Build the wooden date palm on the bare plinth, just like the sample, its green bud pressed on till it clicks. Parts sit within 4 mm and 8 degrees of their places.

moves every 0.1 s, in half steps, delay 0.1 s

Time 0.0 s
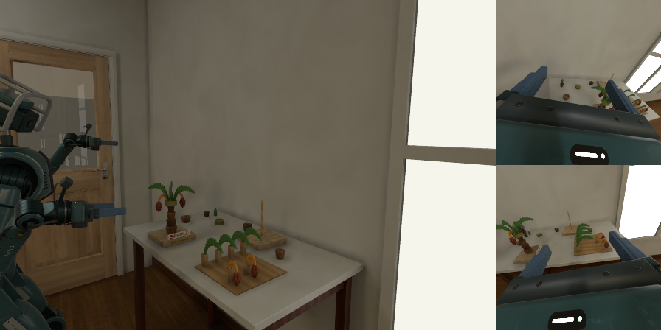C507 R405561472576508565565492425110e314612447 L325522651592509537538495407110e222568646

hold
B503498503
B510495510
B519490521
B528484531
B537480540
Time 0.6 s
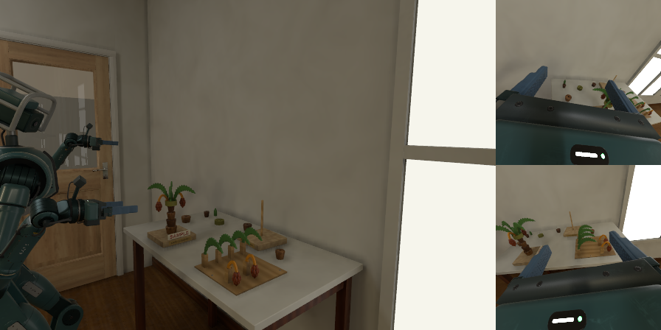C507 R413560479573508568568491428110e321612448 L326521654591509541542495409110e223568645

B544477547
B550474553
B554472557
B557471561
B559471562
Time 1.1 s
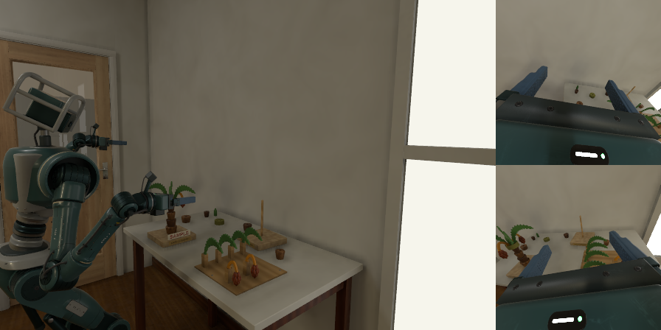C507 R445561508560508580580492441110e362612463 L329521665582509556557495418110e229568638

B558472561
B555473559
B550474555
B545476548
B538480541
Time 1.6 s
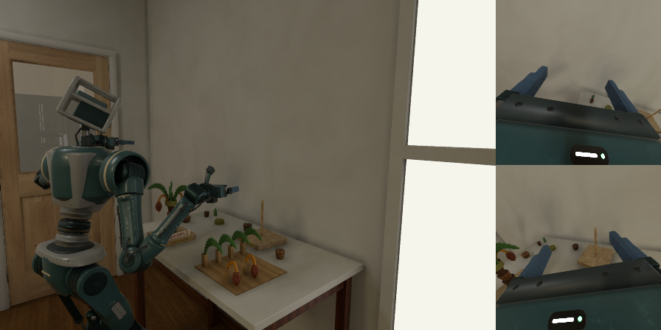C507 R481561559538508592592492462110e408612493 L329522683566509575575495435110e238568632

B530484533
B521489523
B512494513
hold
hold
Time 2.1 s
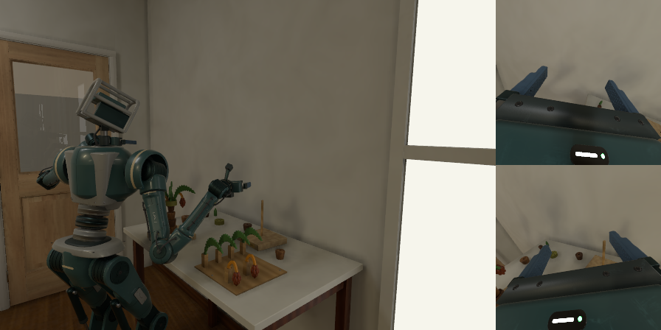C507 R490561581529508595595492471110e427612511 L327522690558509581581495442110e243568630

hold
hold
hold
R486512520496494499472
R470526540491486499500
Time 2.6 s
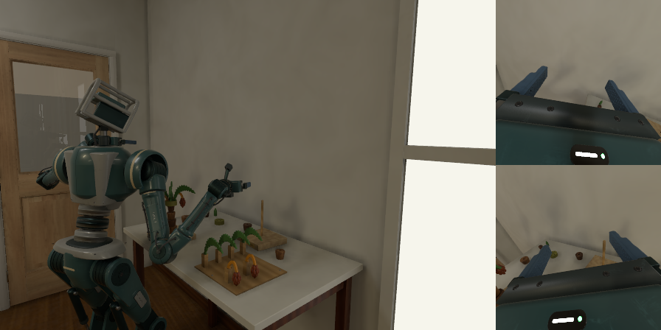C507 R490561581529509595595491472110e427612510 L327522689558509581581495442110e243568630

R455538561490480498500
R446546574487478498500
R441548581487476498500
R439548584485474497500
R439548584484472499500
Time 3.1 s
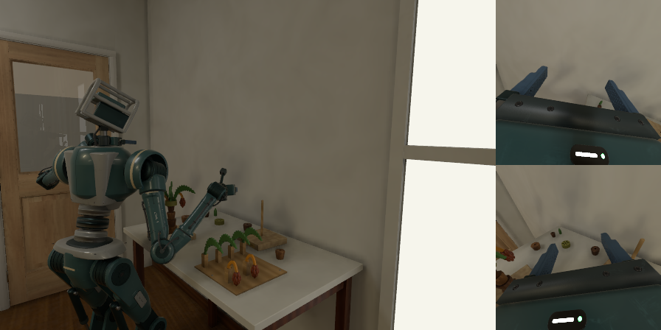C507 R478571597512518598599488490082e426613512 L327522689558509581581495442110e243568630

R438548581484474499500
R438550581484474499500
R441550581487474498500
R442550579487474498500
R441550581484474499500
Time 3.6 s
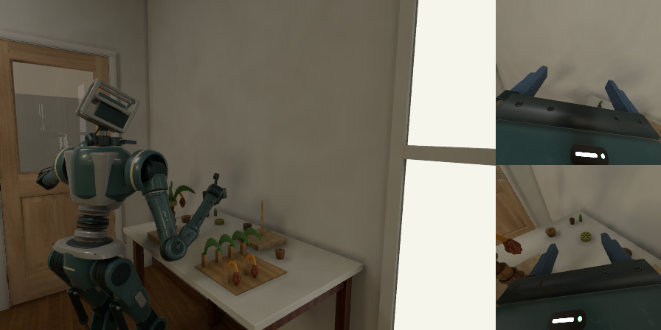C507 R459586622486533594597486519082e434613518 L327522689558509581581495442110e243568630

R441550581484474499500
R441550581485474497500
R442548579485474497500
R444548578484474499500
R441548578484474499500
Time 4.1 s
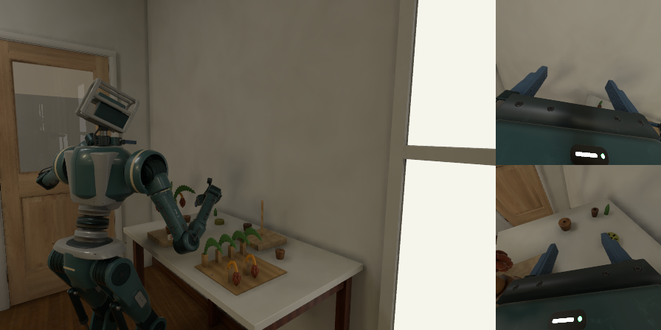C507 R442600644465546582589489544082e443612535 L327522689558509581581495442110e243568630

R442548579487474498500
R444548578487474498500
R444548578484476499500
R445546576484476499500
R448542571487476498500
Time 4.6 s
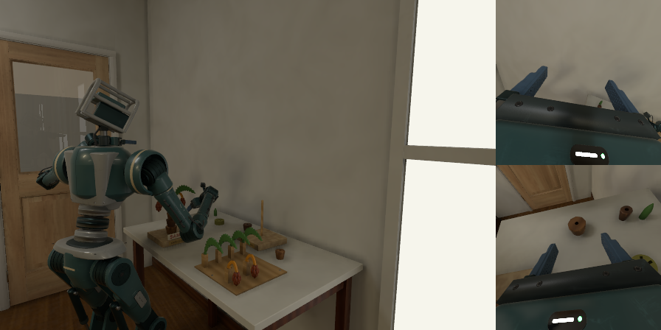C507 R427612663449556566577495564082e443610559 L327522689558509581581495442110e243568630

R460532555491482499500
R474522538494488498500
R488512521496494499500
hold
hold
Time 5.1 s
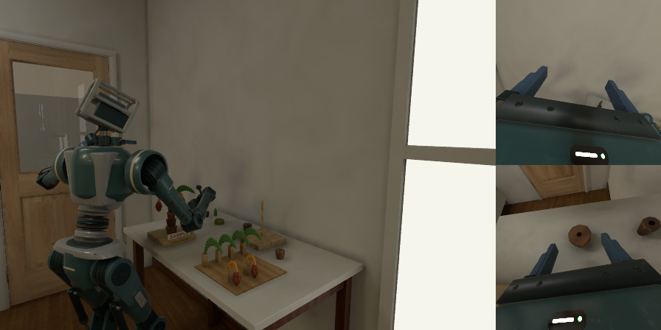C507 R417620677441562552566500575082e440604576 L327522689558509581581495442110e243568630

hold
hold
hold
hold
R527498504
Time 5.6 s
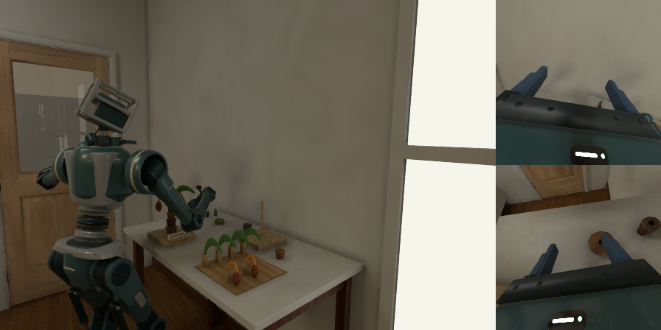C507 R417620677441562552566500575082e440604576 L327522689558509581581495442110e243568630

R550498508
R556498510502500501500
R548498509
R525498505
R508498503
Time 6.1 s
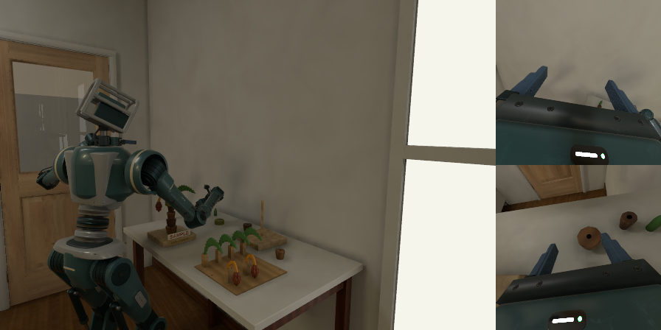C507 R428620679440561552566500575082e444601579 L327522689558509581581495442110e243568630

R502500501
hold
hold
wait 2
R501516516
R502532533
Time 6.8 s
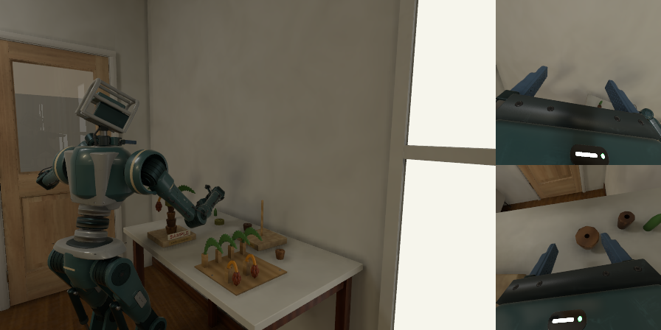C507 R430620680441561552566500575082e444600579 L327522689558509581581495442110e243568630

R491544538500502500500
R482548533
R477542526
R480532518501500498460
R489520509
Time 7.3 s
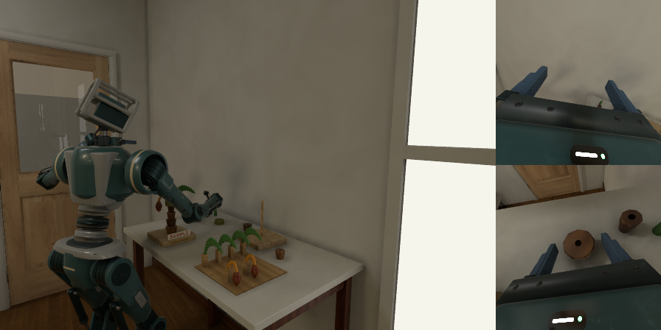C507 R426632688441561553567500574081e439598587 L327522689558509581581495442110e243568630

R497508505
hold
hold
hold
R501472498
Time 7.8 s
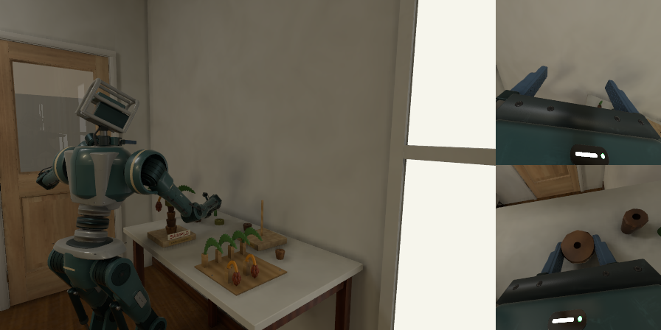C507 R425634689441561553567500574052e437597588 L327522689558509581581495442110e243568630

R504444498
R518420495500502500500
R532408488
R547406482502504501500
R556412476501504503500
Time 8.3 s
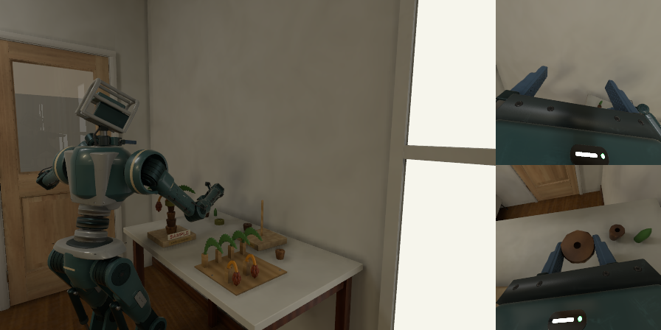C507 R429617688442561554568499574052e442596587 L327522689558509581581495442110e243568630

R562412475499504502500
R563414476500506500500
R564416474500506500500
R563416473500504500500
R565418470500504500500
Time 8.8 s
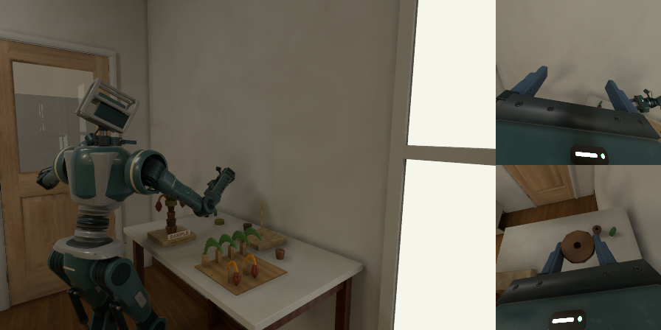C507 R447591680445561557572500570052e452589585 L327522689558509581581495442110e243568630

R568422465500506500500
R572430460500508500500
R575438452500508500500
R578450444502506501500
R581458439502508501500e541474463
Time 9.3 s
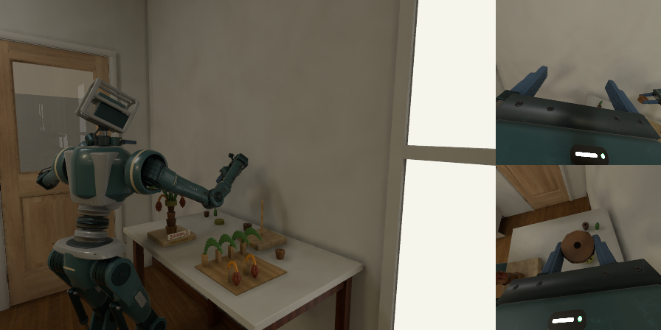C507 R467571669449561561576499565052e463579582 L327522689558509581581495442110e243568630

R580470434499508502500
R578480430500508500500
R577488427500508500500
R578496423500508500500e531486441
R576500419500508500500e532484430
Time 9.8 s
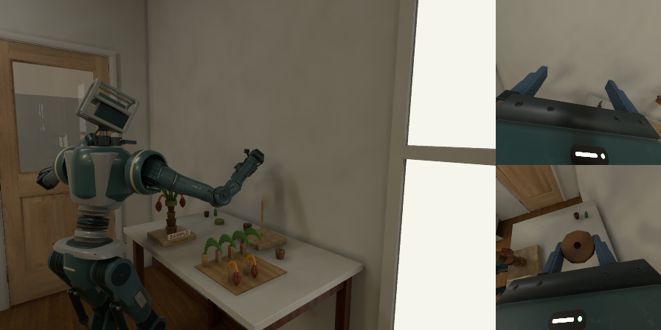C507 R487565652453560564580499560052e472574570 L327522689558509581581495442110e243568630

R572504418500510500500
R565510416500510500500e520490429
R562514414500508500500e518486425
R560516410498508499500
R556520410498508499500
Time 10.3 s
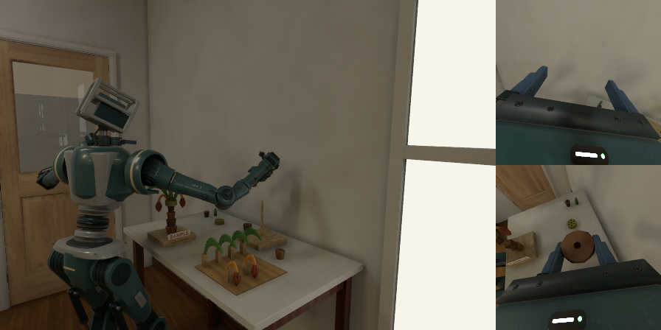C507 R507567629458560568585499553052e479571550 L327522689558509581581495442110e243568630

R551524409500508500500
R547526408500508500500
R543528406500508500500e499488428
R540528411500508500500e495486433
R531522431498506499500
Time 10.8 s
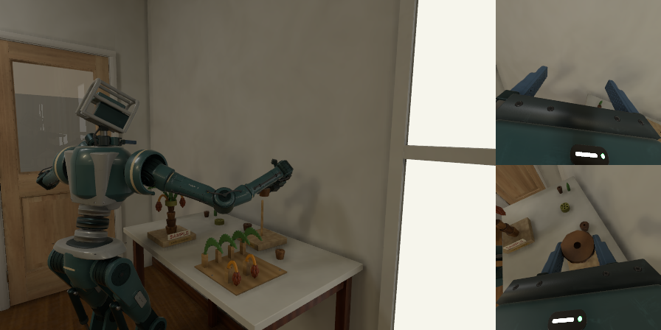C507 R523574601465560571589499545052e480569532 L327522689558509581581495442110e243568630

R520516453497504501500
R510510475
hold
hold
hold
hold
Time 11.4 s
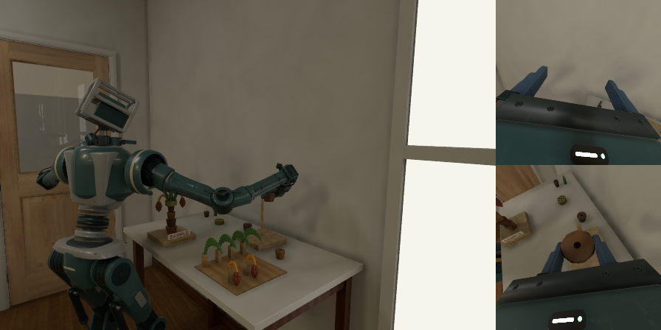C507 R527577593466561572590500543052e479568526 L327522689558509581581495442110e243568630

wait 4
R492498519
R483496542
R477494562
R473492567
R479500551
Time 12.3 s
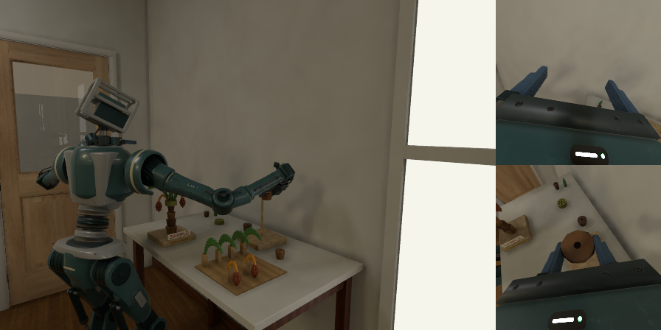C507 R523576601466561571590500543052e479569529 L327522689558509581581495442110e243568630

R488510531
R495510514
hold
hold
hold
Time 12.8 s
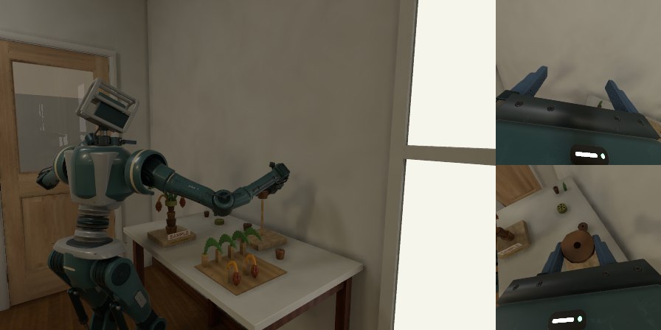C507 R520578609466561572590500543052e479572532 L327522689558509581581495442110e243568630

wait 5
R498500499
hold
hold
R500498500
hold
R500500500
R500504500500502500500
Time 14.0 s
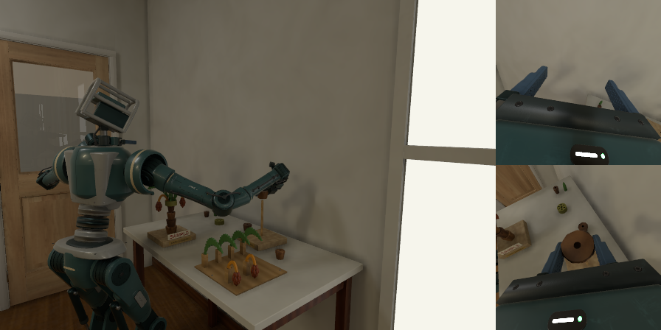C507 R520578608466561572590500543052e479572532 L327522689558509581581495442110e243568630

R501508503
R501508503
R499508502
R500510500
R500510500
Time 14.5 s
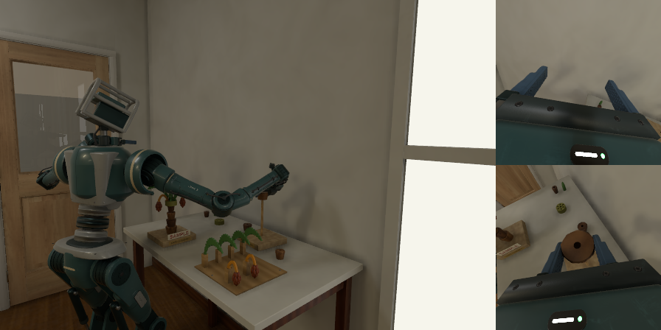C507 R520579609467561572591500542052e479573532 L327522689558509581581495442110e243568630

R500510500
R500508500
hold
hold
hold
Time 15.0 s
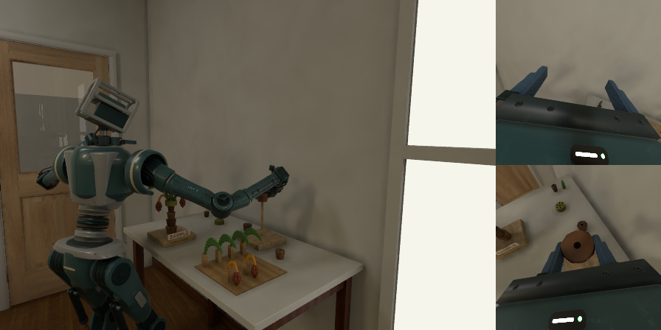C507 R520581609467561572591500542052e478573532 L327522689558509581581495442110e243568630

R498526499
R498554499
R500576500
R500592500
R500596500
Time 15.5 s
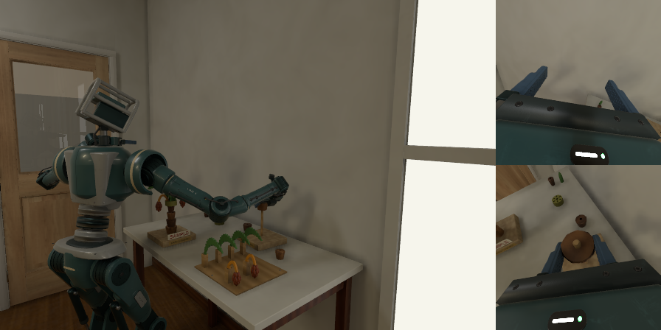C507 R520594609467561572591500542052e476578531 L327522689558509581581495442110e243568630

R498598499
R498598499
R498594499
R498574499500498500500
R498552499
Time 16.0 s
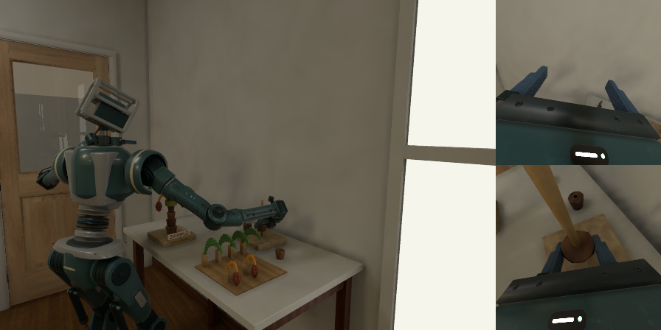C507 R520620609467561572591499542052e472586534 L327522689558509581581495442110e243568630

R498526499
R498510499498500499522
hold
hold
hold
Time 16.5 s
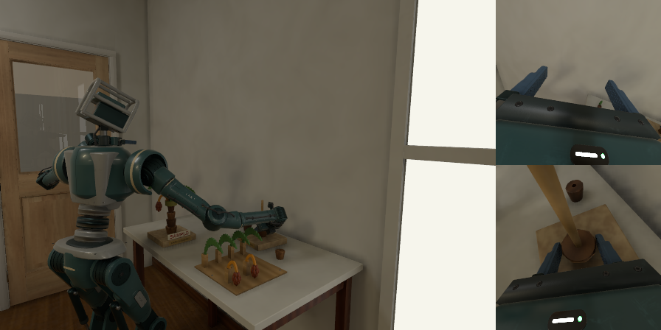C507 R520626609467561572591499542068e471588536 L327522689558509581581495442110e243568630

hold
hold
R500500500
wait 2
R507484483
R516464463
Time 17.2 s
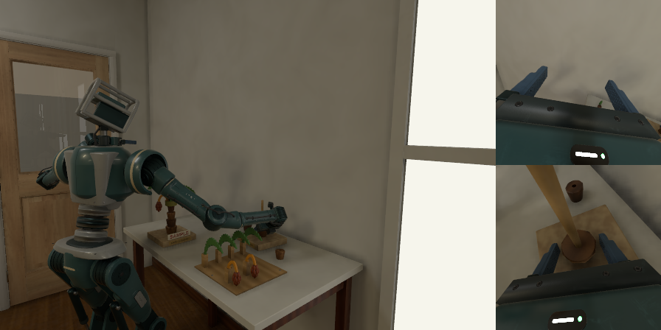C507 R520626609467561572591499542074e471588536 L327522689558509581581495442110e243568630

R526444445
R530436436
R531432434
R529434437
R521446452
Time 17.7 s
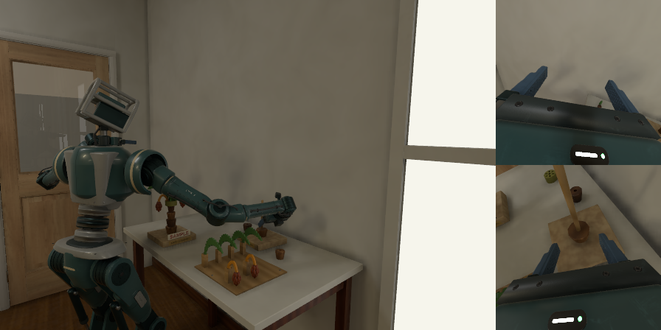C507 R527611594467561572591499542074e475580528 L327522689558509581581495442110e243568630

R516464467
R509482484
hold
R500500500
hold
L500498500
R500492500e501488496 L500490500e500490500
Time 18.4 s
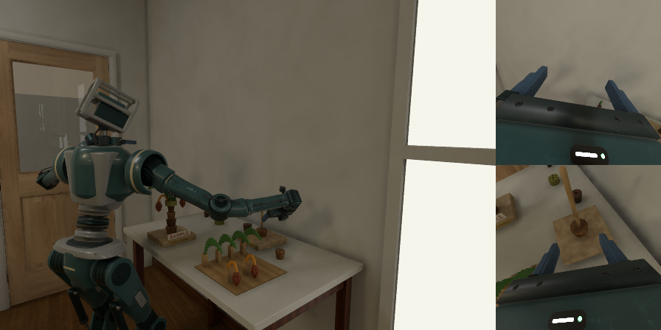C507 R531602586467561572590499543074e477574526 L327522689558509581581495442110e243568630

R500476500e501472496 L500476500e500476500
R500460500e499460497 L500460500e500460500
R500450500e501456498 L500452500e499450502
R500450500e501456498 L500452500e498450503
R500458500e501460498 L500458500e499456502
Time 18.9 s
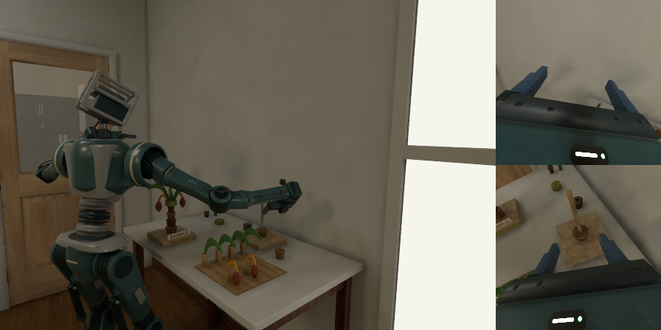C507 R531593586467561572590499543074e477566525 L327512689558509581581495442110e243560631

R500462500e500462500 L500460500e500460500
R500462500e500462500 L500462500e500462500
R500468500e499464502 L500468500e502472497
Re499476502 L500484500e503488495
R500498500
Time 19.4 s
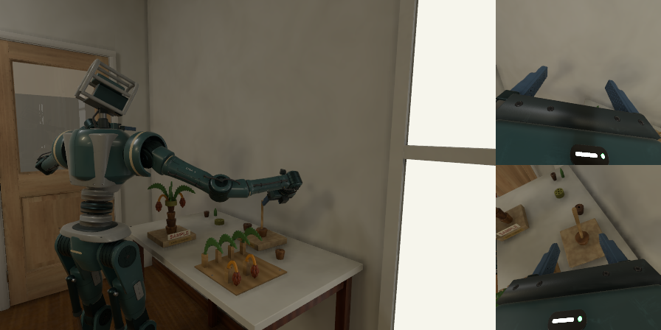C507 R531583586467561572590499543074e477555525 L327502689558509581581495442110e243549631

hold
L500500500
hold
R499498502
R495488511496504502500
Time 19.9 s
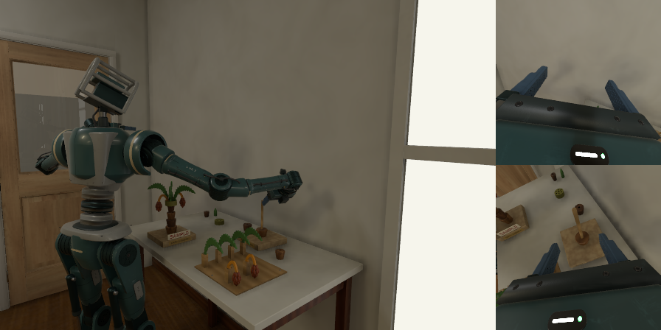C507 R531583586467561572590499543074e477554525 L327502689558509581581495442110e243549630

R489474526489508502500
R480466550483514503500
R473468571479520502500
R466492581479522502500
R462516586481522499500
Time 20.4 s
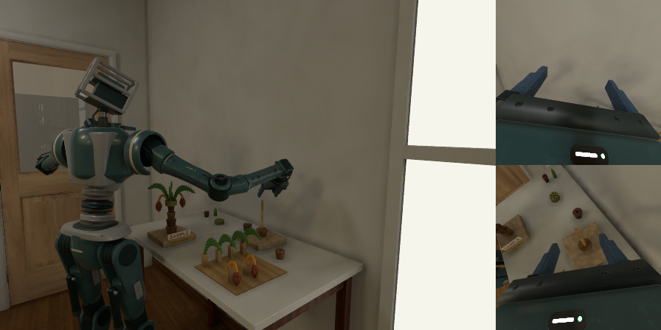C507 R525576599474571566595506531074e477555524 L327502689558509581581495442110e243549630

R460526589487524498500
R458522592492524497500
R458520588496522495500
R456522588500522493500
R460544575503520492500
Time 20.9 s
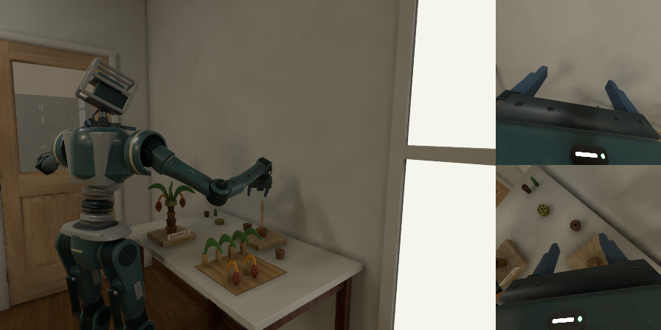C507 R514582621489577563599506511074e475560530 L327502689558509581581495442110e243549630

R470570557503516495500
R478588543505512496500
R480594535507508497500
R481596531505508496500
R485592529505508496500
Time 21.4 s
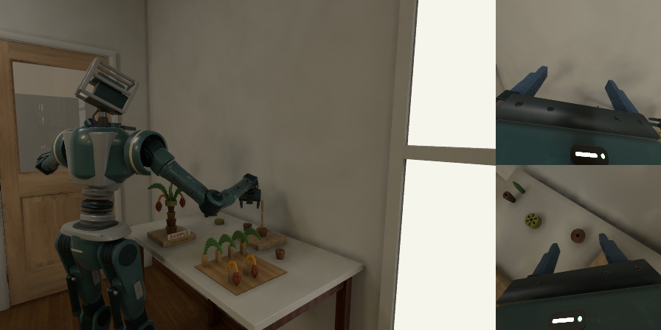C507 R505604637502574567600501496074e468572536 L327502689558509581581495442110e243549630

R487576522504506498500
R490554518
R494526508501502498500
R498508503
R500500500
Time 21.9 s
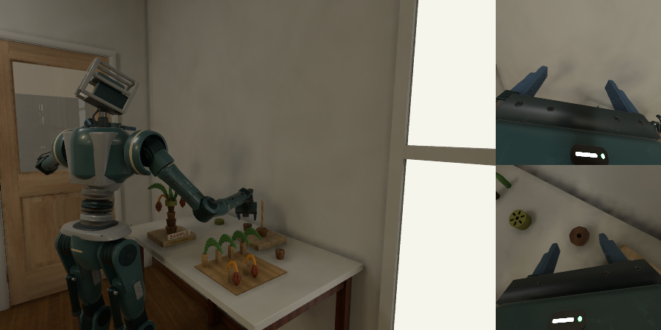C507 R503619642506572569600500492074e461580540 L327502689558509581581495442110e243549630

hold
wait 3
R502518511
R503536524
R503548531
R502552533
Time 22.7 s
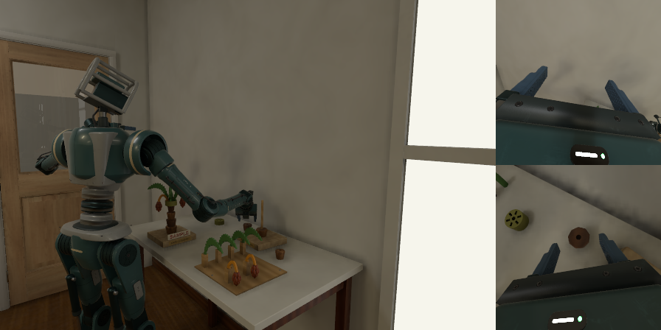C507 R503622645506572569600500492074e460581543 L327502689558509581581495442110e243549630

R502546528
R502534521500500500460
R501518513
R499506504
R500502500
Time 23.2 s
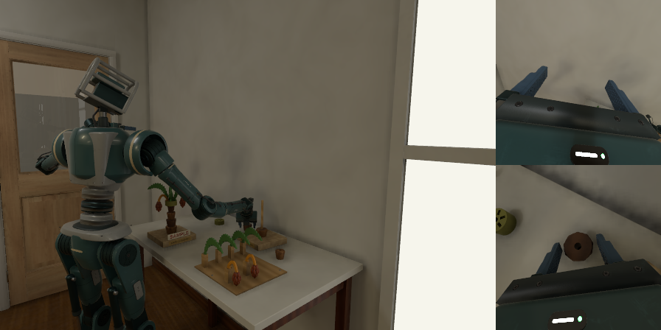C507 R504633651506572569600500492061e458582553 L327502689558509581581495442110e243549630

hold
hold
hold
R501476498e511492488
R502448497
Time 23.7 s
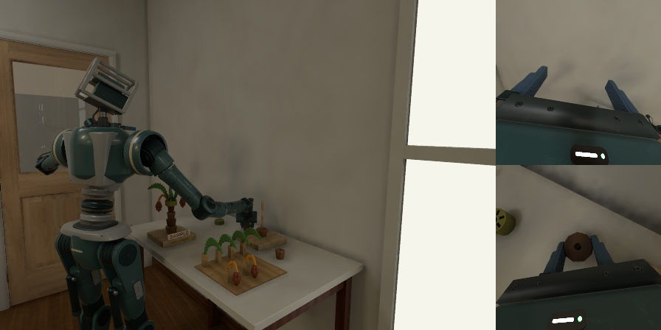C507 R503633651506572569600500492047e458582553 L327502689558509581581495442110e243549630

R507422493
R511410488501502503500
R518402478
R522404472502500504500
R523406470502500504500
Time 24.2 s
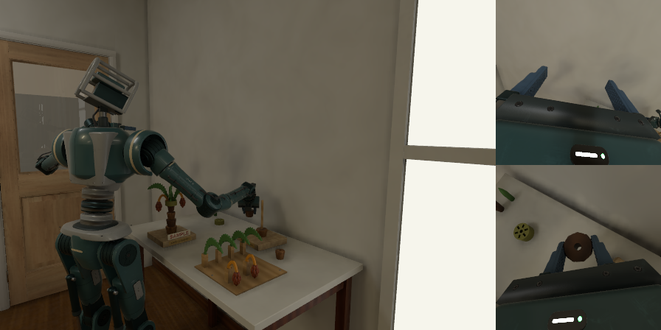C507 R506612648506572569600500491047e464577547 L327502689558509581581495442110e243549630

R527406468502502504500e532462476
R529414462
R534424451501500503500
R540452433502496504500
R543476418502494504500
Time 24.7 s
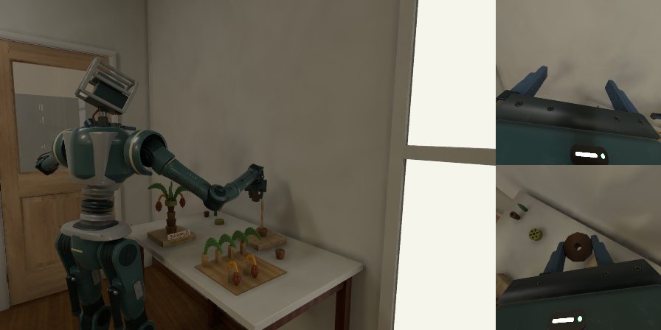C507 R515586636504572570599504491047e471568539 L327502689558509581581495442110e243549630

R536478410500490500500
R522468413499486497500
R506452424499486494500
R496446439497486493500
R494476459496488495500
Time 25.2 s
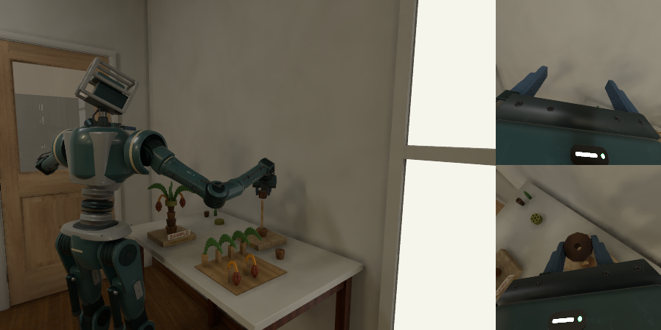C507 R521577613498571570600501502047e473561524 L327502689558509581581495442110e243549630

R495512479497494498500
R499520492
hold
hold
hold
hold
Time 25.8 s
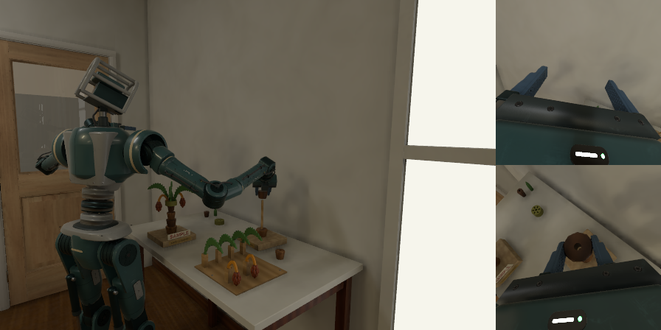C507 R521577609496573569600500506047e473561521 L327502689558509581581495442110e243549630

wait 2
R500502500501500498500
R499506502
R499508502
R502510501
R502510501
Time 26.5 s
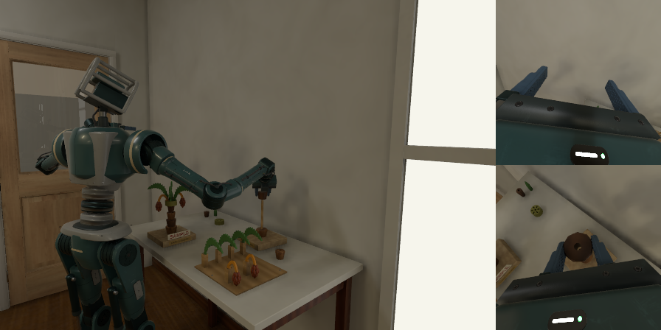C507 R521578609497572569600499506047e472561520 L327502689558509581581495442110e243549630

R500510500
R500510500
R500508500
R500506500
R500506500
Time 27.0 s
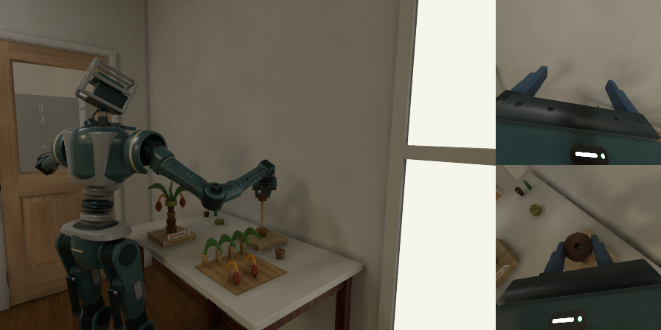C507 R521581609497572569600499506047e472562521 L327502689558509581581495442110e243549630

hold
hold
R500526500
R500556500
R500582500
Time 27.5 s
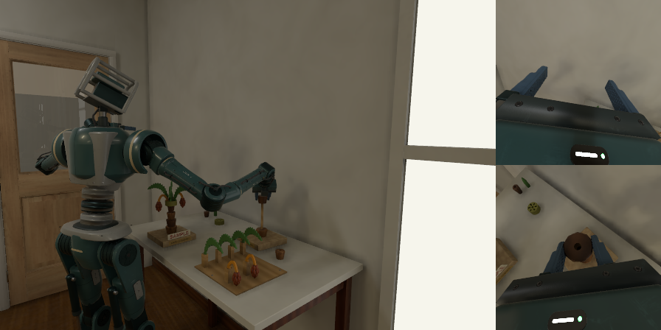C507 R521585609497573569600499506047e471563521 L327502689558509581581495442110e243549630

R500594500
R498600499
R498596499
R500576500
R500556500
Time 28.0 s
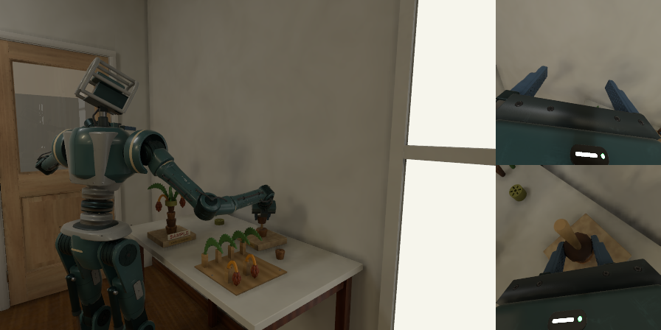C507 R521611609497572569600499505047e465573523 L327502689558509581581495442110e243549630

R500528500
R500510500499500502520
hold
hold
R500500500
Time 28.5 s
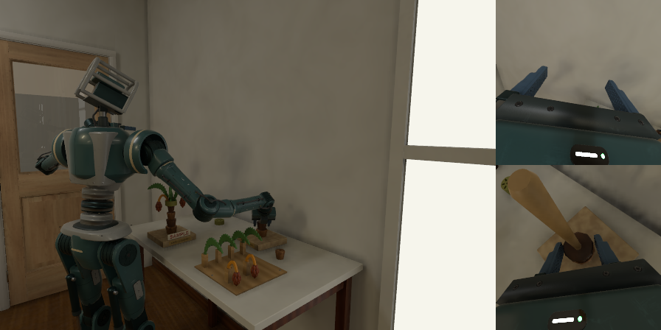C507 R521616609496573569600500505062e464575525 L327502689558509581581495442110e243549630

hold
hold
R500482486
R503462468
R508452447500502500500
R509454431500504500500
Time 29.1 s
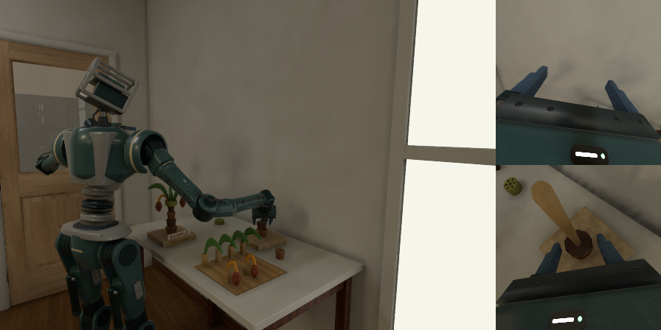C507 R521612606497573569600500505067e464574522 L327502689558509581581495442110e243549630

R517476417500508500500
R524506412502512501500
R530524408500514500500
R530530408500516500500
R530532408500516500500
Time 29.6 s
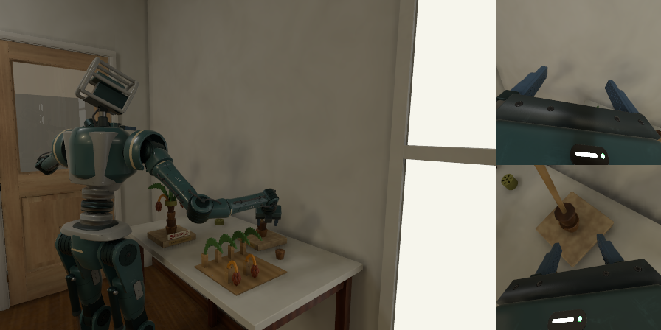C507 R527609583503572569600499497067e460572509 L327502689558509581581495442110e243549630

R530532411500516500500
R530532411499516502500
R527528419497514501500
R520522436498510499500
R515516457500508500500
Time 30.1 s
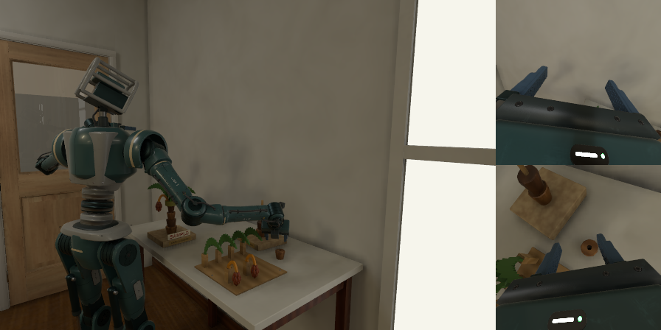C507 R536617559513573567598500482067e456572504 L327502689558509581581495442110e243549630

R508508479
hold
R500500500
hold
hold
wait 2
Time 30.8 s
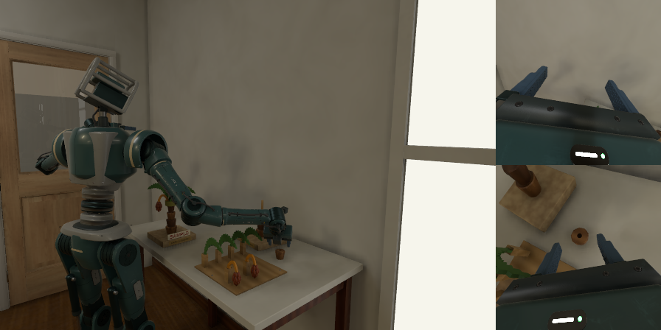C507 R538619553515573567598500478067e456572504 L327502689558509581581495442110e243549630

R504518512
R507536522
R509548528
R508550530
R505544528
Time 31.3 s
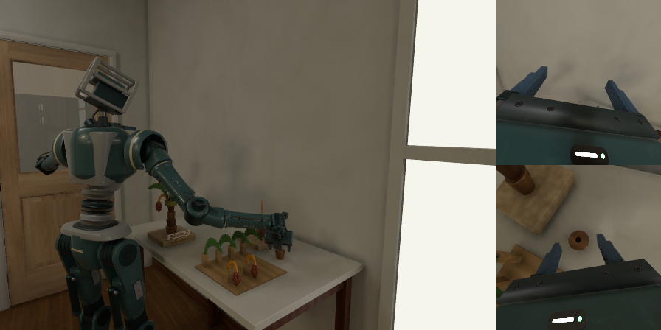C507 R540627558515573567598500478067e458573509 L327502689558509581581495442110e243549630

R505534521498500499461
R502520511
R502508504
hold
hold
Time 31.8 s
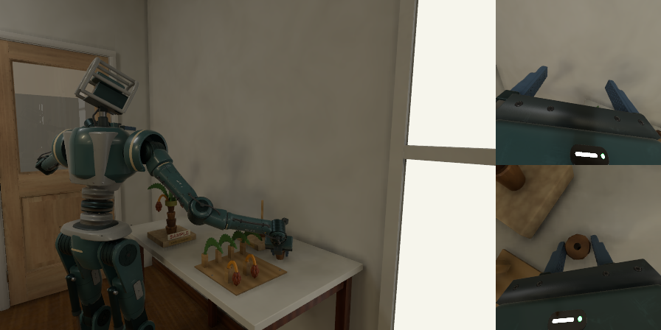C507 R540633562515573567598499478046e460575515 L327502689558509581581495442110e243549630

hold
hold
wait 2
R499472502
R498442506e494486467
R494422520500498500500
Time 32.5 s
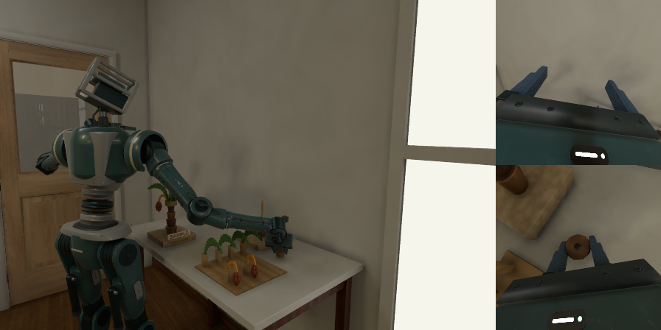C507 R540629562516573567598499478040e459575514 L327502689558509581581495442110e243549630

R487412537500496500500
R480410557500496500500
R475418568502494501500
R474420572503492499500
R473422574500494500500
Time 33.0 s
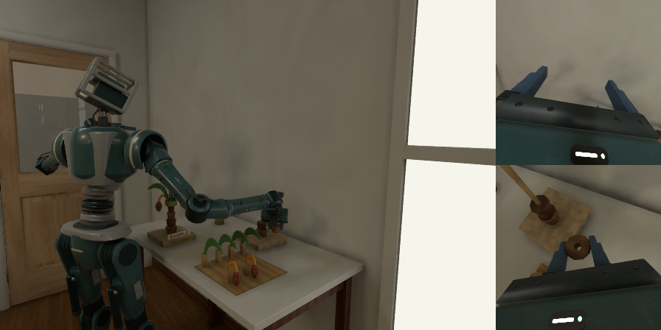C507 R535606576513573567598499482040e459570507 L327502689558509581581495442110e243549630

R473424574500494500500
R473422574500494500500e529472511
R473422574502492501500e532466513
R473422574502492501500
R473426571500494500500
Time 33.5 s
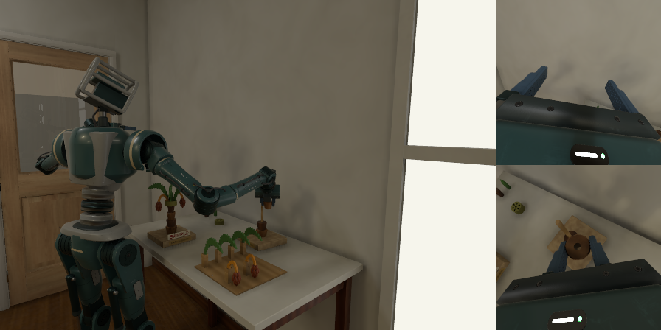C507 R526585596508573568599499489040e466564510 L327502689558509581581495442110e243549630

R473436567501494498500
R481474548
R492512526
R498520510
hold
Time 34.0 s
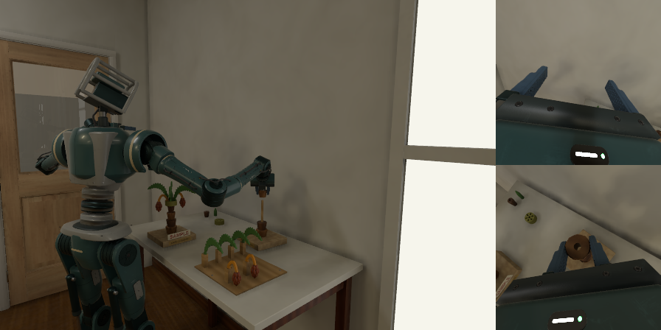C507 R521576609506573568600499492040e472558515 L327502689558509581581495442110e243549630

hold
hold
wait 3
R500502500
R500506500499498502500
R500510500
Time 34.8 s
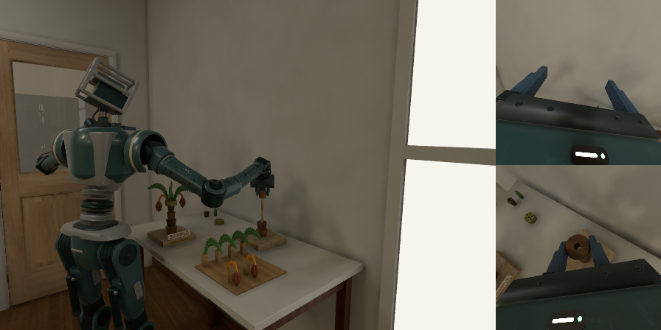C507 R521578609506573568600499492040e472558515 L327502689558509581581495442110e243549630

R500508500
R500510500
R500510500
R500510500
R501510498
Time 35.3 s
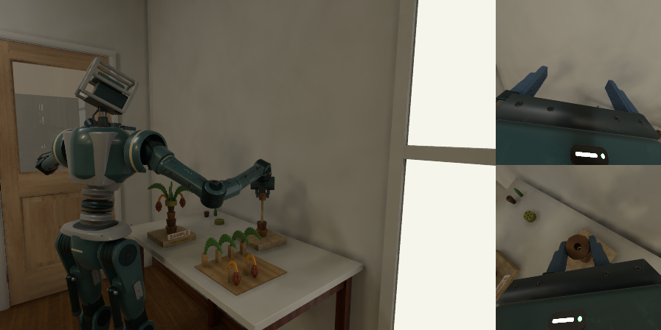C507 R521580609505573568600500493040e472559516 L327502689558509581581495442110e243549630

hold
R500502500
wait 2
R500500500
R500510500
R500528500
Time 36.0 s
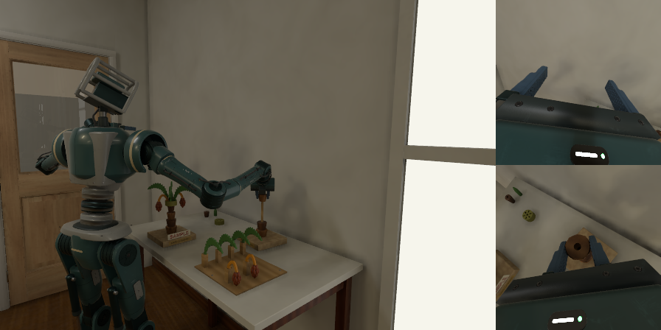C507 R521581609505573568600500493040e471560516 L327502689558509581581495442110e243549630

R500550500
R500566500
R500576500
R500576500
R500566500
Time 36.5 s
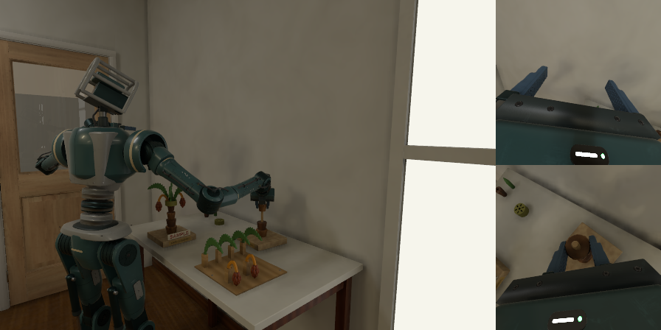C507 R521596609505573568600500493040e468566517 L327502689558509581581495442110e243549630

R500548500e491514503
R500528500e496506499
R501514498e498502499
R500504500500500500520
R500500500
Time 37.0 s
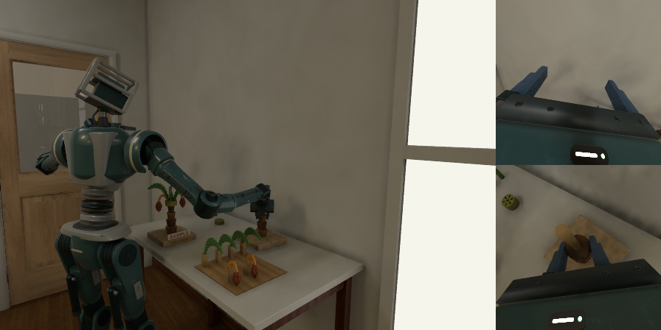C507 R521607609505573568600500492040e466570518 L327502689558509581581495442110e243549630

R500500500
hold
hold
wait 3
R499480484
R497458466
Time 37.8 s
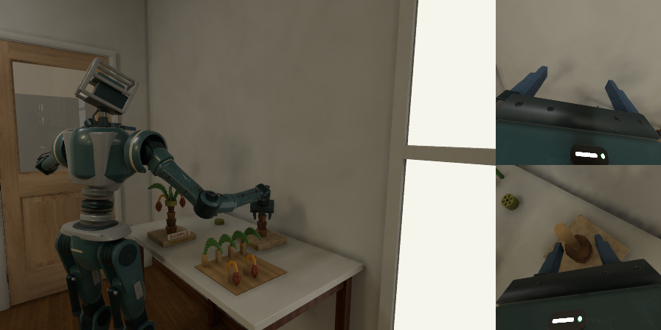C507 R521607609505573568600500492060e466570518 L327502689558509581581495442110e243549630

R497440449
R495428438
R492426434
R494430435
R495446448
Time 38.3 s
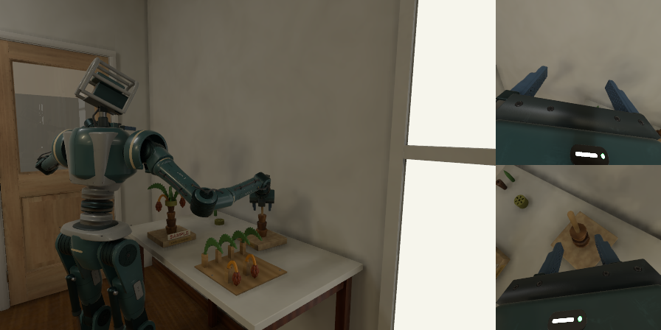C507 R520591595506573568600499492060e464564506 L327502689558509581581495442110e243549630

R497462462
R499482480
hold
hold
hold
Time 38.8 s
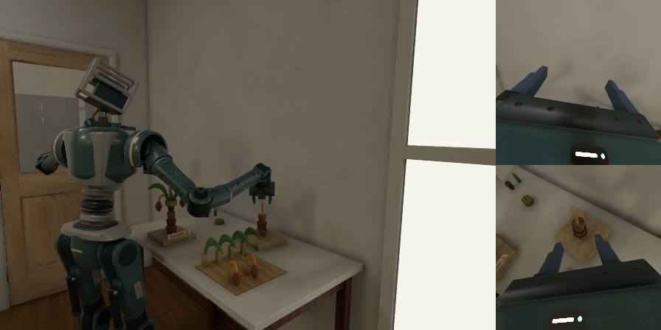C507 R520582586505573568600499493060e462563502 L327502689558509581581495442110e243549630

B499501496
B499501488
B499501480
B499501473
B499501465
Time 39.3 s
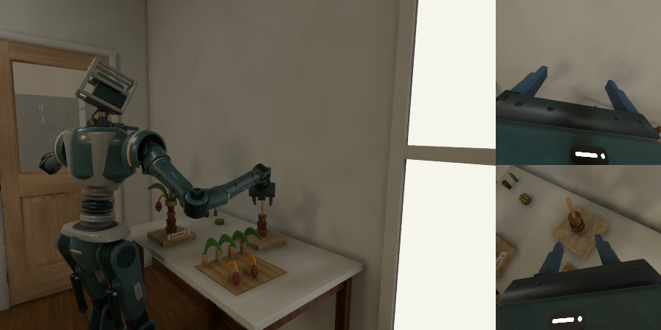C507 R520582578508573568599499488060e460563498 L333502690562509578579495438110e245549634

B498502457
B498502450
B498502444
B497503439
B497503435
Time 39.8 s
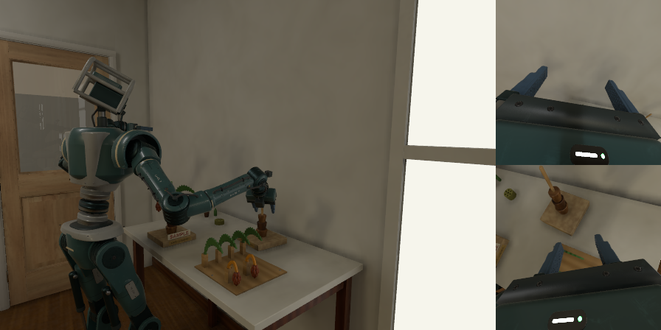C507 R521582546521573565595499470060e447563479 L357502690575509565566495425110e259549650

B497503429
B497503425
B497503423
B497504422
B497504420
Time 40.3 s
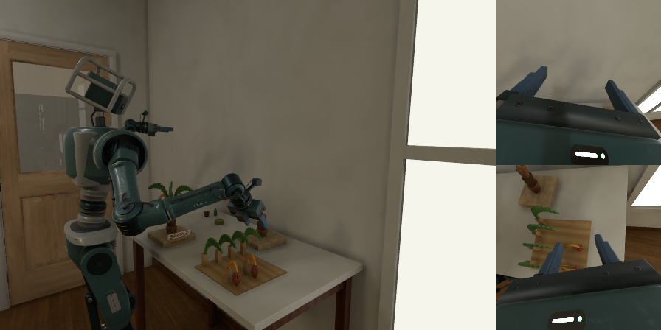C507 R510582497538573557583500445060e421563455 L393502682590509542542495410110e287549670

B496504418
B496503420
B497503421
B497503423
B497504425
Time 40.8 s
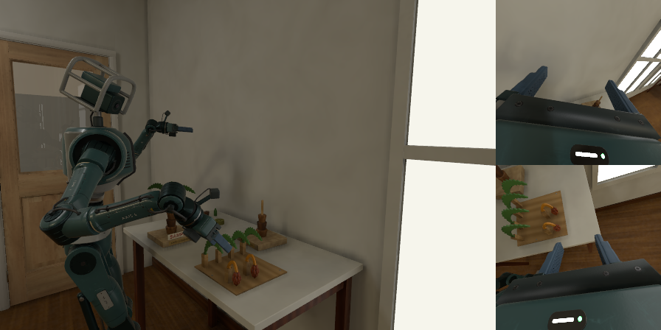C507 R483582450554573542562500422060e385563437 L428502661599509512512495401110e324549683

B497503429
B498503434
B498503439
B497503444
B497502450
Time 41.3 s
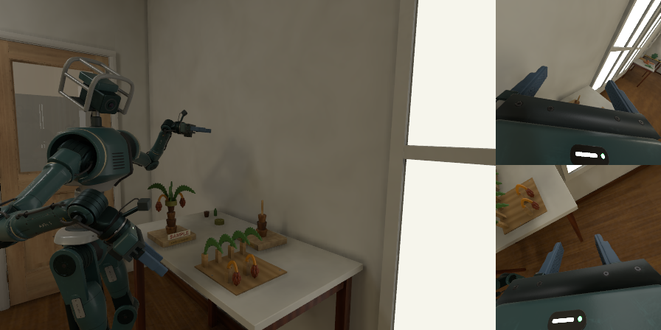C507 R450582419563573527540500408060e351563431 L452502637599509486487495401110e357549685

B498501457
B499501464
B499501472
B499501480
B500501488
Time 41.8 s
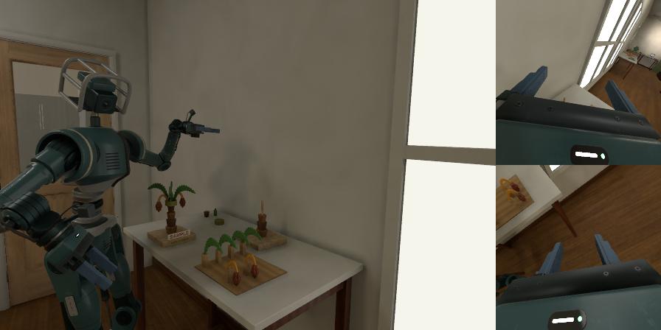C507 R428582405566573518526500404060e331563432 L461502621596509472473495404110e377549681

hold
hold
hold
hold
hold
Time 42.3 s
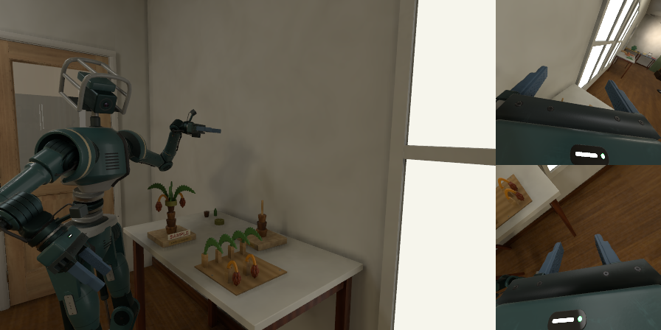C507 R427582405566573517525499403060e328563432 L462502620595509471471495404110e379549681

hold
E503501
E519505
E547513
E581523
E611532
E629537
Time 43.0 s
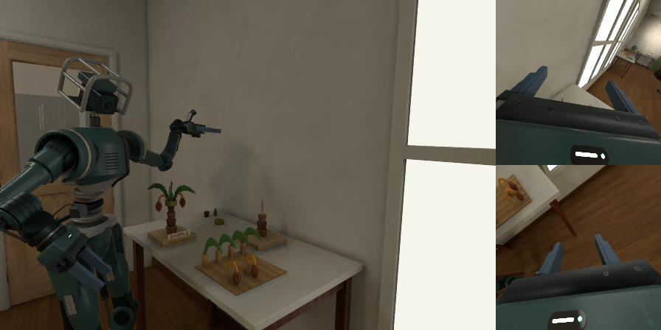C507 R426582404566573517525499403060e328563432 L462502620595509471471495404110e379549681

E635538
E626535
E605529
E571520
hold
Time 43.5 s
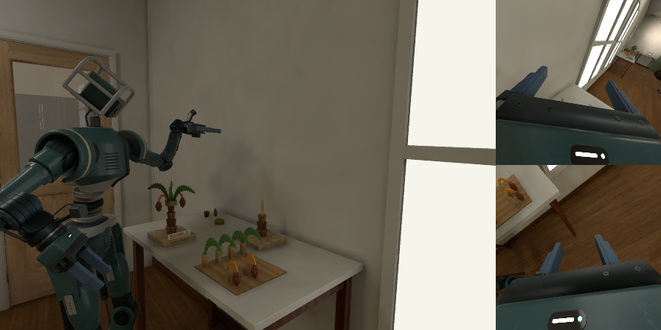C507 R426582404566573517525499403060e328563432 L462502620595509471471495404110e379549681

hold
hold
hold
hold
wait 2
L498522518501500504460
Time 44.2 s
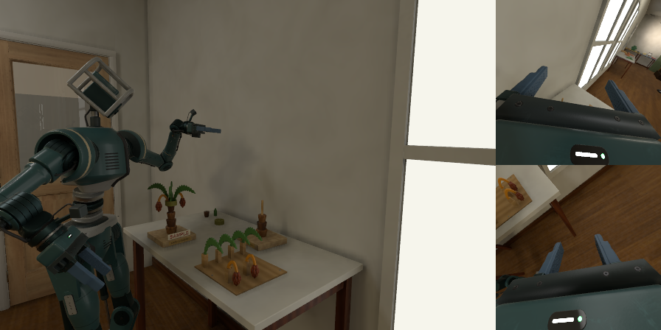C507 R426582404566573517525499403060e328563432 L462502620595509471471495404110e379549681

L493546536503498510460
L489568553505498515460
L484582562506498519461
L480590567505498521500
L480590567505498521500
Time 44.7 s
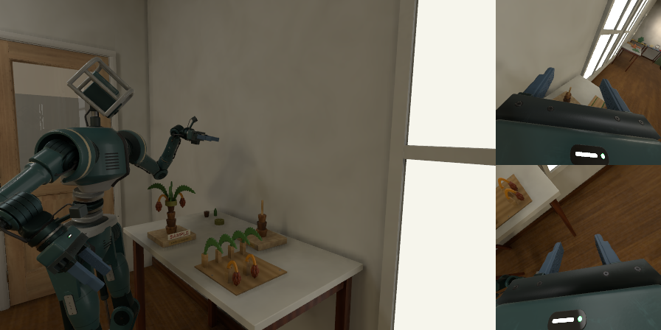C507 R426582404566573517525500403060e328563432 L459516631594520472473495404082e371563676

L482592568507498522500
L482590568508498520500
L479592569506498519500
L478590566505498521500
L480590567507496522500
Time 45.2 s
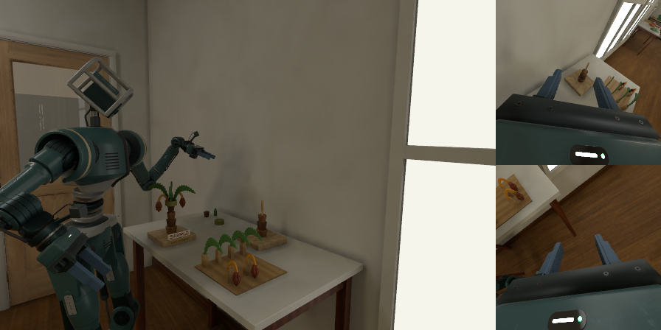C507 R426582404566573517525500403060e328563432 L454538648589537475475495403061e356577668

L479590569507496522500
L477592568507498522500
L477590568508498520500
L477590568507498522500
L478590566505498521500
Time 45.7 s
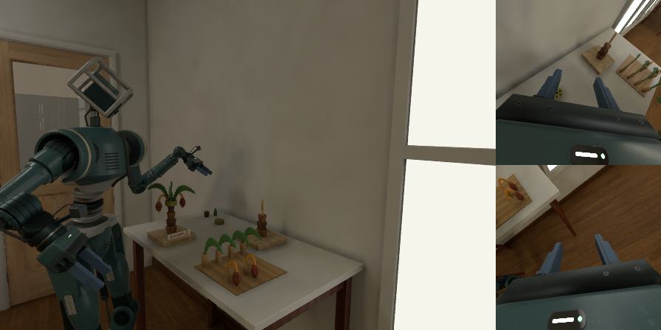C507 R426582404566573517525499403060e328563432 L447566668580557480478496402061e345580664

L477590568506498519500
L477590568508498520500
L475590568507498522500
L475588568507498522500
L477588568507498522500
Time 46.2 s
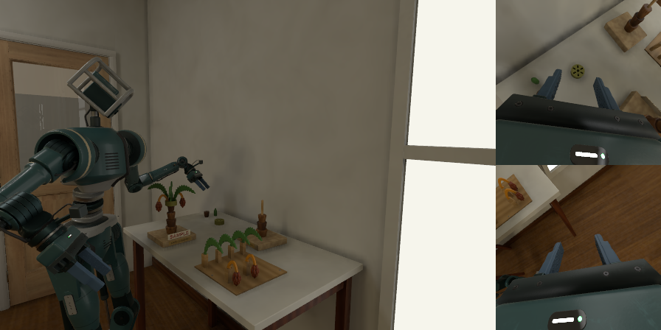C507 R426582404566573517525500403060e328563432 L440591687567573484480497402061e341578664

L477588568508496520500
L476584566508498520500e516494510
L476580561506498519500
L482562549505498515500
L488544534505498510500
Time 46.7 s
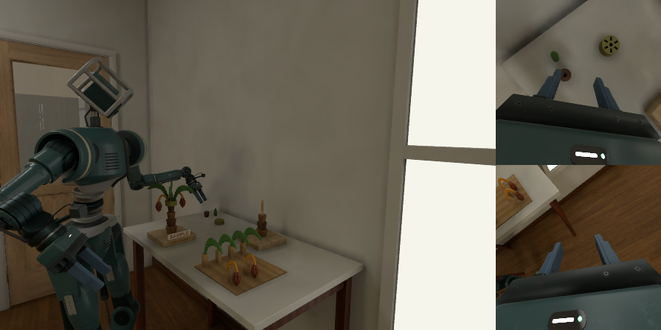C507 R426582404566573517525500403060e328563432 L433614705552585489482499402061e344575668

L493522519
hold
hold
hold
hold
hold
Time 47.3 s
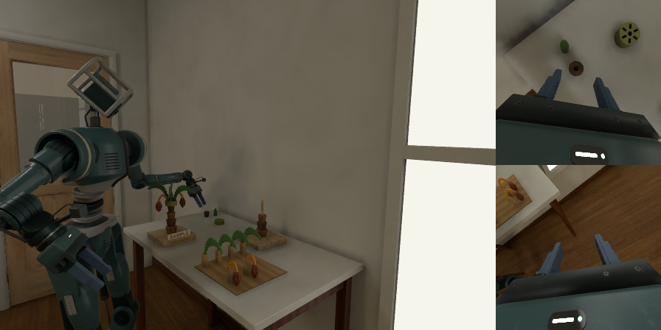C507 R426582404566573517525499403060e328563432 L431620710548587491483500402061e346574669

hold
L509518499
L520538499
L526550499
L526550499
L522544499
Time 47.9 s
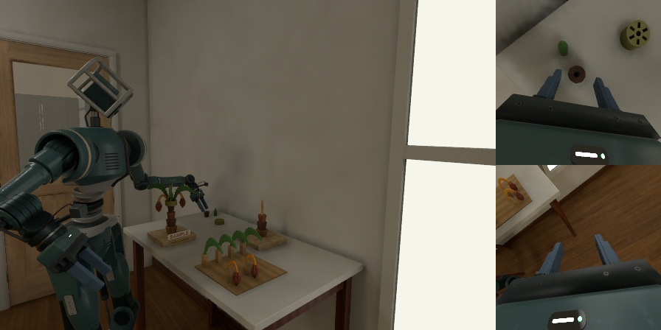C507 R427582405566573517525499403060e328563432 L436629710548587491483500402061e350575669

L515534499502498501460
L508520501
hold
hold
hold
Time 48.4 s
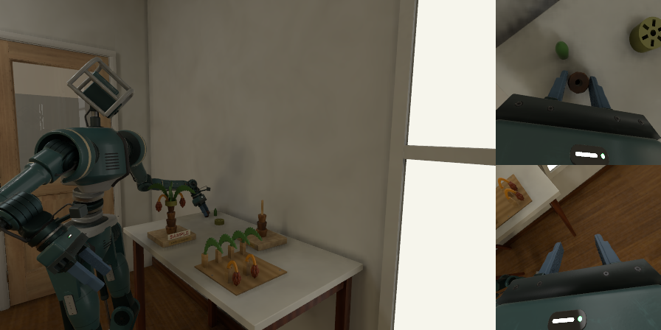C507 R426582404566573517525499403060e328563432 L439635710548587492483500401035e355577668

hold
hold
hold
L501474498
L503444497e488490509
L508418490500502500500e489484513
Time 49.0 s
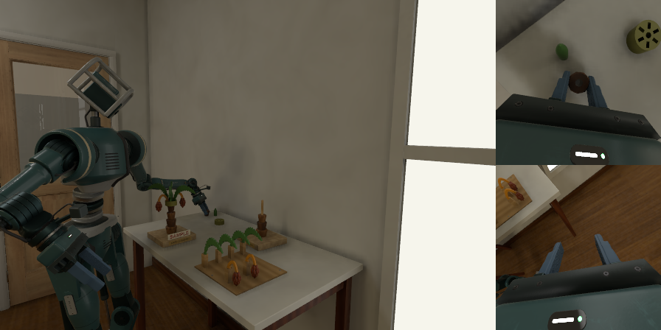C507 R427582405566573517525499403060e328563432 L439631710548587492483500401032e354576668

L513404481500504500500e493478519
L523398472500506500500e499474521
L526402465497506501500e508474520
L529404462497506501500e516472521
L531402460498506499500e520470520
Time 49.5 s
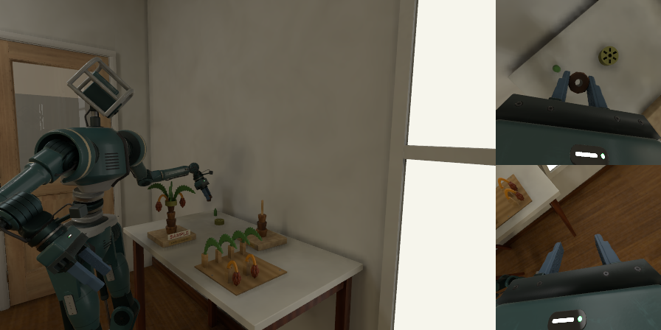C507 R426582404566573517525499403060e328563432 L444605703547588490480500402032e353570673

L534408455500508500500e527470520
L538412448500510500500
L543420441500510500500
L547430434498510499500
L555444426498512499500
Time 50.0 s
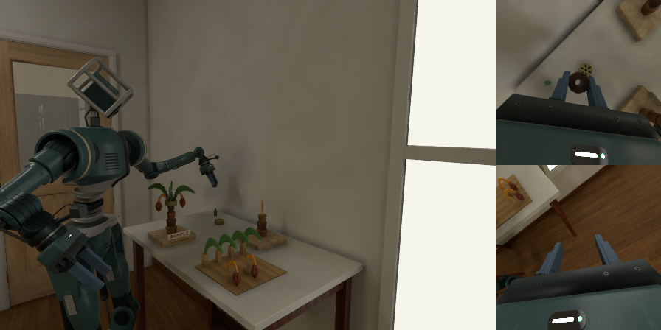C507 R426582404566573517525499403060e328563432 L454583690546588487473500404032e360561679

L559456419499514497500
L562470416501514498500
L562480416498514499500e564478494
L563486414498514499500e575504476
L564492411498516499500e581518464
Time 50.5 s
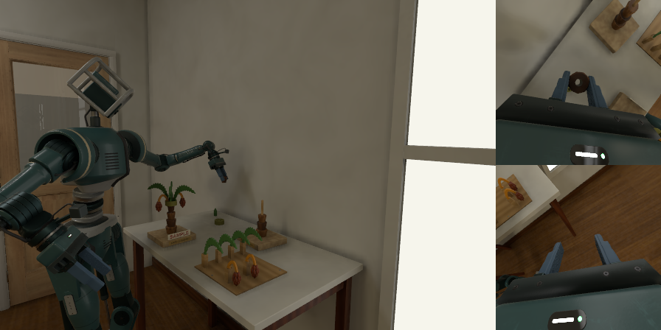C507 R426582404566573517525499403060e328563432 L471572667544588480460500408032e375550681

L564492411501516498500e585522454
L564494411501514498500
L565498409498514499500
L564504411498514499500
L563514414501514498500
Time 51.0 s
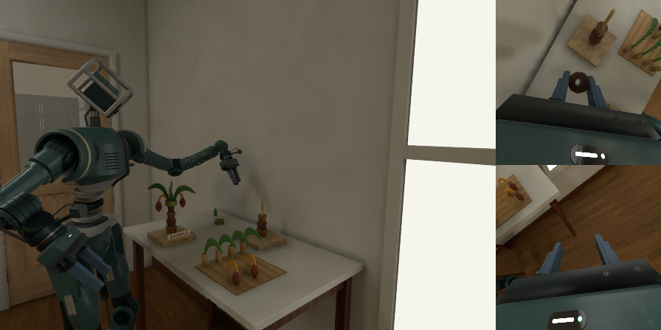C507 R426582404566573517525499403060e328563432 L490571642541587474447499415032e399555669

L561522414501514498500
L560528418501514498500
L555532424501512498500
L542530443500510500500
L529524462500506500500
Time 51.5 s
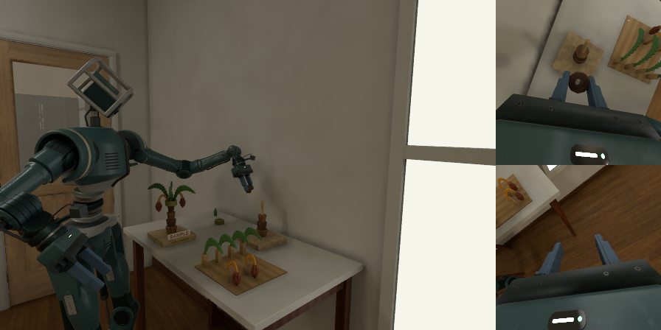C507 R427582404566573517525499403060e328563432 L505577622538587469438499422032e415555652

L515512482
L504504495
hold
hold
hold
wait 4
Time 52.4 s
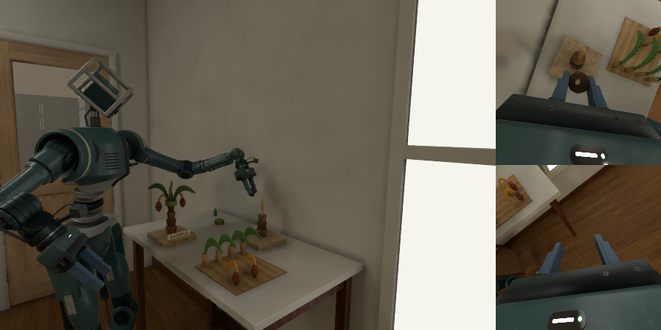C507 R426582404566573517525499403060e328563432 L509580616537587468436499424032e419554647

L516498485
L534494470
L548490456
L554490452
L542500462501500498500
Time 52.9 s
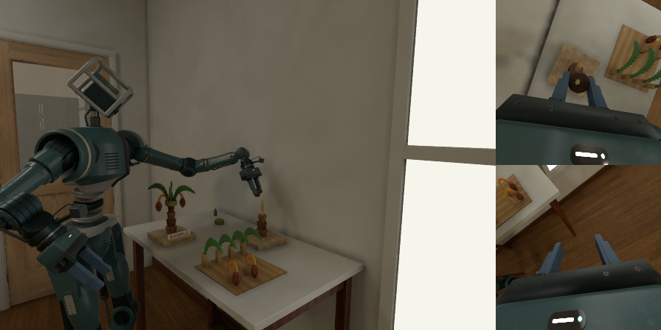C507 R427582404566573517525499403060e328563432 L515580611536587468435499424032e424550640

L523510478
L509510493
hold
hold
L500500500
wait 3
L500502500
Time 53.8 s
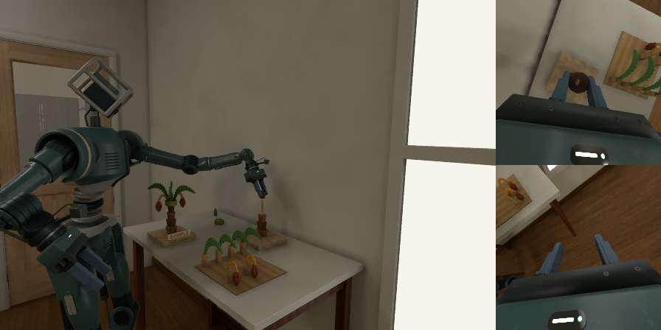C507 R426582404566573517525499403060e328563432 L522581605537587468435499424032e429546632

L500506500
L500508500500502500500
L500510500
L500510500
L500510500
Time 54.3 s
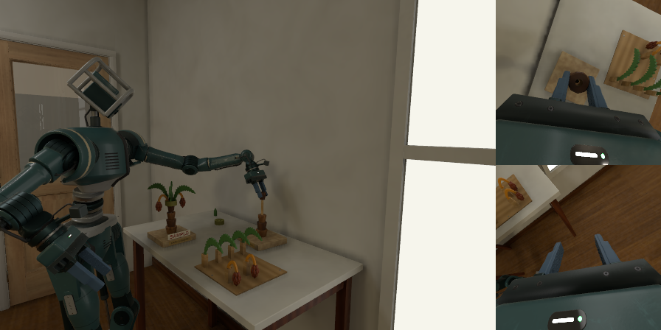C507 R426582404566573517525499403060e328563432 L522582605537587468435499424032e428546632

L500508500
L500508500
L500508500
hold
hold
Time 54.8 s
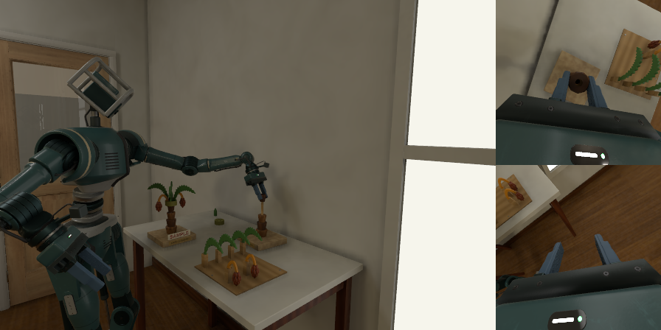C507 R426582404566573517525499403060e328563432 L522585605537587468435499424032e428547632

hold
L500518500
L500540500
L500558500
L500564500500498500500
L500556500
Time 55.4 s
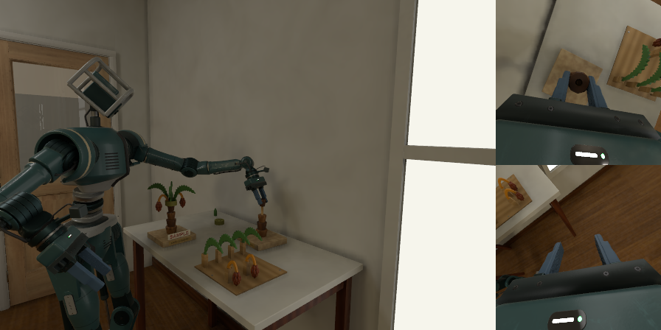C507 R426582404566573517525499403060e328563432 L522592605536587468435499424032e428550631

L500540500
L500520500
L500506500500500500521
hold
L500502500
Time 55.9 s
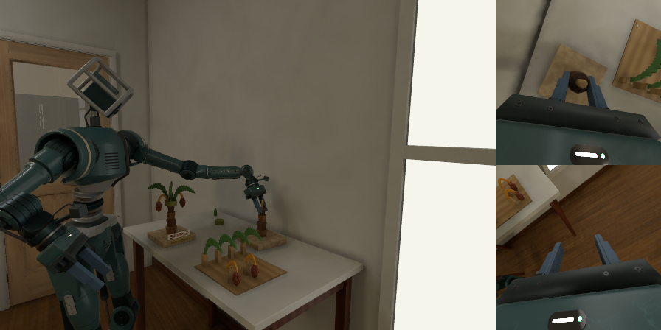C507 R426582404566573517525499403060e328563432 L522601605537587468435499424036e427553629

hold
hold
hold
L491476507e493510514
L481450518500500500531
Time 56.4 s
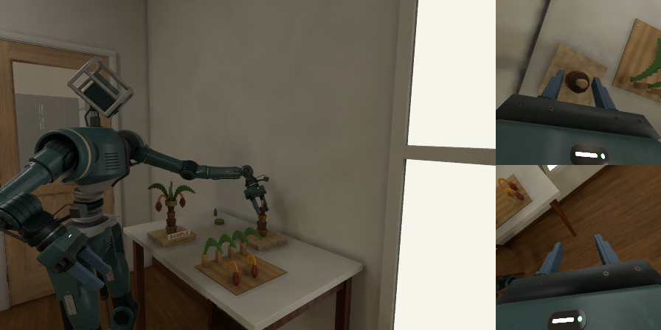C507 R426582404566573517525499403060e328563432 L522602605537587468435499424053e427553629

L469432533497500501500
L459422543494502504500
L450426556492504505500
L443440564488506509500
L437462575486508508500
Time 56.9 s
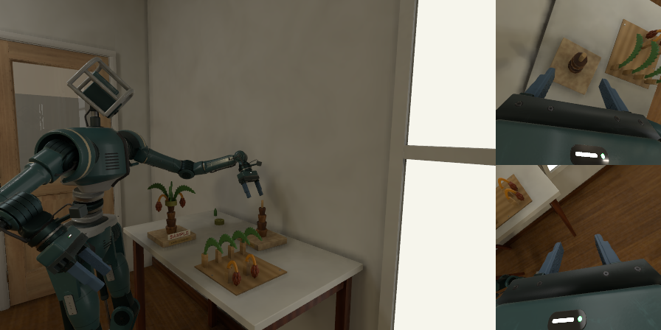C507 R426582404566573517525500403060e328563432 L511582616534587464434494425084e421554643

L434484582487508506500
L433506584490506505500
L434520582491506501500e439522557
L433522584492506499500e434520553
L433518584494506498500
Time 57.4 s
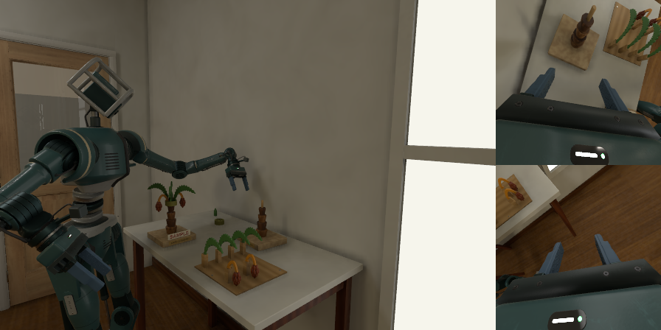C507 R426582404566573517525500403060e328563432 L492581639529583453430485430084e407557661

L432512586497506497500
L432510586498508495500
L435514585500508494500
L436524581503508492500
L444546573505508493500e441502523
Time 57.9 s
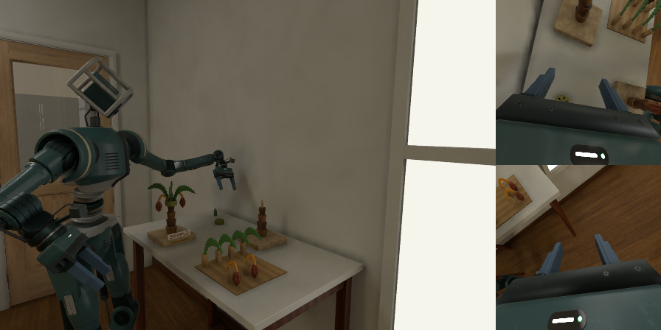C507 R426582404566573517525500403060e328563432 L473585662530581450425488435084e387556675

L452570561505508493500
L463588550505508493500
L469596540505508493500
L471600534506506496500
L473594533506506496500
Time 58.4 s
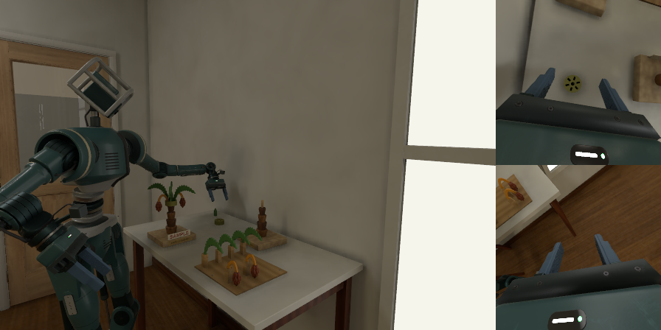C507 R426582404566573517525500403060e328563432 L461606676532581451419496441084e374560677

L480576527
L486552516503502497500
L493526508
hold
hold
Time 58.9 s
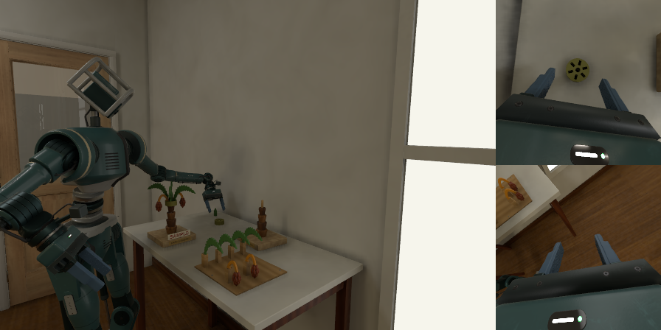C507 R426582404566573517525499403060e328563432 L457621681533581452418500443084e373565675

L500500500
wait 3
L505520491
L513540481
L515552476
L515552476
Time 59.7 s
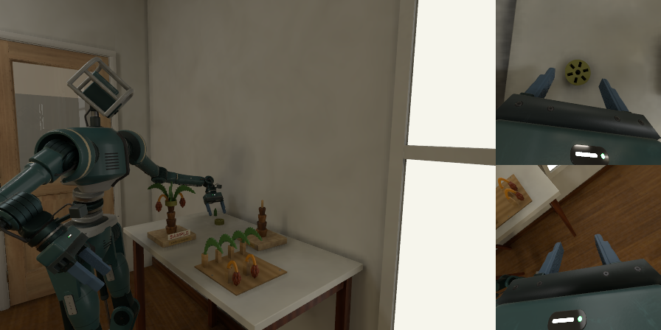C507 R426582404566573517525499403060e328563432 L459627679533581452418500443084e375567673

L514546480500502500500
L510538484500502500460
L505522491
L501508496
hold
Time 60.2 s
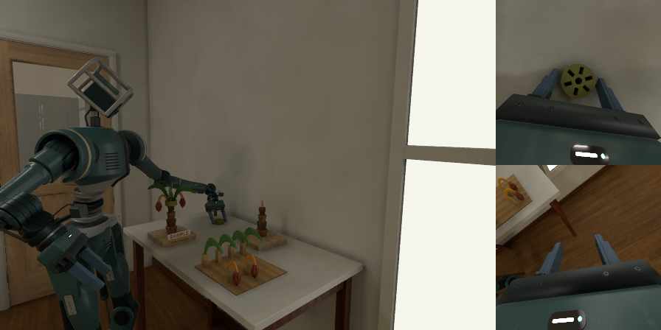C507 R427582404566573517525499403060e328563432 L461637675532581451417499444066e380571668

L500500500
hold
hold
L501474498e492498505
L503444497e482490515
L508418490e483480524
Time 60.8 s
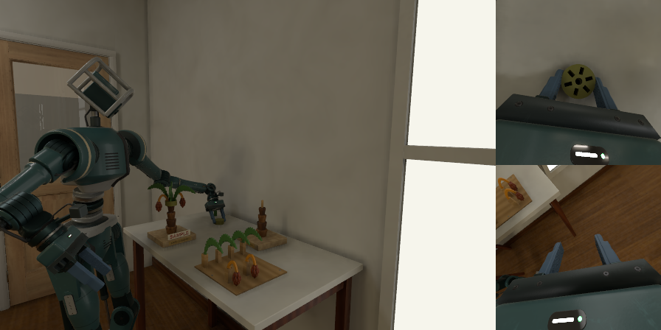C507 R427582405566573517525499403060e328563432 L462635674532581451417499444056e379571668

L518404479
L527404467
L531406460498498499500
L535406457
L537406458
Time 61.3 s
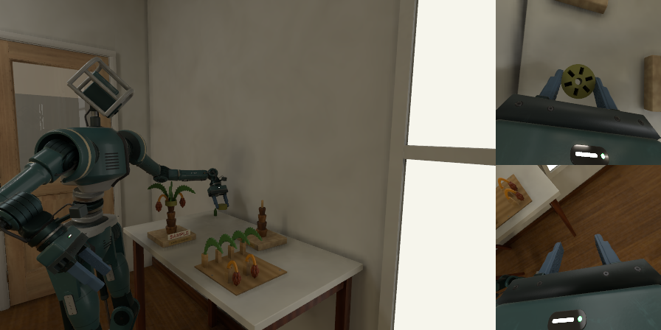C507 R426582404566573517525499403060e328563432 L467610668533582452418500443056e377564674

L537408456e538484495
L539414452500498500500
L547422442
L554434434498498499500
L560454428498496499500
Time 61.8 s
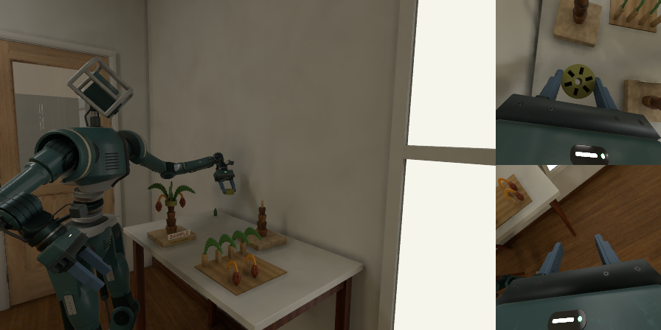C507 R426582405566573517525499403060e328563432 L479586655533582453418500442056e388559672

L567472422
L568486418500496500500
L569494416
L569496416501496498500
L571494417
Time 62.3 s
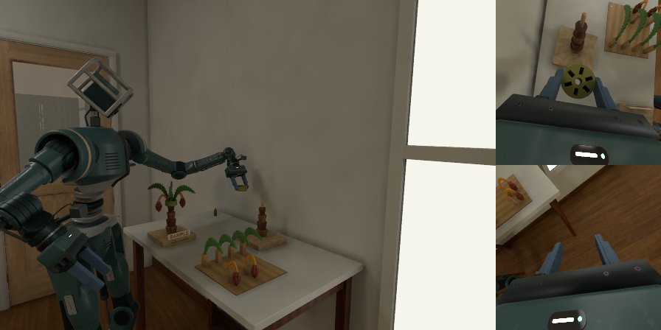C507 R427582404566573517525499403060e328563432 L495578636534581453420499440056e407557660

L571492417500496500500
L568490418
L565494421501496498500
L556502433
L537520456
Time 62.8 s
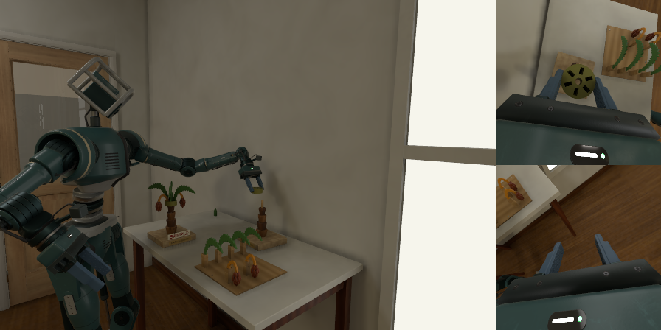C507 R427582404566573517525499403060e328563432 L516577611536581454422499437056e424550640

L518534481
L505528498
hold
hold
hold
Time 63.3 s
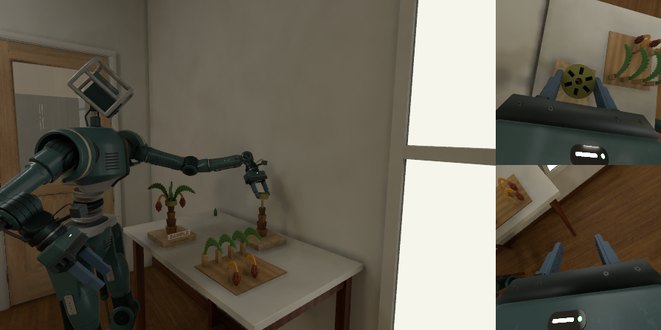C507 R426582405566573517525499403060e328563432 L522582605537581454422499437056e428548633

hold
hold
L500500500
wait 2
L500502500500498500500
L498506499
L498508499499498502500
L500508500
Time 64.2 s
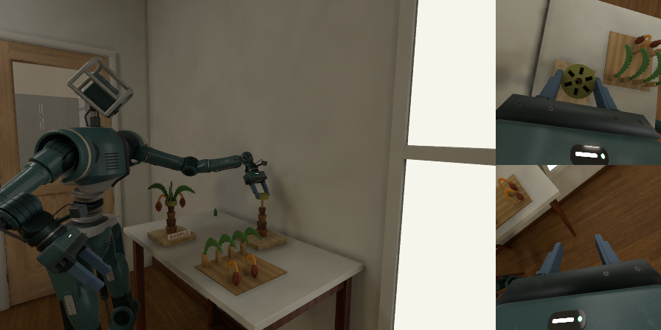C507 R426582404566573517525499403060e328563432 L521582605537581455423499436056e427548634

L500508500
L500510500
L500510500
L498510499
L498506499
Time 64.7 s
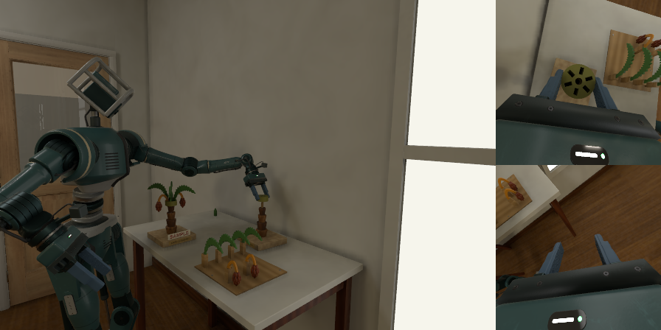C507 R426582404566573517525499403060e328563432 L521585605536581455423498436056e427549633

hold
hold
L500518500
L502532501
L503534499
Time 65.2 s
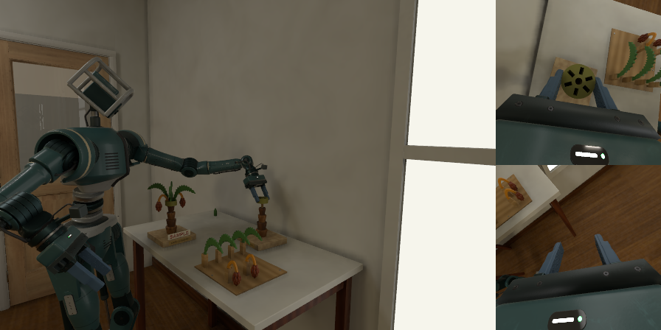C507 R426582404566573517525499403060e328563432 L521588605536581455423499436056e427550633

L500528500
L500518500501500498500
L500510500500500500520
L500502500500500500500
hold
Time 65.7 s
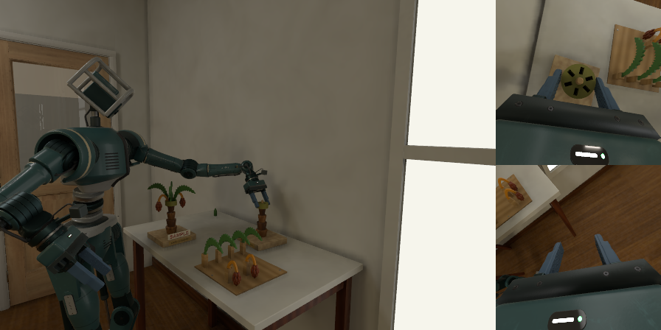C507 R426582405566573517525499403060e328563432 L522594604536581455423499436066e427551632

hold
hold
hold
L491478512e494508511
L482454525500500500471
L472440547500496500500
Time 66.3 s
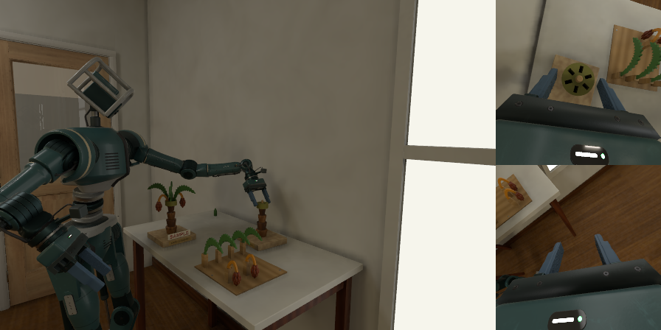C507 R427582404566573517525500403060e328563432 L520590606537581455423499436076e426552633

L464440564498492499500
L463460584498486499500
L466486598498480499500
L467498603496478499500
L467500603497476497500
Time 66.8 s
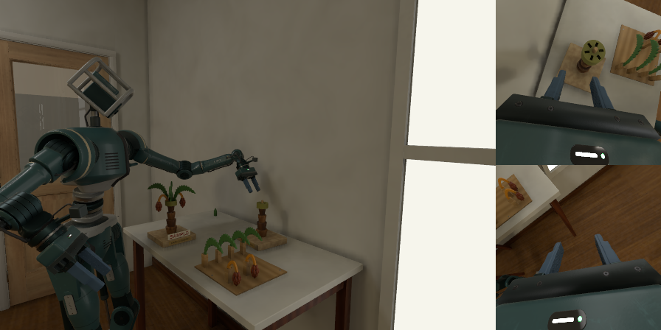C507 R426582404566573517525500403060e328563432 L512580625542581459431499428047e416555650

L462502603499476497500e444516554
L459504602499476497500
L456504599499474497500
L450504597499474497500
L444506595497474497500
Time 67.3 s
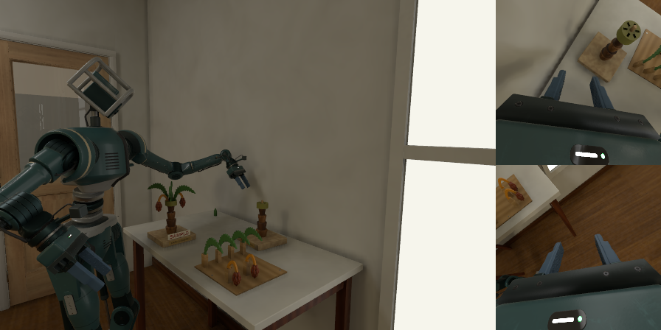C507 R427582404566573517525500403060e328563432 L499580656555578470452500412047e400559666

L442506594497474497500e424500545
L439508591499476497500e424496538
L436512587499476497500e421492535
L435520585499474497500e420496526
L435530580501474498500e425510513
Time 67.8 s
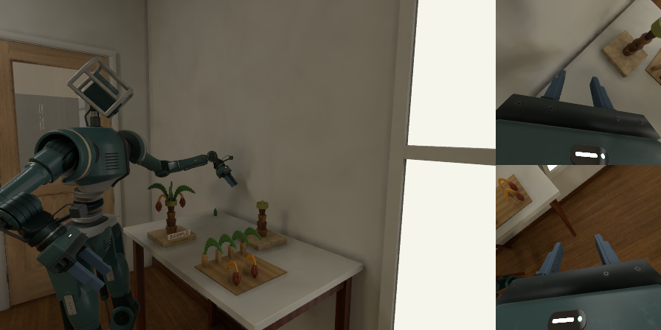C507 R426582404566573517525500403060e328563432 L482582681563576483475500403047e377558678

L435540574501476498500
L433550572499476497500
L434558565499476497500
L433568561501478498500
L433574554500480500500
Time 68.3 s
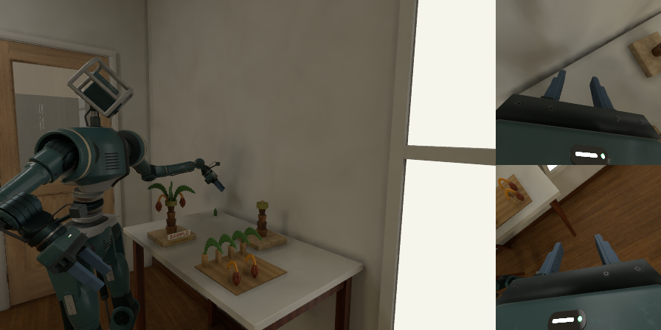C507 R426582404566573517525500403060e328563432 L463594700567574498498500400047e358564677

L437576550500480500500
L439576546501480498500e459538466
L442572543501482498500
L454556532501486498500
L468538523501490498500
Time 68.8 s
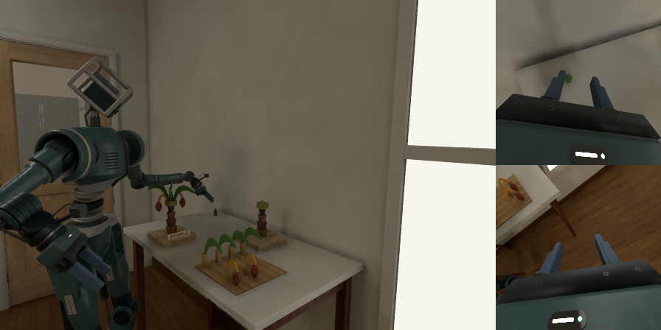C507 R426582405566573517525499403060e328563432 L446614713568573511516500401047e345574669

L484520513500494500500
hold
hold
L501500498
hold
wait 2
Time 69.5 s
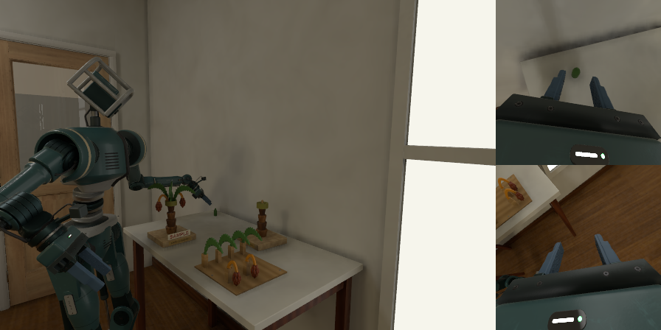C507 R426582404566573517525499403060e328563432 L443618715568572513519500402047e343576667

L512522502
L524544504
L531556507
L531558507
L528552506
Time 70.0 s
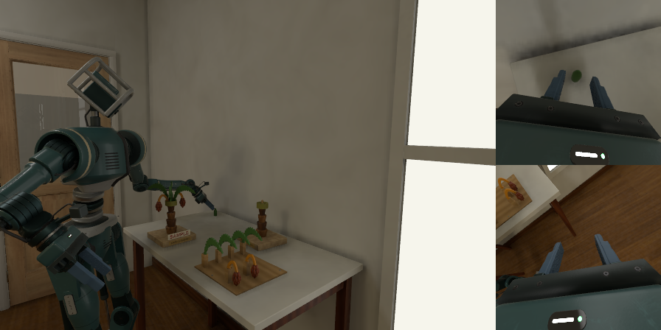C507 R427582405566573517525499403060e328563432 L448628717568572513519500402047e349577667

L520540503502500501461
L510524502
L504510501
hold
hold
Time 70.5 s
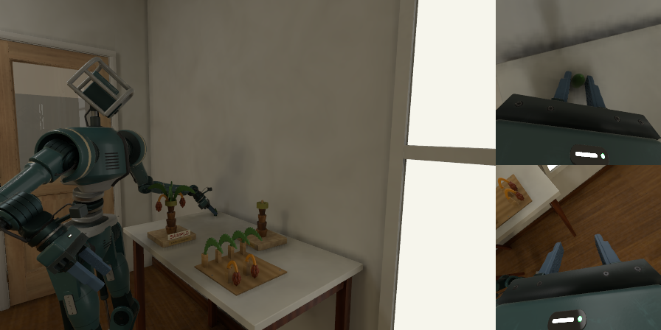C507 R427582404566573517525499403060e328563432 L452635718568572513519500402027e357579665

hold
hold
hold
L501474498
L503444497
L508420490498502499500e483484517
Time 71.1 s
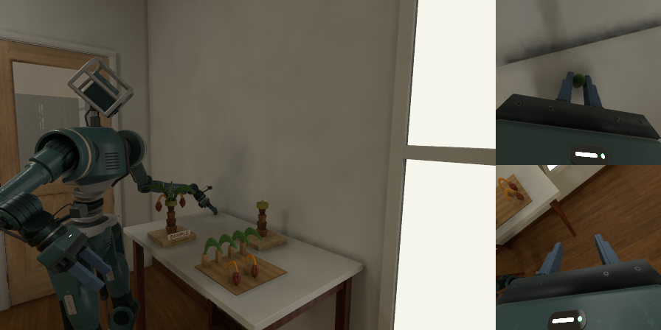C507 R427582405566573517525499403060e328563432 L452631717568572514519501402019e356578666

L516408480496504501500e489482517
L526404469496508501500
L531406460494510500500
L533408457494508500500
L535408457494508500500
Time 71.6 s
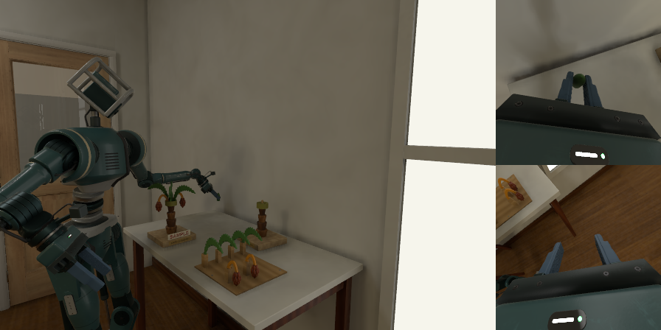C507 R426582404566573517525499403060e328563432 L458606710568573507513497401019e354572671

L535406455494510500500
L536408454494510500500
L540416449494512500500
L545422442492514499500
L550434433492516499500e549468511
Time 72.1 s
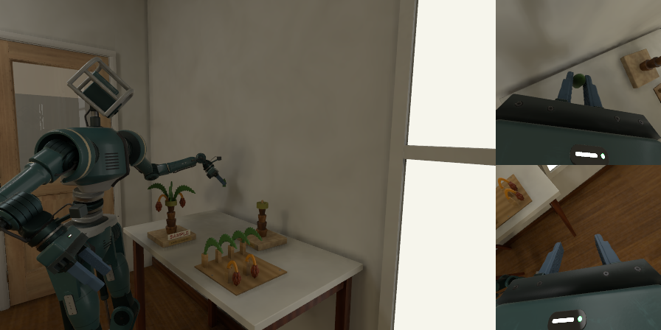C507 R426582405566573517525499403060e328563432 L469582696568573496504491400019e361563678

L555446424492518499500
L560462418494520500500
L561478414494520498500
L562490412492522497500
L563498408492524497500
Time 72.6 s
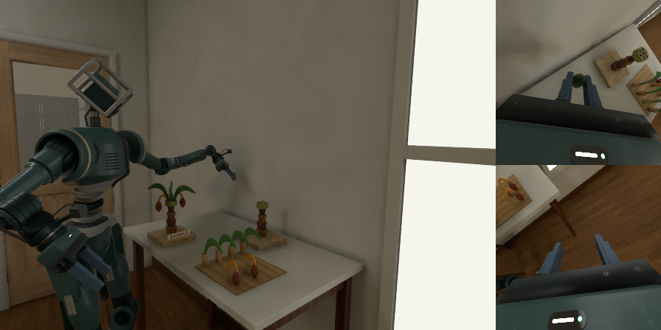C507 R426582404566573517525499403060e328563432 L485571675566572480487485402019e376555679

L562496406495524496500e575520457
L560494405499524497500e574518450
L556494405499524496500
L554492405501526496500
L552488404503526497500
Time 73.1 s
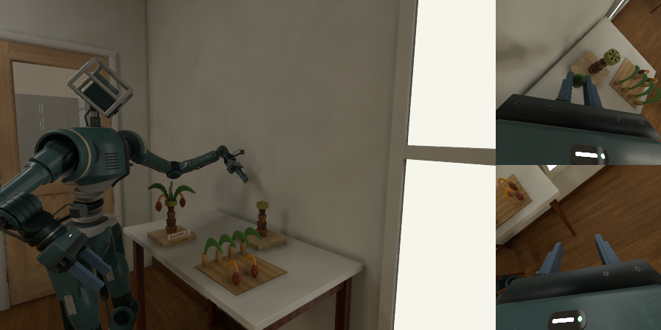C507 R427582404566573517525499403060e328563432 L502570649561570462464482409019e397558668

L549486405504526495500
L548490405504528495500
L546494404506528494500
L541508404509528493500
L534522406514528492500
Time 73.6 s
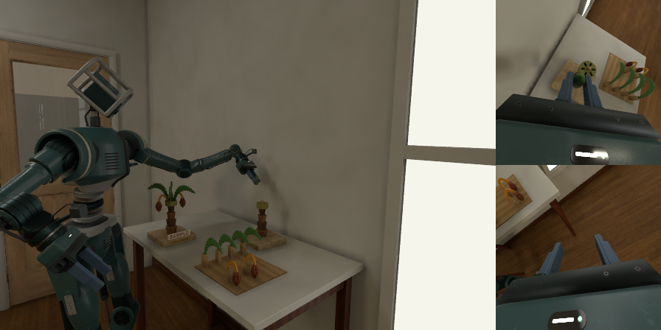C507 R426582405566573517525499403060e328563432 L514567625553570451442487419019e415554653

L526534418514526492500
L520542433511522493500
L512548460508514496500
L506542483
L499526496
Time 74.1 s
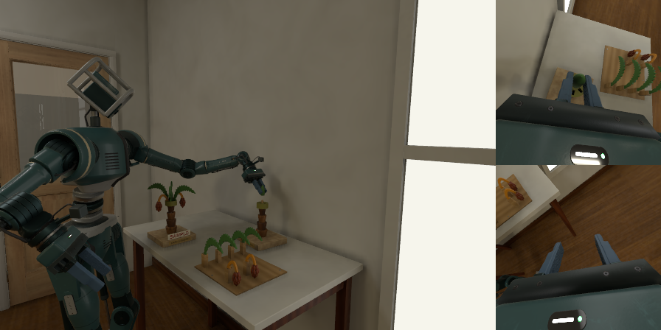C507 R427582404566573517525499403060e328563432 L522577605545572448425499433019e424552639

L500508500500500500500
L500500500
hold
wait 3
L500502500
L498506499
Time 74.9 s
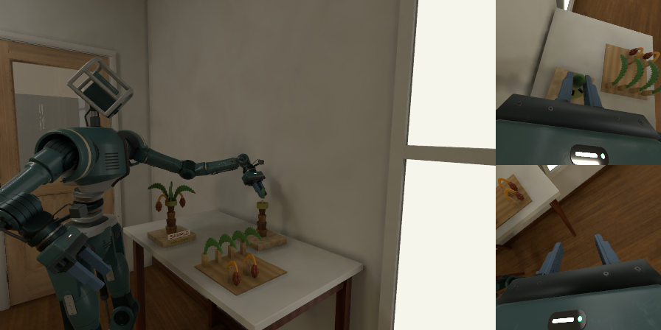C507 R426582404566573517525499403060e328563432 L522580605545572448425499434019e423553639

L498510499
L499510502501502498500
L500510500
L500510500500500500500
L500508500
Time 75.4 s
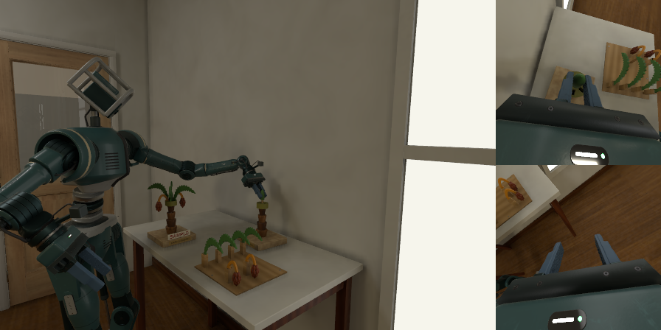C507 R426582404566573517525499403060e328563432 L521583605545572448424500435019e423554639

L500508500
L500508500
hold
hold
hold
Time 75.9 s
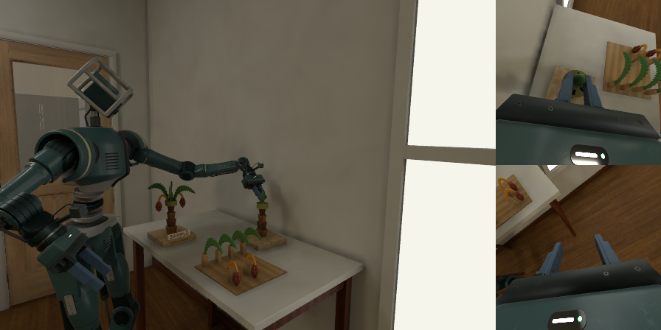C507 R426582404566573517525499403060e328563432 L521585605545572448425500434019e423555638

L500506500
L500512500499500502500
L500514500
L500514500
L500520500
L500526500
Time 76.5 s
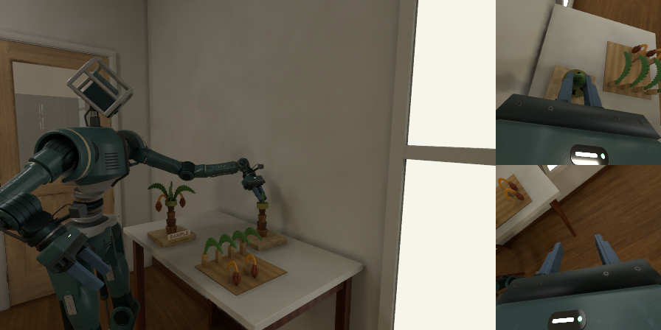C507 R426582404566573517525499403060e328563432 L521586605545572447425499434019e423555638

hold
hold
hold
L500518500
L500510500503500503500e500504494
L500502500
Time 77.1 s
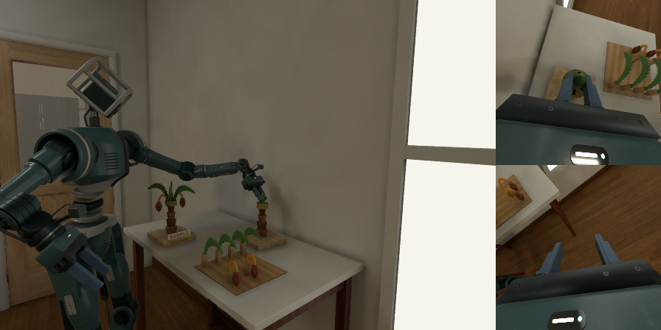C507 R426582404566573517525499403060e328563432 L522586605546571447425499434019e423555638

L500496500
L500494500
hold
hold
L500496500500500500519
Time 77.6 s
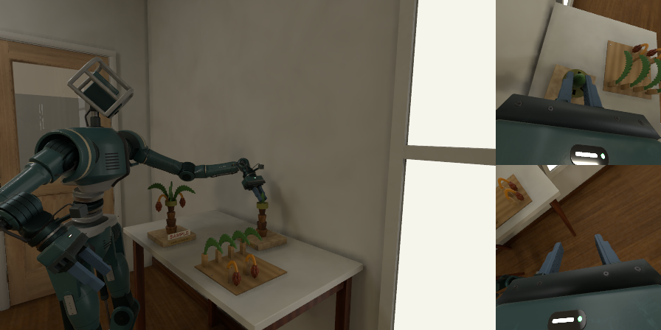C507 R427582405566573517525499403060e328563432 L522586605545573448425499434019e423556637

L500498500
hold
hold
hold
hold
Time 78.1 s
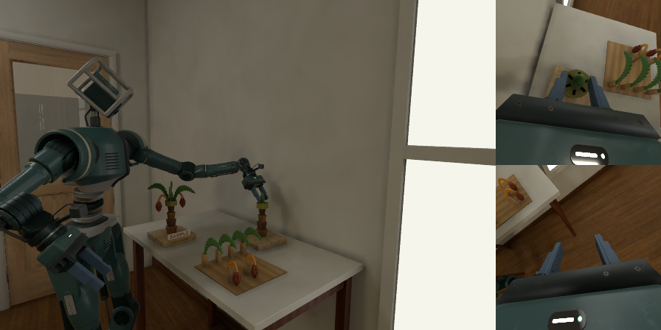C507 R426582404566573517525499403060e328563432 L522586605545573448425499434038e423555637

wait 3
R499498502
R501494504496498501500
R502490507492498504500
R502486511490498505500
R502484513488496504500
R503480516484496503500
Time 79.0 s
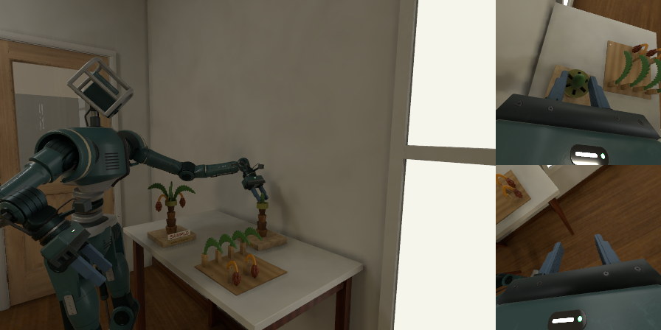C507 R427580406565575514526495404060e328562431 L522586605545573448425499434038e423555637

R505474517480496503500
R511468517473496503500e505492493
R521462512465494498500e511494493
R533456503458494491500e511494493
R543448492452494485500e515496495 L500500500
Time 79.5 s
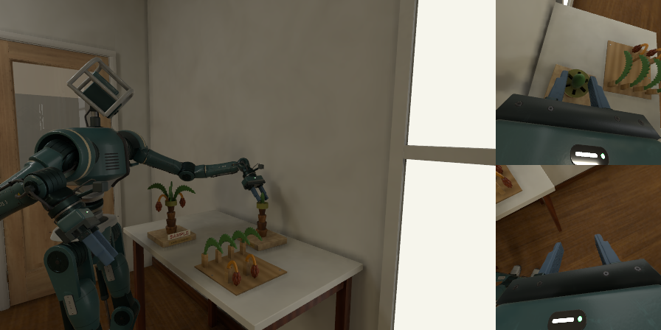C507 R429572411564577499531473409060e328560430 L522586605545573448425499434038e423556637

R554440486446492478500e518502496
R561432480443490475500e522508497
R568422478438488471500e530510498
R571408479433486469500e534512500
R569398487427486467500e536512500
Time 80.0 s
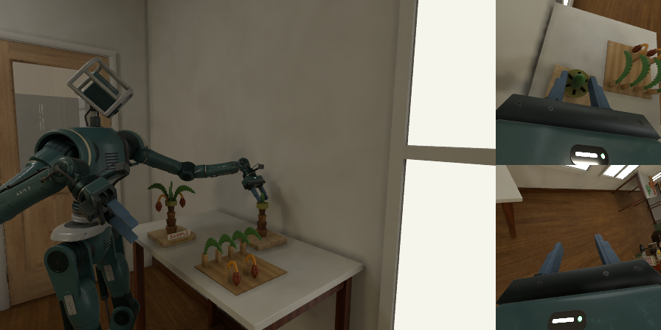C507 R443557407577557472527431433060e334560429 L522586605545573448425499434038e423555637

R566388499421486467500e538514501
R562378516414486469500e544512501
R557374538409486469500e546508502
R548372560405486470500e546506502
R540374583400486470500
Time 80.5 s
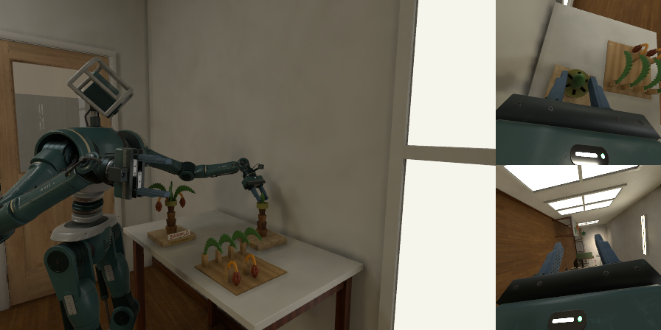C507 R462523410593496462500401511060e346562429 L522586605545573448425499434038e423555637

R534380606396488471500
R525394624391492471500
R516414642389494470500
R512436655389494472500
R508462660387494472500
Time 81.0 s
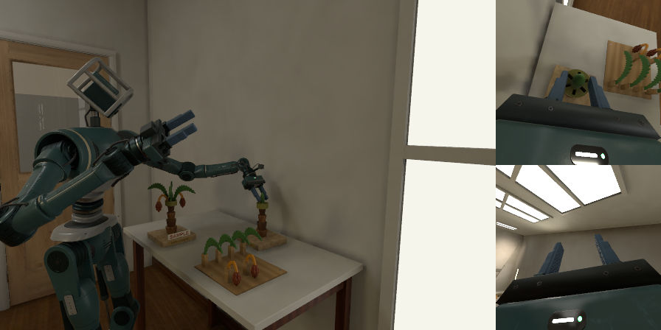C507 R469494437587451496475450583060e360562429 L522586605545573448425499434038e423556637

R504488659385496471500e543476499
R503514650387498472500e542476501
R505538638388498474500e542474501
R507558622388498474500e540472502
R512574596390500475500e538468501
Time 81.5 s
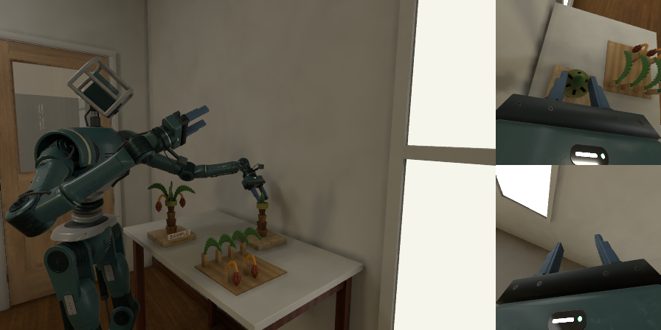C507 R469490479571455554474555579060e372555429 L522586605545573448425499434038e423556637

R515582569394500476500e533468502
R518588545394500481500e532466501
R520586520400502483500e526462499
R523580496406504485500e523464500
R524568475412506489500
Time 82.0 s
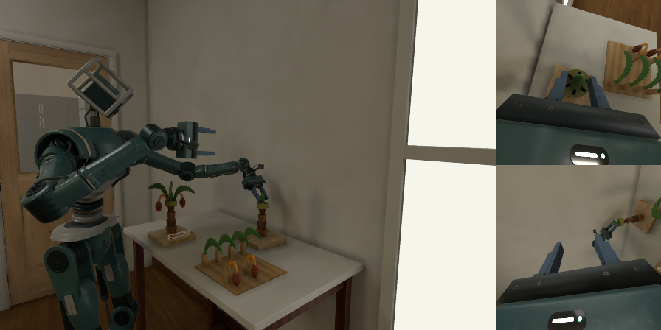C507 R474514500567515573497598482060e381546430 L522586605545573448425499434038e423556637

R523558461416506491500
R522546451422506493500
R519534441429508496500
R514522437437510498500
R512512438442510500500
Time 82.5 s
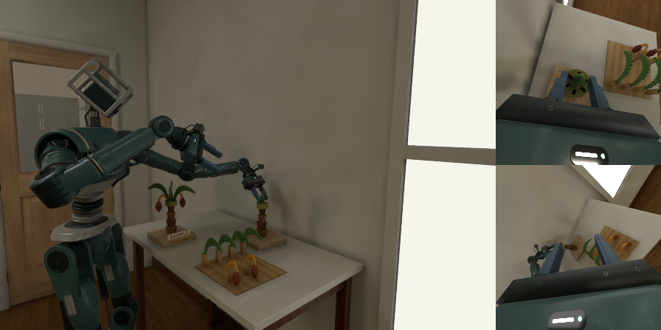C507 R480529488574554541503558418060e386537430 L522586605545573448425499434038e423555637

R509504441449510500500
R505500444456510499500
R503496450462510499500
R501492458470508502500
R501492468476506502500
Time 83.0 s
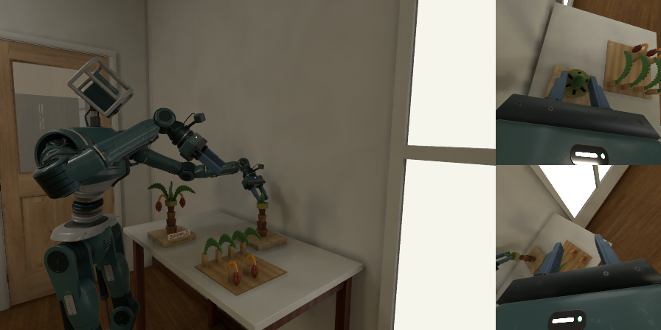C507 R483530474577564508496518402060e388531430 L522586605545573448425499434038e423555637

R499494478483506500500
R500498487489504500500
hold
R501500498
hold
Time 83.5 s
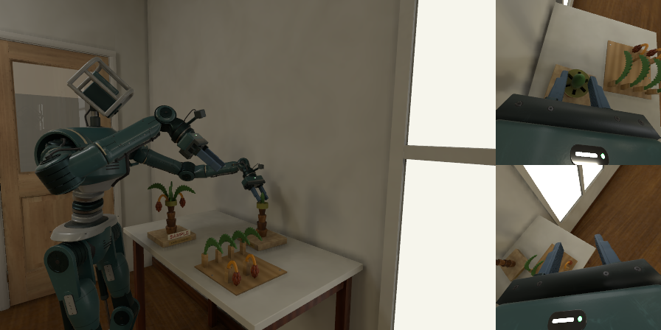C507 R483529467576564493491500400060e389529431 L522586605545573448425499434038e423555637

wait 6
R503520510501506503468 L489480513
R505546521504514508500e516506510 L476456530
R507570534505520510500 L465440545
R506584541506526513500 L454432556
R508594543508528514500 L447432564
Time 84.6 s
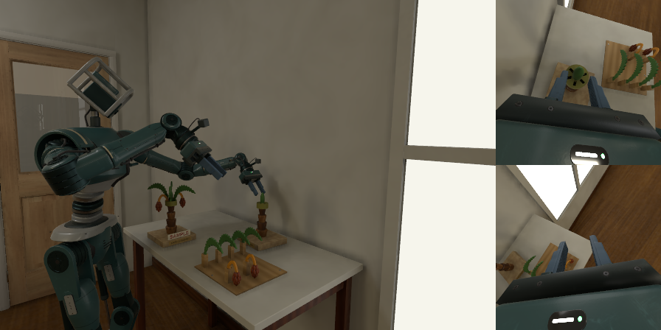C507 R484536470573567489484502401043e392531433 L518580609545573448425499434038e420555644

R508596543508528514500 L444438567
R507596545507528515500 L441442568
R507596545507530515500 L440444572e462490552
R507594545508528514500 L442444571e462488546
R507596545508528514500 L444448567
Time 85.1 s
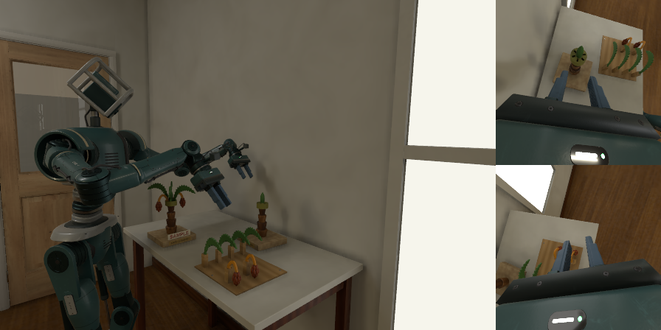C507 R486562482559578476457505410028e404541445 L503562627545573448425500434038e409553661

R507596545507528515500 L456458552
R506594547507528515500 L469472538
R505592544506528513500 L485486518
R504586542506526513500 L496494505
R503566533505520510500 L500498500
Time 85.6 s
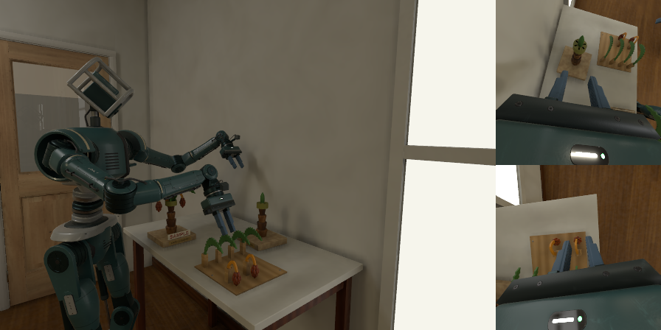C507 R487591496537587468432502427028e412551463 L490550641545573448425500434038e402549669

R503546522504512506500 L500500500
R502520511504506501500
hold
hold
R500500500
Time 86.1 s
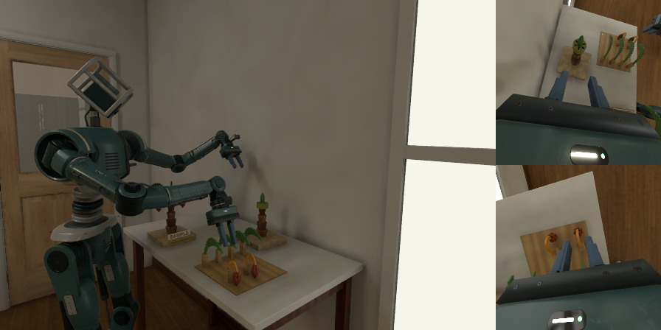C507 R488601501528590467424500435028e415554471 L490550641545573448425499434038e402549669

hold
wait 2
R503524497
R506546494
R508560495500498500500
R511562493
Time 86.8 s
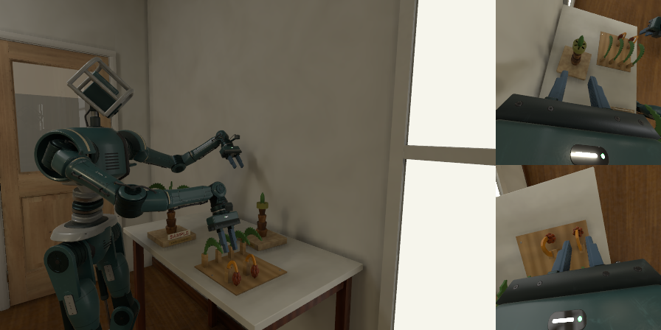C507 R489608501529590467424501435028e414556472 L490550641545573448425499434038e402549669

R508556495
R506542496500500500472
R503524497
R503510499
hold
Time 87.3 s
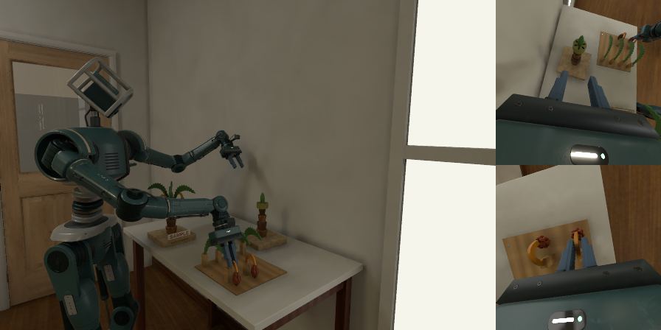C507 R491619499528590468424500435013e413560476 L490550641545573448425499434038e402549669

hold
R500480500
R500460500
R499438502500496500500
R499430502500492500500
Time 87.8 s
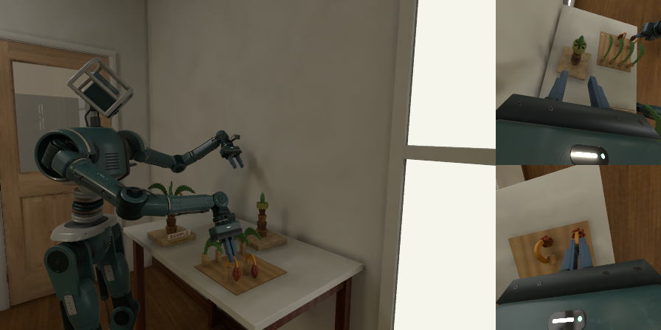C507 R491614500529590468425501434005e414558475 L490550641545573448425499434038e402549669

R504436506500482500500
R507450509500472500500
R508462514500466500500
R510468514500464500500
R507472515500464500500
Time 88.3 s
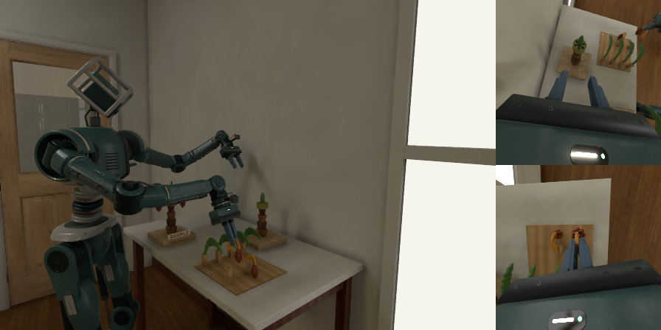C507 R492599502536590475442501418005e414553469 L490550641545573448425499434038e402549669

R508472514500464500500
R508472514500464500500
R507472515501464498500
R505472515501464498500
R507472515502462501500
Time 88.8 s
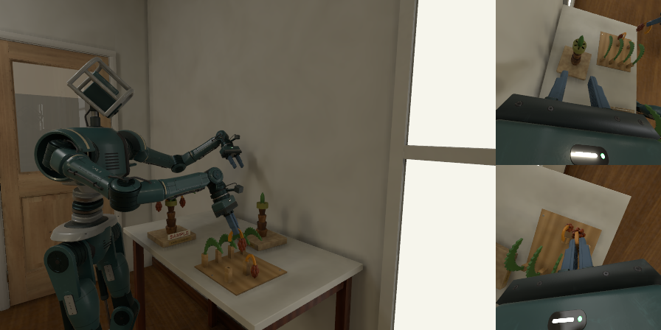C507 R494591506543590489474501403005e414549464 L490550641545573448425499434038e402549669

R508472514502464501500
R505474515501464498500
R505474517501464498500
R505472515500464500500
R505472515500464500500
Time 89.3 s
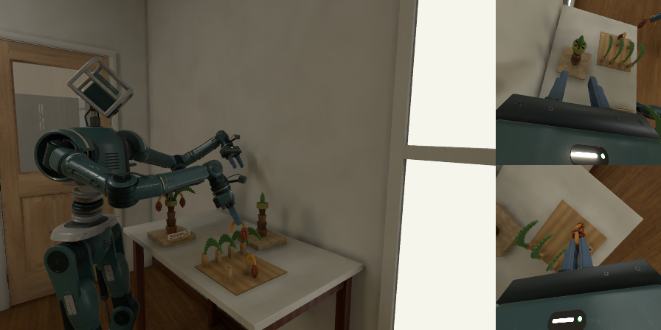C507 R495585510545589504506502400005e413546461 L490550641545573448425499434038e402549669

R503474514500464500500
R503472514501462498500
R503472514501464498500
R503472514500464500500
R505474517500464500500
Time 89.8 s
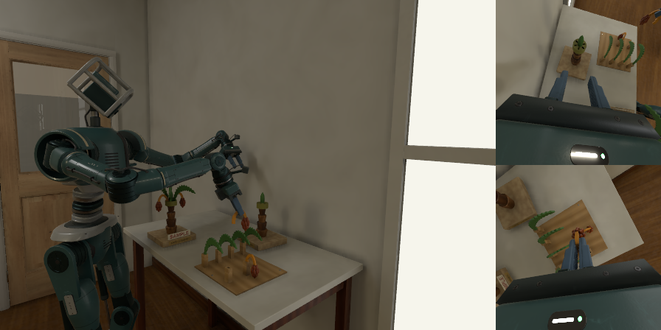C507 R497576514541589521543501410005e414542460 L490550641545573448425499434038e402549669

R503472516500464500500
R503472516500462500500
R503472514501462498500
R502472513501464498500
R502474513500464500500
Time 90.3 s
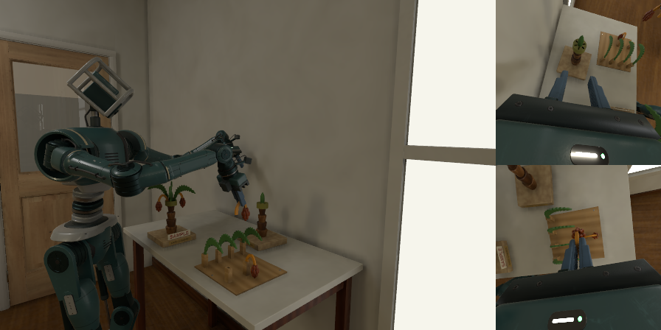C507 R497569518532589533570501429005e417538464 L490550641545573448425499434038e402549669

R502474513500464500500
R502476513500468500500
R501482509500476500500
R501490504500486500500
hold
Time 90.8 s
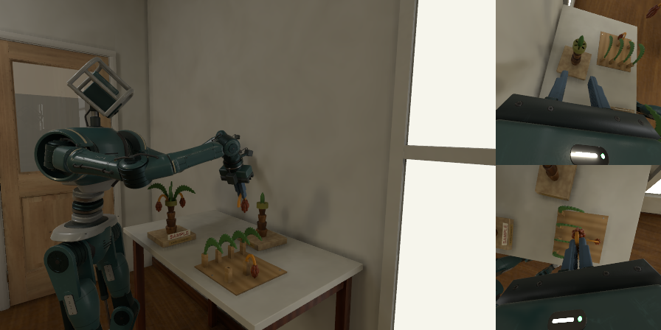C507 R498562522520589542589501454005e420533469 L490550641545573448425499434038e402549669

hold
hold
B501498503
B502495508
R500500500 B502492514
B503489520
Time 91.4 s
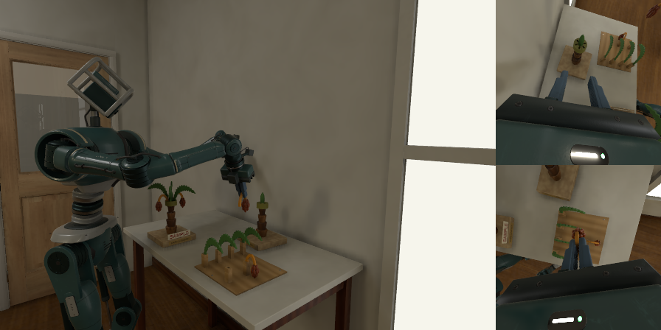C507 R499562523519589542590501456005e421532470 L489550642546573449426499433038e401549668

B505485525
B506482530
B507479535
B508477539
B510474544
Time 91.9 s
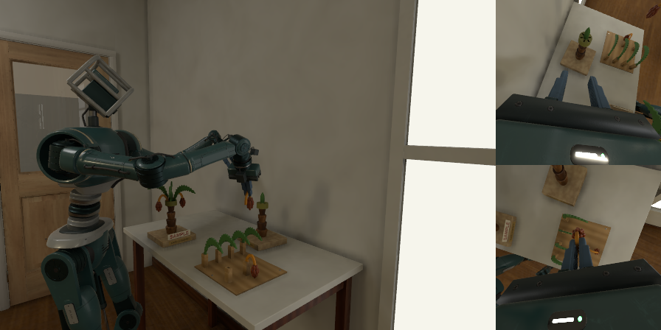C507 R504562531514589544594501467005e432532470 L481550649551573454434499425038e391549665

B510472548
B511470551
B512468554
B512467557
B513466560
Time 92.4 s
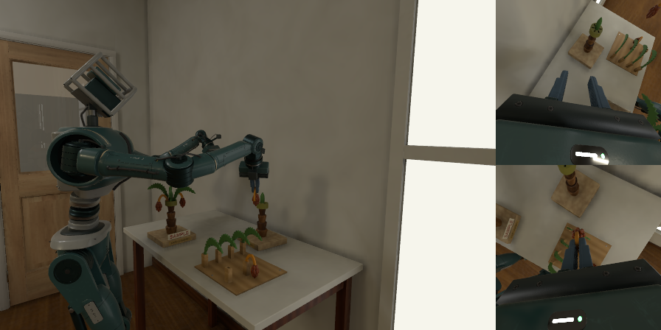C507 R511562547506589546599501486005e452532473 L465550658559573465450499414038e375549657

B513464561
B514463563
B514463564
B514463564
B514463564
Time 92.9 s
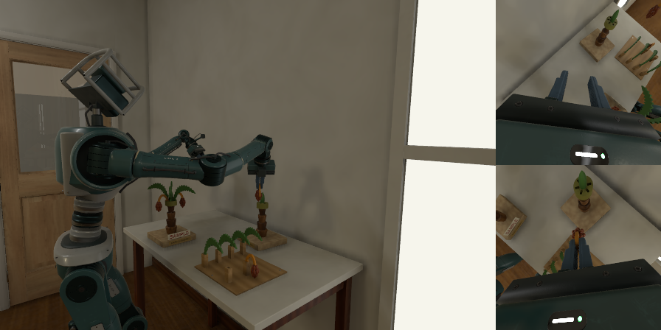C507 R515562568494589546599501510005e475532482 L444550664566573481472499404038e356549642

B514463564
B514463563
B513464561
R500500500502500499500 B513465559
B512467557
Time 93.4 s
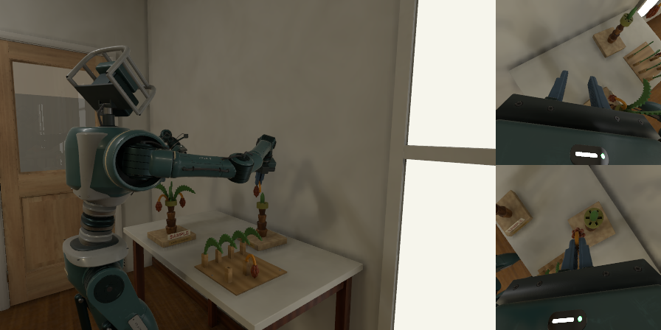C507 R513562589483589543594501534005e496532496 L422550666569573497496499400038e342549623

B512469554
B511471550
B509473546
B508476541
B508478537
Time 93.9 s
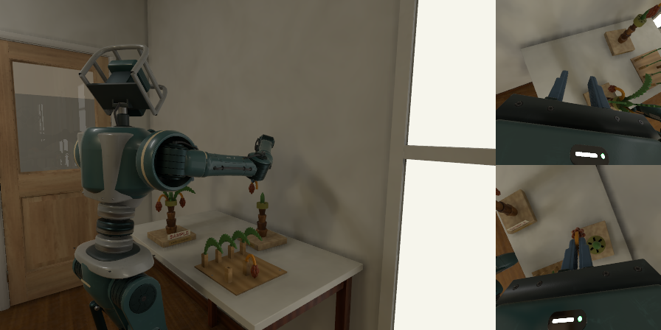C507 R509562606475588540586501552005e510533511 L404550663568573510516499401038e334549605

B507481532
B505484528
B504487523
B503490517
B502493511
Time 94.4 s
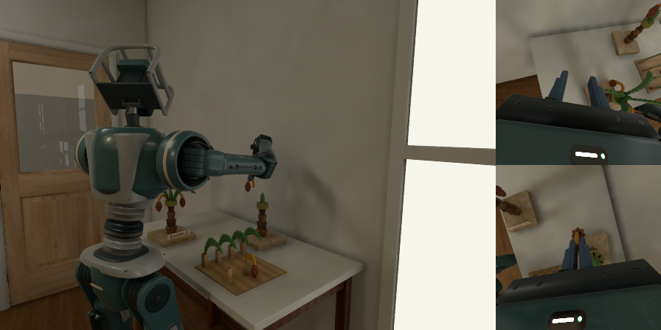C507 R505562614471588537580501560005e517533521 L395550660566573517526499403038e330549593

B501497505
hold
hold
hold
hold
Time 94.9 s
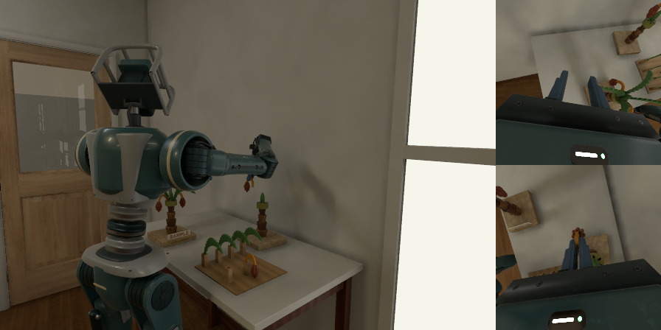C507 R504562616471588537579501562005e518533523 L393550660566573519528499404038e330549591

R516510501
R530522499498502500500
R536534499498504500500
R534542499500506500500
R524546500
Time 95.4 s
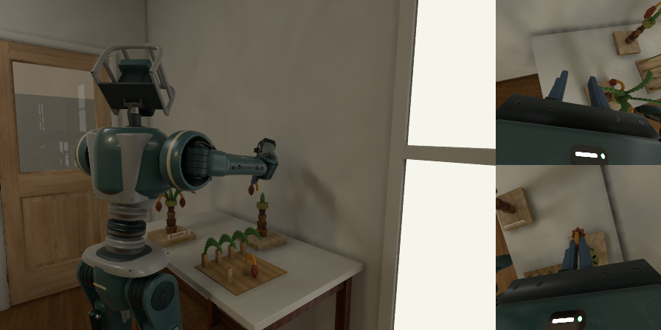C507 R510568616471589536580501560005e518534523 L393550660566573519528499404038e330549591

R514544501
R506538499500502500500
R502530500
R500518500
hold
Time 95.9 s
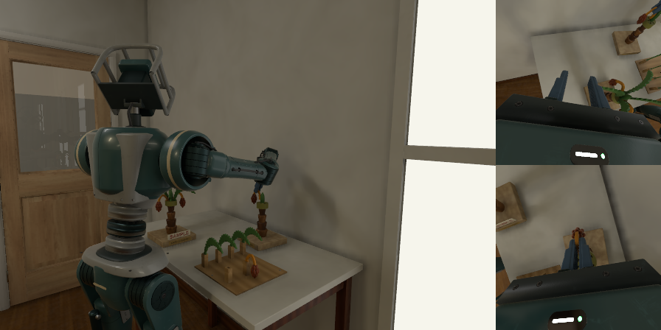C507 R513578616472588537581502558005e518539522 L393550660566573519528499404038e330549591

R500498500
hold
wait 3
R500502500
R502506498
R504510498
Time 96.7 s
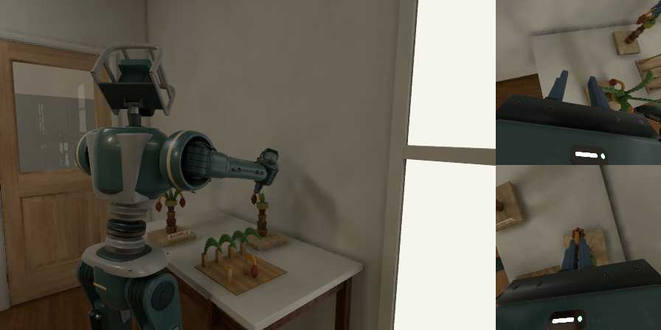C507 R513578616472588537581501558005e518539522 L393550660566573519528499404038e330549591

R502510498
R500510498500502498500
R500510500
R500512500500500500500
R500512500
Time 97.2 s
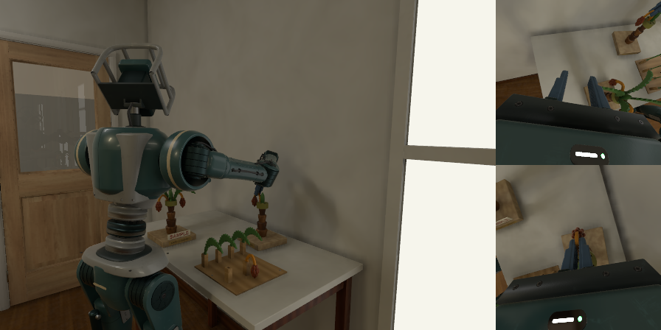C507 R513581615473589537582501558005e519540521 L393550660566573519528499404038e330549591

R500510500
R500510500
R500510500
R500510500
R500508500
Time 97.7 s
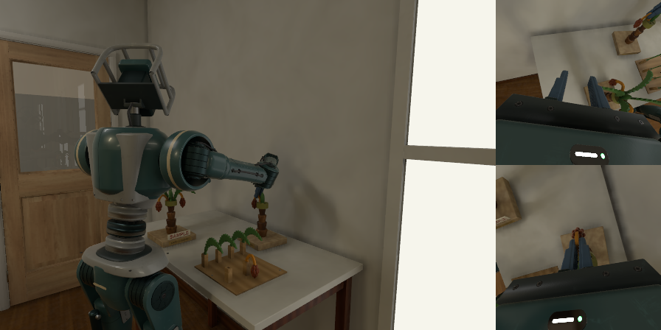C507 R513584615472589537582501558005e518542521 L393550660566573519528499404038e330549591

hold
R500504500
hold
hold
R500500500500500500514
R500498500
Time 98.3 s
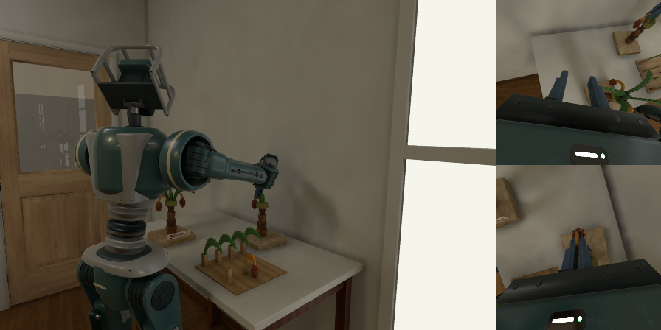C507 R513585615472588538582501558005e518542521 L393550660566573519528499404038e330549591

hold
hold
hold
hold
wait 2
R505474493
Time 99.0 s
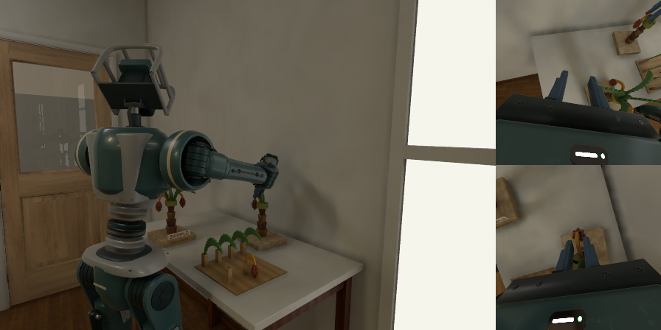C507 R513584615472588538582501558019e518542521 L393550660566573519528499404038e330549591

R509448485500498500509
R505430467502498502500
R501428448504498504500
R493446424507496505500
R482476405509494507500
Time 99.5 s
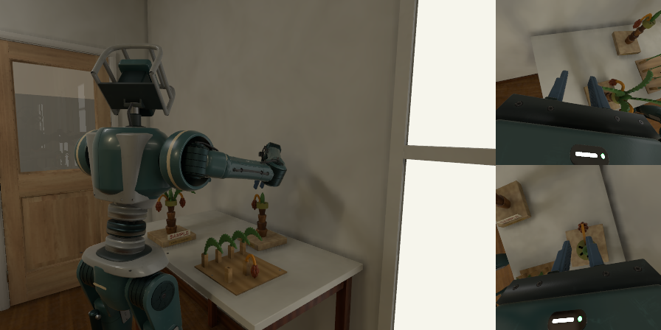C507 R515571608471588539581500559028e525538514 L393550660566573518528499404038e330549591

R477502396511494509500
R475516398511494511500
R475532402509494511500
R476548408509494509500
R481564421509496507500
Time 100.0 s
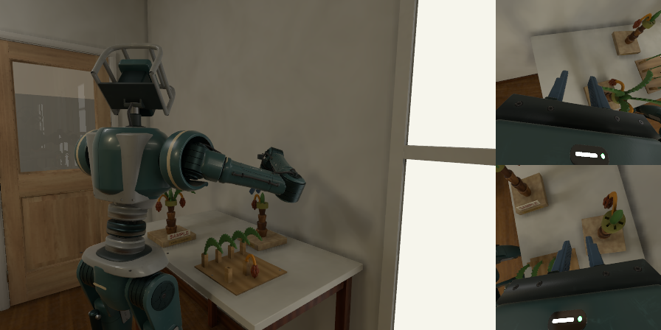C507 R509572579462580546578500563028e536545484 L393550660566573518528499404038e330549591

R484578431507496507500
R485584439505496506500
R487582447505496506500
R490566459
R493546470502498502500
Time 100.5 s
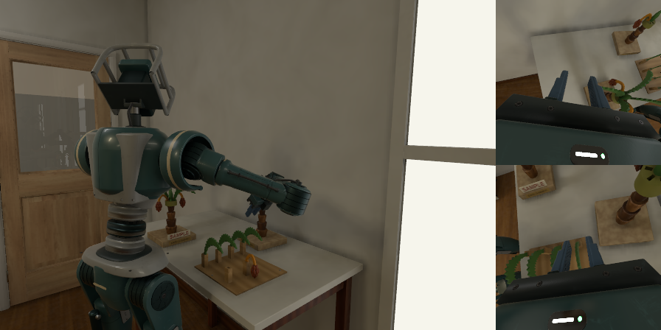C507 R505593561456575549575501566028e536550461 L393550660566573518528499404038e330549591

R497524486
hold
hold
hold
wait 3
R496520504
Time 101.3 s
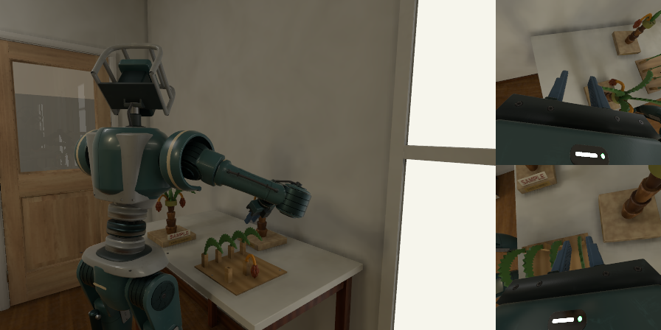C507 R504597559456575550575501566028e535550457 L393550660566573519528499404038e330549591

R491542509
R487556513
R487558513
R487550511
R489540509500500502472
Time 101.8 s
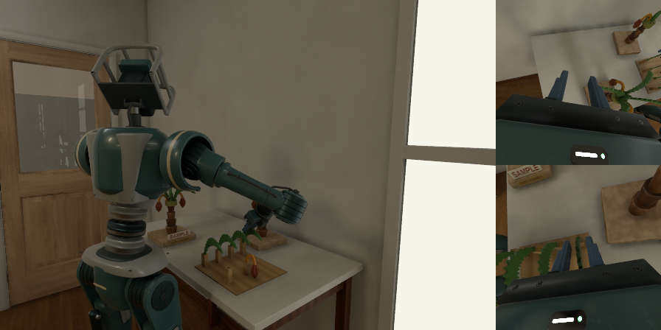C507 R501610561455574550575501566028e534556460 L393550660566573519528499404038e330549591

R495522507
R498508502
hold
hold
hold
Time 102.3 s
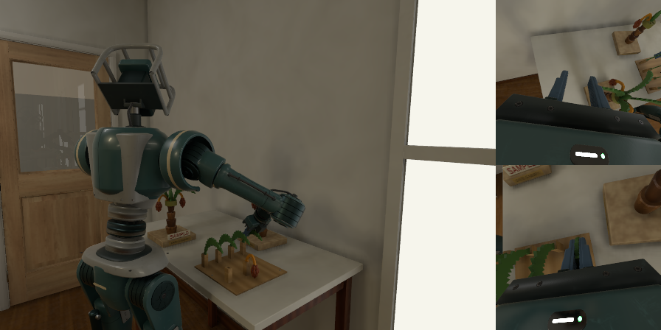C507 R500614563455574550575502566005e532559462 L393550660566573519528499404038e330549591

hold
R500480500
R500458500
R502436502500502500500
R505424508500506500500
R508430521500518500500
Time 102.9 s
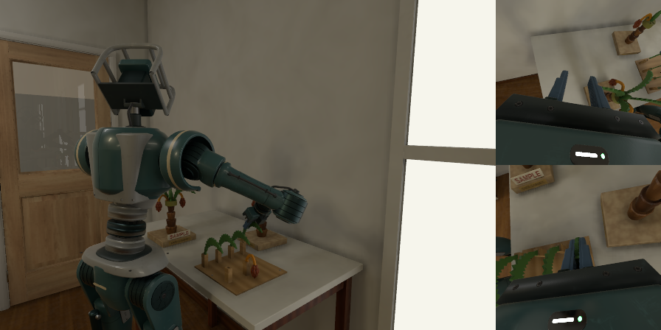C507 R500605563455574550576501565005e534556461 L393550660566573519528499404038e330549591

R515442535500530500500
R518452541498536500500
R518456543498538500500
R518458545500538500500
R520460542500538500500
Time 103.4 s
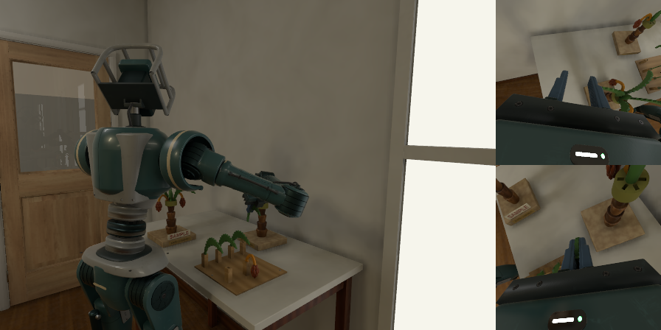C507 R504590572471575559590502543005e536552466 L393550660566573519528499404038e330549591

R520460540500538500500
R520460540500538500500
R520460540500538500500
R519460538498538500500
R519460538498538500500
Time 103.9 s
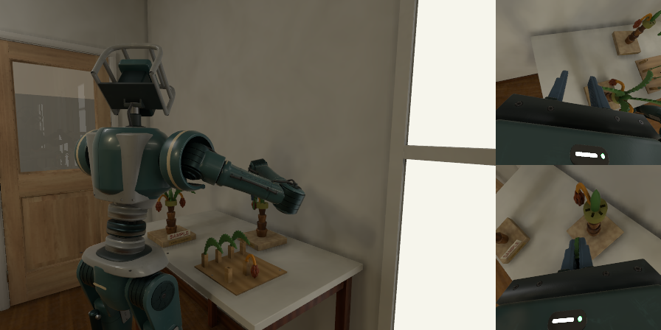C507 R510577584496575566600502504005e535553477 L393550660566573519528499404038e330549591

R519460538498538498500
R517462539500538498500
R517466537500538500500
R517480533498534500500
R515500529498530498500
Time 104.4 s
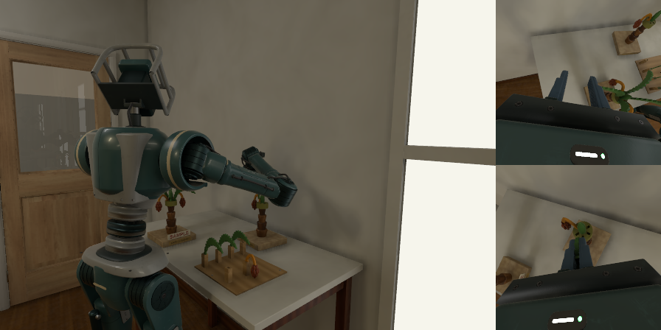C507 R515567595519576562595502468005e531551494 L393550660566573519528499404038e330549591

R510522517500518498500
R505534506500508500500
R502526500
hold
hold
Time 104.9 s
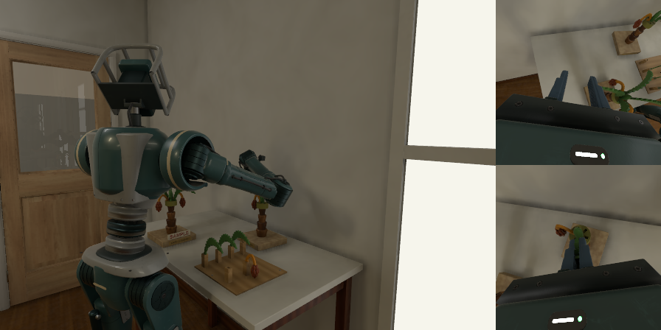C507 R517572598527576559590501457005e528553500 L393550660566573519528499404038e330549591

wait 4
R500502502
R500506502
R500510502502500500500
R500512500
R500512500
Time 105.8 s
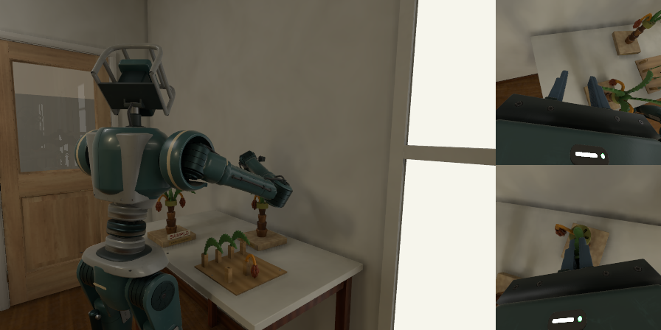C507 R517574598527576559590501457005e528554499 L393550660566573519528499404038e330549591

R500510500
R500510500
R500514500
R500518500498498500500
R502516502
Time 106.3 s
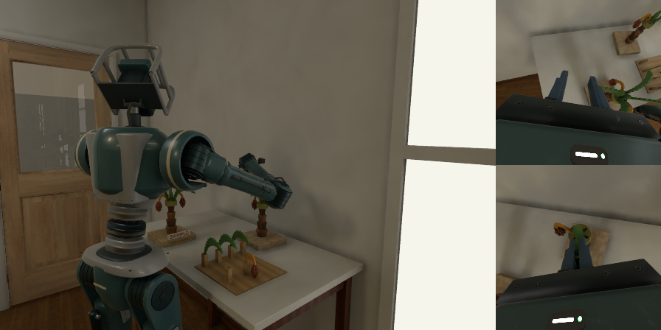C507 R517576598527575560590501457005e528555498 L393550659566573519528499404038e330549591

R502510500
R500510500
R500510500
hold
hold
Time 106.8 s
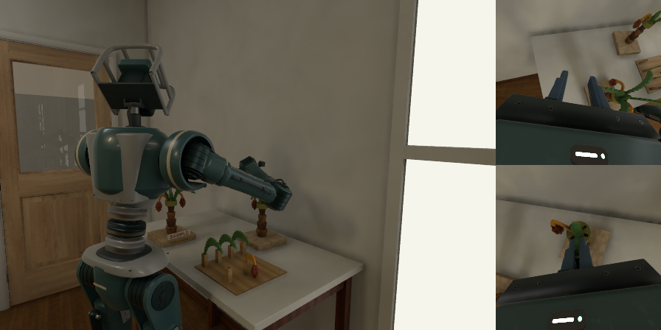C507 R517579598527576560591501458005e528556498 L393550659566573519528499404038e330549591

R500504502
hold
R500502502500500500513
R500500502
hold
R500496500
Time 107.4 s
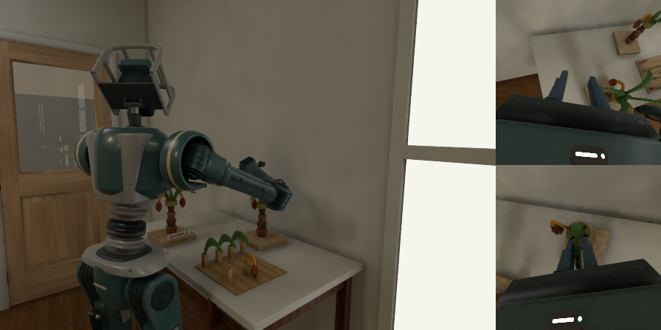C507 R517579598527576560591501458018e528556498 L393550660566573519528499404038e330549591

hold
hold
hold
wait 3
R498500500e484524505
Re473544508
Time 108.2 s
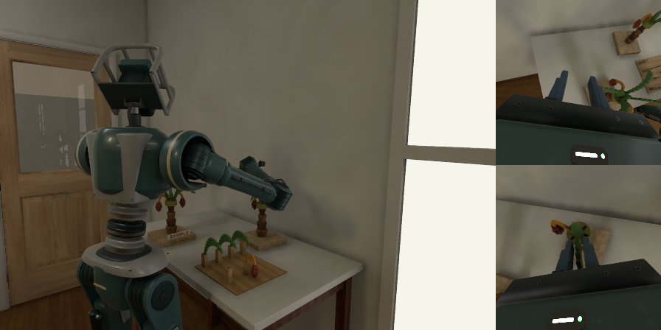C507 R517579598527576560591501458018e528556498 L393550660566573519528499404038e330549591

R498504500e469548509
Re467544509
Re471534509
R500500500498500500500
hold
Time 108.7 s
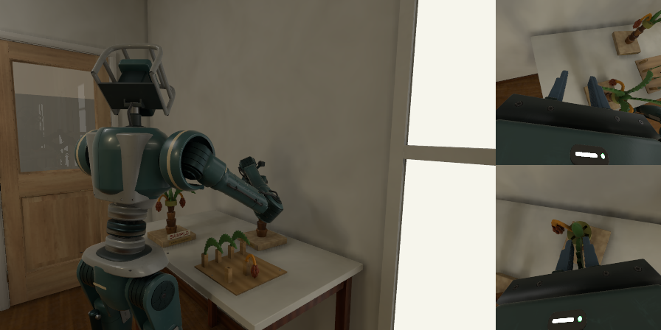C507 R517579598527576560591501458018e520567500 L393550660566573519528499404038e330549591

R500500500500500500500
hold
hold
R495476490
R492448481500498500509
R489426465500494500500
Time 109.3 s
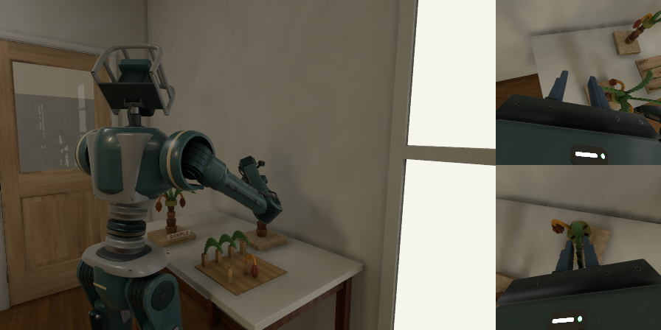C507 R517577598527576559591501458018e520567500 L393550660566573519528499404038e330549591

R485418449500488500500
R488422433500478500500
R491434422500470500500e530484451
R493456416500466500500
R490476413498462500500
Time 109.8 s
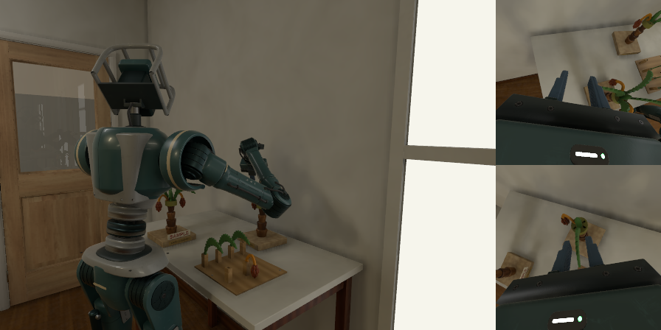C507 R514558584519575563595501470027e527561493 L393550660566573518528499404038e330549591

R490496411498462500500
R490508411500462502500
R490514411500462502500
R490516409500462500500e495490380
R490522409500460500500e480496385
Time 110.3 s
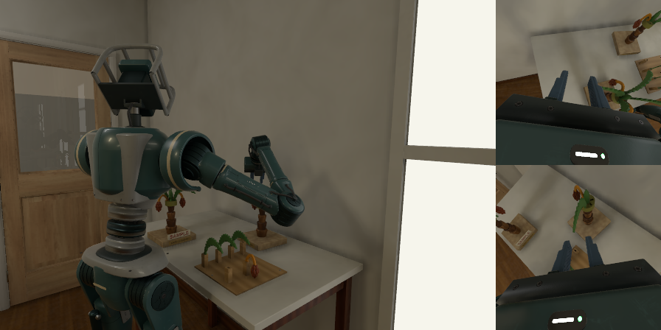C507 R511555558495576565600500508027e533559465 L393550660566573518528499404038e330549591

R490530411498462500500e465516403
R490542415498464500500e451538420
R491552417500466502500e436554431
R491566422500468502500e426558440
R494580430500470500500e421554449
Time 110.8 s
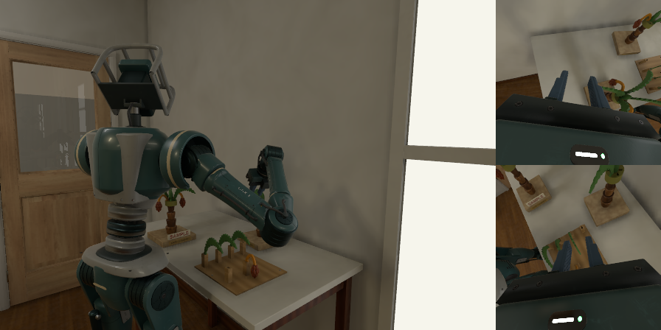C507 R509565533473576559591500542027e522566439 L393550660566573518528499404038e330549591

R497594440498476500500
R495600448498480500500
R496602456498482500500
R498598460500486500500
R497580468500488500500
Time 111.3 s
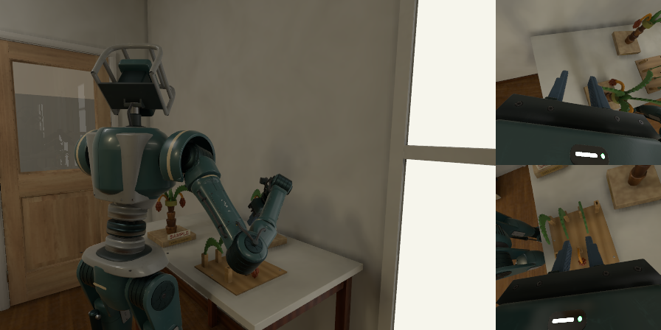C507 R508589518460576552579500561027e502577427 L393550660566573519528499404038e330549591

R498556478498492500500
R499532488498496498500
hold
R500500500500500500500
hold
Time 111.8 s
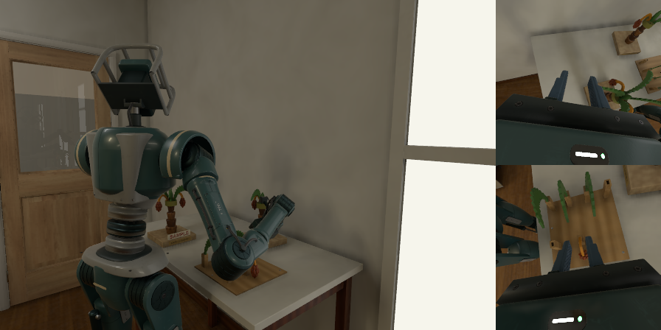C507 R508602513457576549575500566027e495578423 L393550660566573519528499404038e330549591

hold
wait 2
R496520504
R491544509
R487556511
R489558513e479518510
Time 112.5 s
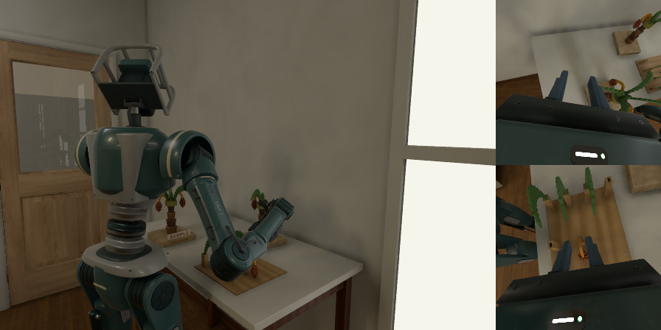C507 R507607514456576549575500566027e494579423 L393550660566573519528499404038e330549591

R491552511e481518512
R491540509500500498472
R494522505
R498508502500502500500
hold
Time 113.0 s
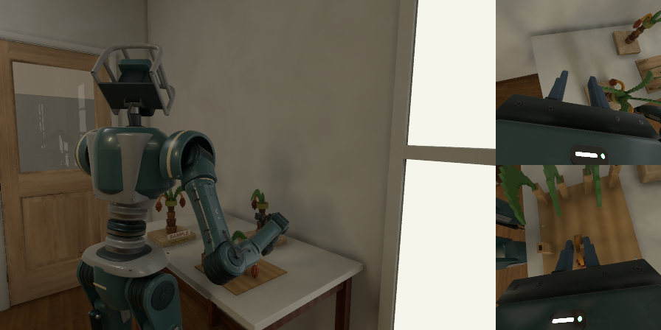C507 R504618516457576549575500566019e490583425 L393550660566573519528499404038e330549591

hold
hold
hold
R500482500
R500462500
R500444502
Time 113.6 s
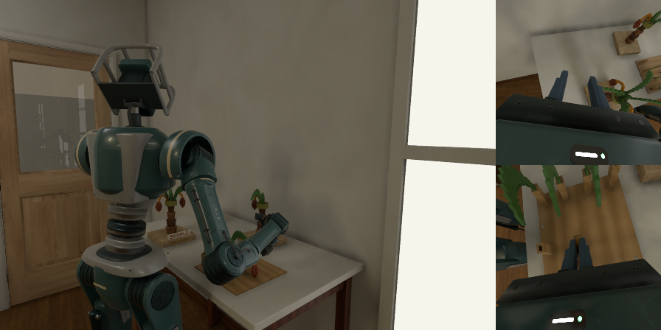C507 R504618516457576549576500565005e490583425 L393550660566573519528499404038e330549591

R503434508
R509434533
R518440563500502500500
R521450582e569506574
R524456590500504500500e564506587
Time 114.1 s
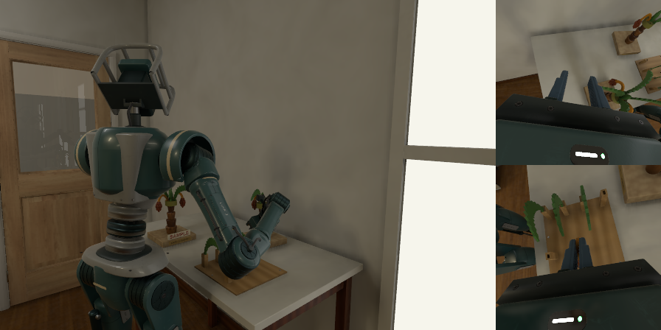C507 R506601523458576549576500565005e500581431 L393550659566573519528499404038e330549591

R524460590e558500589
R524462588500504500500e550494590
R524462590500504498500e543492595
R522462592500504498500e533490597
R522460592e527486600
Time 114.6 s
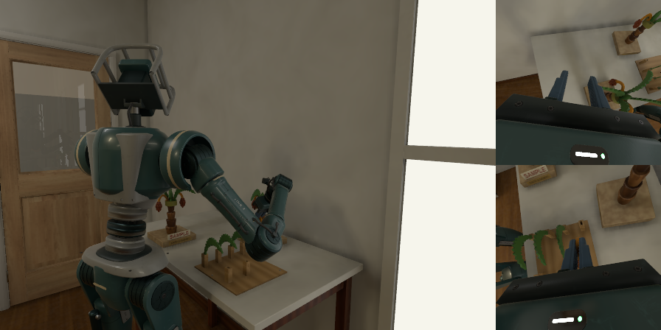C507 R512590548459577550578501563005e516580456 L393550660566573519528499404038e330549591

R522462590500504500500e521482597
R524462590e516478595
R524462590502504500500e512470593
R524462590500504498500e506464592
R522462592500504498500e502458592
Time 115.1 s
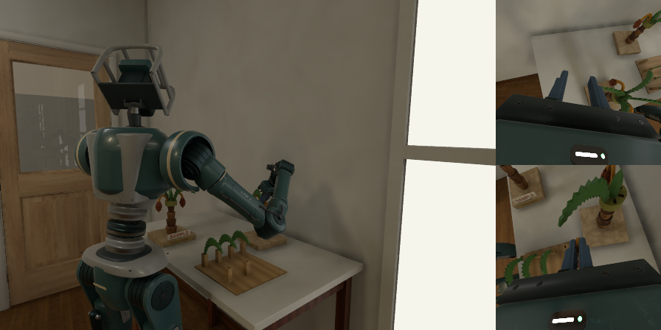C507 R518579574461577551580501560005e521574483 L393550660566573519528499404038e330549591

R522464590e500454586
R522470584502504500500e495454579
R518492569
R512518547500502498500
R506534524500502498500
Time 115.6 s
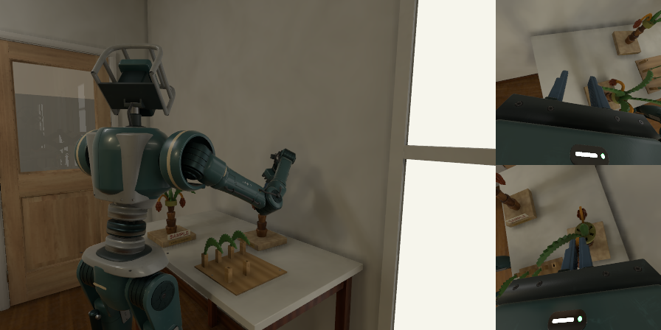C507 R524571597462577551581501558005e521561506 L393550660566573519528499404038e330549591

R501536510
R498526502
R500510500
hold
hold
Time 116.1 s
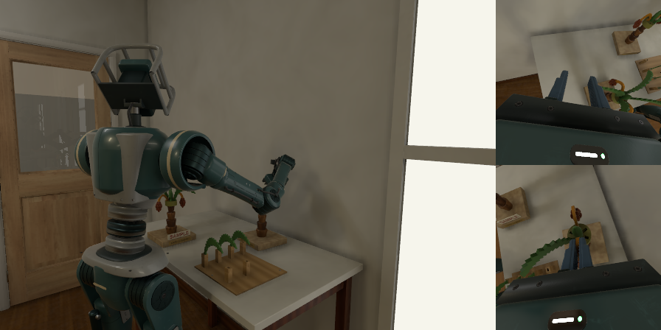C507 R525578600463577552582500558005e519562507 L393550660566573519528499404038e330549591

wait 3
R500502500
R498506500
R498510500
R500512500
R500512500
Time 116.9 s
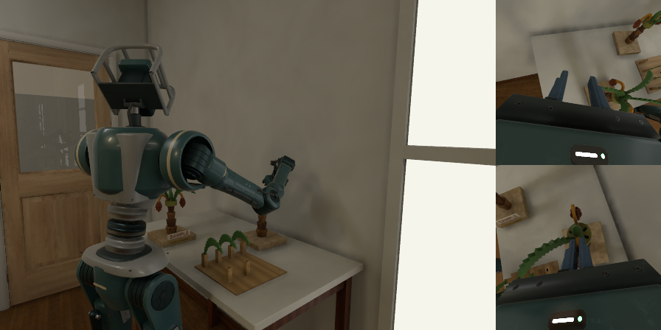C507 R525579600463577552582500558005e519563507 L393550660566573519528499404038e330549591

R500510500
R500510500
R500510500
R500510500
R500510500
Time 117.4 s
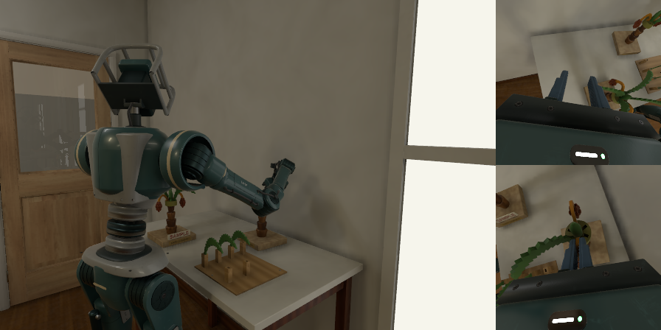C507 R525582600463577552582500558005e519564506 L393550660566573519528499404038e330549591

R500512500
R500512500
R500508500500502500500
hold
hold
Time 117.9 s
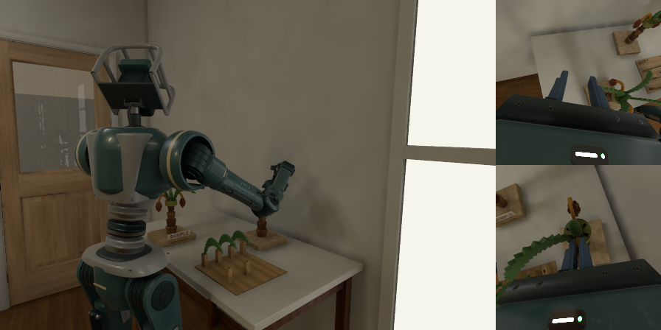C507 R525584600464577552582500557005e518565506 L393550659566573519528499404038e330549591

hold
R500502500500500500514
R500500500
hold
hold
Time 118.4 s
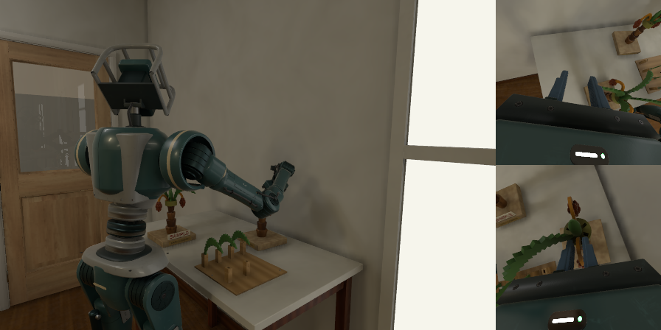C507 R525585600464577552582500557016e518565505 L393550660566573519528499404038e330549591

R500498500
hold
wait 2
R505474492
R508448481500500500509
R501432462e515492485
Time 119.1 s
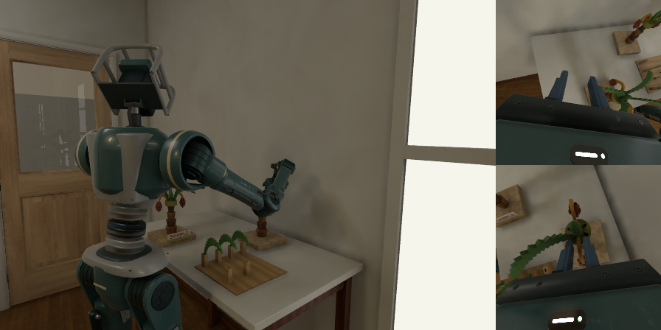C507 R526580599464577552582500557019e519564505 L393550660566573519528499404038e330549591

R485432443500496500500
R463454427498496500500
R442480417498494500500
R434502413498494500500e498542434
R432518414498494500500e490546431
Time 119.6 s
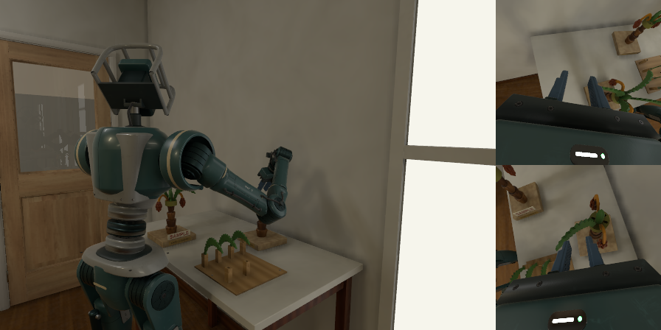C507 R519568583463578551581499559028e523567494 L393550660566573518528499404038e330549591

R434534417498492500500e485542425
R437546421e481540419
R443560429498494502500e475540418
R448572436498494502500e469536418
R455580444498496500500e465530419
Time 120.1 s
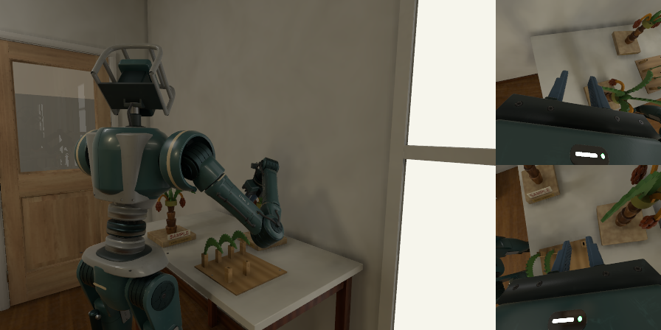C507 R500580559461578548578500563028e519579473 L393550660566573518528499404038e330549591

R459580449498496500500e463526423
R468566459e468518439
R479546472500498500500e478508456
R489524487e488504479
hold
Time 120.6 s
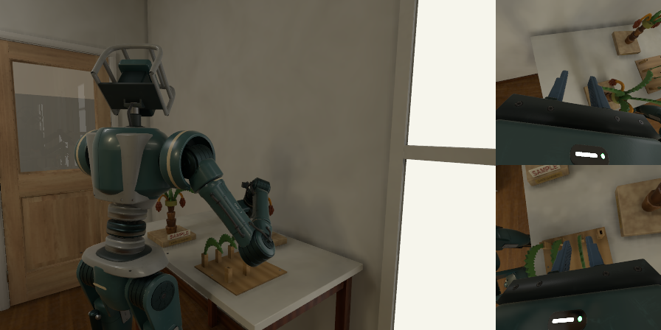C507 R492596548460579547576500565028e510585454 L393550660566573519528499404038e330549591

R500500500
hold
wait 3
R496522504
R493544509
R489556511
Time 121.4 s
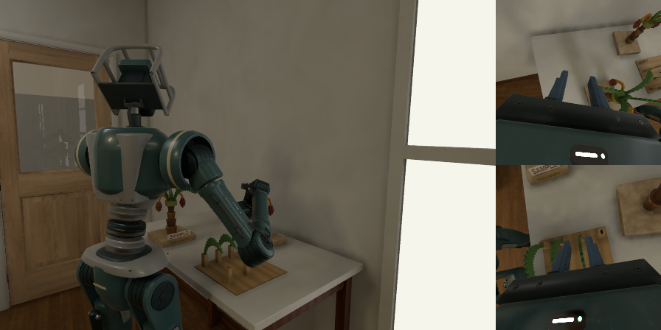C507 R492599548460579547576500565028e509585454 L393550660566573519528499404038e330549591

R489558513
R489552513
R491540509500500500472
R496524504
hold
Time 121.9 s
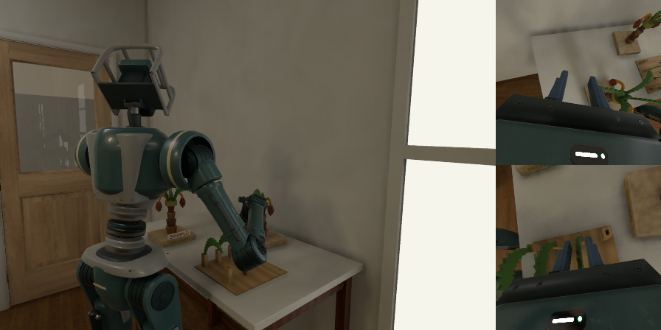C507 R489612551460579547576500565027e504588453 L393550660566573519528499404038e330549591

R500500500
R500500500e494504503
hold
hold
R500480500
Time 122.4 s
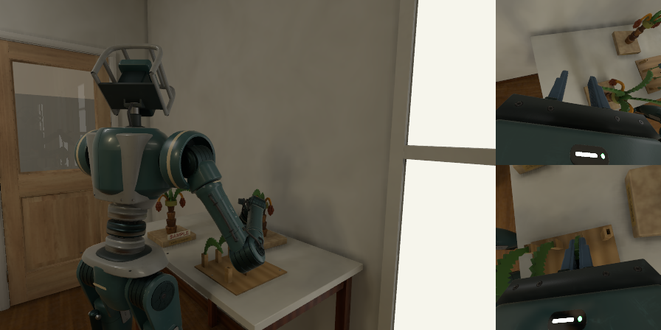C507 R489614551460579547576500565005e503589454 L393550660566573519528499404038e330549591

R500458500
R498434500
R496420500500504500500
R488410499500516500500e512494525
R478404498500528500500e505500532
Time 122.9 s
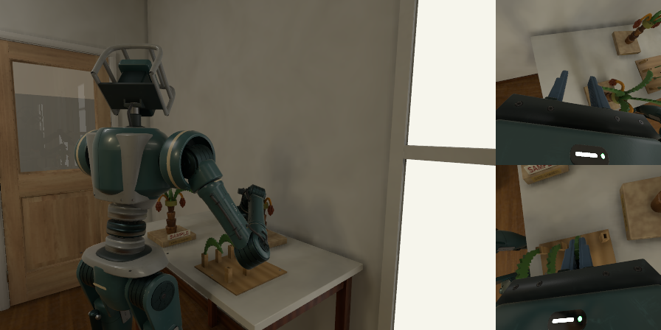C507 R488603551460579547576500565005e508587456 L393550660566573519528499404038e330549591

R474408500500534500500e506502542
R476414502498534500500e509500555
R481428508498536502500e515492561
R489444513500536500500e531476553
R496454518500536500500e542464548
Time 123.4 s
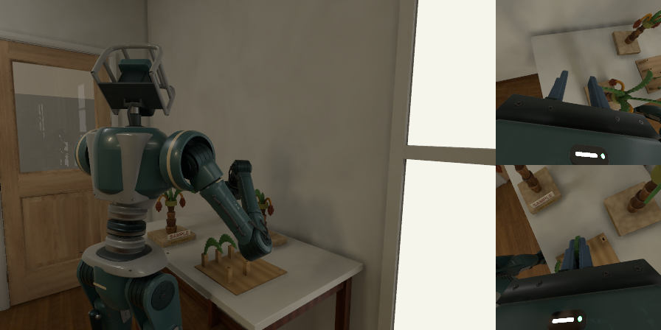C507 R482577551477579557593500538005e510586469 L393550660566573519528499404038e330549591

R502462520500538502500e542458548
R506470524500538502500e536458549
R506474526500538500500e533454551
R508480527498536500500e527454550
R511482529500536502500e523454550
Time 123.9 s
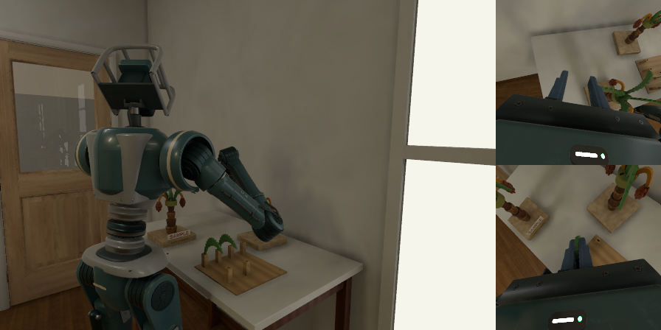C507 R483567557498579561600500503005e520575483 L393550660566573519528499404038e330549591

R513486529500538500500e519454551
R513488529500538500500e515452551
R513488531500536502500e510452549
R515490531498536502500e508452547
R515492531498538500500e504452548
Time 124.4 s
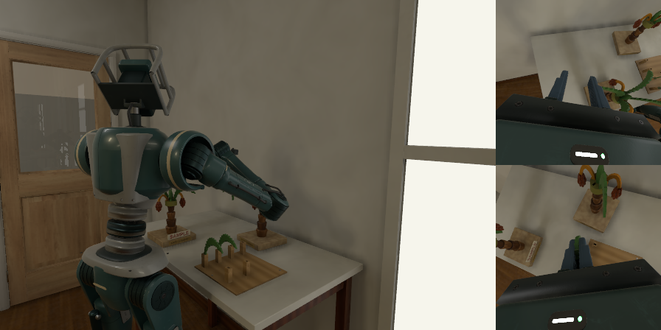C507 R486564565517579559596501471005e525562497 L393550660566573519528499404038e330549591

R515494531500538500500e502452544
R517494531500536500500e500452540
R517492531500536500500e498450540
R517494531500536500500e495448539
R519494534500536500500e489452539
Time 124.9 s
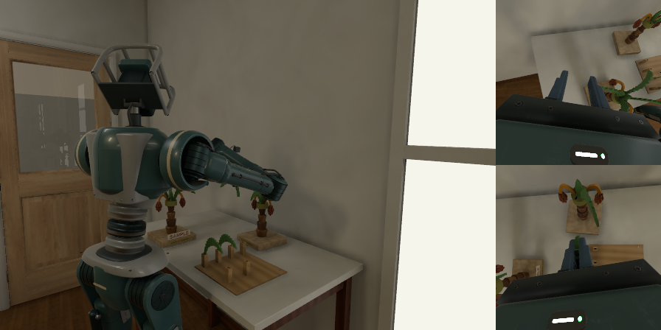C507 R490562574538580547577501436005e525549509 L393550660566573519528499404038e330549591

R523494536500536500500e485458537
R523498536500536502500e483460536
R526500540500536502500e483456534
R530500544500536500500e483452532
R536502547500536500500e479452532
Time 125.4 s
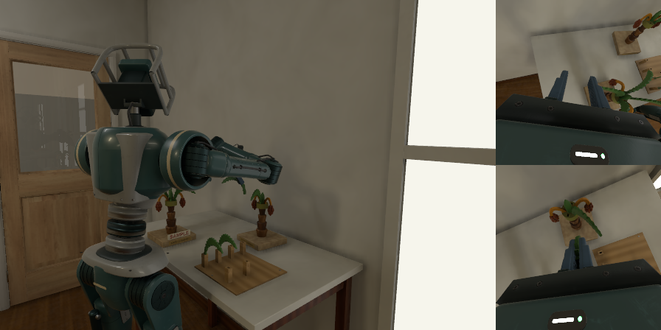C507 R496561585551581530550501413005e521536519 L393550660566573519528499404038e330549591

R543506552500536500500e475452532
R549510558500534500500e469450535
R551514560502532502500e459462538 Le500502500
R541524551502526502500
R527538534502518500500
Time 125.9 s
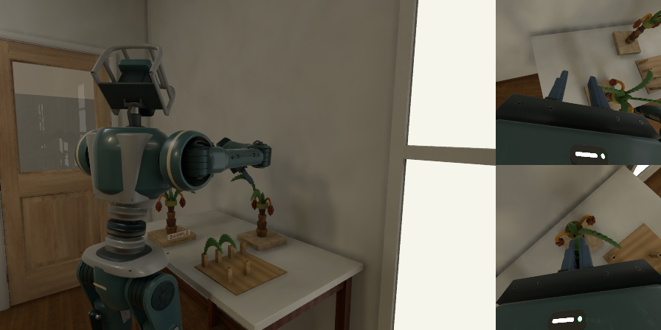C507 R508564600558581510517500402005e513524529 L393550660566573519528499404038e330549591

R514546517
R503542506500502500500
R500524500
R500510500
hold
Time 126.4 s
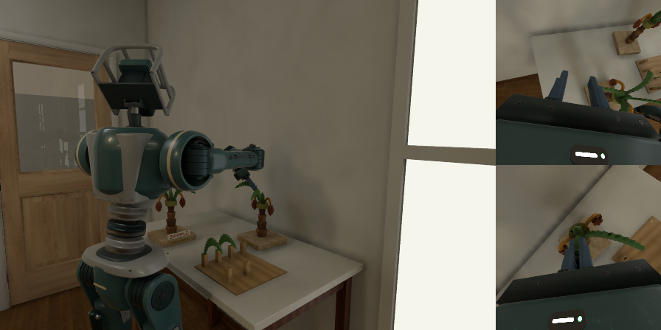C507 R512573605558581505508501400005e508528532 L393550660566573519528499404038e330549591

hold
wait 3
R500502500
R500506500
R500510500
R500512500
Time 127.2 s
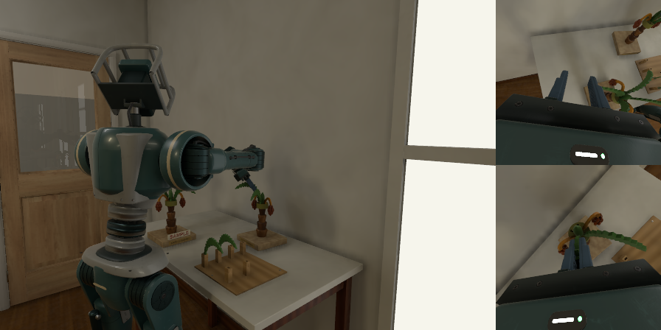C507 R512574605558581506509501400005e508528532 L393550660566573519528499404038e330549591

R500512500
R500510500
R500510500
R500514500
R500512500
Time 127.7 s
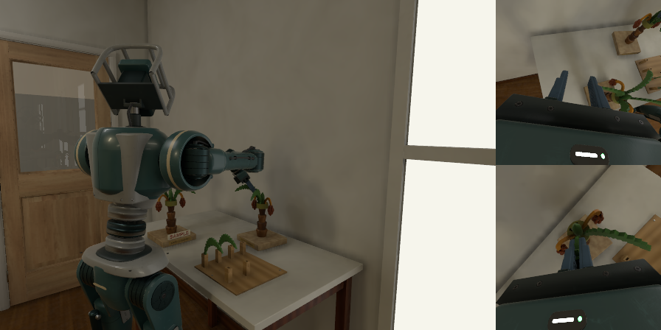C507 R512577605558581505509500400005e508530532 L393550660566573519528499404038e330549591

R500510500
R500510500
R500510500
R500508500
hold
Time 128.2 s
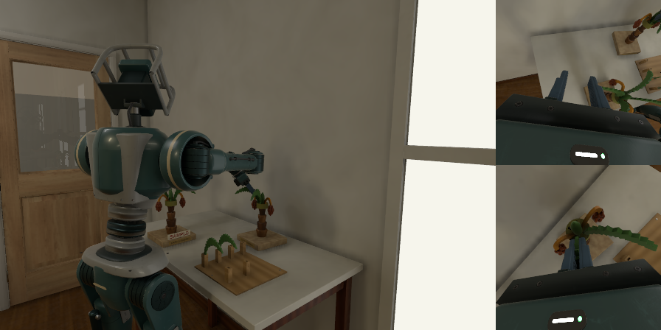C507 R512580605558581506509501400005e507531532 L393550660566573519528499404038e330549591

hold
hold
R502502500500500500513
R502500500
hold
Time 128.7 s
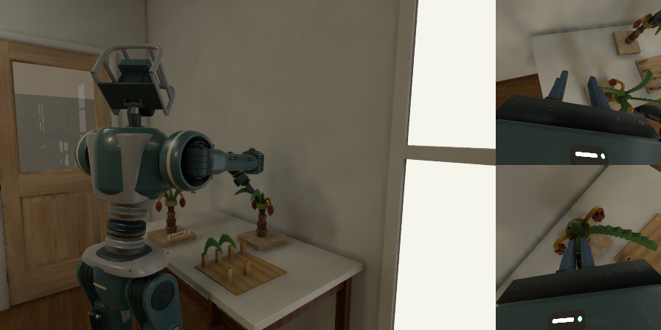C507 R512580605559581506509501400014e507531532 L393550660566573519528499404038e330549591

hold
hold
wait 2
R490474499
R484446497500498500500
R491424491500492498500
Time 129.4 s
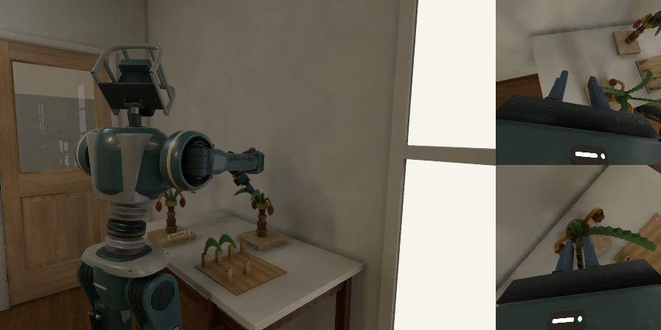C507 R512580605558581505508501400018e508530532 L393550660566573519528499404038e330549591

R510412479500486498500
R541420466502478496500
R567436458501472494500
R574450451501468494500
R568456450501466494500
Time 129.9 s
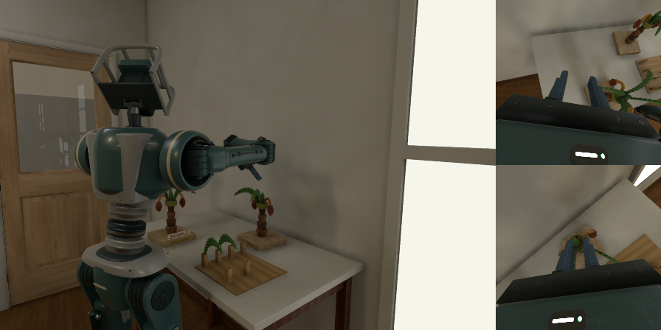C507 R518557598560579517525501403018e519520522 L393550660566573518528499404038e330549591

R556466447501464494500
R545474444503464494500
R537484442503464494500
R529492441503464494500
R519502438503464494500
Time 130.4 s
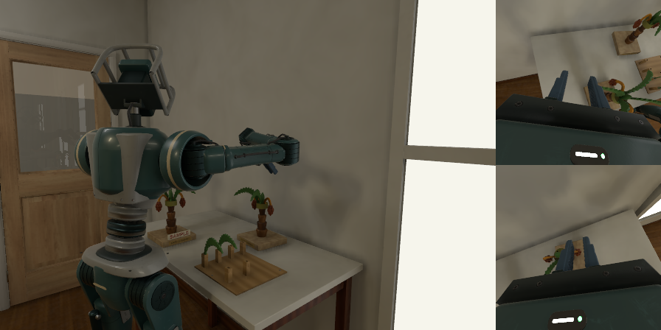C507 R533548583555574539557501418018e536518495 L393550660566573518528499404038e330549591

R508510437505464493500
R499518440506464495500
R491524441504466496500
R488524451504472496500
R489520463504480498500
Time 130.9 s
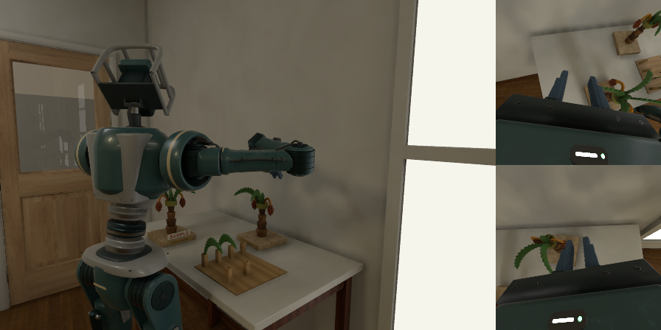C507 R535551568543569558580501439018e541523465 L393550660566573518528499404038e330549591

R492510481502490500500
R497504494500496500500
hold
hold
hold
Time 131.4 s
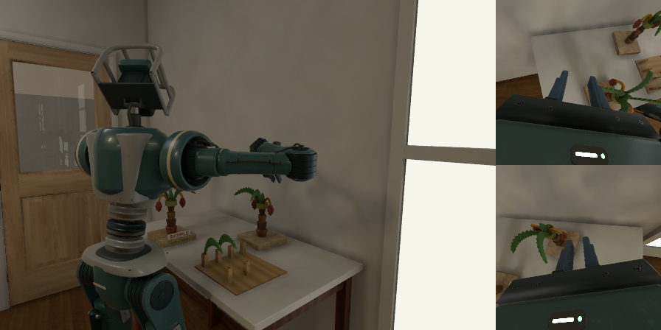C507 R533554561537567565587501450018e540524455 L393550660566573519528499404038e330549591

B499497494
B496492485
B493486475
B491480466
B488475456
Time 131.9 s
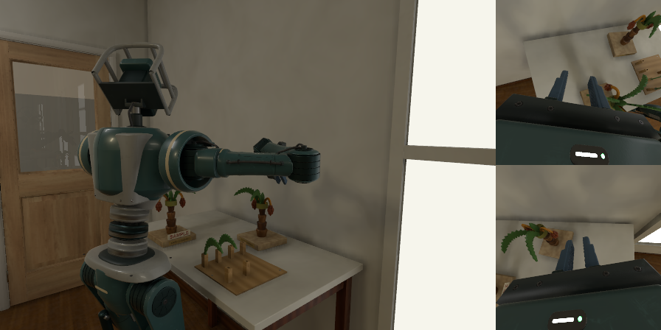C507 R538554553539567563585500447018e540524447 L402551657567573516524499403038e337549592

B486472449
B485470445
B484467441
R500500500 B483466439
B483467439
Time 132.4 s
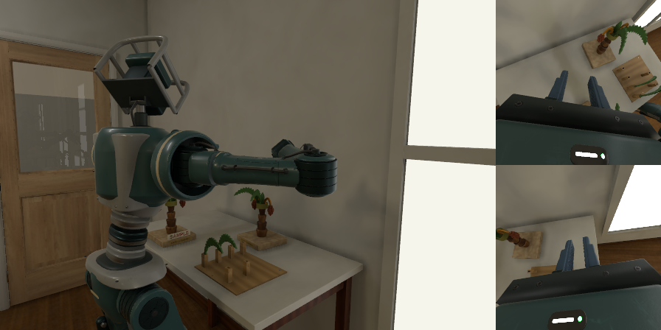C507 R559554505552567553571501429018e539524407 L450550637568573500502499400038e368549588

B483468441
B484469443
B486472450
B488476456
B491481465
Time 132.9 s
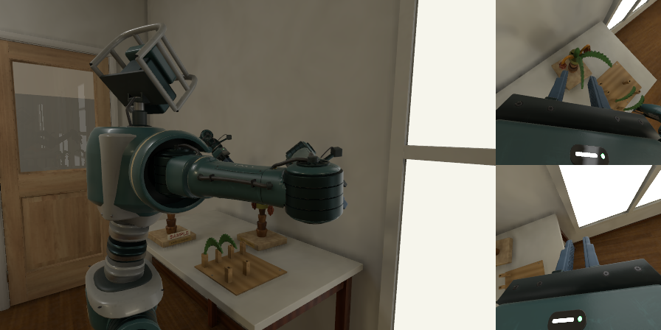C507 R569554455562567541554501416018e528524362 L491550608567573486480499402038e401549577

B494486474
B496492484
hold
hold
hold
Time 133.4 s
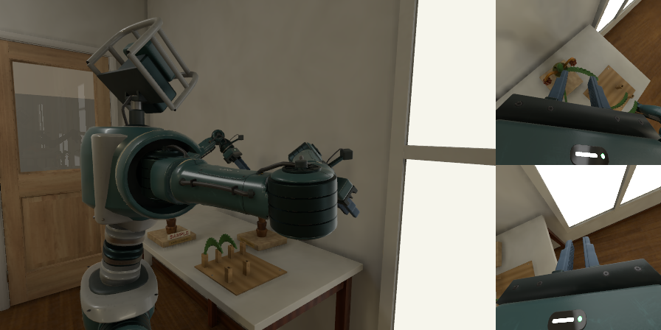C507 R570554440565567536548501412018e521524346 L502550597566573482474500404038e413549572

hold
hold
hold
hold
L498500497500500500489
L492504479501506502500
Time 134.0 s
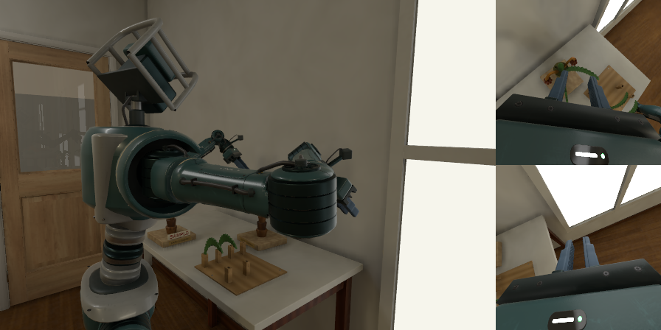C507 R570554440565567536548501412018e521524347 L502550597566573481474499404038e413549572

L481506457501512502500
L470510435500520503500
L461512417501526504500
L458512407501528504500
L456510403501528504500
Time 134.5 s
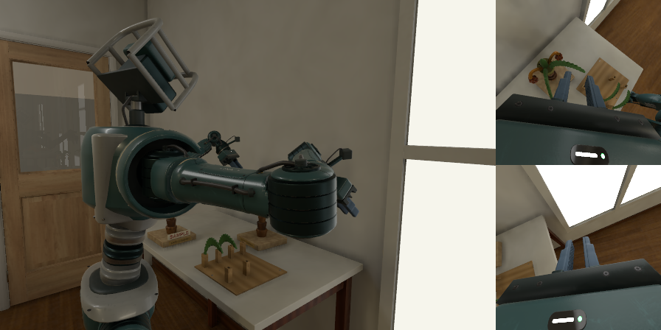C507 R570554440565567536548501412018e521524347 L496552584561574473460500408027e405552571

L455514406502528506500e464512492
L456522410504528505500e470516490
L462542421502526503500
L467564432500522503500
L476580448500516503500
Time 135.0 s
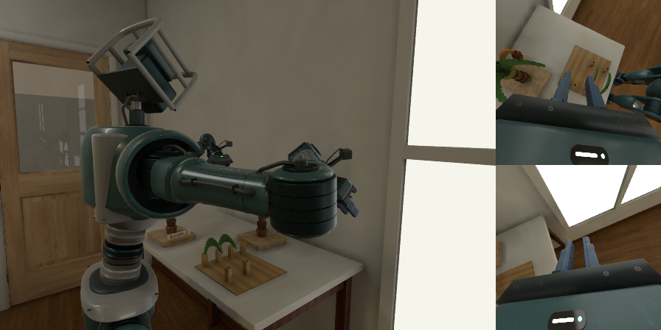C507 R570554440565567536548501412018e521524347 L484559559550578461439500421027e395555568

L480588460501512502500
L481592464501512502500
L482592466501512502500
L485590466501510502500e479534471
L485584469501508502500
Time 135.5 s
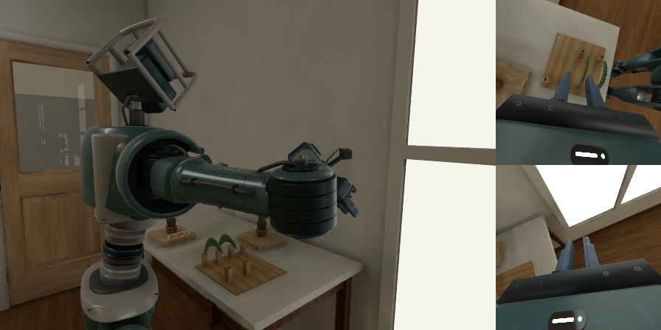C507 R570554440565567536548501412018e521524347 L479582546543579456429499430027e385563562

L487566475501508502500
L491544482
L496522491500502500500
hold
hold
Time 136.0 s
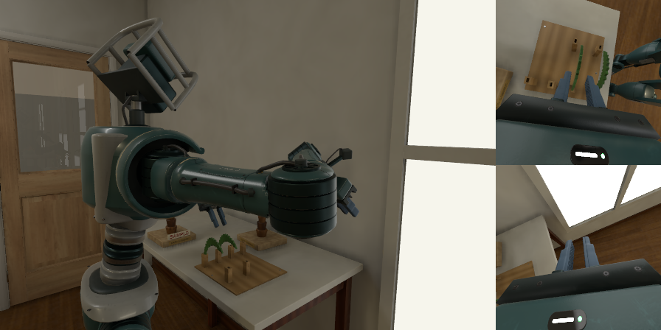C507 R570554440565567536548501412018e521524347 L476598540540579454425499434027e381568556

hold
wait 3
L505522496
L508544491
L510556487
L510560487
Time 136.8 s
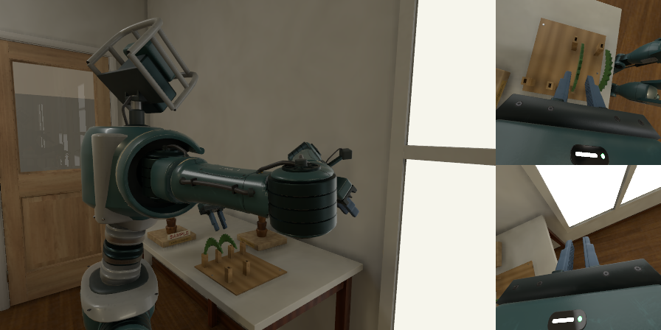C507 R570554440565567536548501412018e521524347 L476601540540579454425499434027e382570555

L510552490
L507540492500500500472
L504522495
L500508497
hold
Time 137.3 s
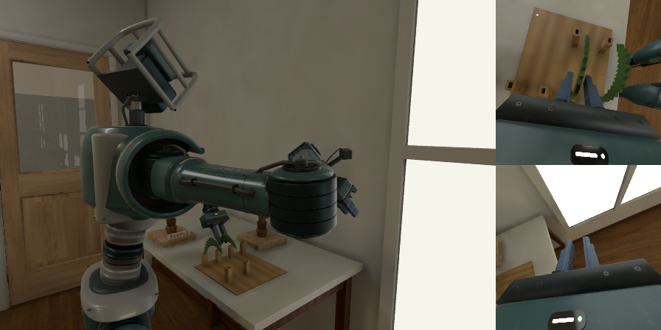C507 R570554440565567536548501412018e521524347 L479615537540579453425499434017e383575552

hold
hold
hold
hold
L500482500
L500460500e503494508
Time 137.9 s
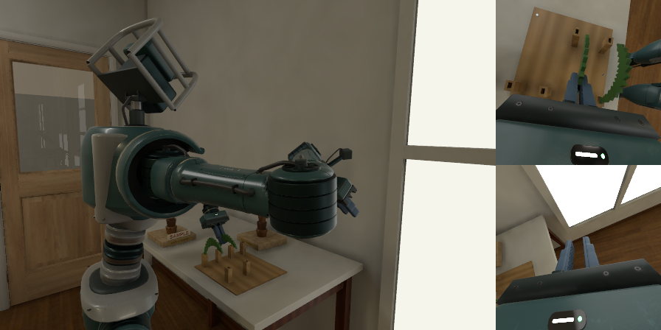C507 R570554440565567536548501412018e521524347 L479615537540579453425499434005e383575552

L500436500
L503422500
L505408504500498500500
L506396505
L508394507498498501500
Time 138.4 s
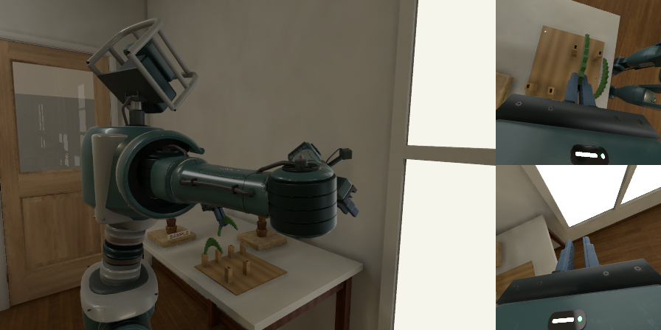C507 R570554440565567536548501412018e521524347 L479597537540579454425500433005e385570557

L509394508497496500500e533474528
L509394508499496498500e536474525
L507394510500498500500
L510394510500496500500
L514398512499494498500
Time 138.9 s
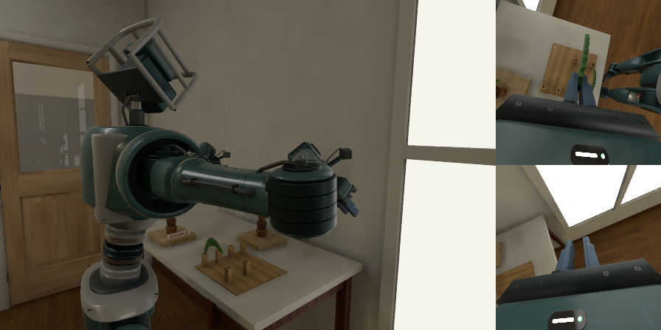C507 R570554440565567536548501412018e521524347 L482564540542579456428499431005e394561565

L518400521499492498500
L527404530500488500500e551448525
L539410543500482500500e551442522
L547420557499478498500e547440517
L557436567499474498500e541448512
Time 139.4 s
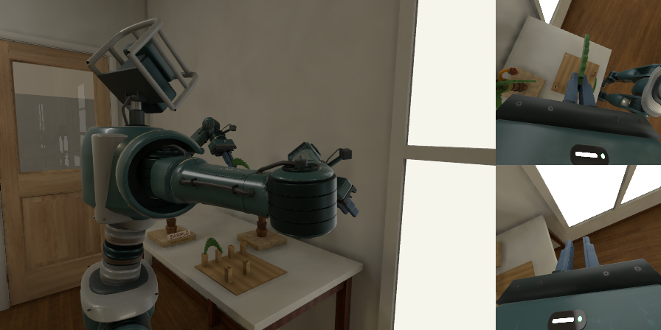C507 R570554440565567536548501412018e521524347 L488540547546579460435499424005e408548572

L564452577500468497500e544460505
L569464583500466497500
L570476585500466497500
L571486586500466497500
L570492588500466497500
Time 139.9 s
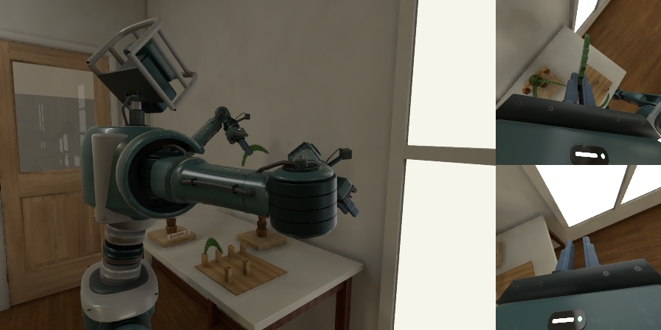C507 R570554440565567536548501412018e521524347 L507527571557578475462499407005e422537574

L569510586502466499500
L565534581503466498500
L556558568503472498500
L542574553502478499500
L526568535502486499500
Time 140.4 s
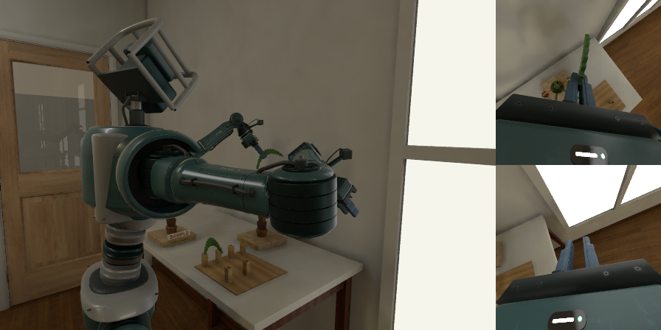C507 R570554440565567536548501412018e521524347 L523533591562578492488499401005e432533571

L515552521502492499500
L507528510
hold
hold
hold
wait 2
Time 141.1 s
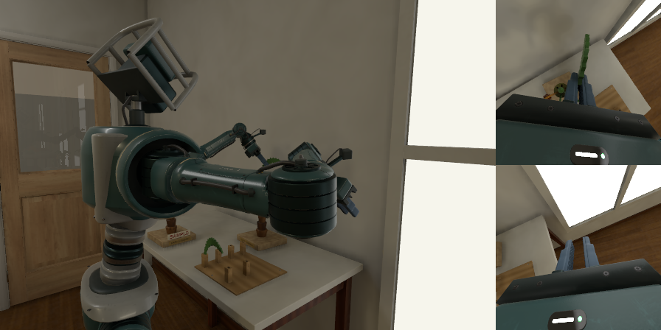C507 R570554440565567536548501412018e521524347 L527544596563578497495500400005e432538571

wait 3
L501474502
L502446503500498500500
L504420502
L508414507500496500500
L519454526500490500500
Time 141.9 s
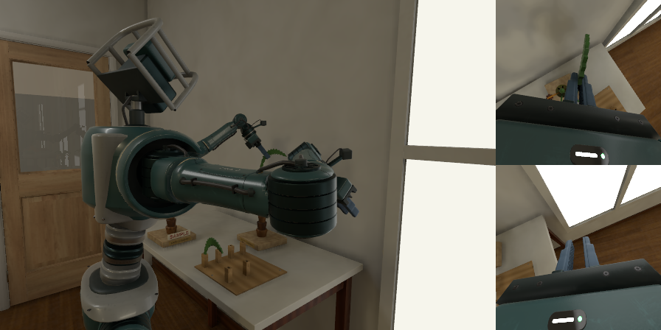C507 R570554440565567536548501412018e521524347 L527534597563577497496500400005e436531570

L529512543500484500500
L529562543502484499500
L521590532502488499500
L510602517500492500500
L505604506e484562499
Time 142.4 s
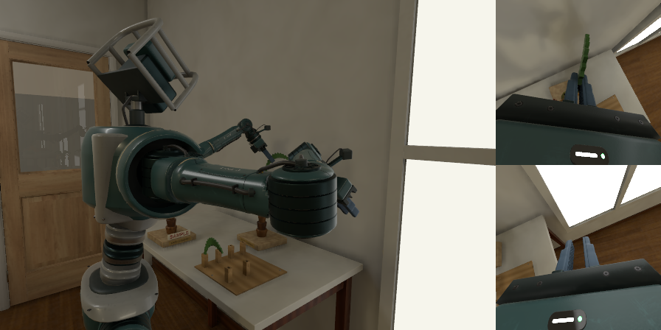C507 R570554440565567536548501412018e521524347 L533539605563578504507500400005e441529568

L502600503
L502594503
L500578503502498499500
L498564501
L500550500
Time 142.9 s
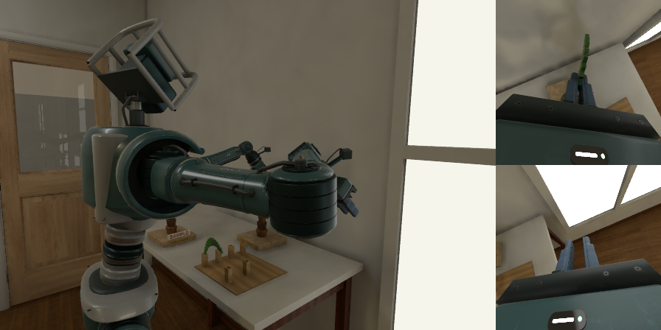C507 R570554440565567536548501412018e521524347 L534565607563577506509500400005e437544568

L502540499
L502524499
hold
hold
hold
hold
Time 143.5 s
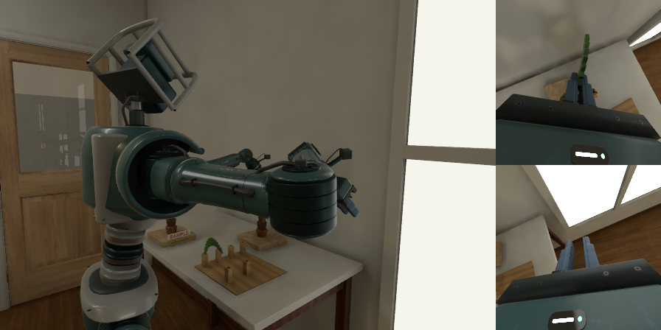C507 R570554440565567536548501412018e521524347 L534574606563577506509500400005e436547567

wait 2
L498502501498500501500
L498506501
L500510500
L500512500
L500512500
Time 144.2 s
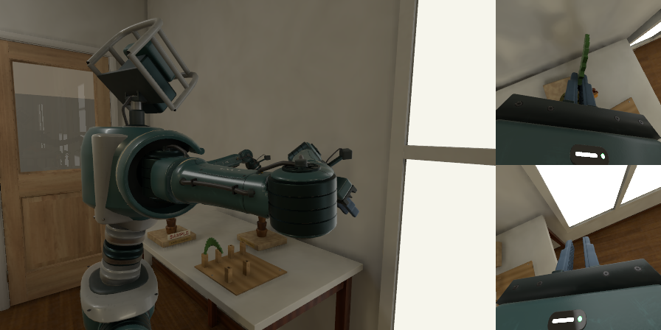C507 R570554440565567536548501412018e521524347 L534576607563578505509499400005e436548567

L500510500
L500510500
L500514500
L498512501
L498510501
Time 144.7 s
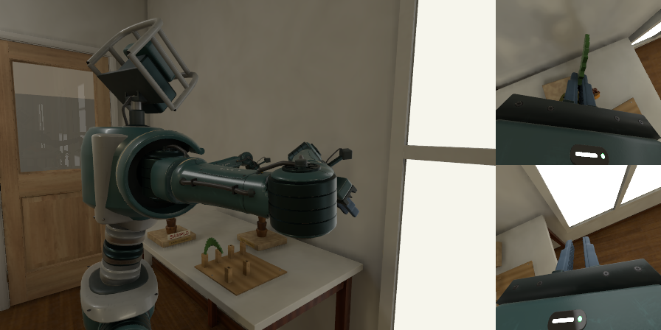C507 R570554440565567536548501412018e521524347 L534579607563578505509499400005e436549566

L498510501
L500512500
L500510500
hold
hold
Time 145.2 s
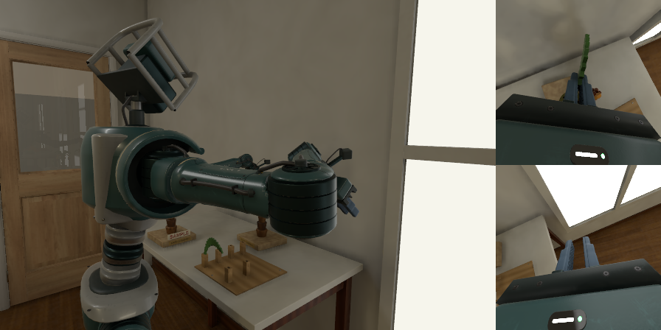C507 R570554440565567536548501412018e521524347 L534580607563577506509500400005e436550566

L498502501498500501514
L497500500
hold
hold
hold
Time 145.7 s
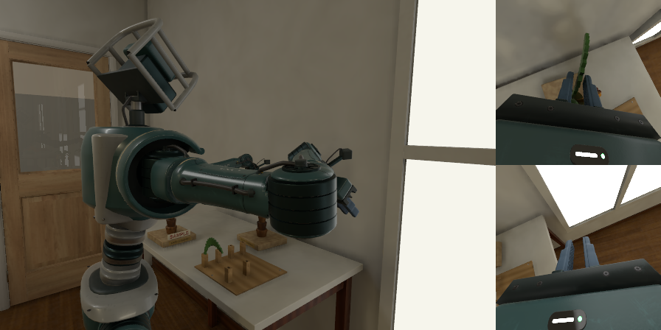C507 R570554440565567536548501412018e521524347 L533580607563578505509499400019e435550566

hold
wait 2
Le504506495
L502500499e510514490
Le513518488
Le512518486
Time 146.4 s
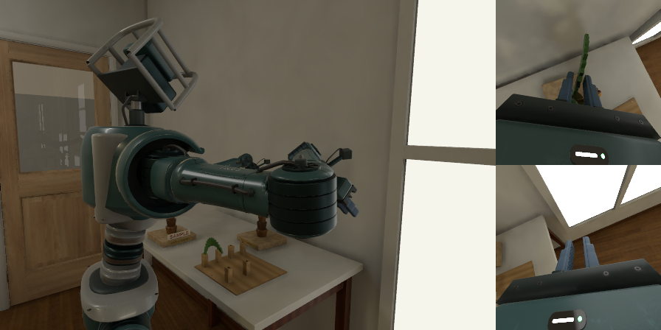C507 R570554440565567536548501412018e521524347 L534580607563578505509499400019e436551565

hold
hold
hold
L490476500
L479448495500500500509
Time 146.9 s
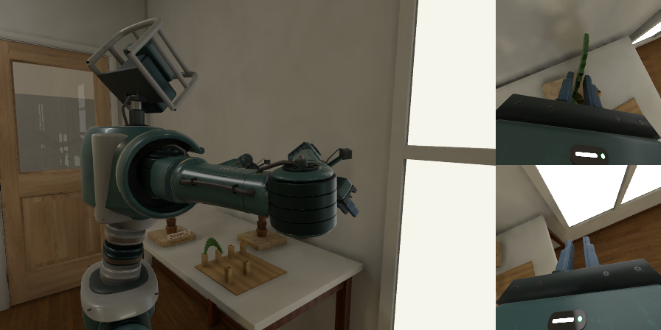C507 R570554440565567536548501412018e521524347 L533580607563578505510499400019e438553564

L465424486500504500500e476492515
L455418473500510500500
L447424455500516500500
L442434438498522501500
L435452426500528503500
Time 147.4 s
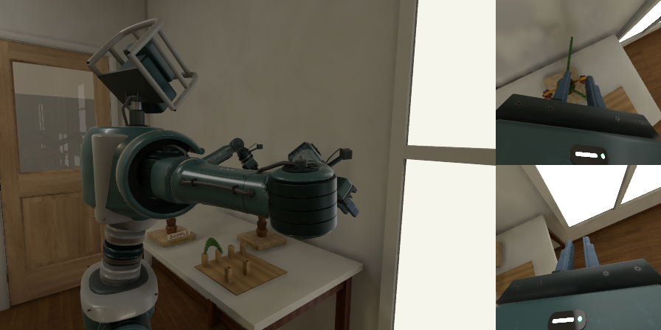C507 R570554440565567536548501412018e521524347 L522560599563578500501500400028e430551568

L431468417500530503500
L429490414500532503500
L426506413498532501500e436522500
L426514413498532501500e435522496
L427518415500532503500e432516496
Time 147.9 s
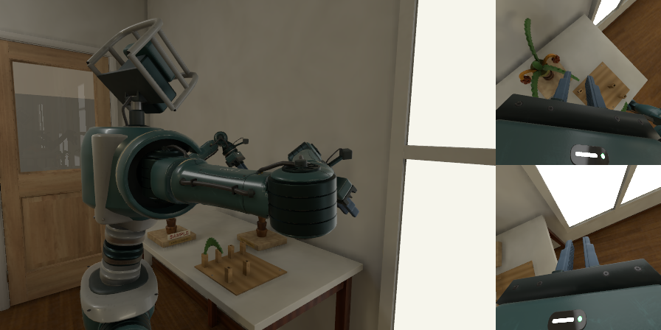C507 R570554440565567536548501412018e521524347 L503555576560579484473500404028e413554570

L427522415500532503500e432512493
L427528415498532501500e432512488
L428540416498532501500e430514482
L433550423500530503500e432518478
L436560428500528503500e436526470
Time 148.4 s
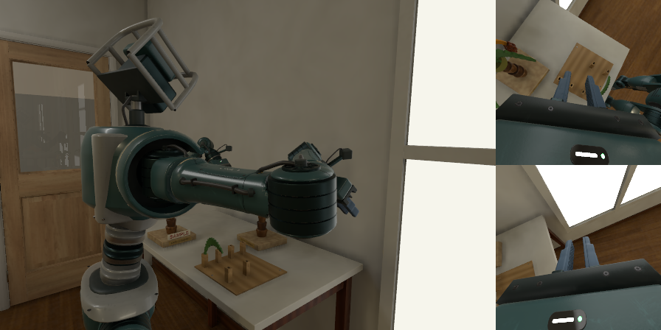C507 R570554440565567536548501412018e521524347 L483563553551580468447500415028e394558567

L441570434498524501500e443534463
L446580440498522501500e445540456
L451588447500520503500e449540451
L460590455501518502500
L466590461501514502500
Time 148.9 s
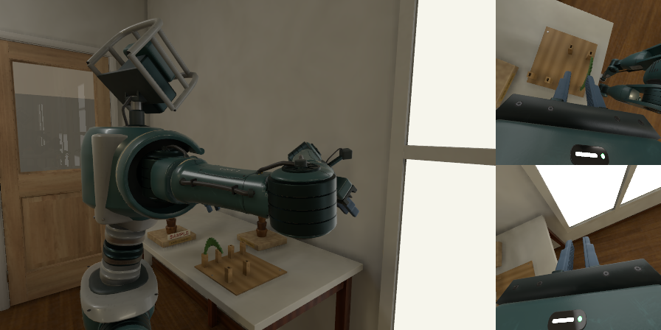C507 R570554440565567536548501412018e521524347 L468584536543580458430500428028e378567556

L473572470500510500500
L481548481500508500500
L491524492
L498508497
hold
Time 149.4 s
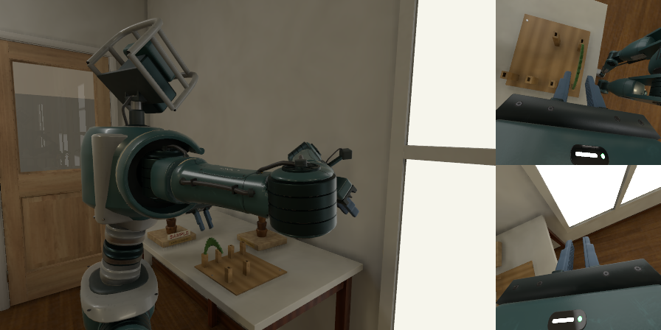C507 R570554440565567536548501412018e521524347 L463598530539580455425500434028e370572547

hold
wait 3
L505520496
L508544491
L510556487
L510558487
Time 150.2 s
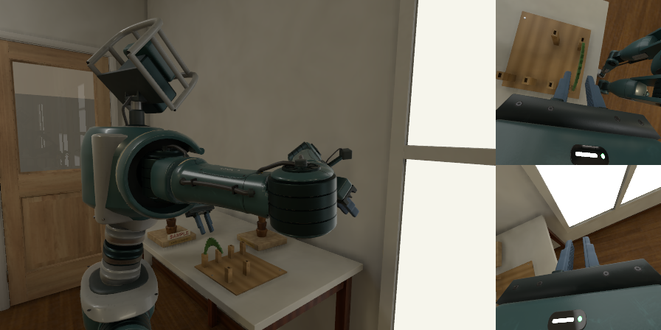C507 R570554440565567536548501412018e521524347 L464602529539580455425500434028e370574545

L509552488
L506540491500500500472
L502522496
L502508499
L500502500
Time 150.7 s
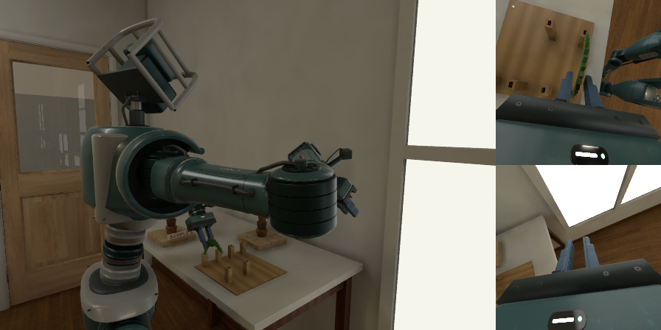C507 R570554440565567536548501412018e521524347 L466614526539580455425499434017e371577542

hold
hold
hold
hold
L500482500e504500502
L500460500e504496509
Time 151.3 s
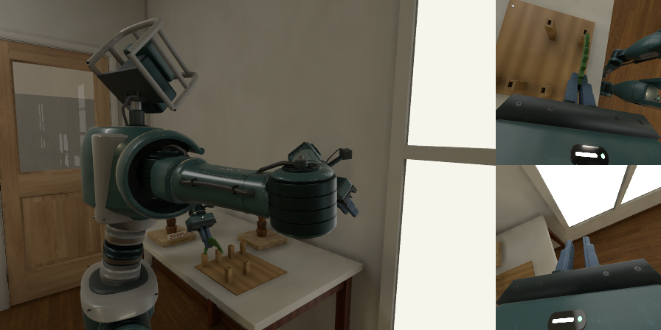C507 R570554440565567536548501412018e521524347 L466614526539580455425499434005e371577542

L501438502e507488520
L502424503500498500500e512484526
L509412508500494500500e518482531
L516402518500490500500e527480537
L519400523498486501500
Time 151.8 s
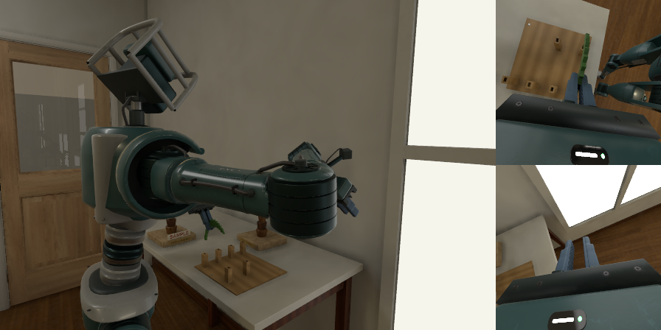C507 R570554440565567536548501412018e521524347 L468594528541580457427500431005e374574547

L521400525497482500500
L520400527499482498500
L520400527499482498500
L523402528500482500500
L525402531500480500500
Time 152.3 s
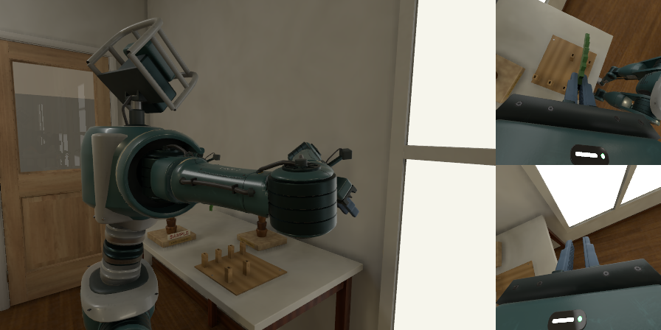C507 R570554440565567536548501412018e521524347 L473566535548580464440500420005e384565560

L529404539499476498500
L533410545499472498500e547448533
L538422551499468498500e549458526
L542434553500466497500
L542446556502464499500
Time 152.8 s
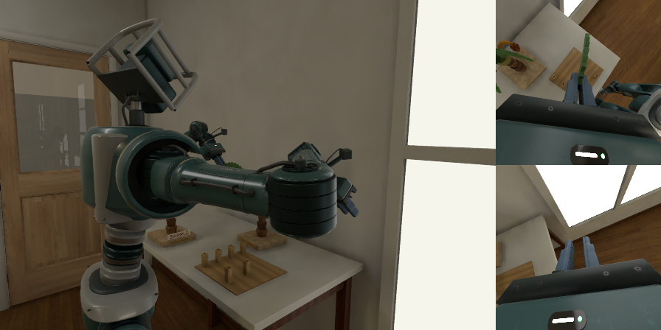C507 R570554440565567536548501412018e521524347 L481544546555580475460499408005e396550571

L542456556502464499500
L540466557500464497500
L539472556500464497500
L540478557502464499500
L540482557502464499500
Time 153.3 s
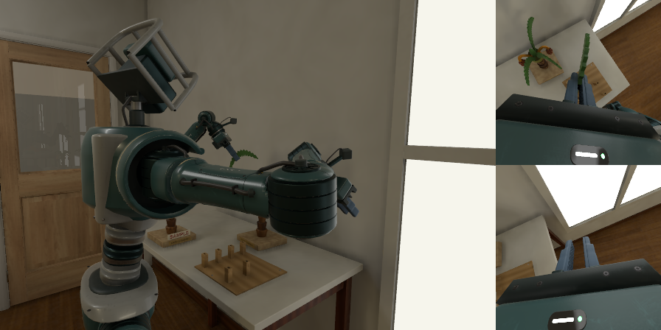C507 R570554440565567536548501412018e521524347 L492533562561579496493500400005e408543574

L538488559502464499500
L537490557502464499500
L537492557502464499500
L537494557502464499500
L537496557500464497500
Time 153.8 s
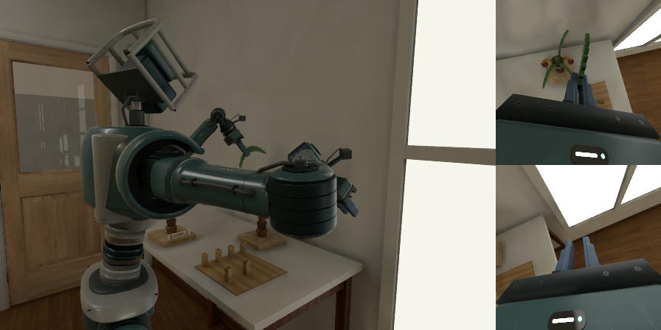C507 R570554440565567536548501412018e521524347 L503529578559579517528501404005e419539574

L537500557500464497500
L537508557502464499500
L536516555502464499500
L534526557502464499500
L534538557502464499500
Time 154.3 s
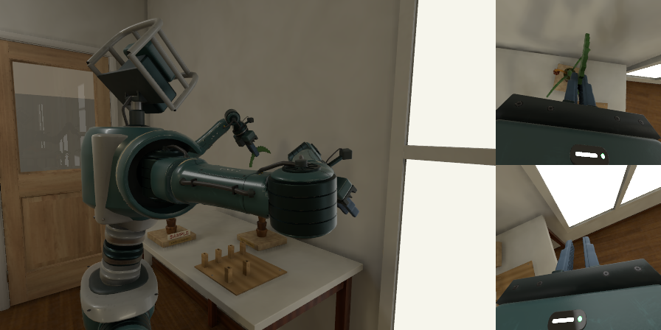C507 R570554440565567536548501412018e521524347 L513531594550579537559500419005e429536572

L535554554500464500500
L534570552500466500500
L531582549502468499500
L528592544502472499500
L524592539502476499500e520518487
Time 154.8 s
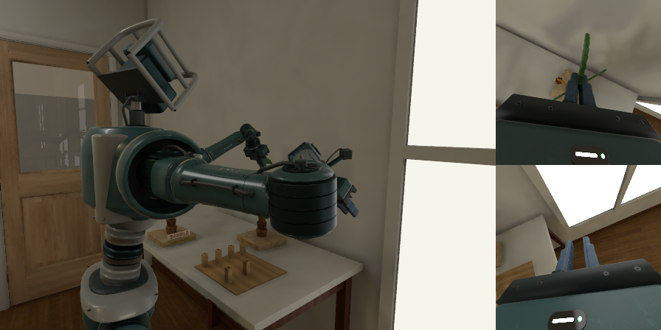C507 R570554440565567536548501412018e521524347 L522549611534578552584500445005e438539568

L521588535502478499500e516508491
L515574524502484499500e511502494
L507564512500490500500e502512493
L502554503
L501544502
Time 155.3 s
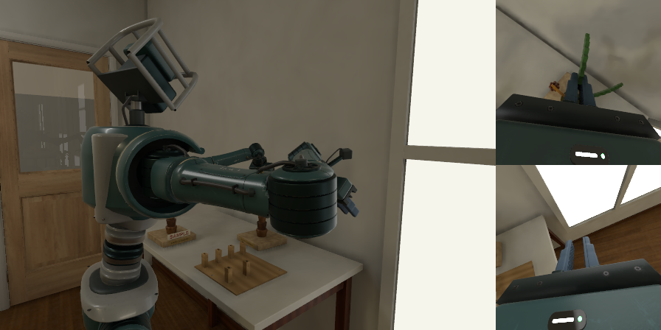C507 R570554440565567536548501412018e521524347 L526568617526578558591501459005e442542566

L500526500
hold
hold
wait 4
L500502500
L500506500499500498500
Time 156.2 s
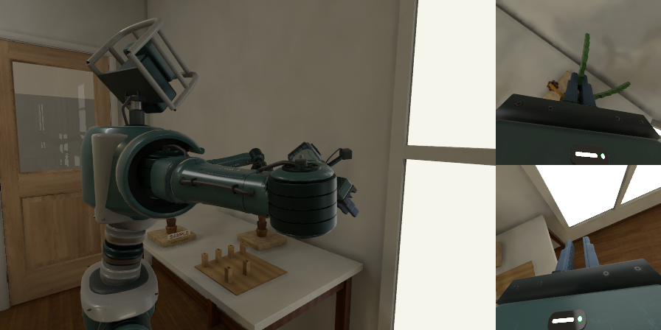C507 R570554440565567536548501412018e521524347 L526574617526578557591501459005e442544565

L498510501
L498512501
L500512500
L500512500
L502510499
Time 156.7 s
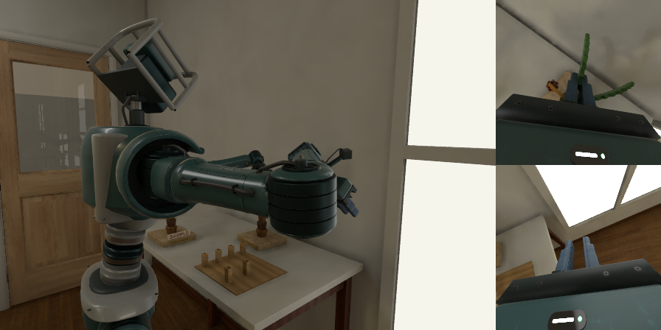C507 R570554440565567536548501412018e521524347 L526577617526578557591500459005e441546565

L500510500
L500510500
L500510500
L500512500
L500512500
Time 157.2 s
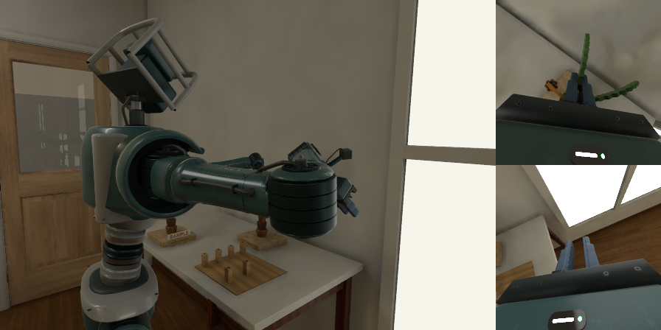C507 R570554440565567536548501412018e521524347 L526579617526578557591500459005e441547565

L500508500
hold
hold
L502502499500500500514
L500500500
L500500500
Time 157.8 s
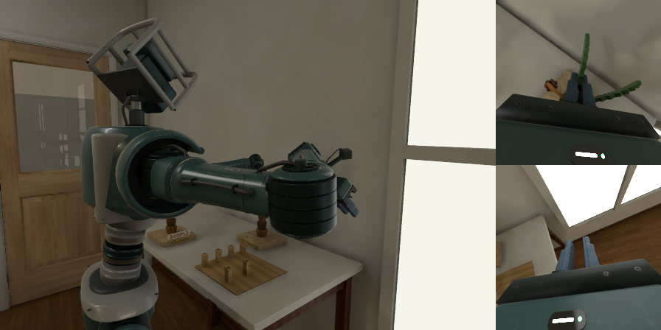C507 R570554440565567536548501412018e521524347 L526580617526578557591500459009e441547565

hold
hold
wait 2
L497476492
L491452482500500500540
L483436463502506499540
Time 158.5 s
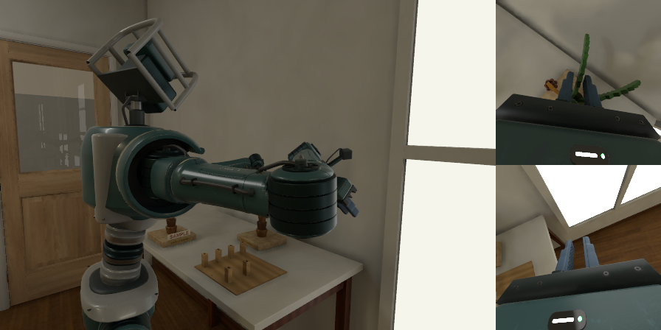C507 R570554440565567536548501412018e521524347 L526578617526578557591500459019e440547565

L474430447502512499540
L463444433503522498537
L459464421505530496500
L457478418505534494500
L454480414505536494500
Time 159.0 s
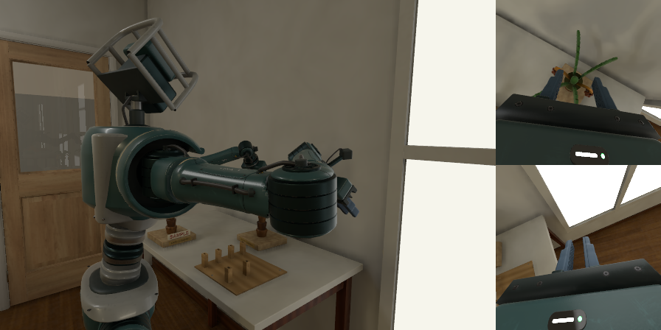C507 R570554440565567536548501412018e521524347 L518563601537575555583499445059e427545570

L456480413506536495500
L456480413505536496500
L458482417504534495500
L460484423504532495500
L466486438503526498500
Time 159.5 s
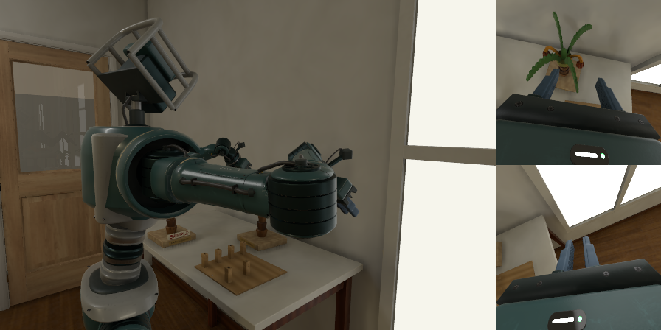C507 R570554440565567536548501412018e521524347 L506557577558569543561499420069e407544573

L478490457503518498500
L491496477502510499500
hold
hold
hold
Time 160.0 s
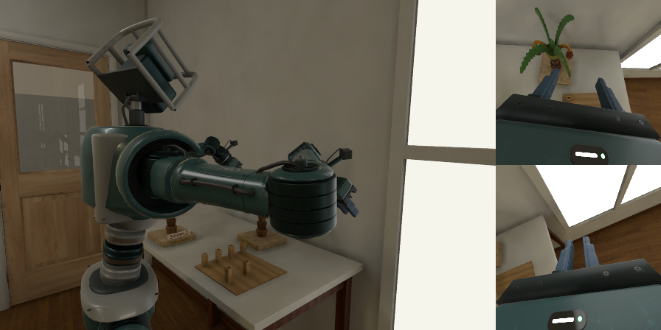C507 R570554440565567536548501412018e521524347 L501554567565567536548500413069e400541574

hold
hold
hold
hold
hold
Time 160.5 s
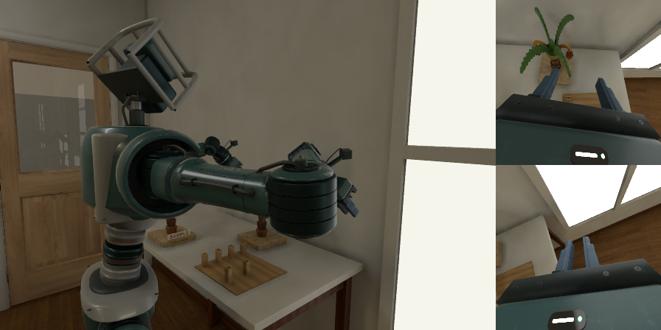C507 R570554440565567536548501412018e521524347 L501554567565567536548500412069e400541574

hold
hold
hold
hold
hold
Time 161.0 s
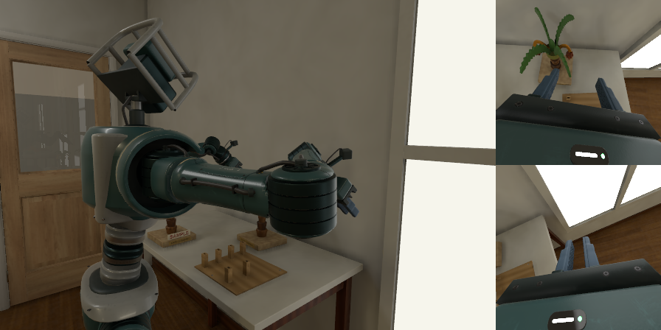C507 R570554440565567536548501412018e521524347 L501554567565567536548500412069e400541574

done
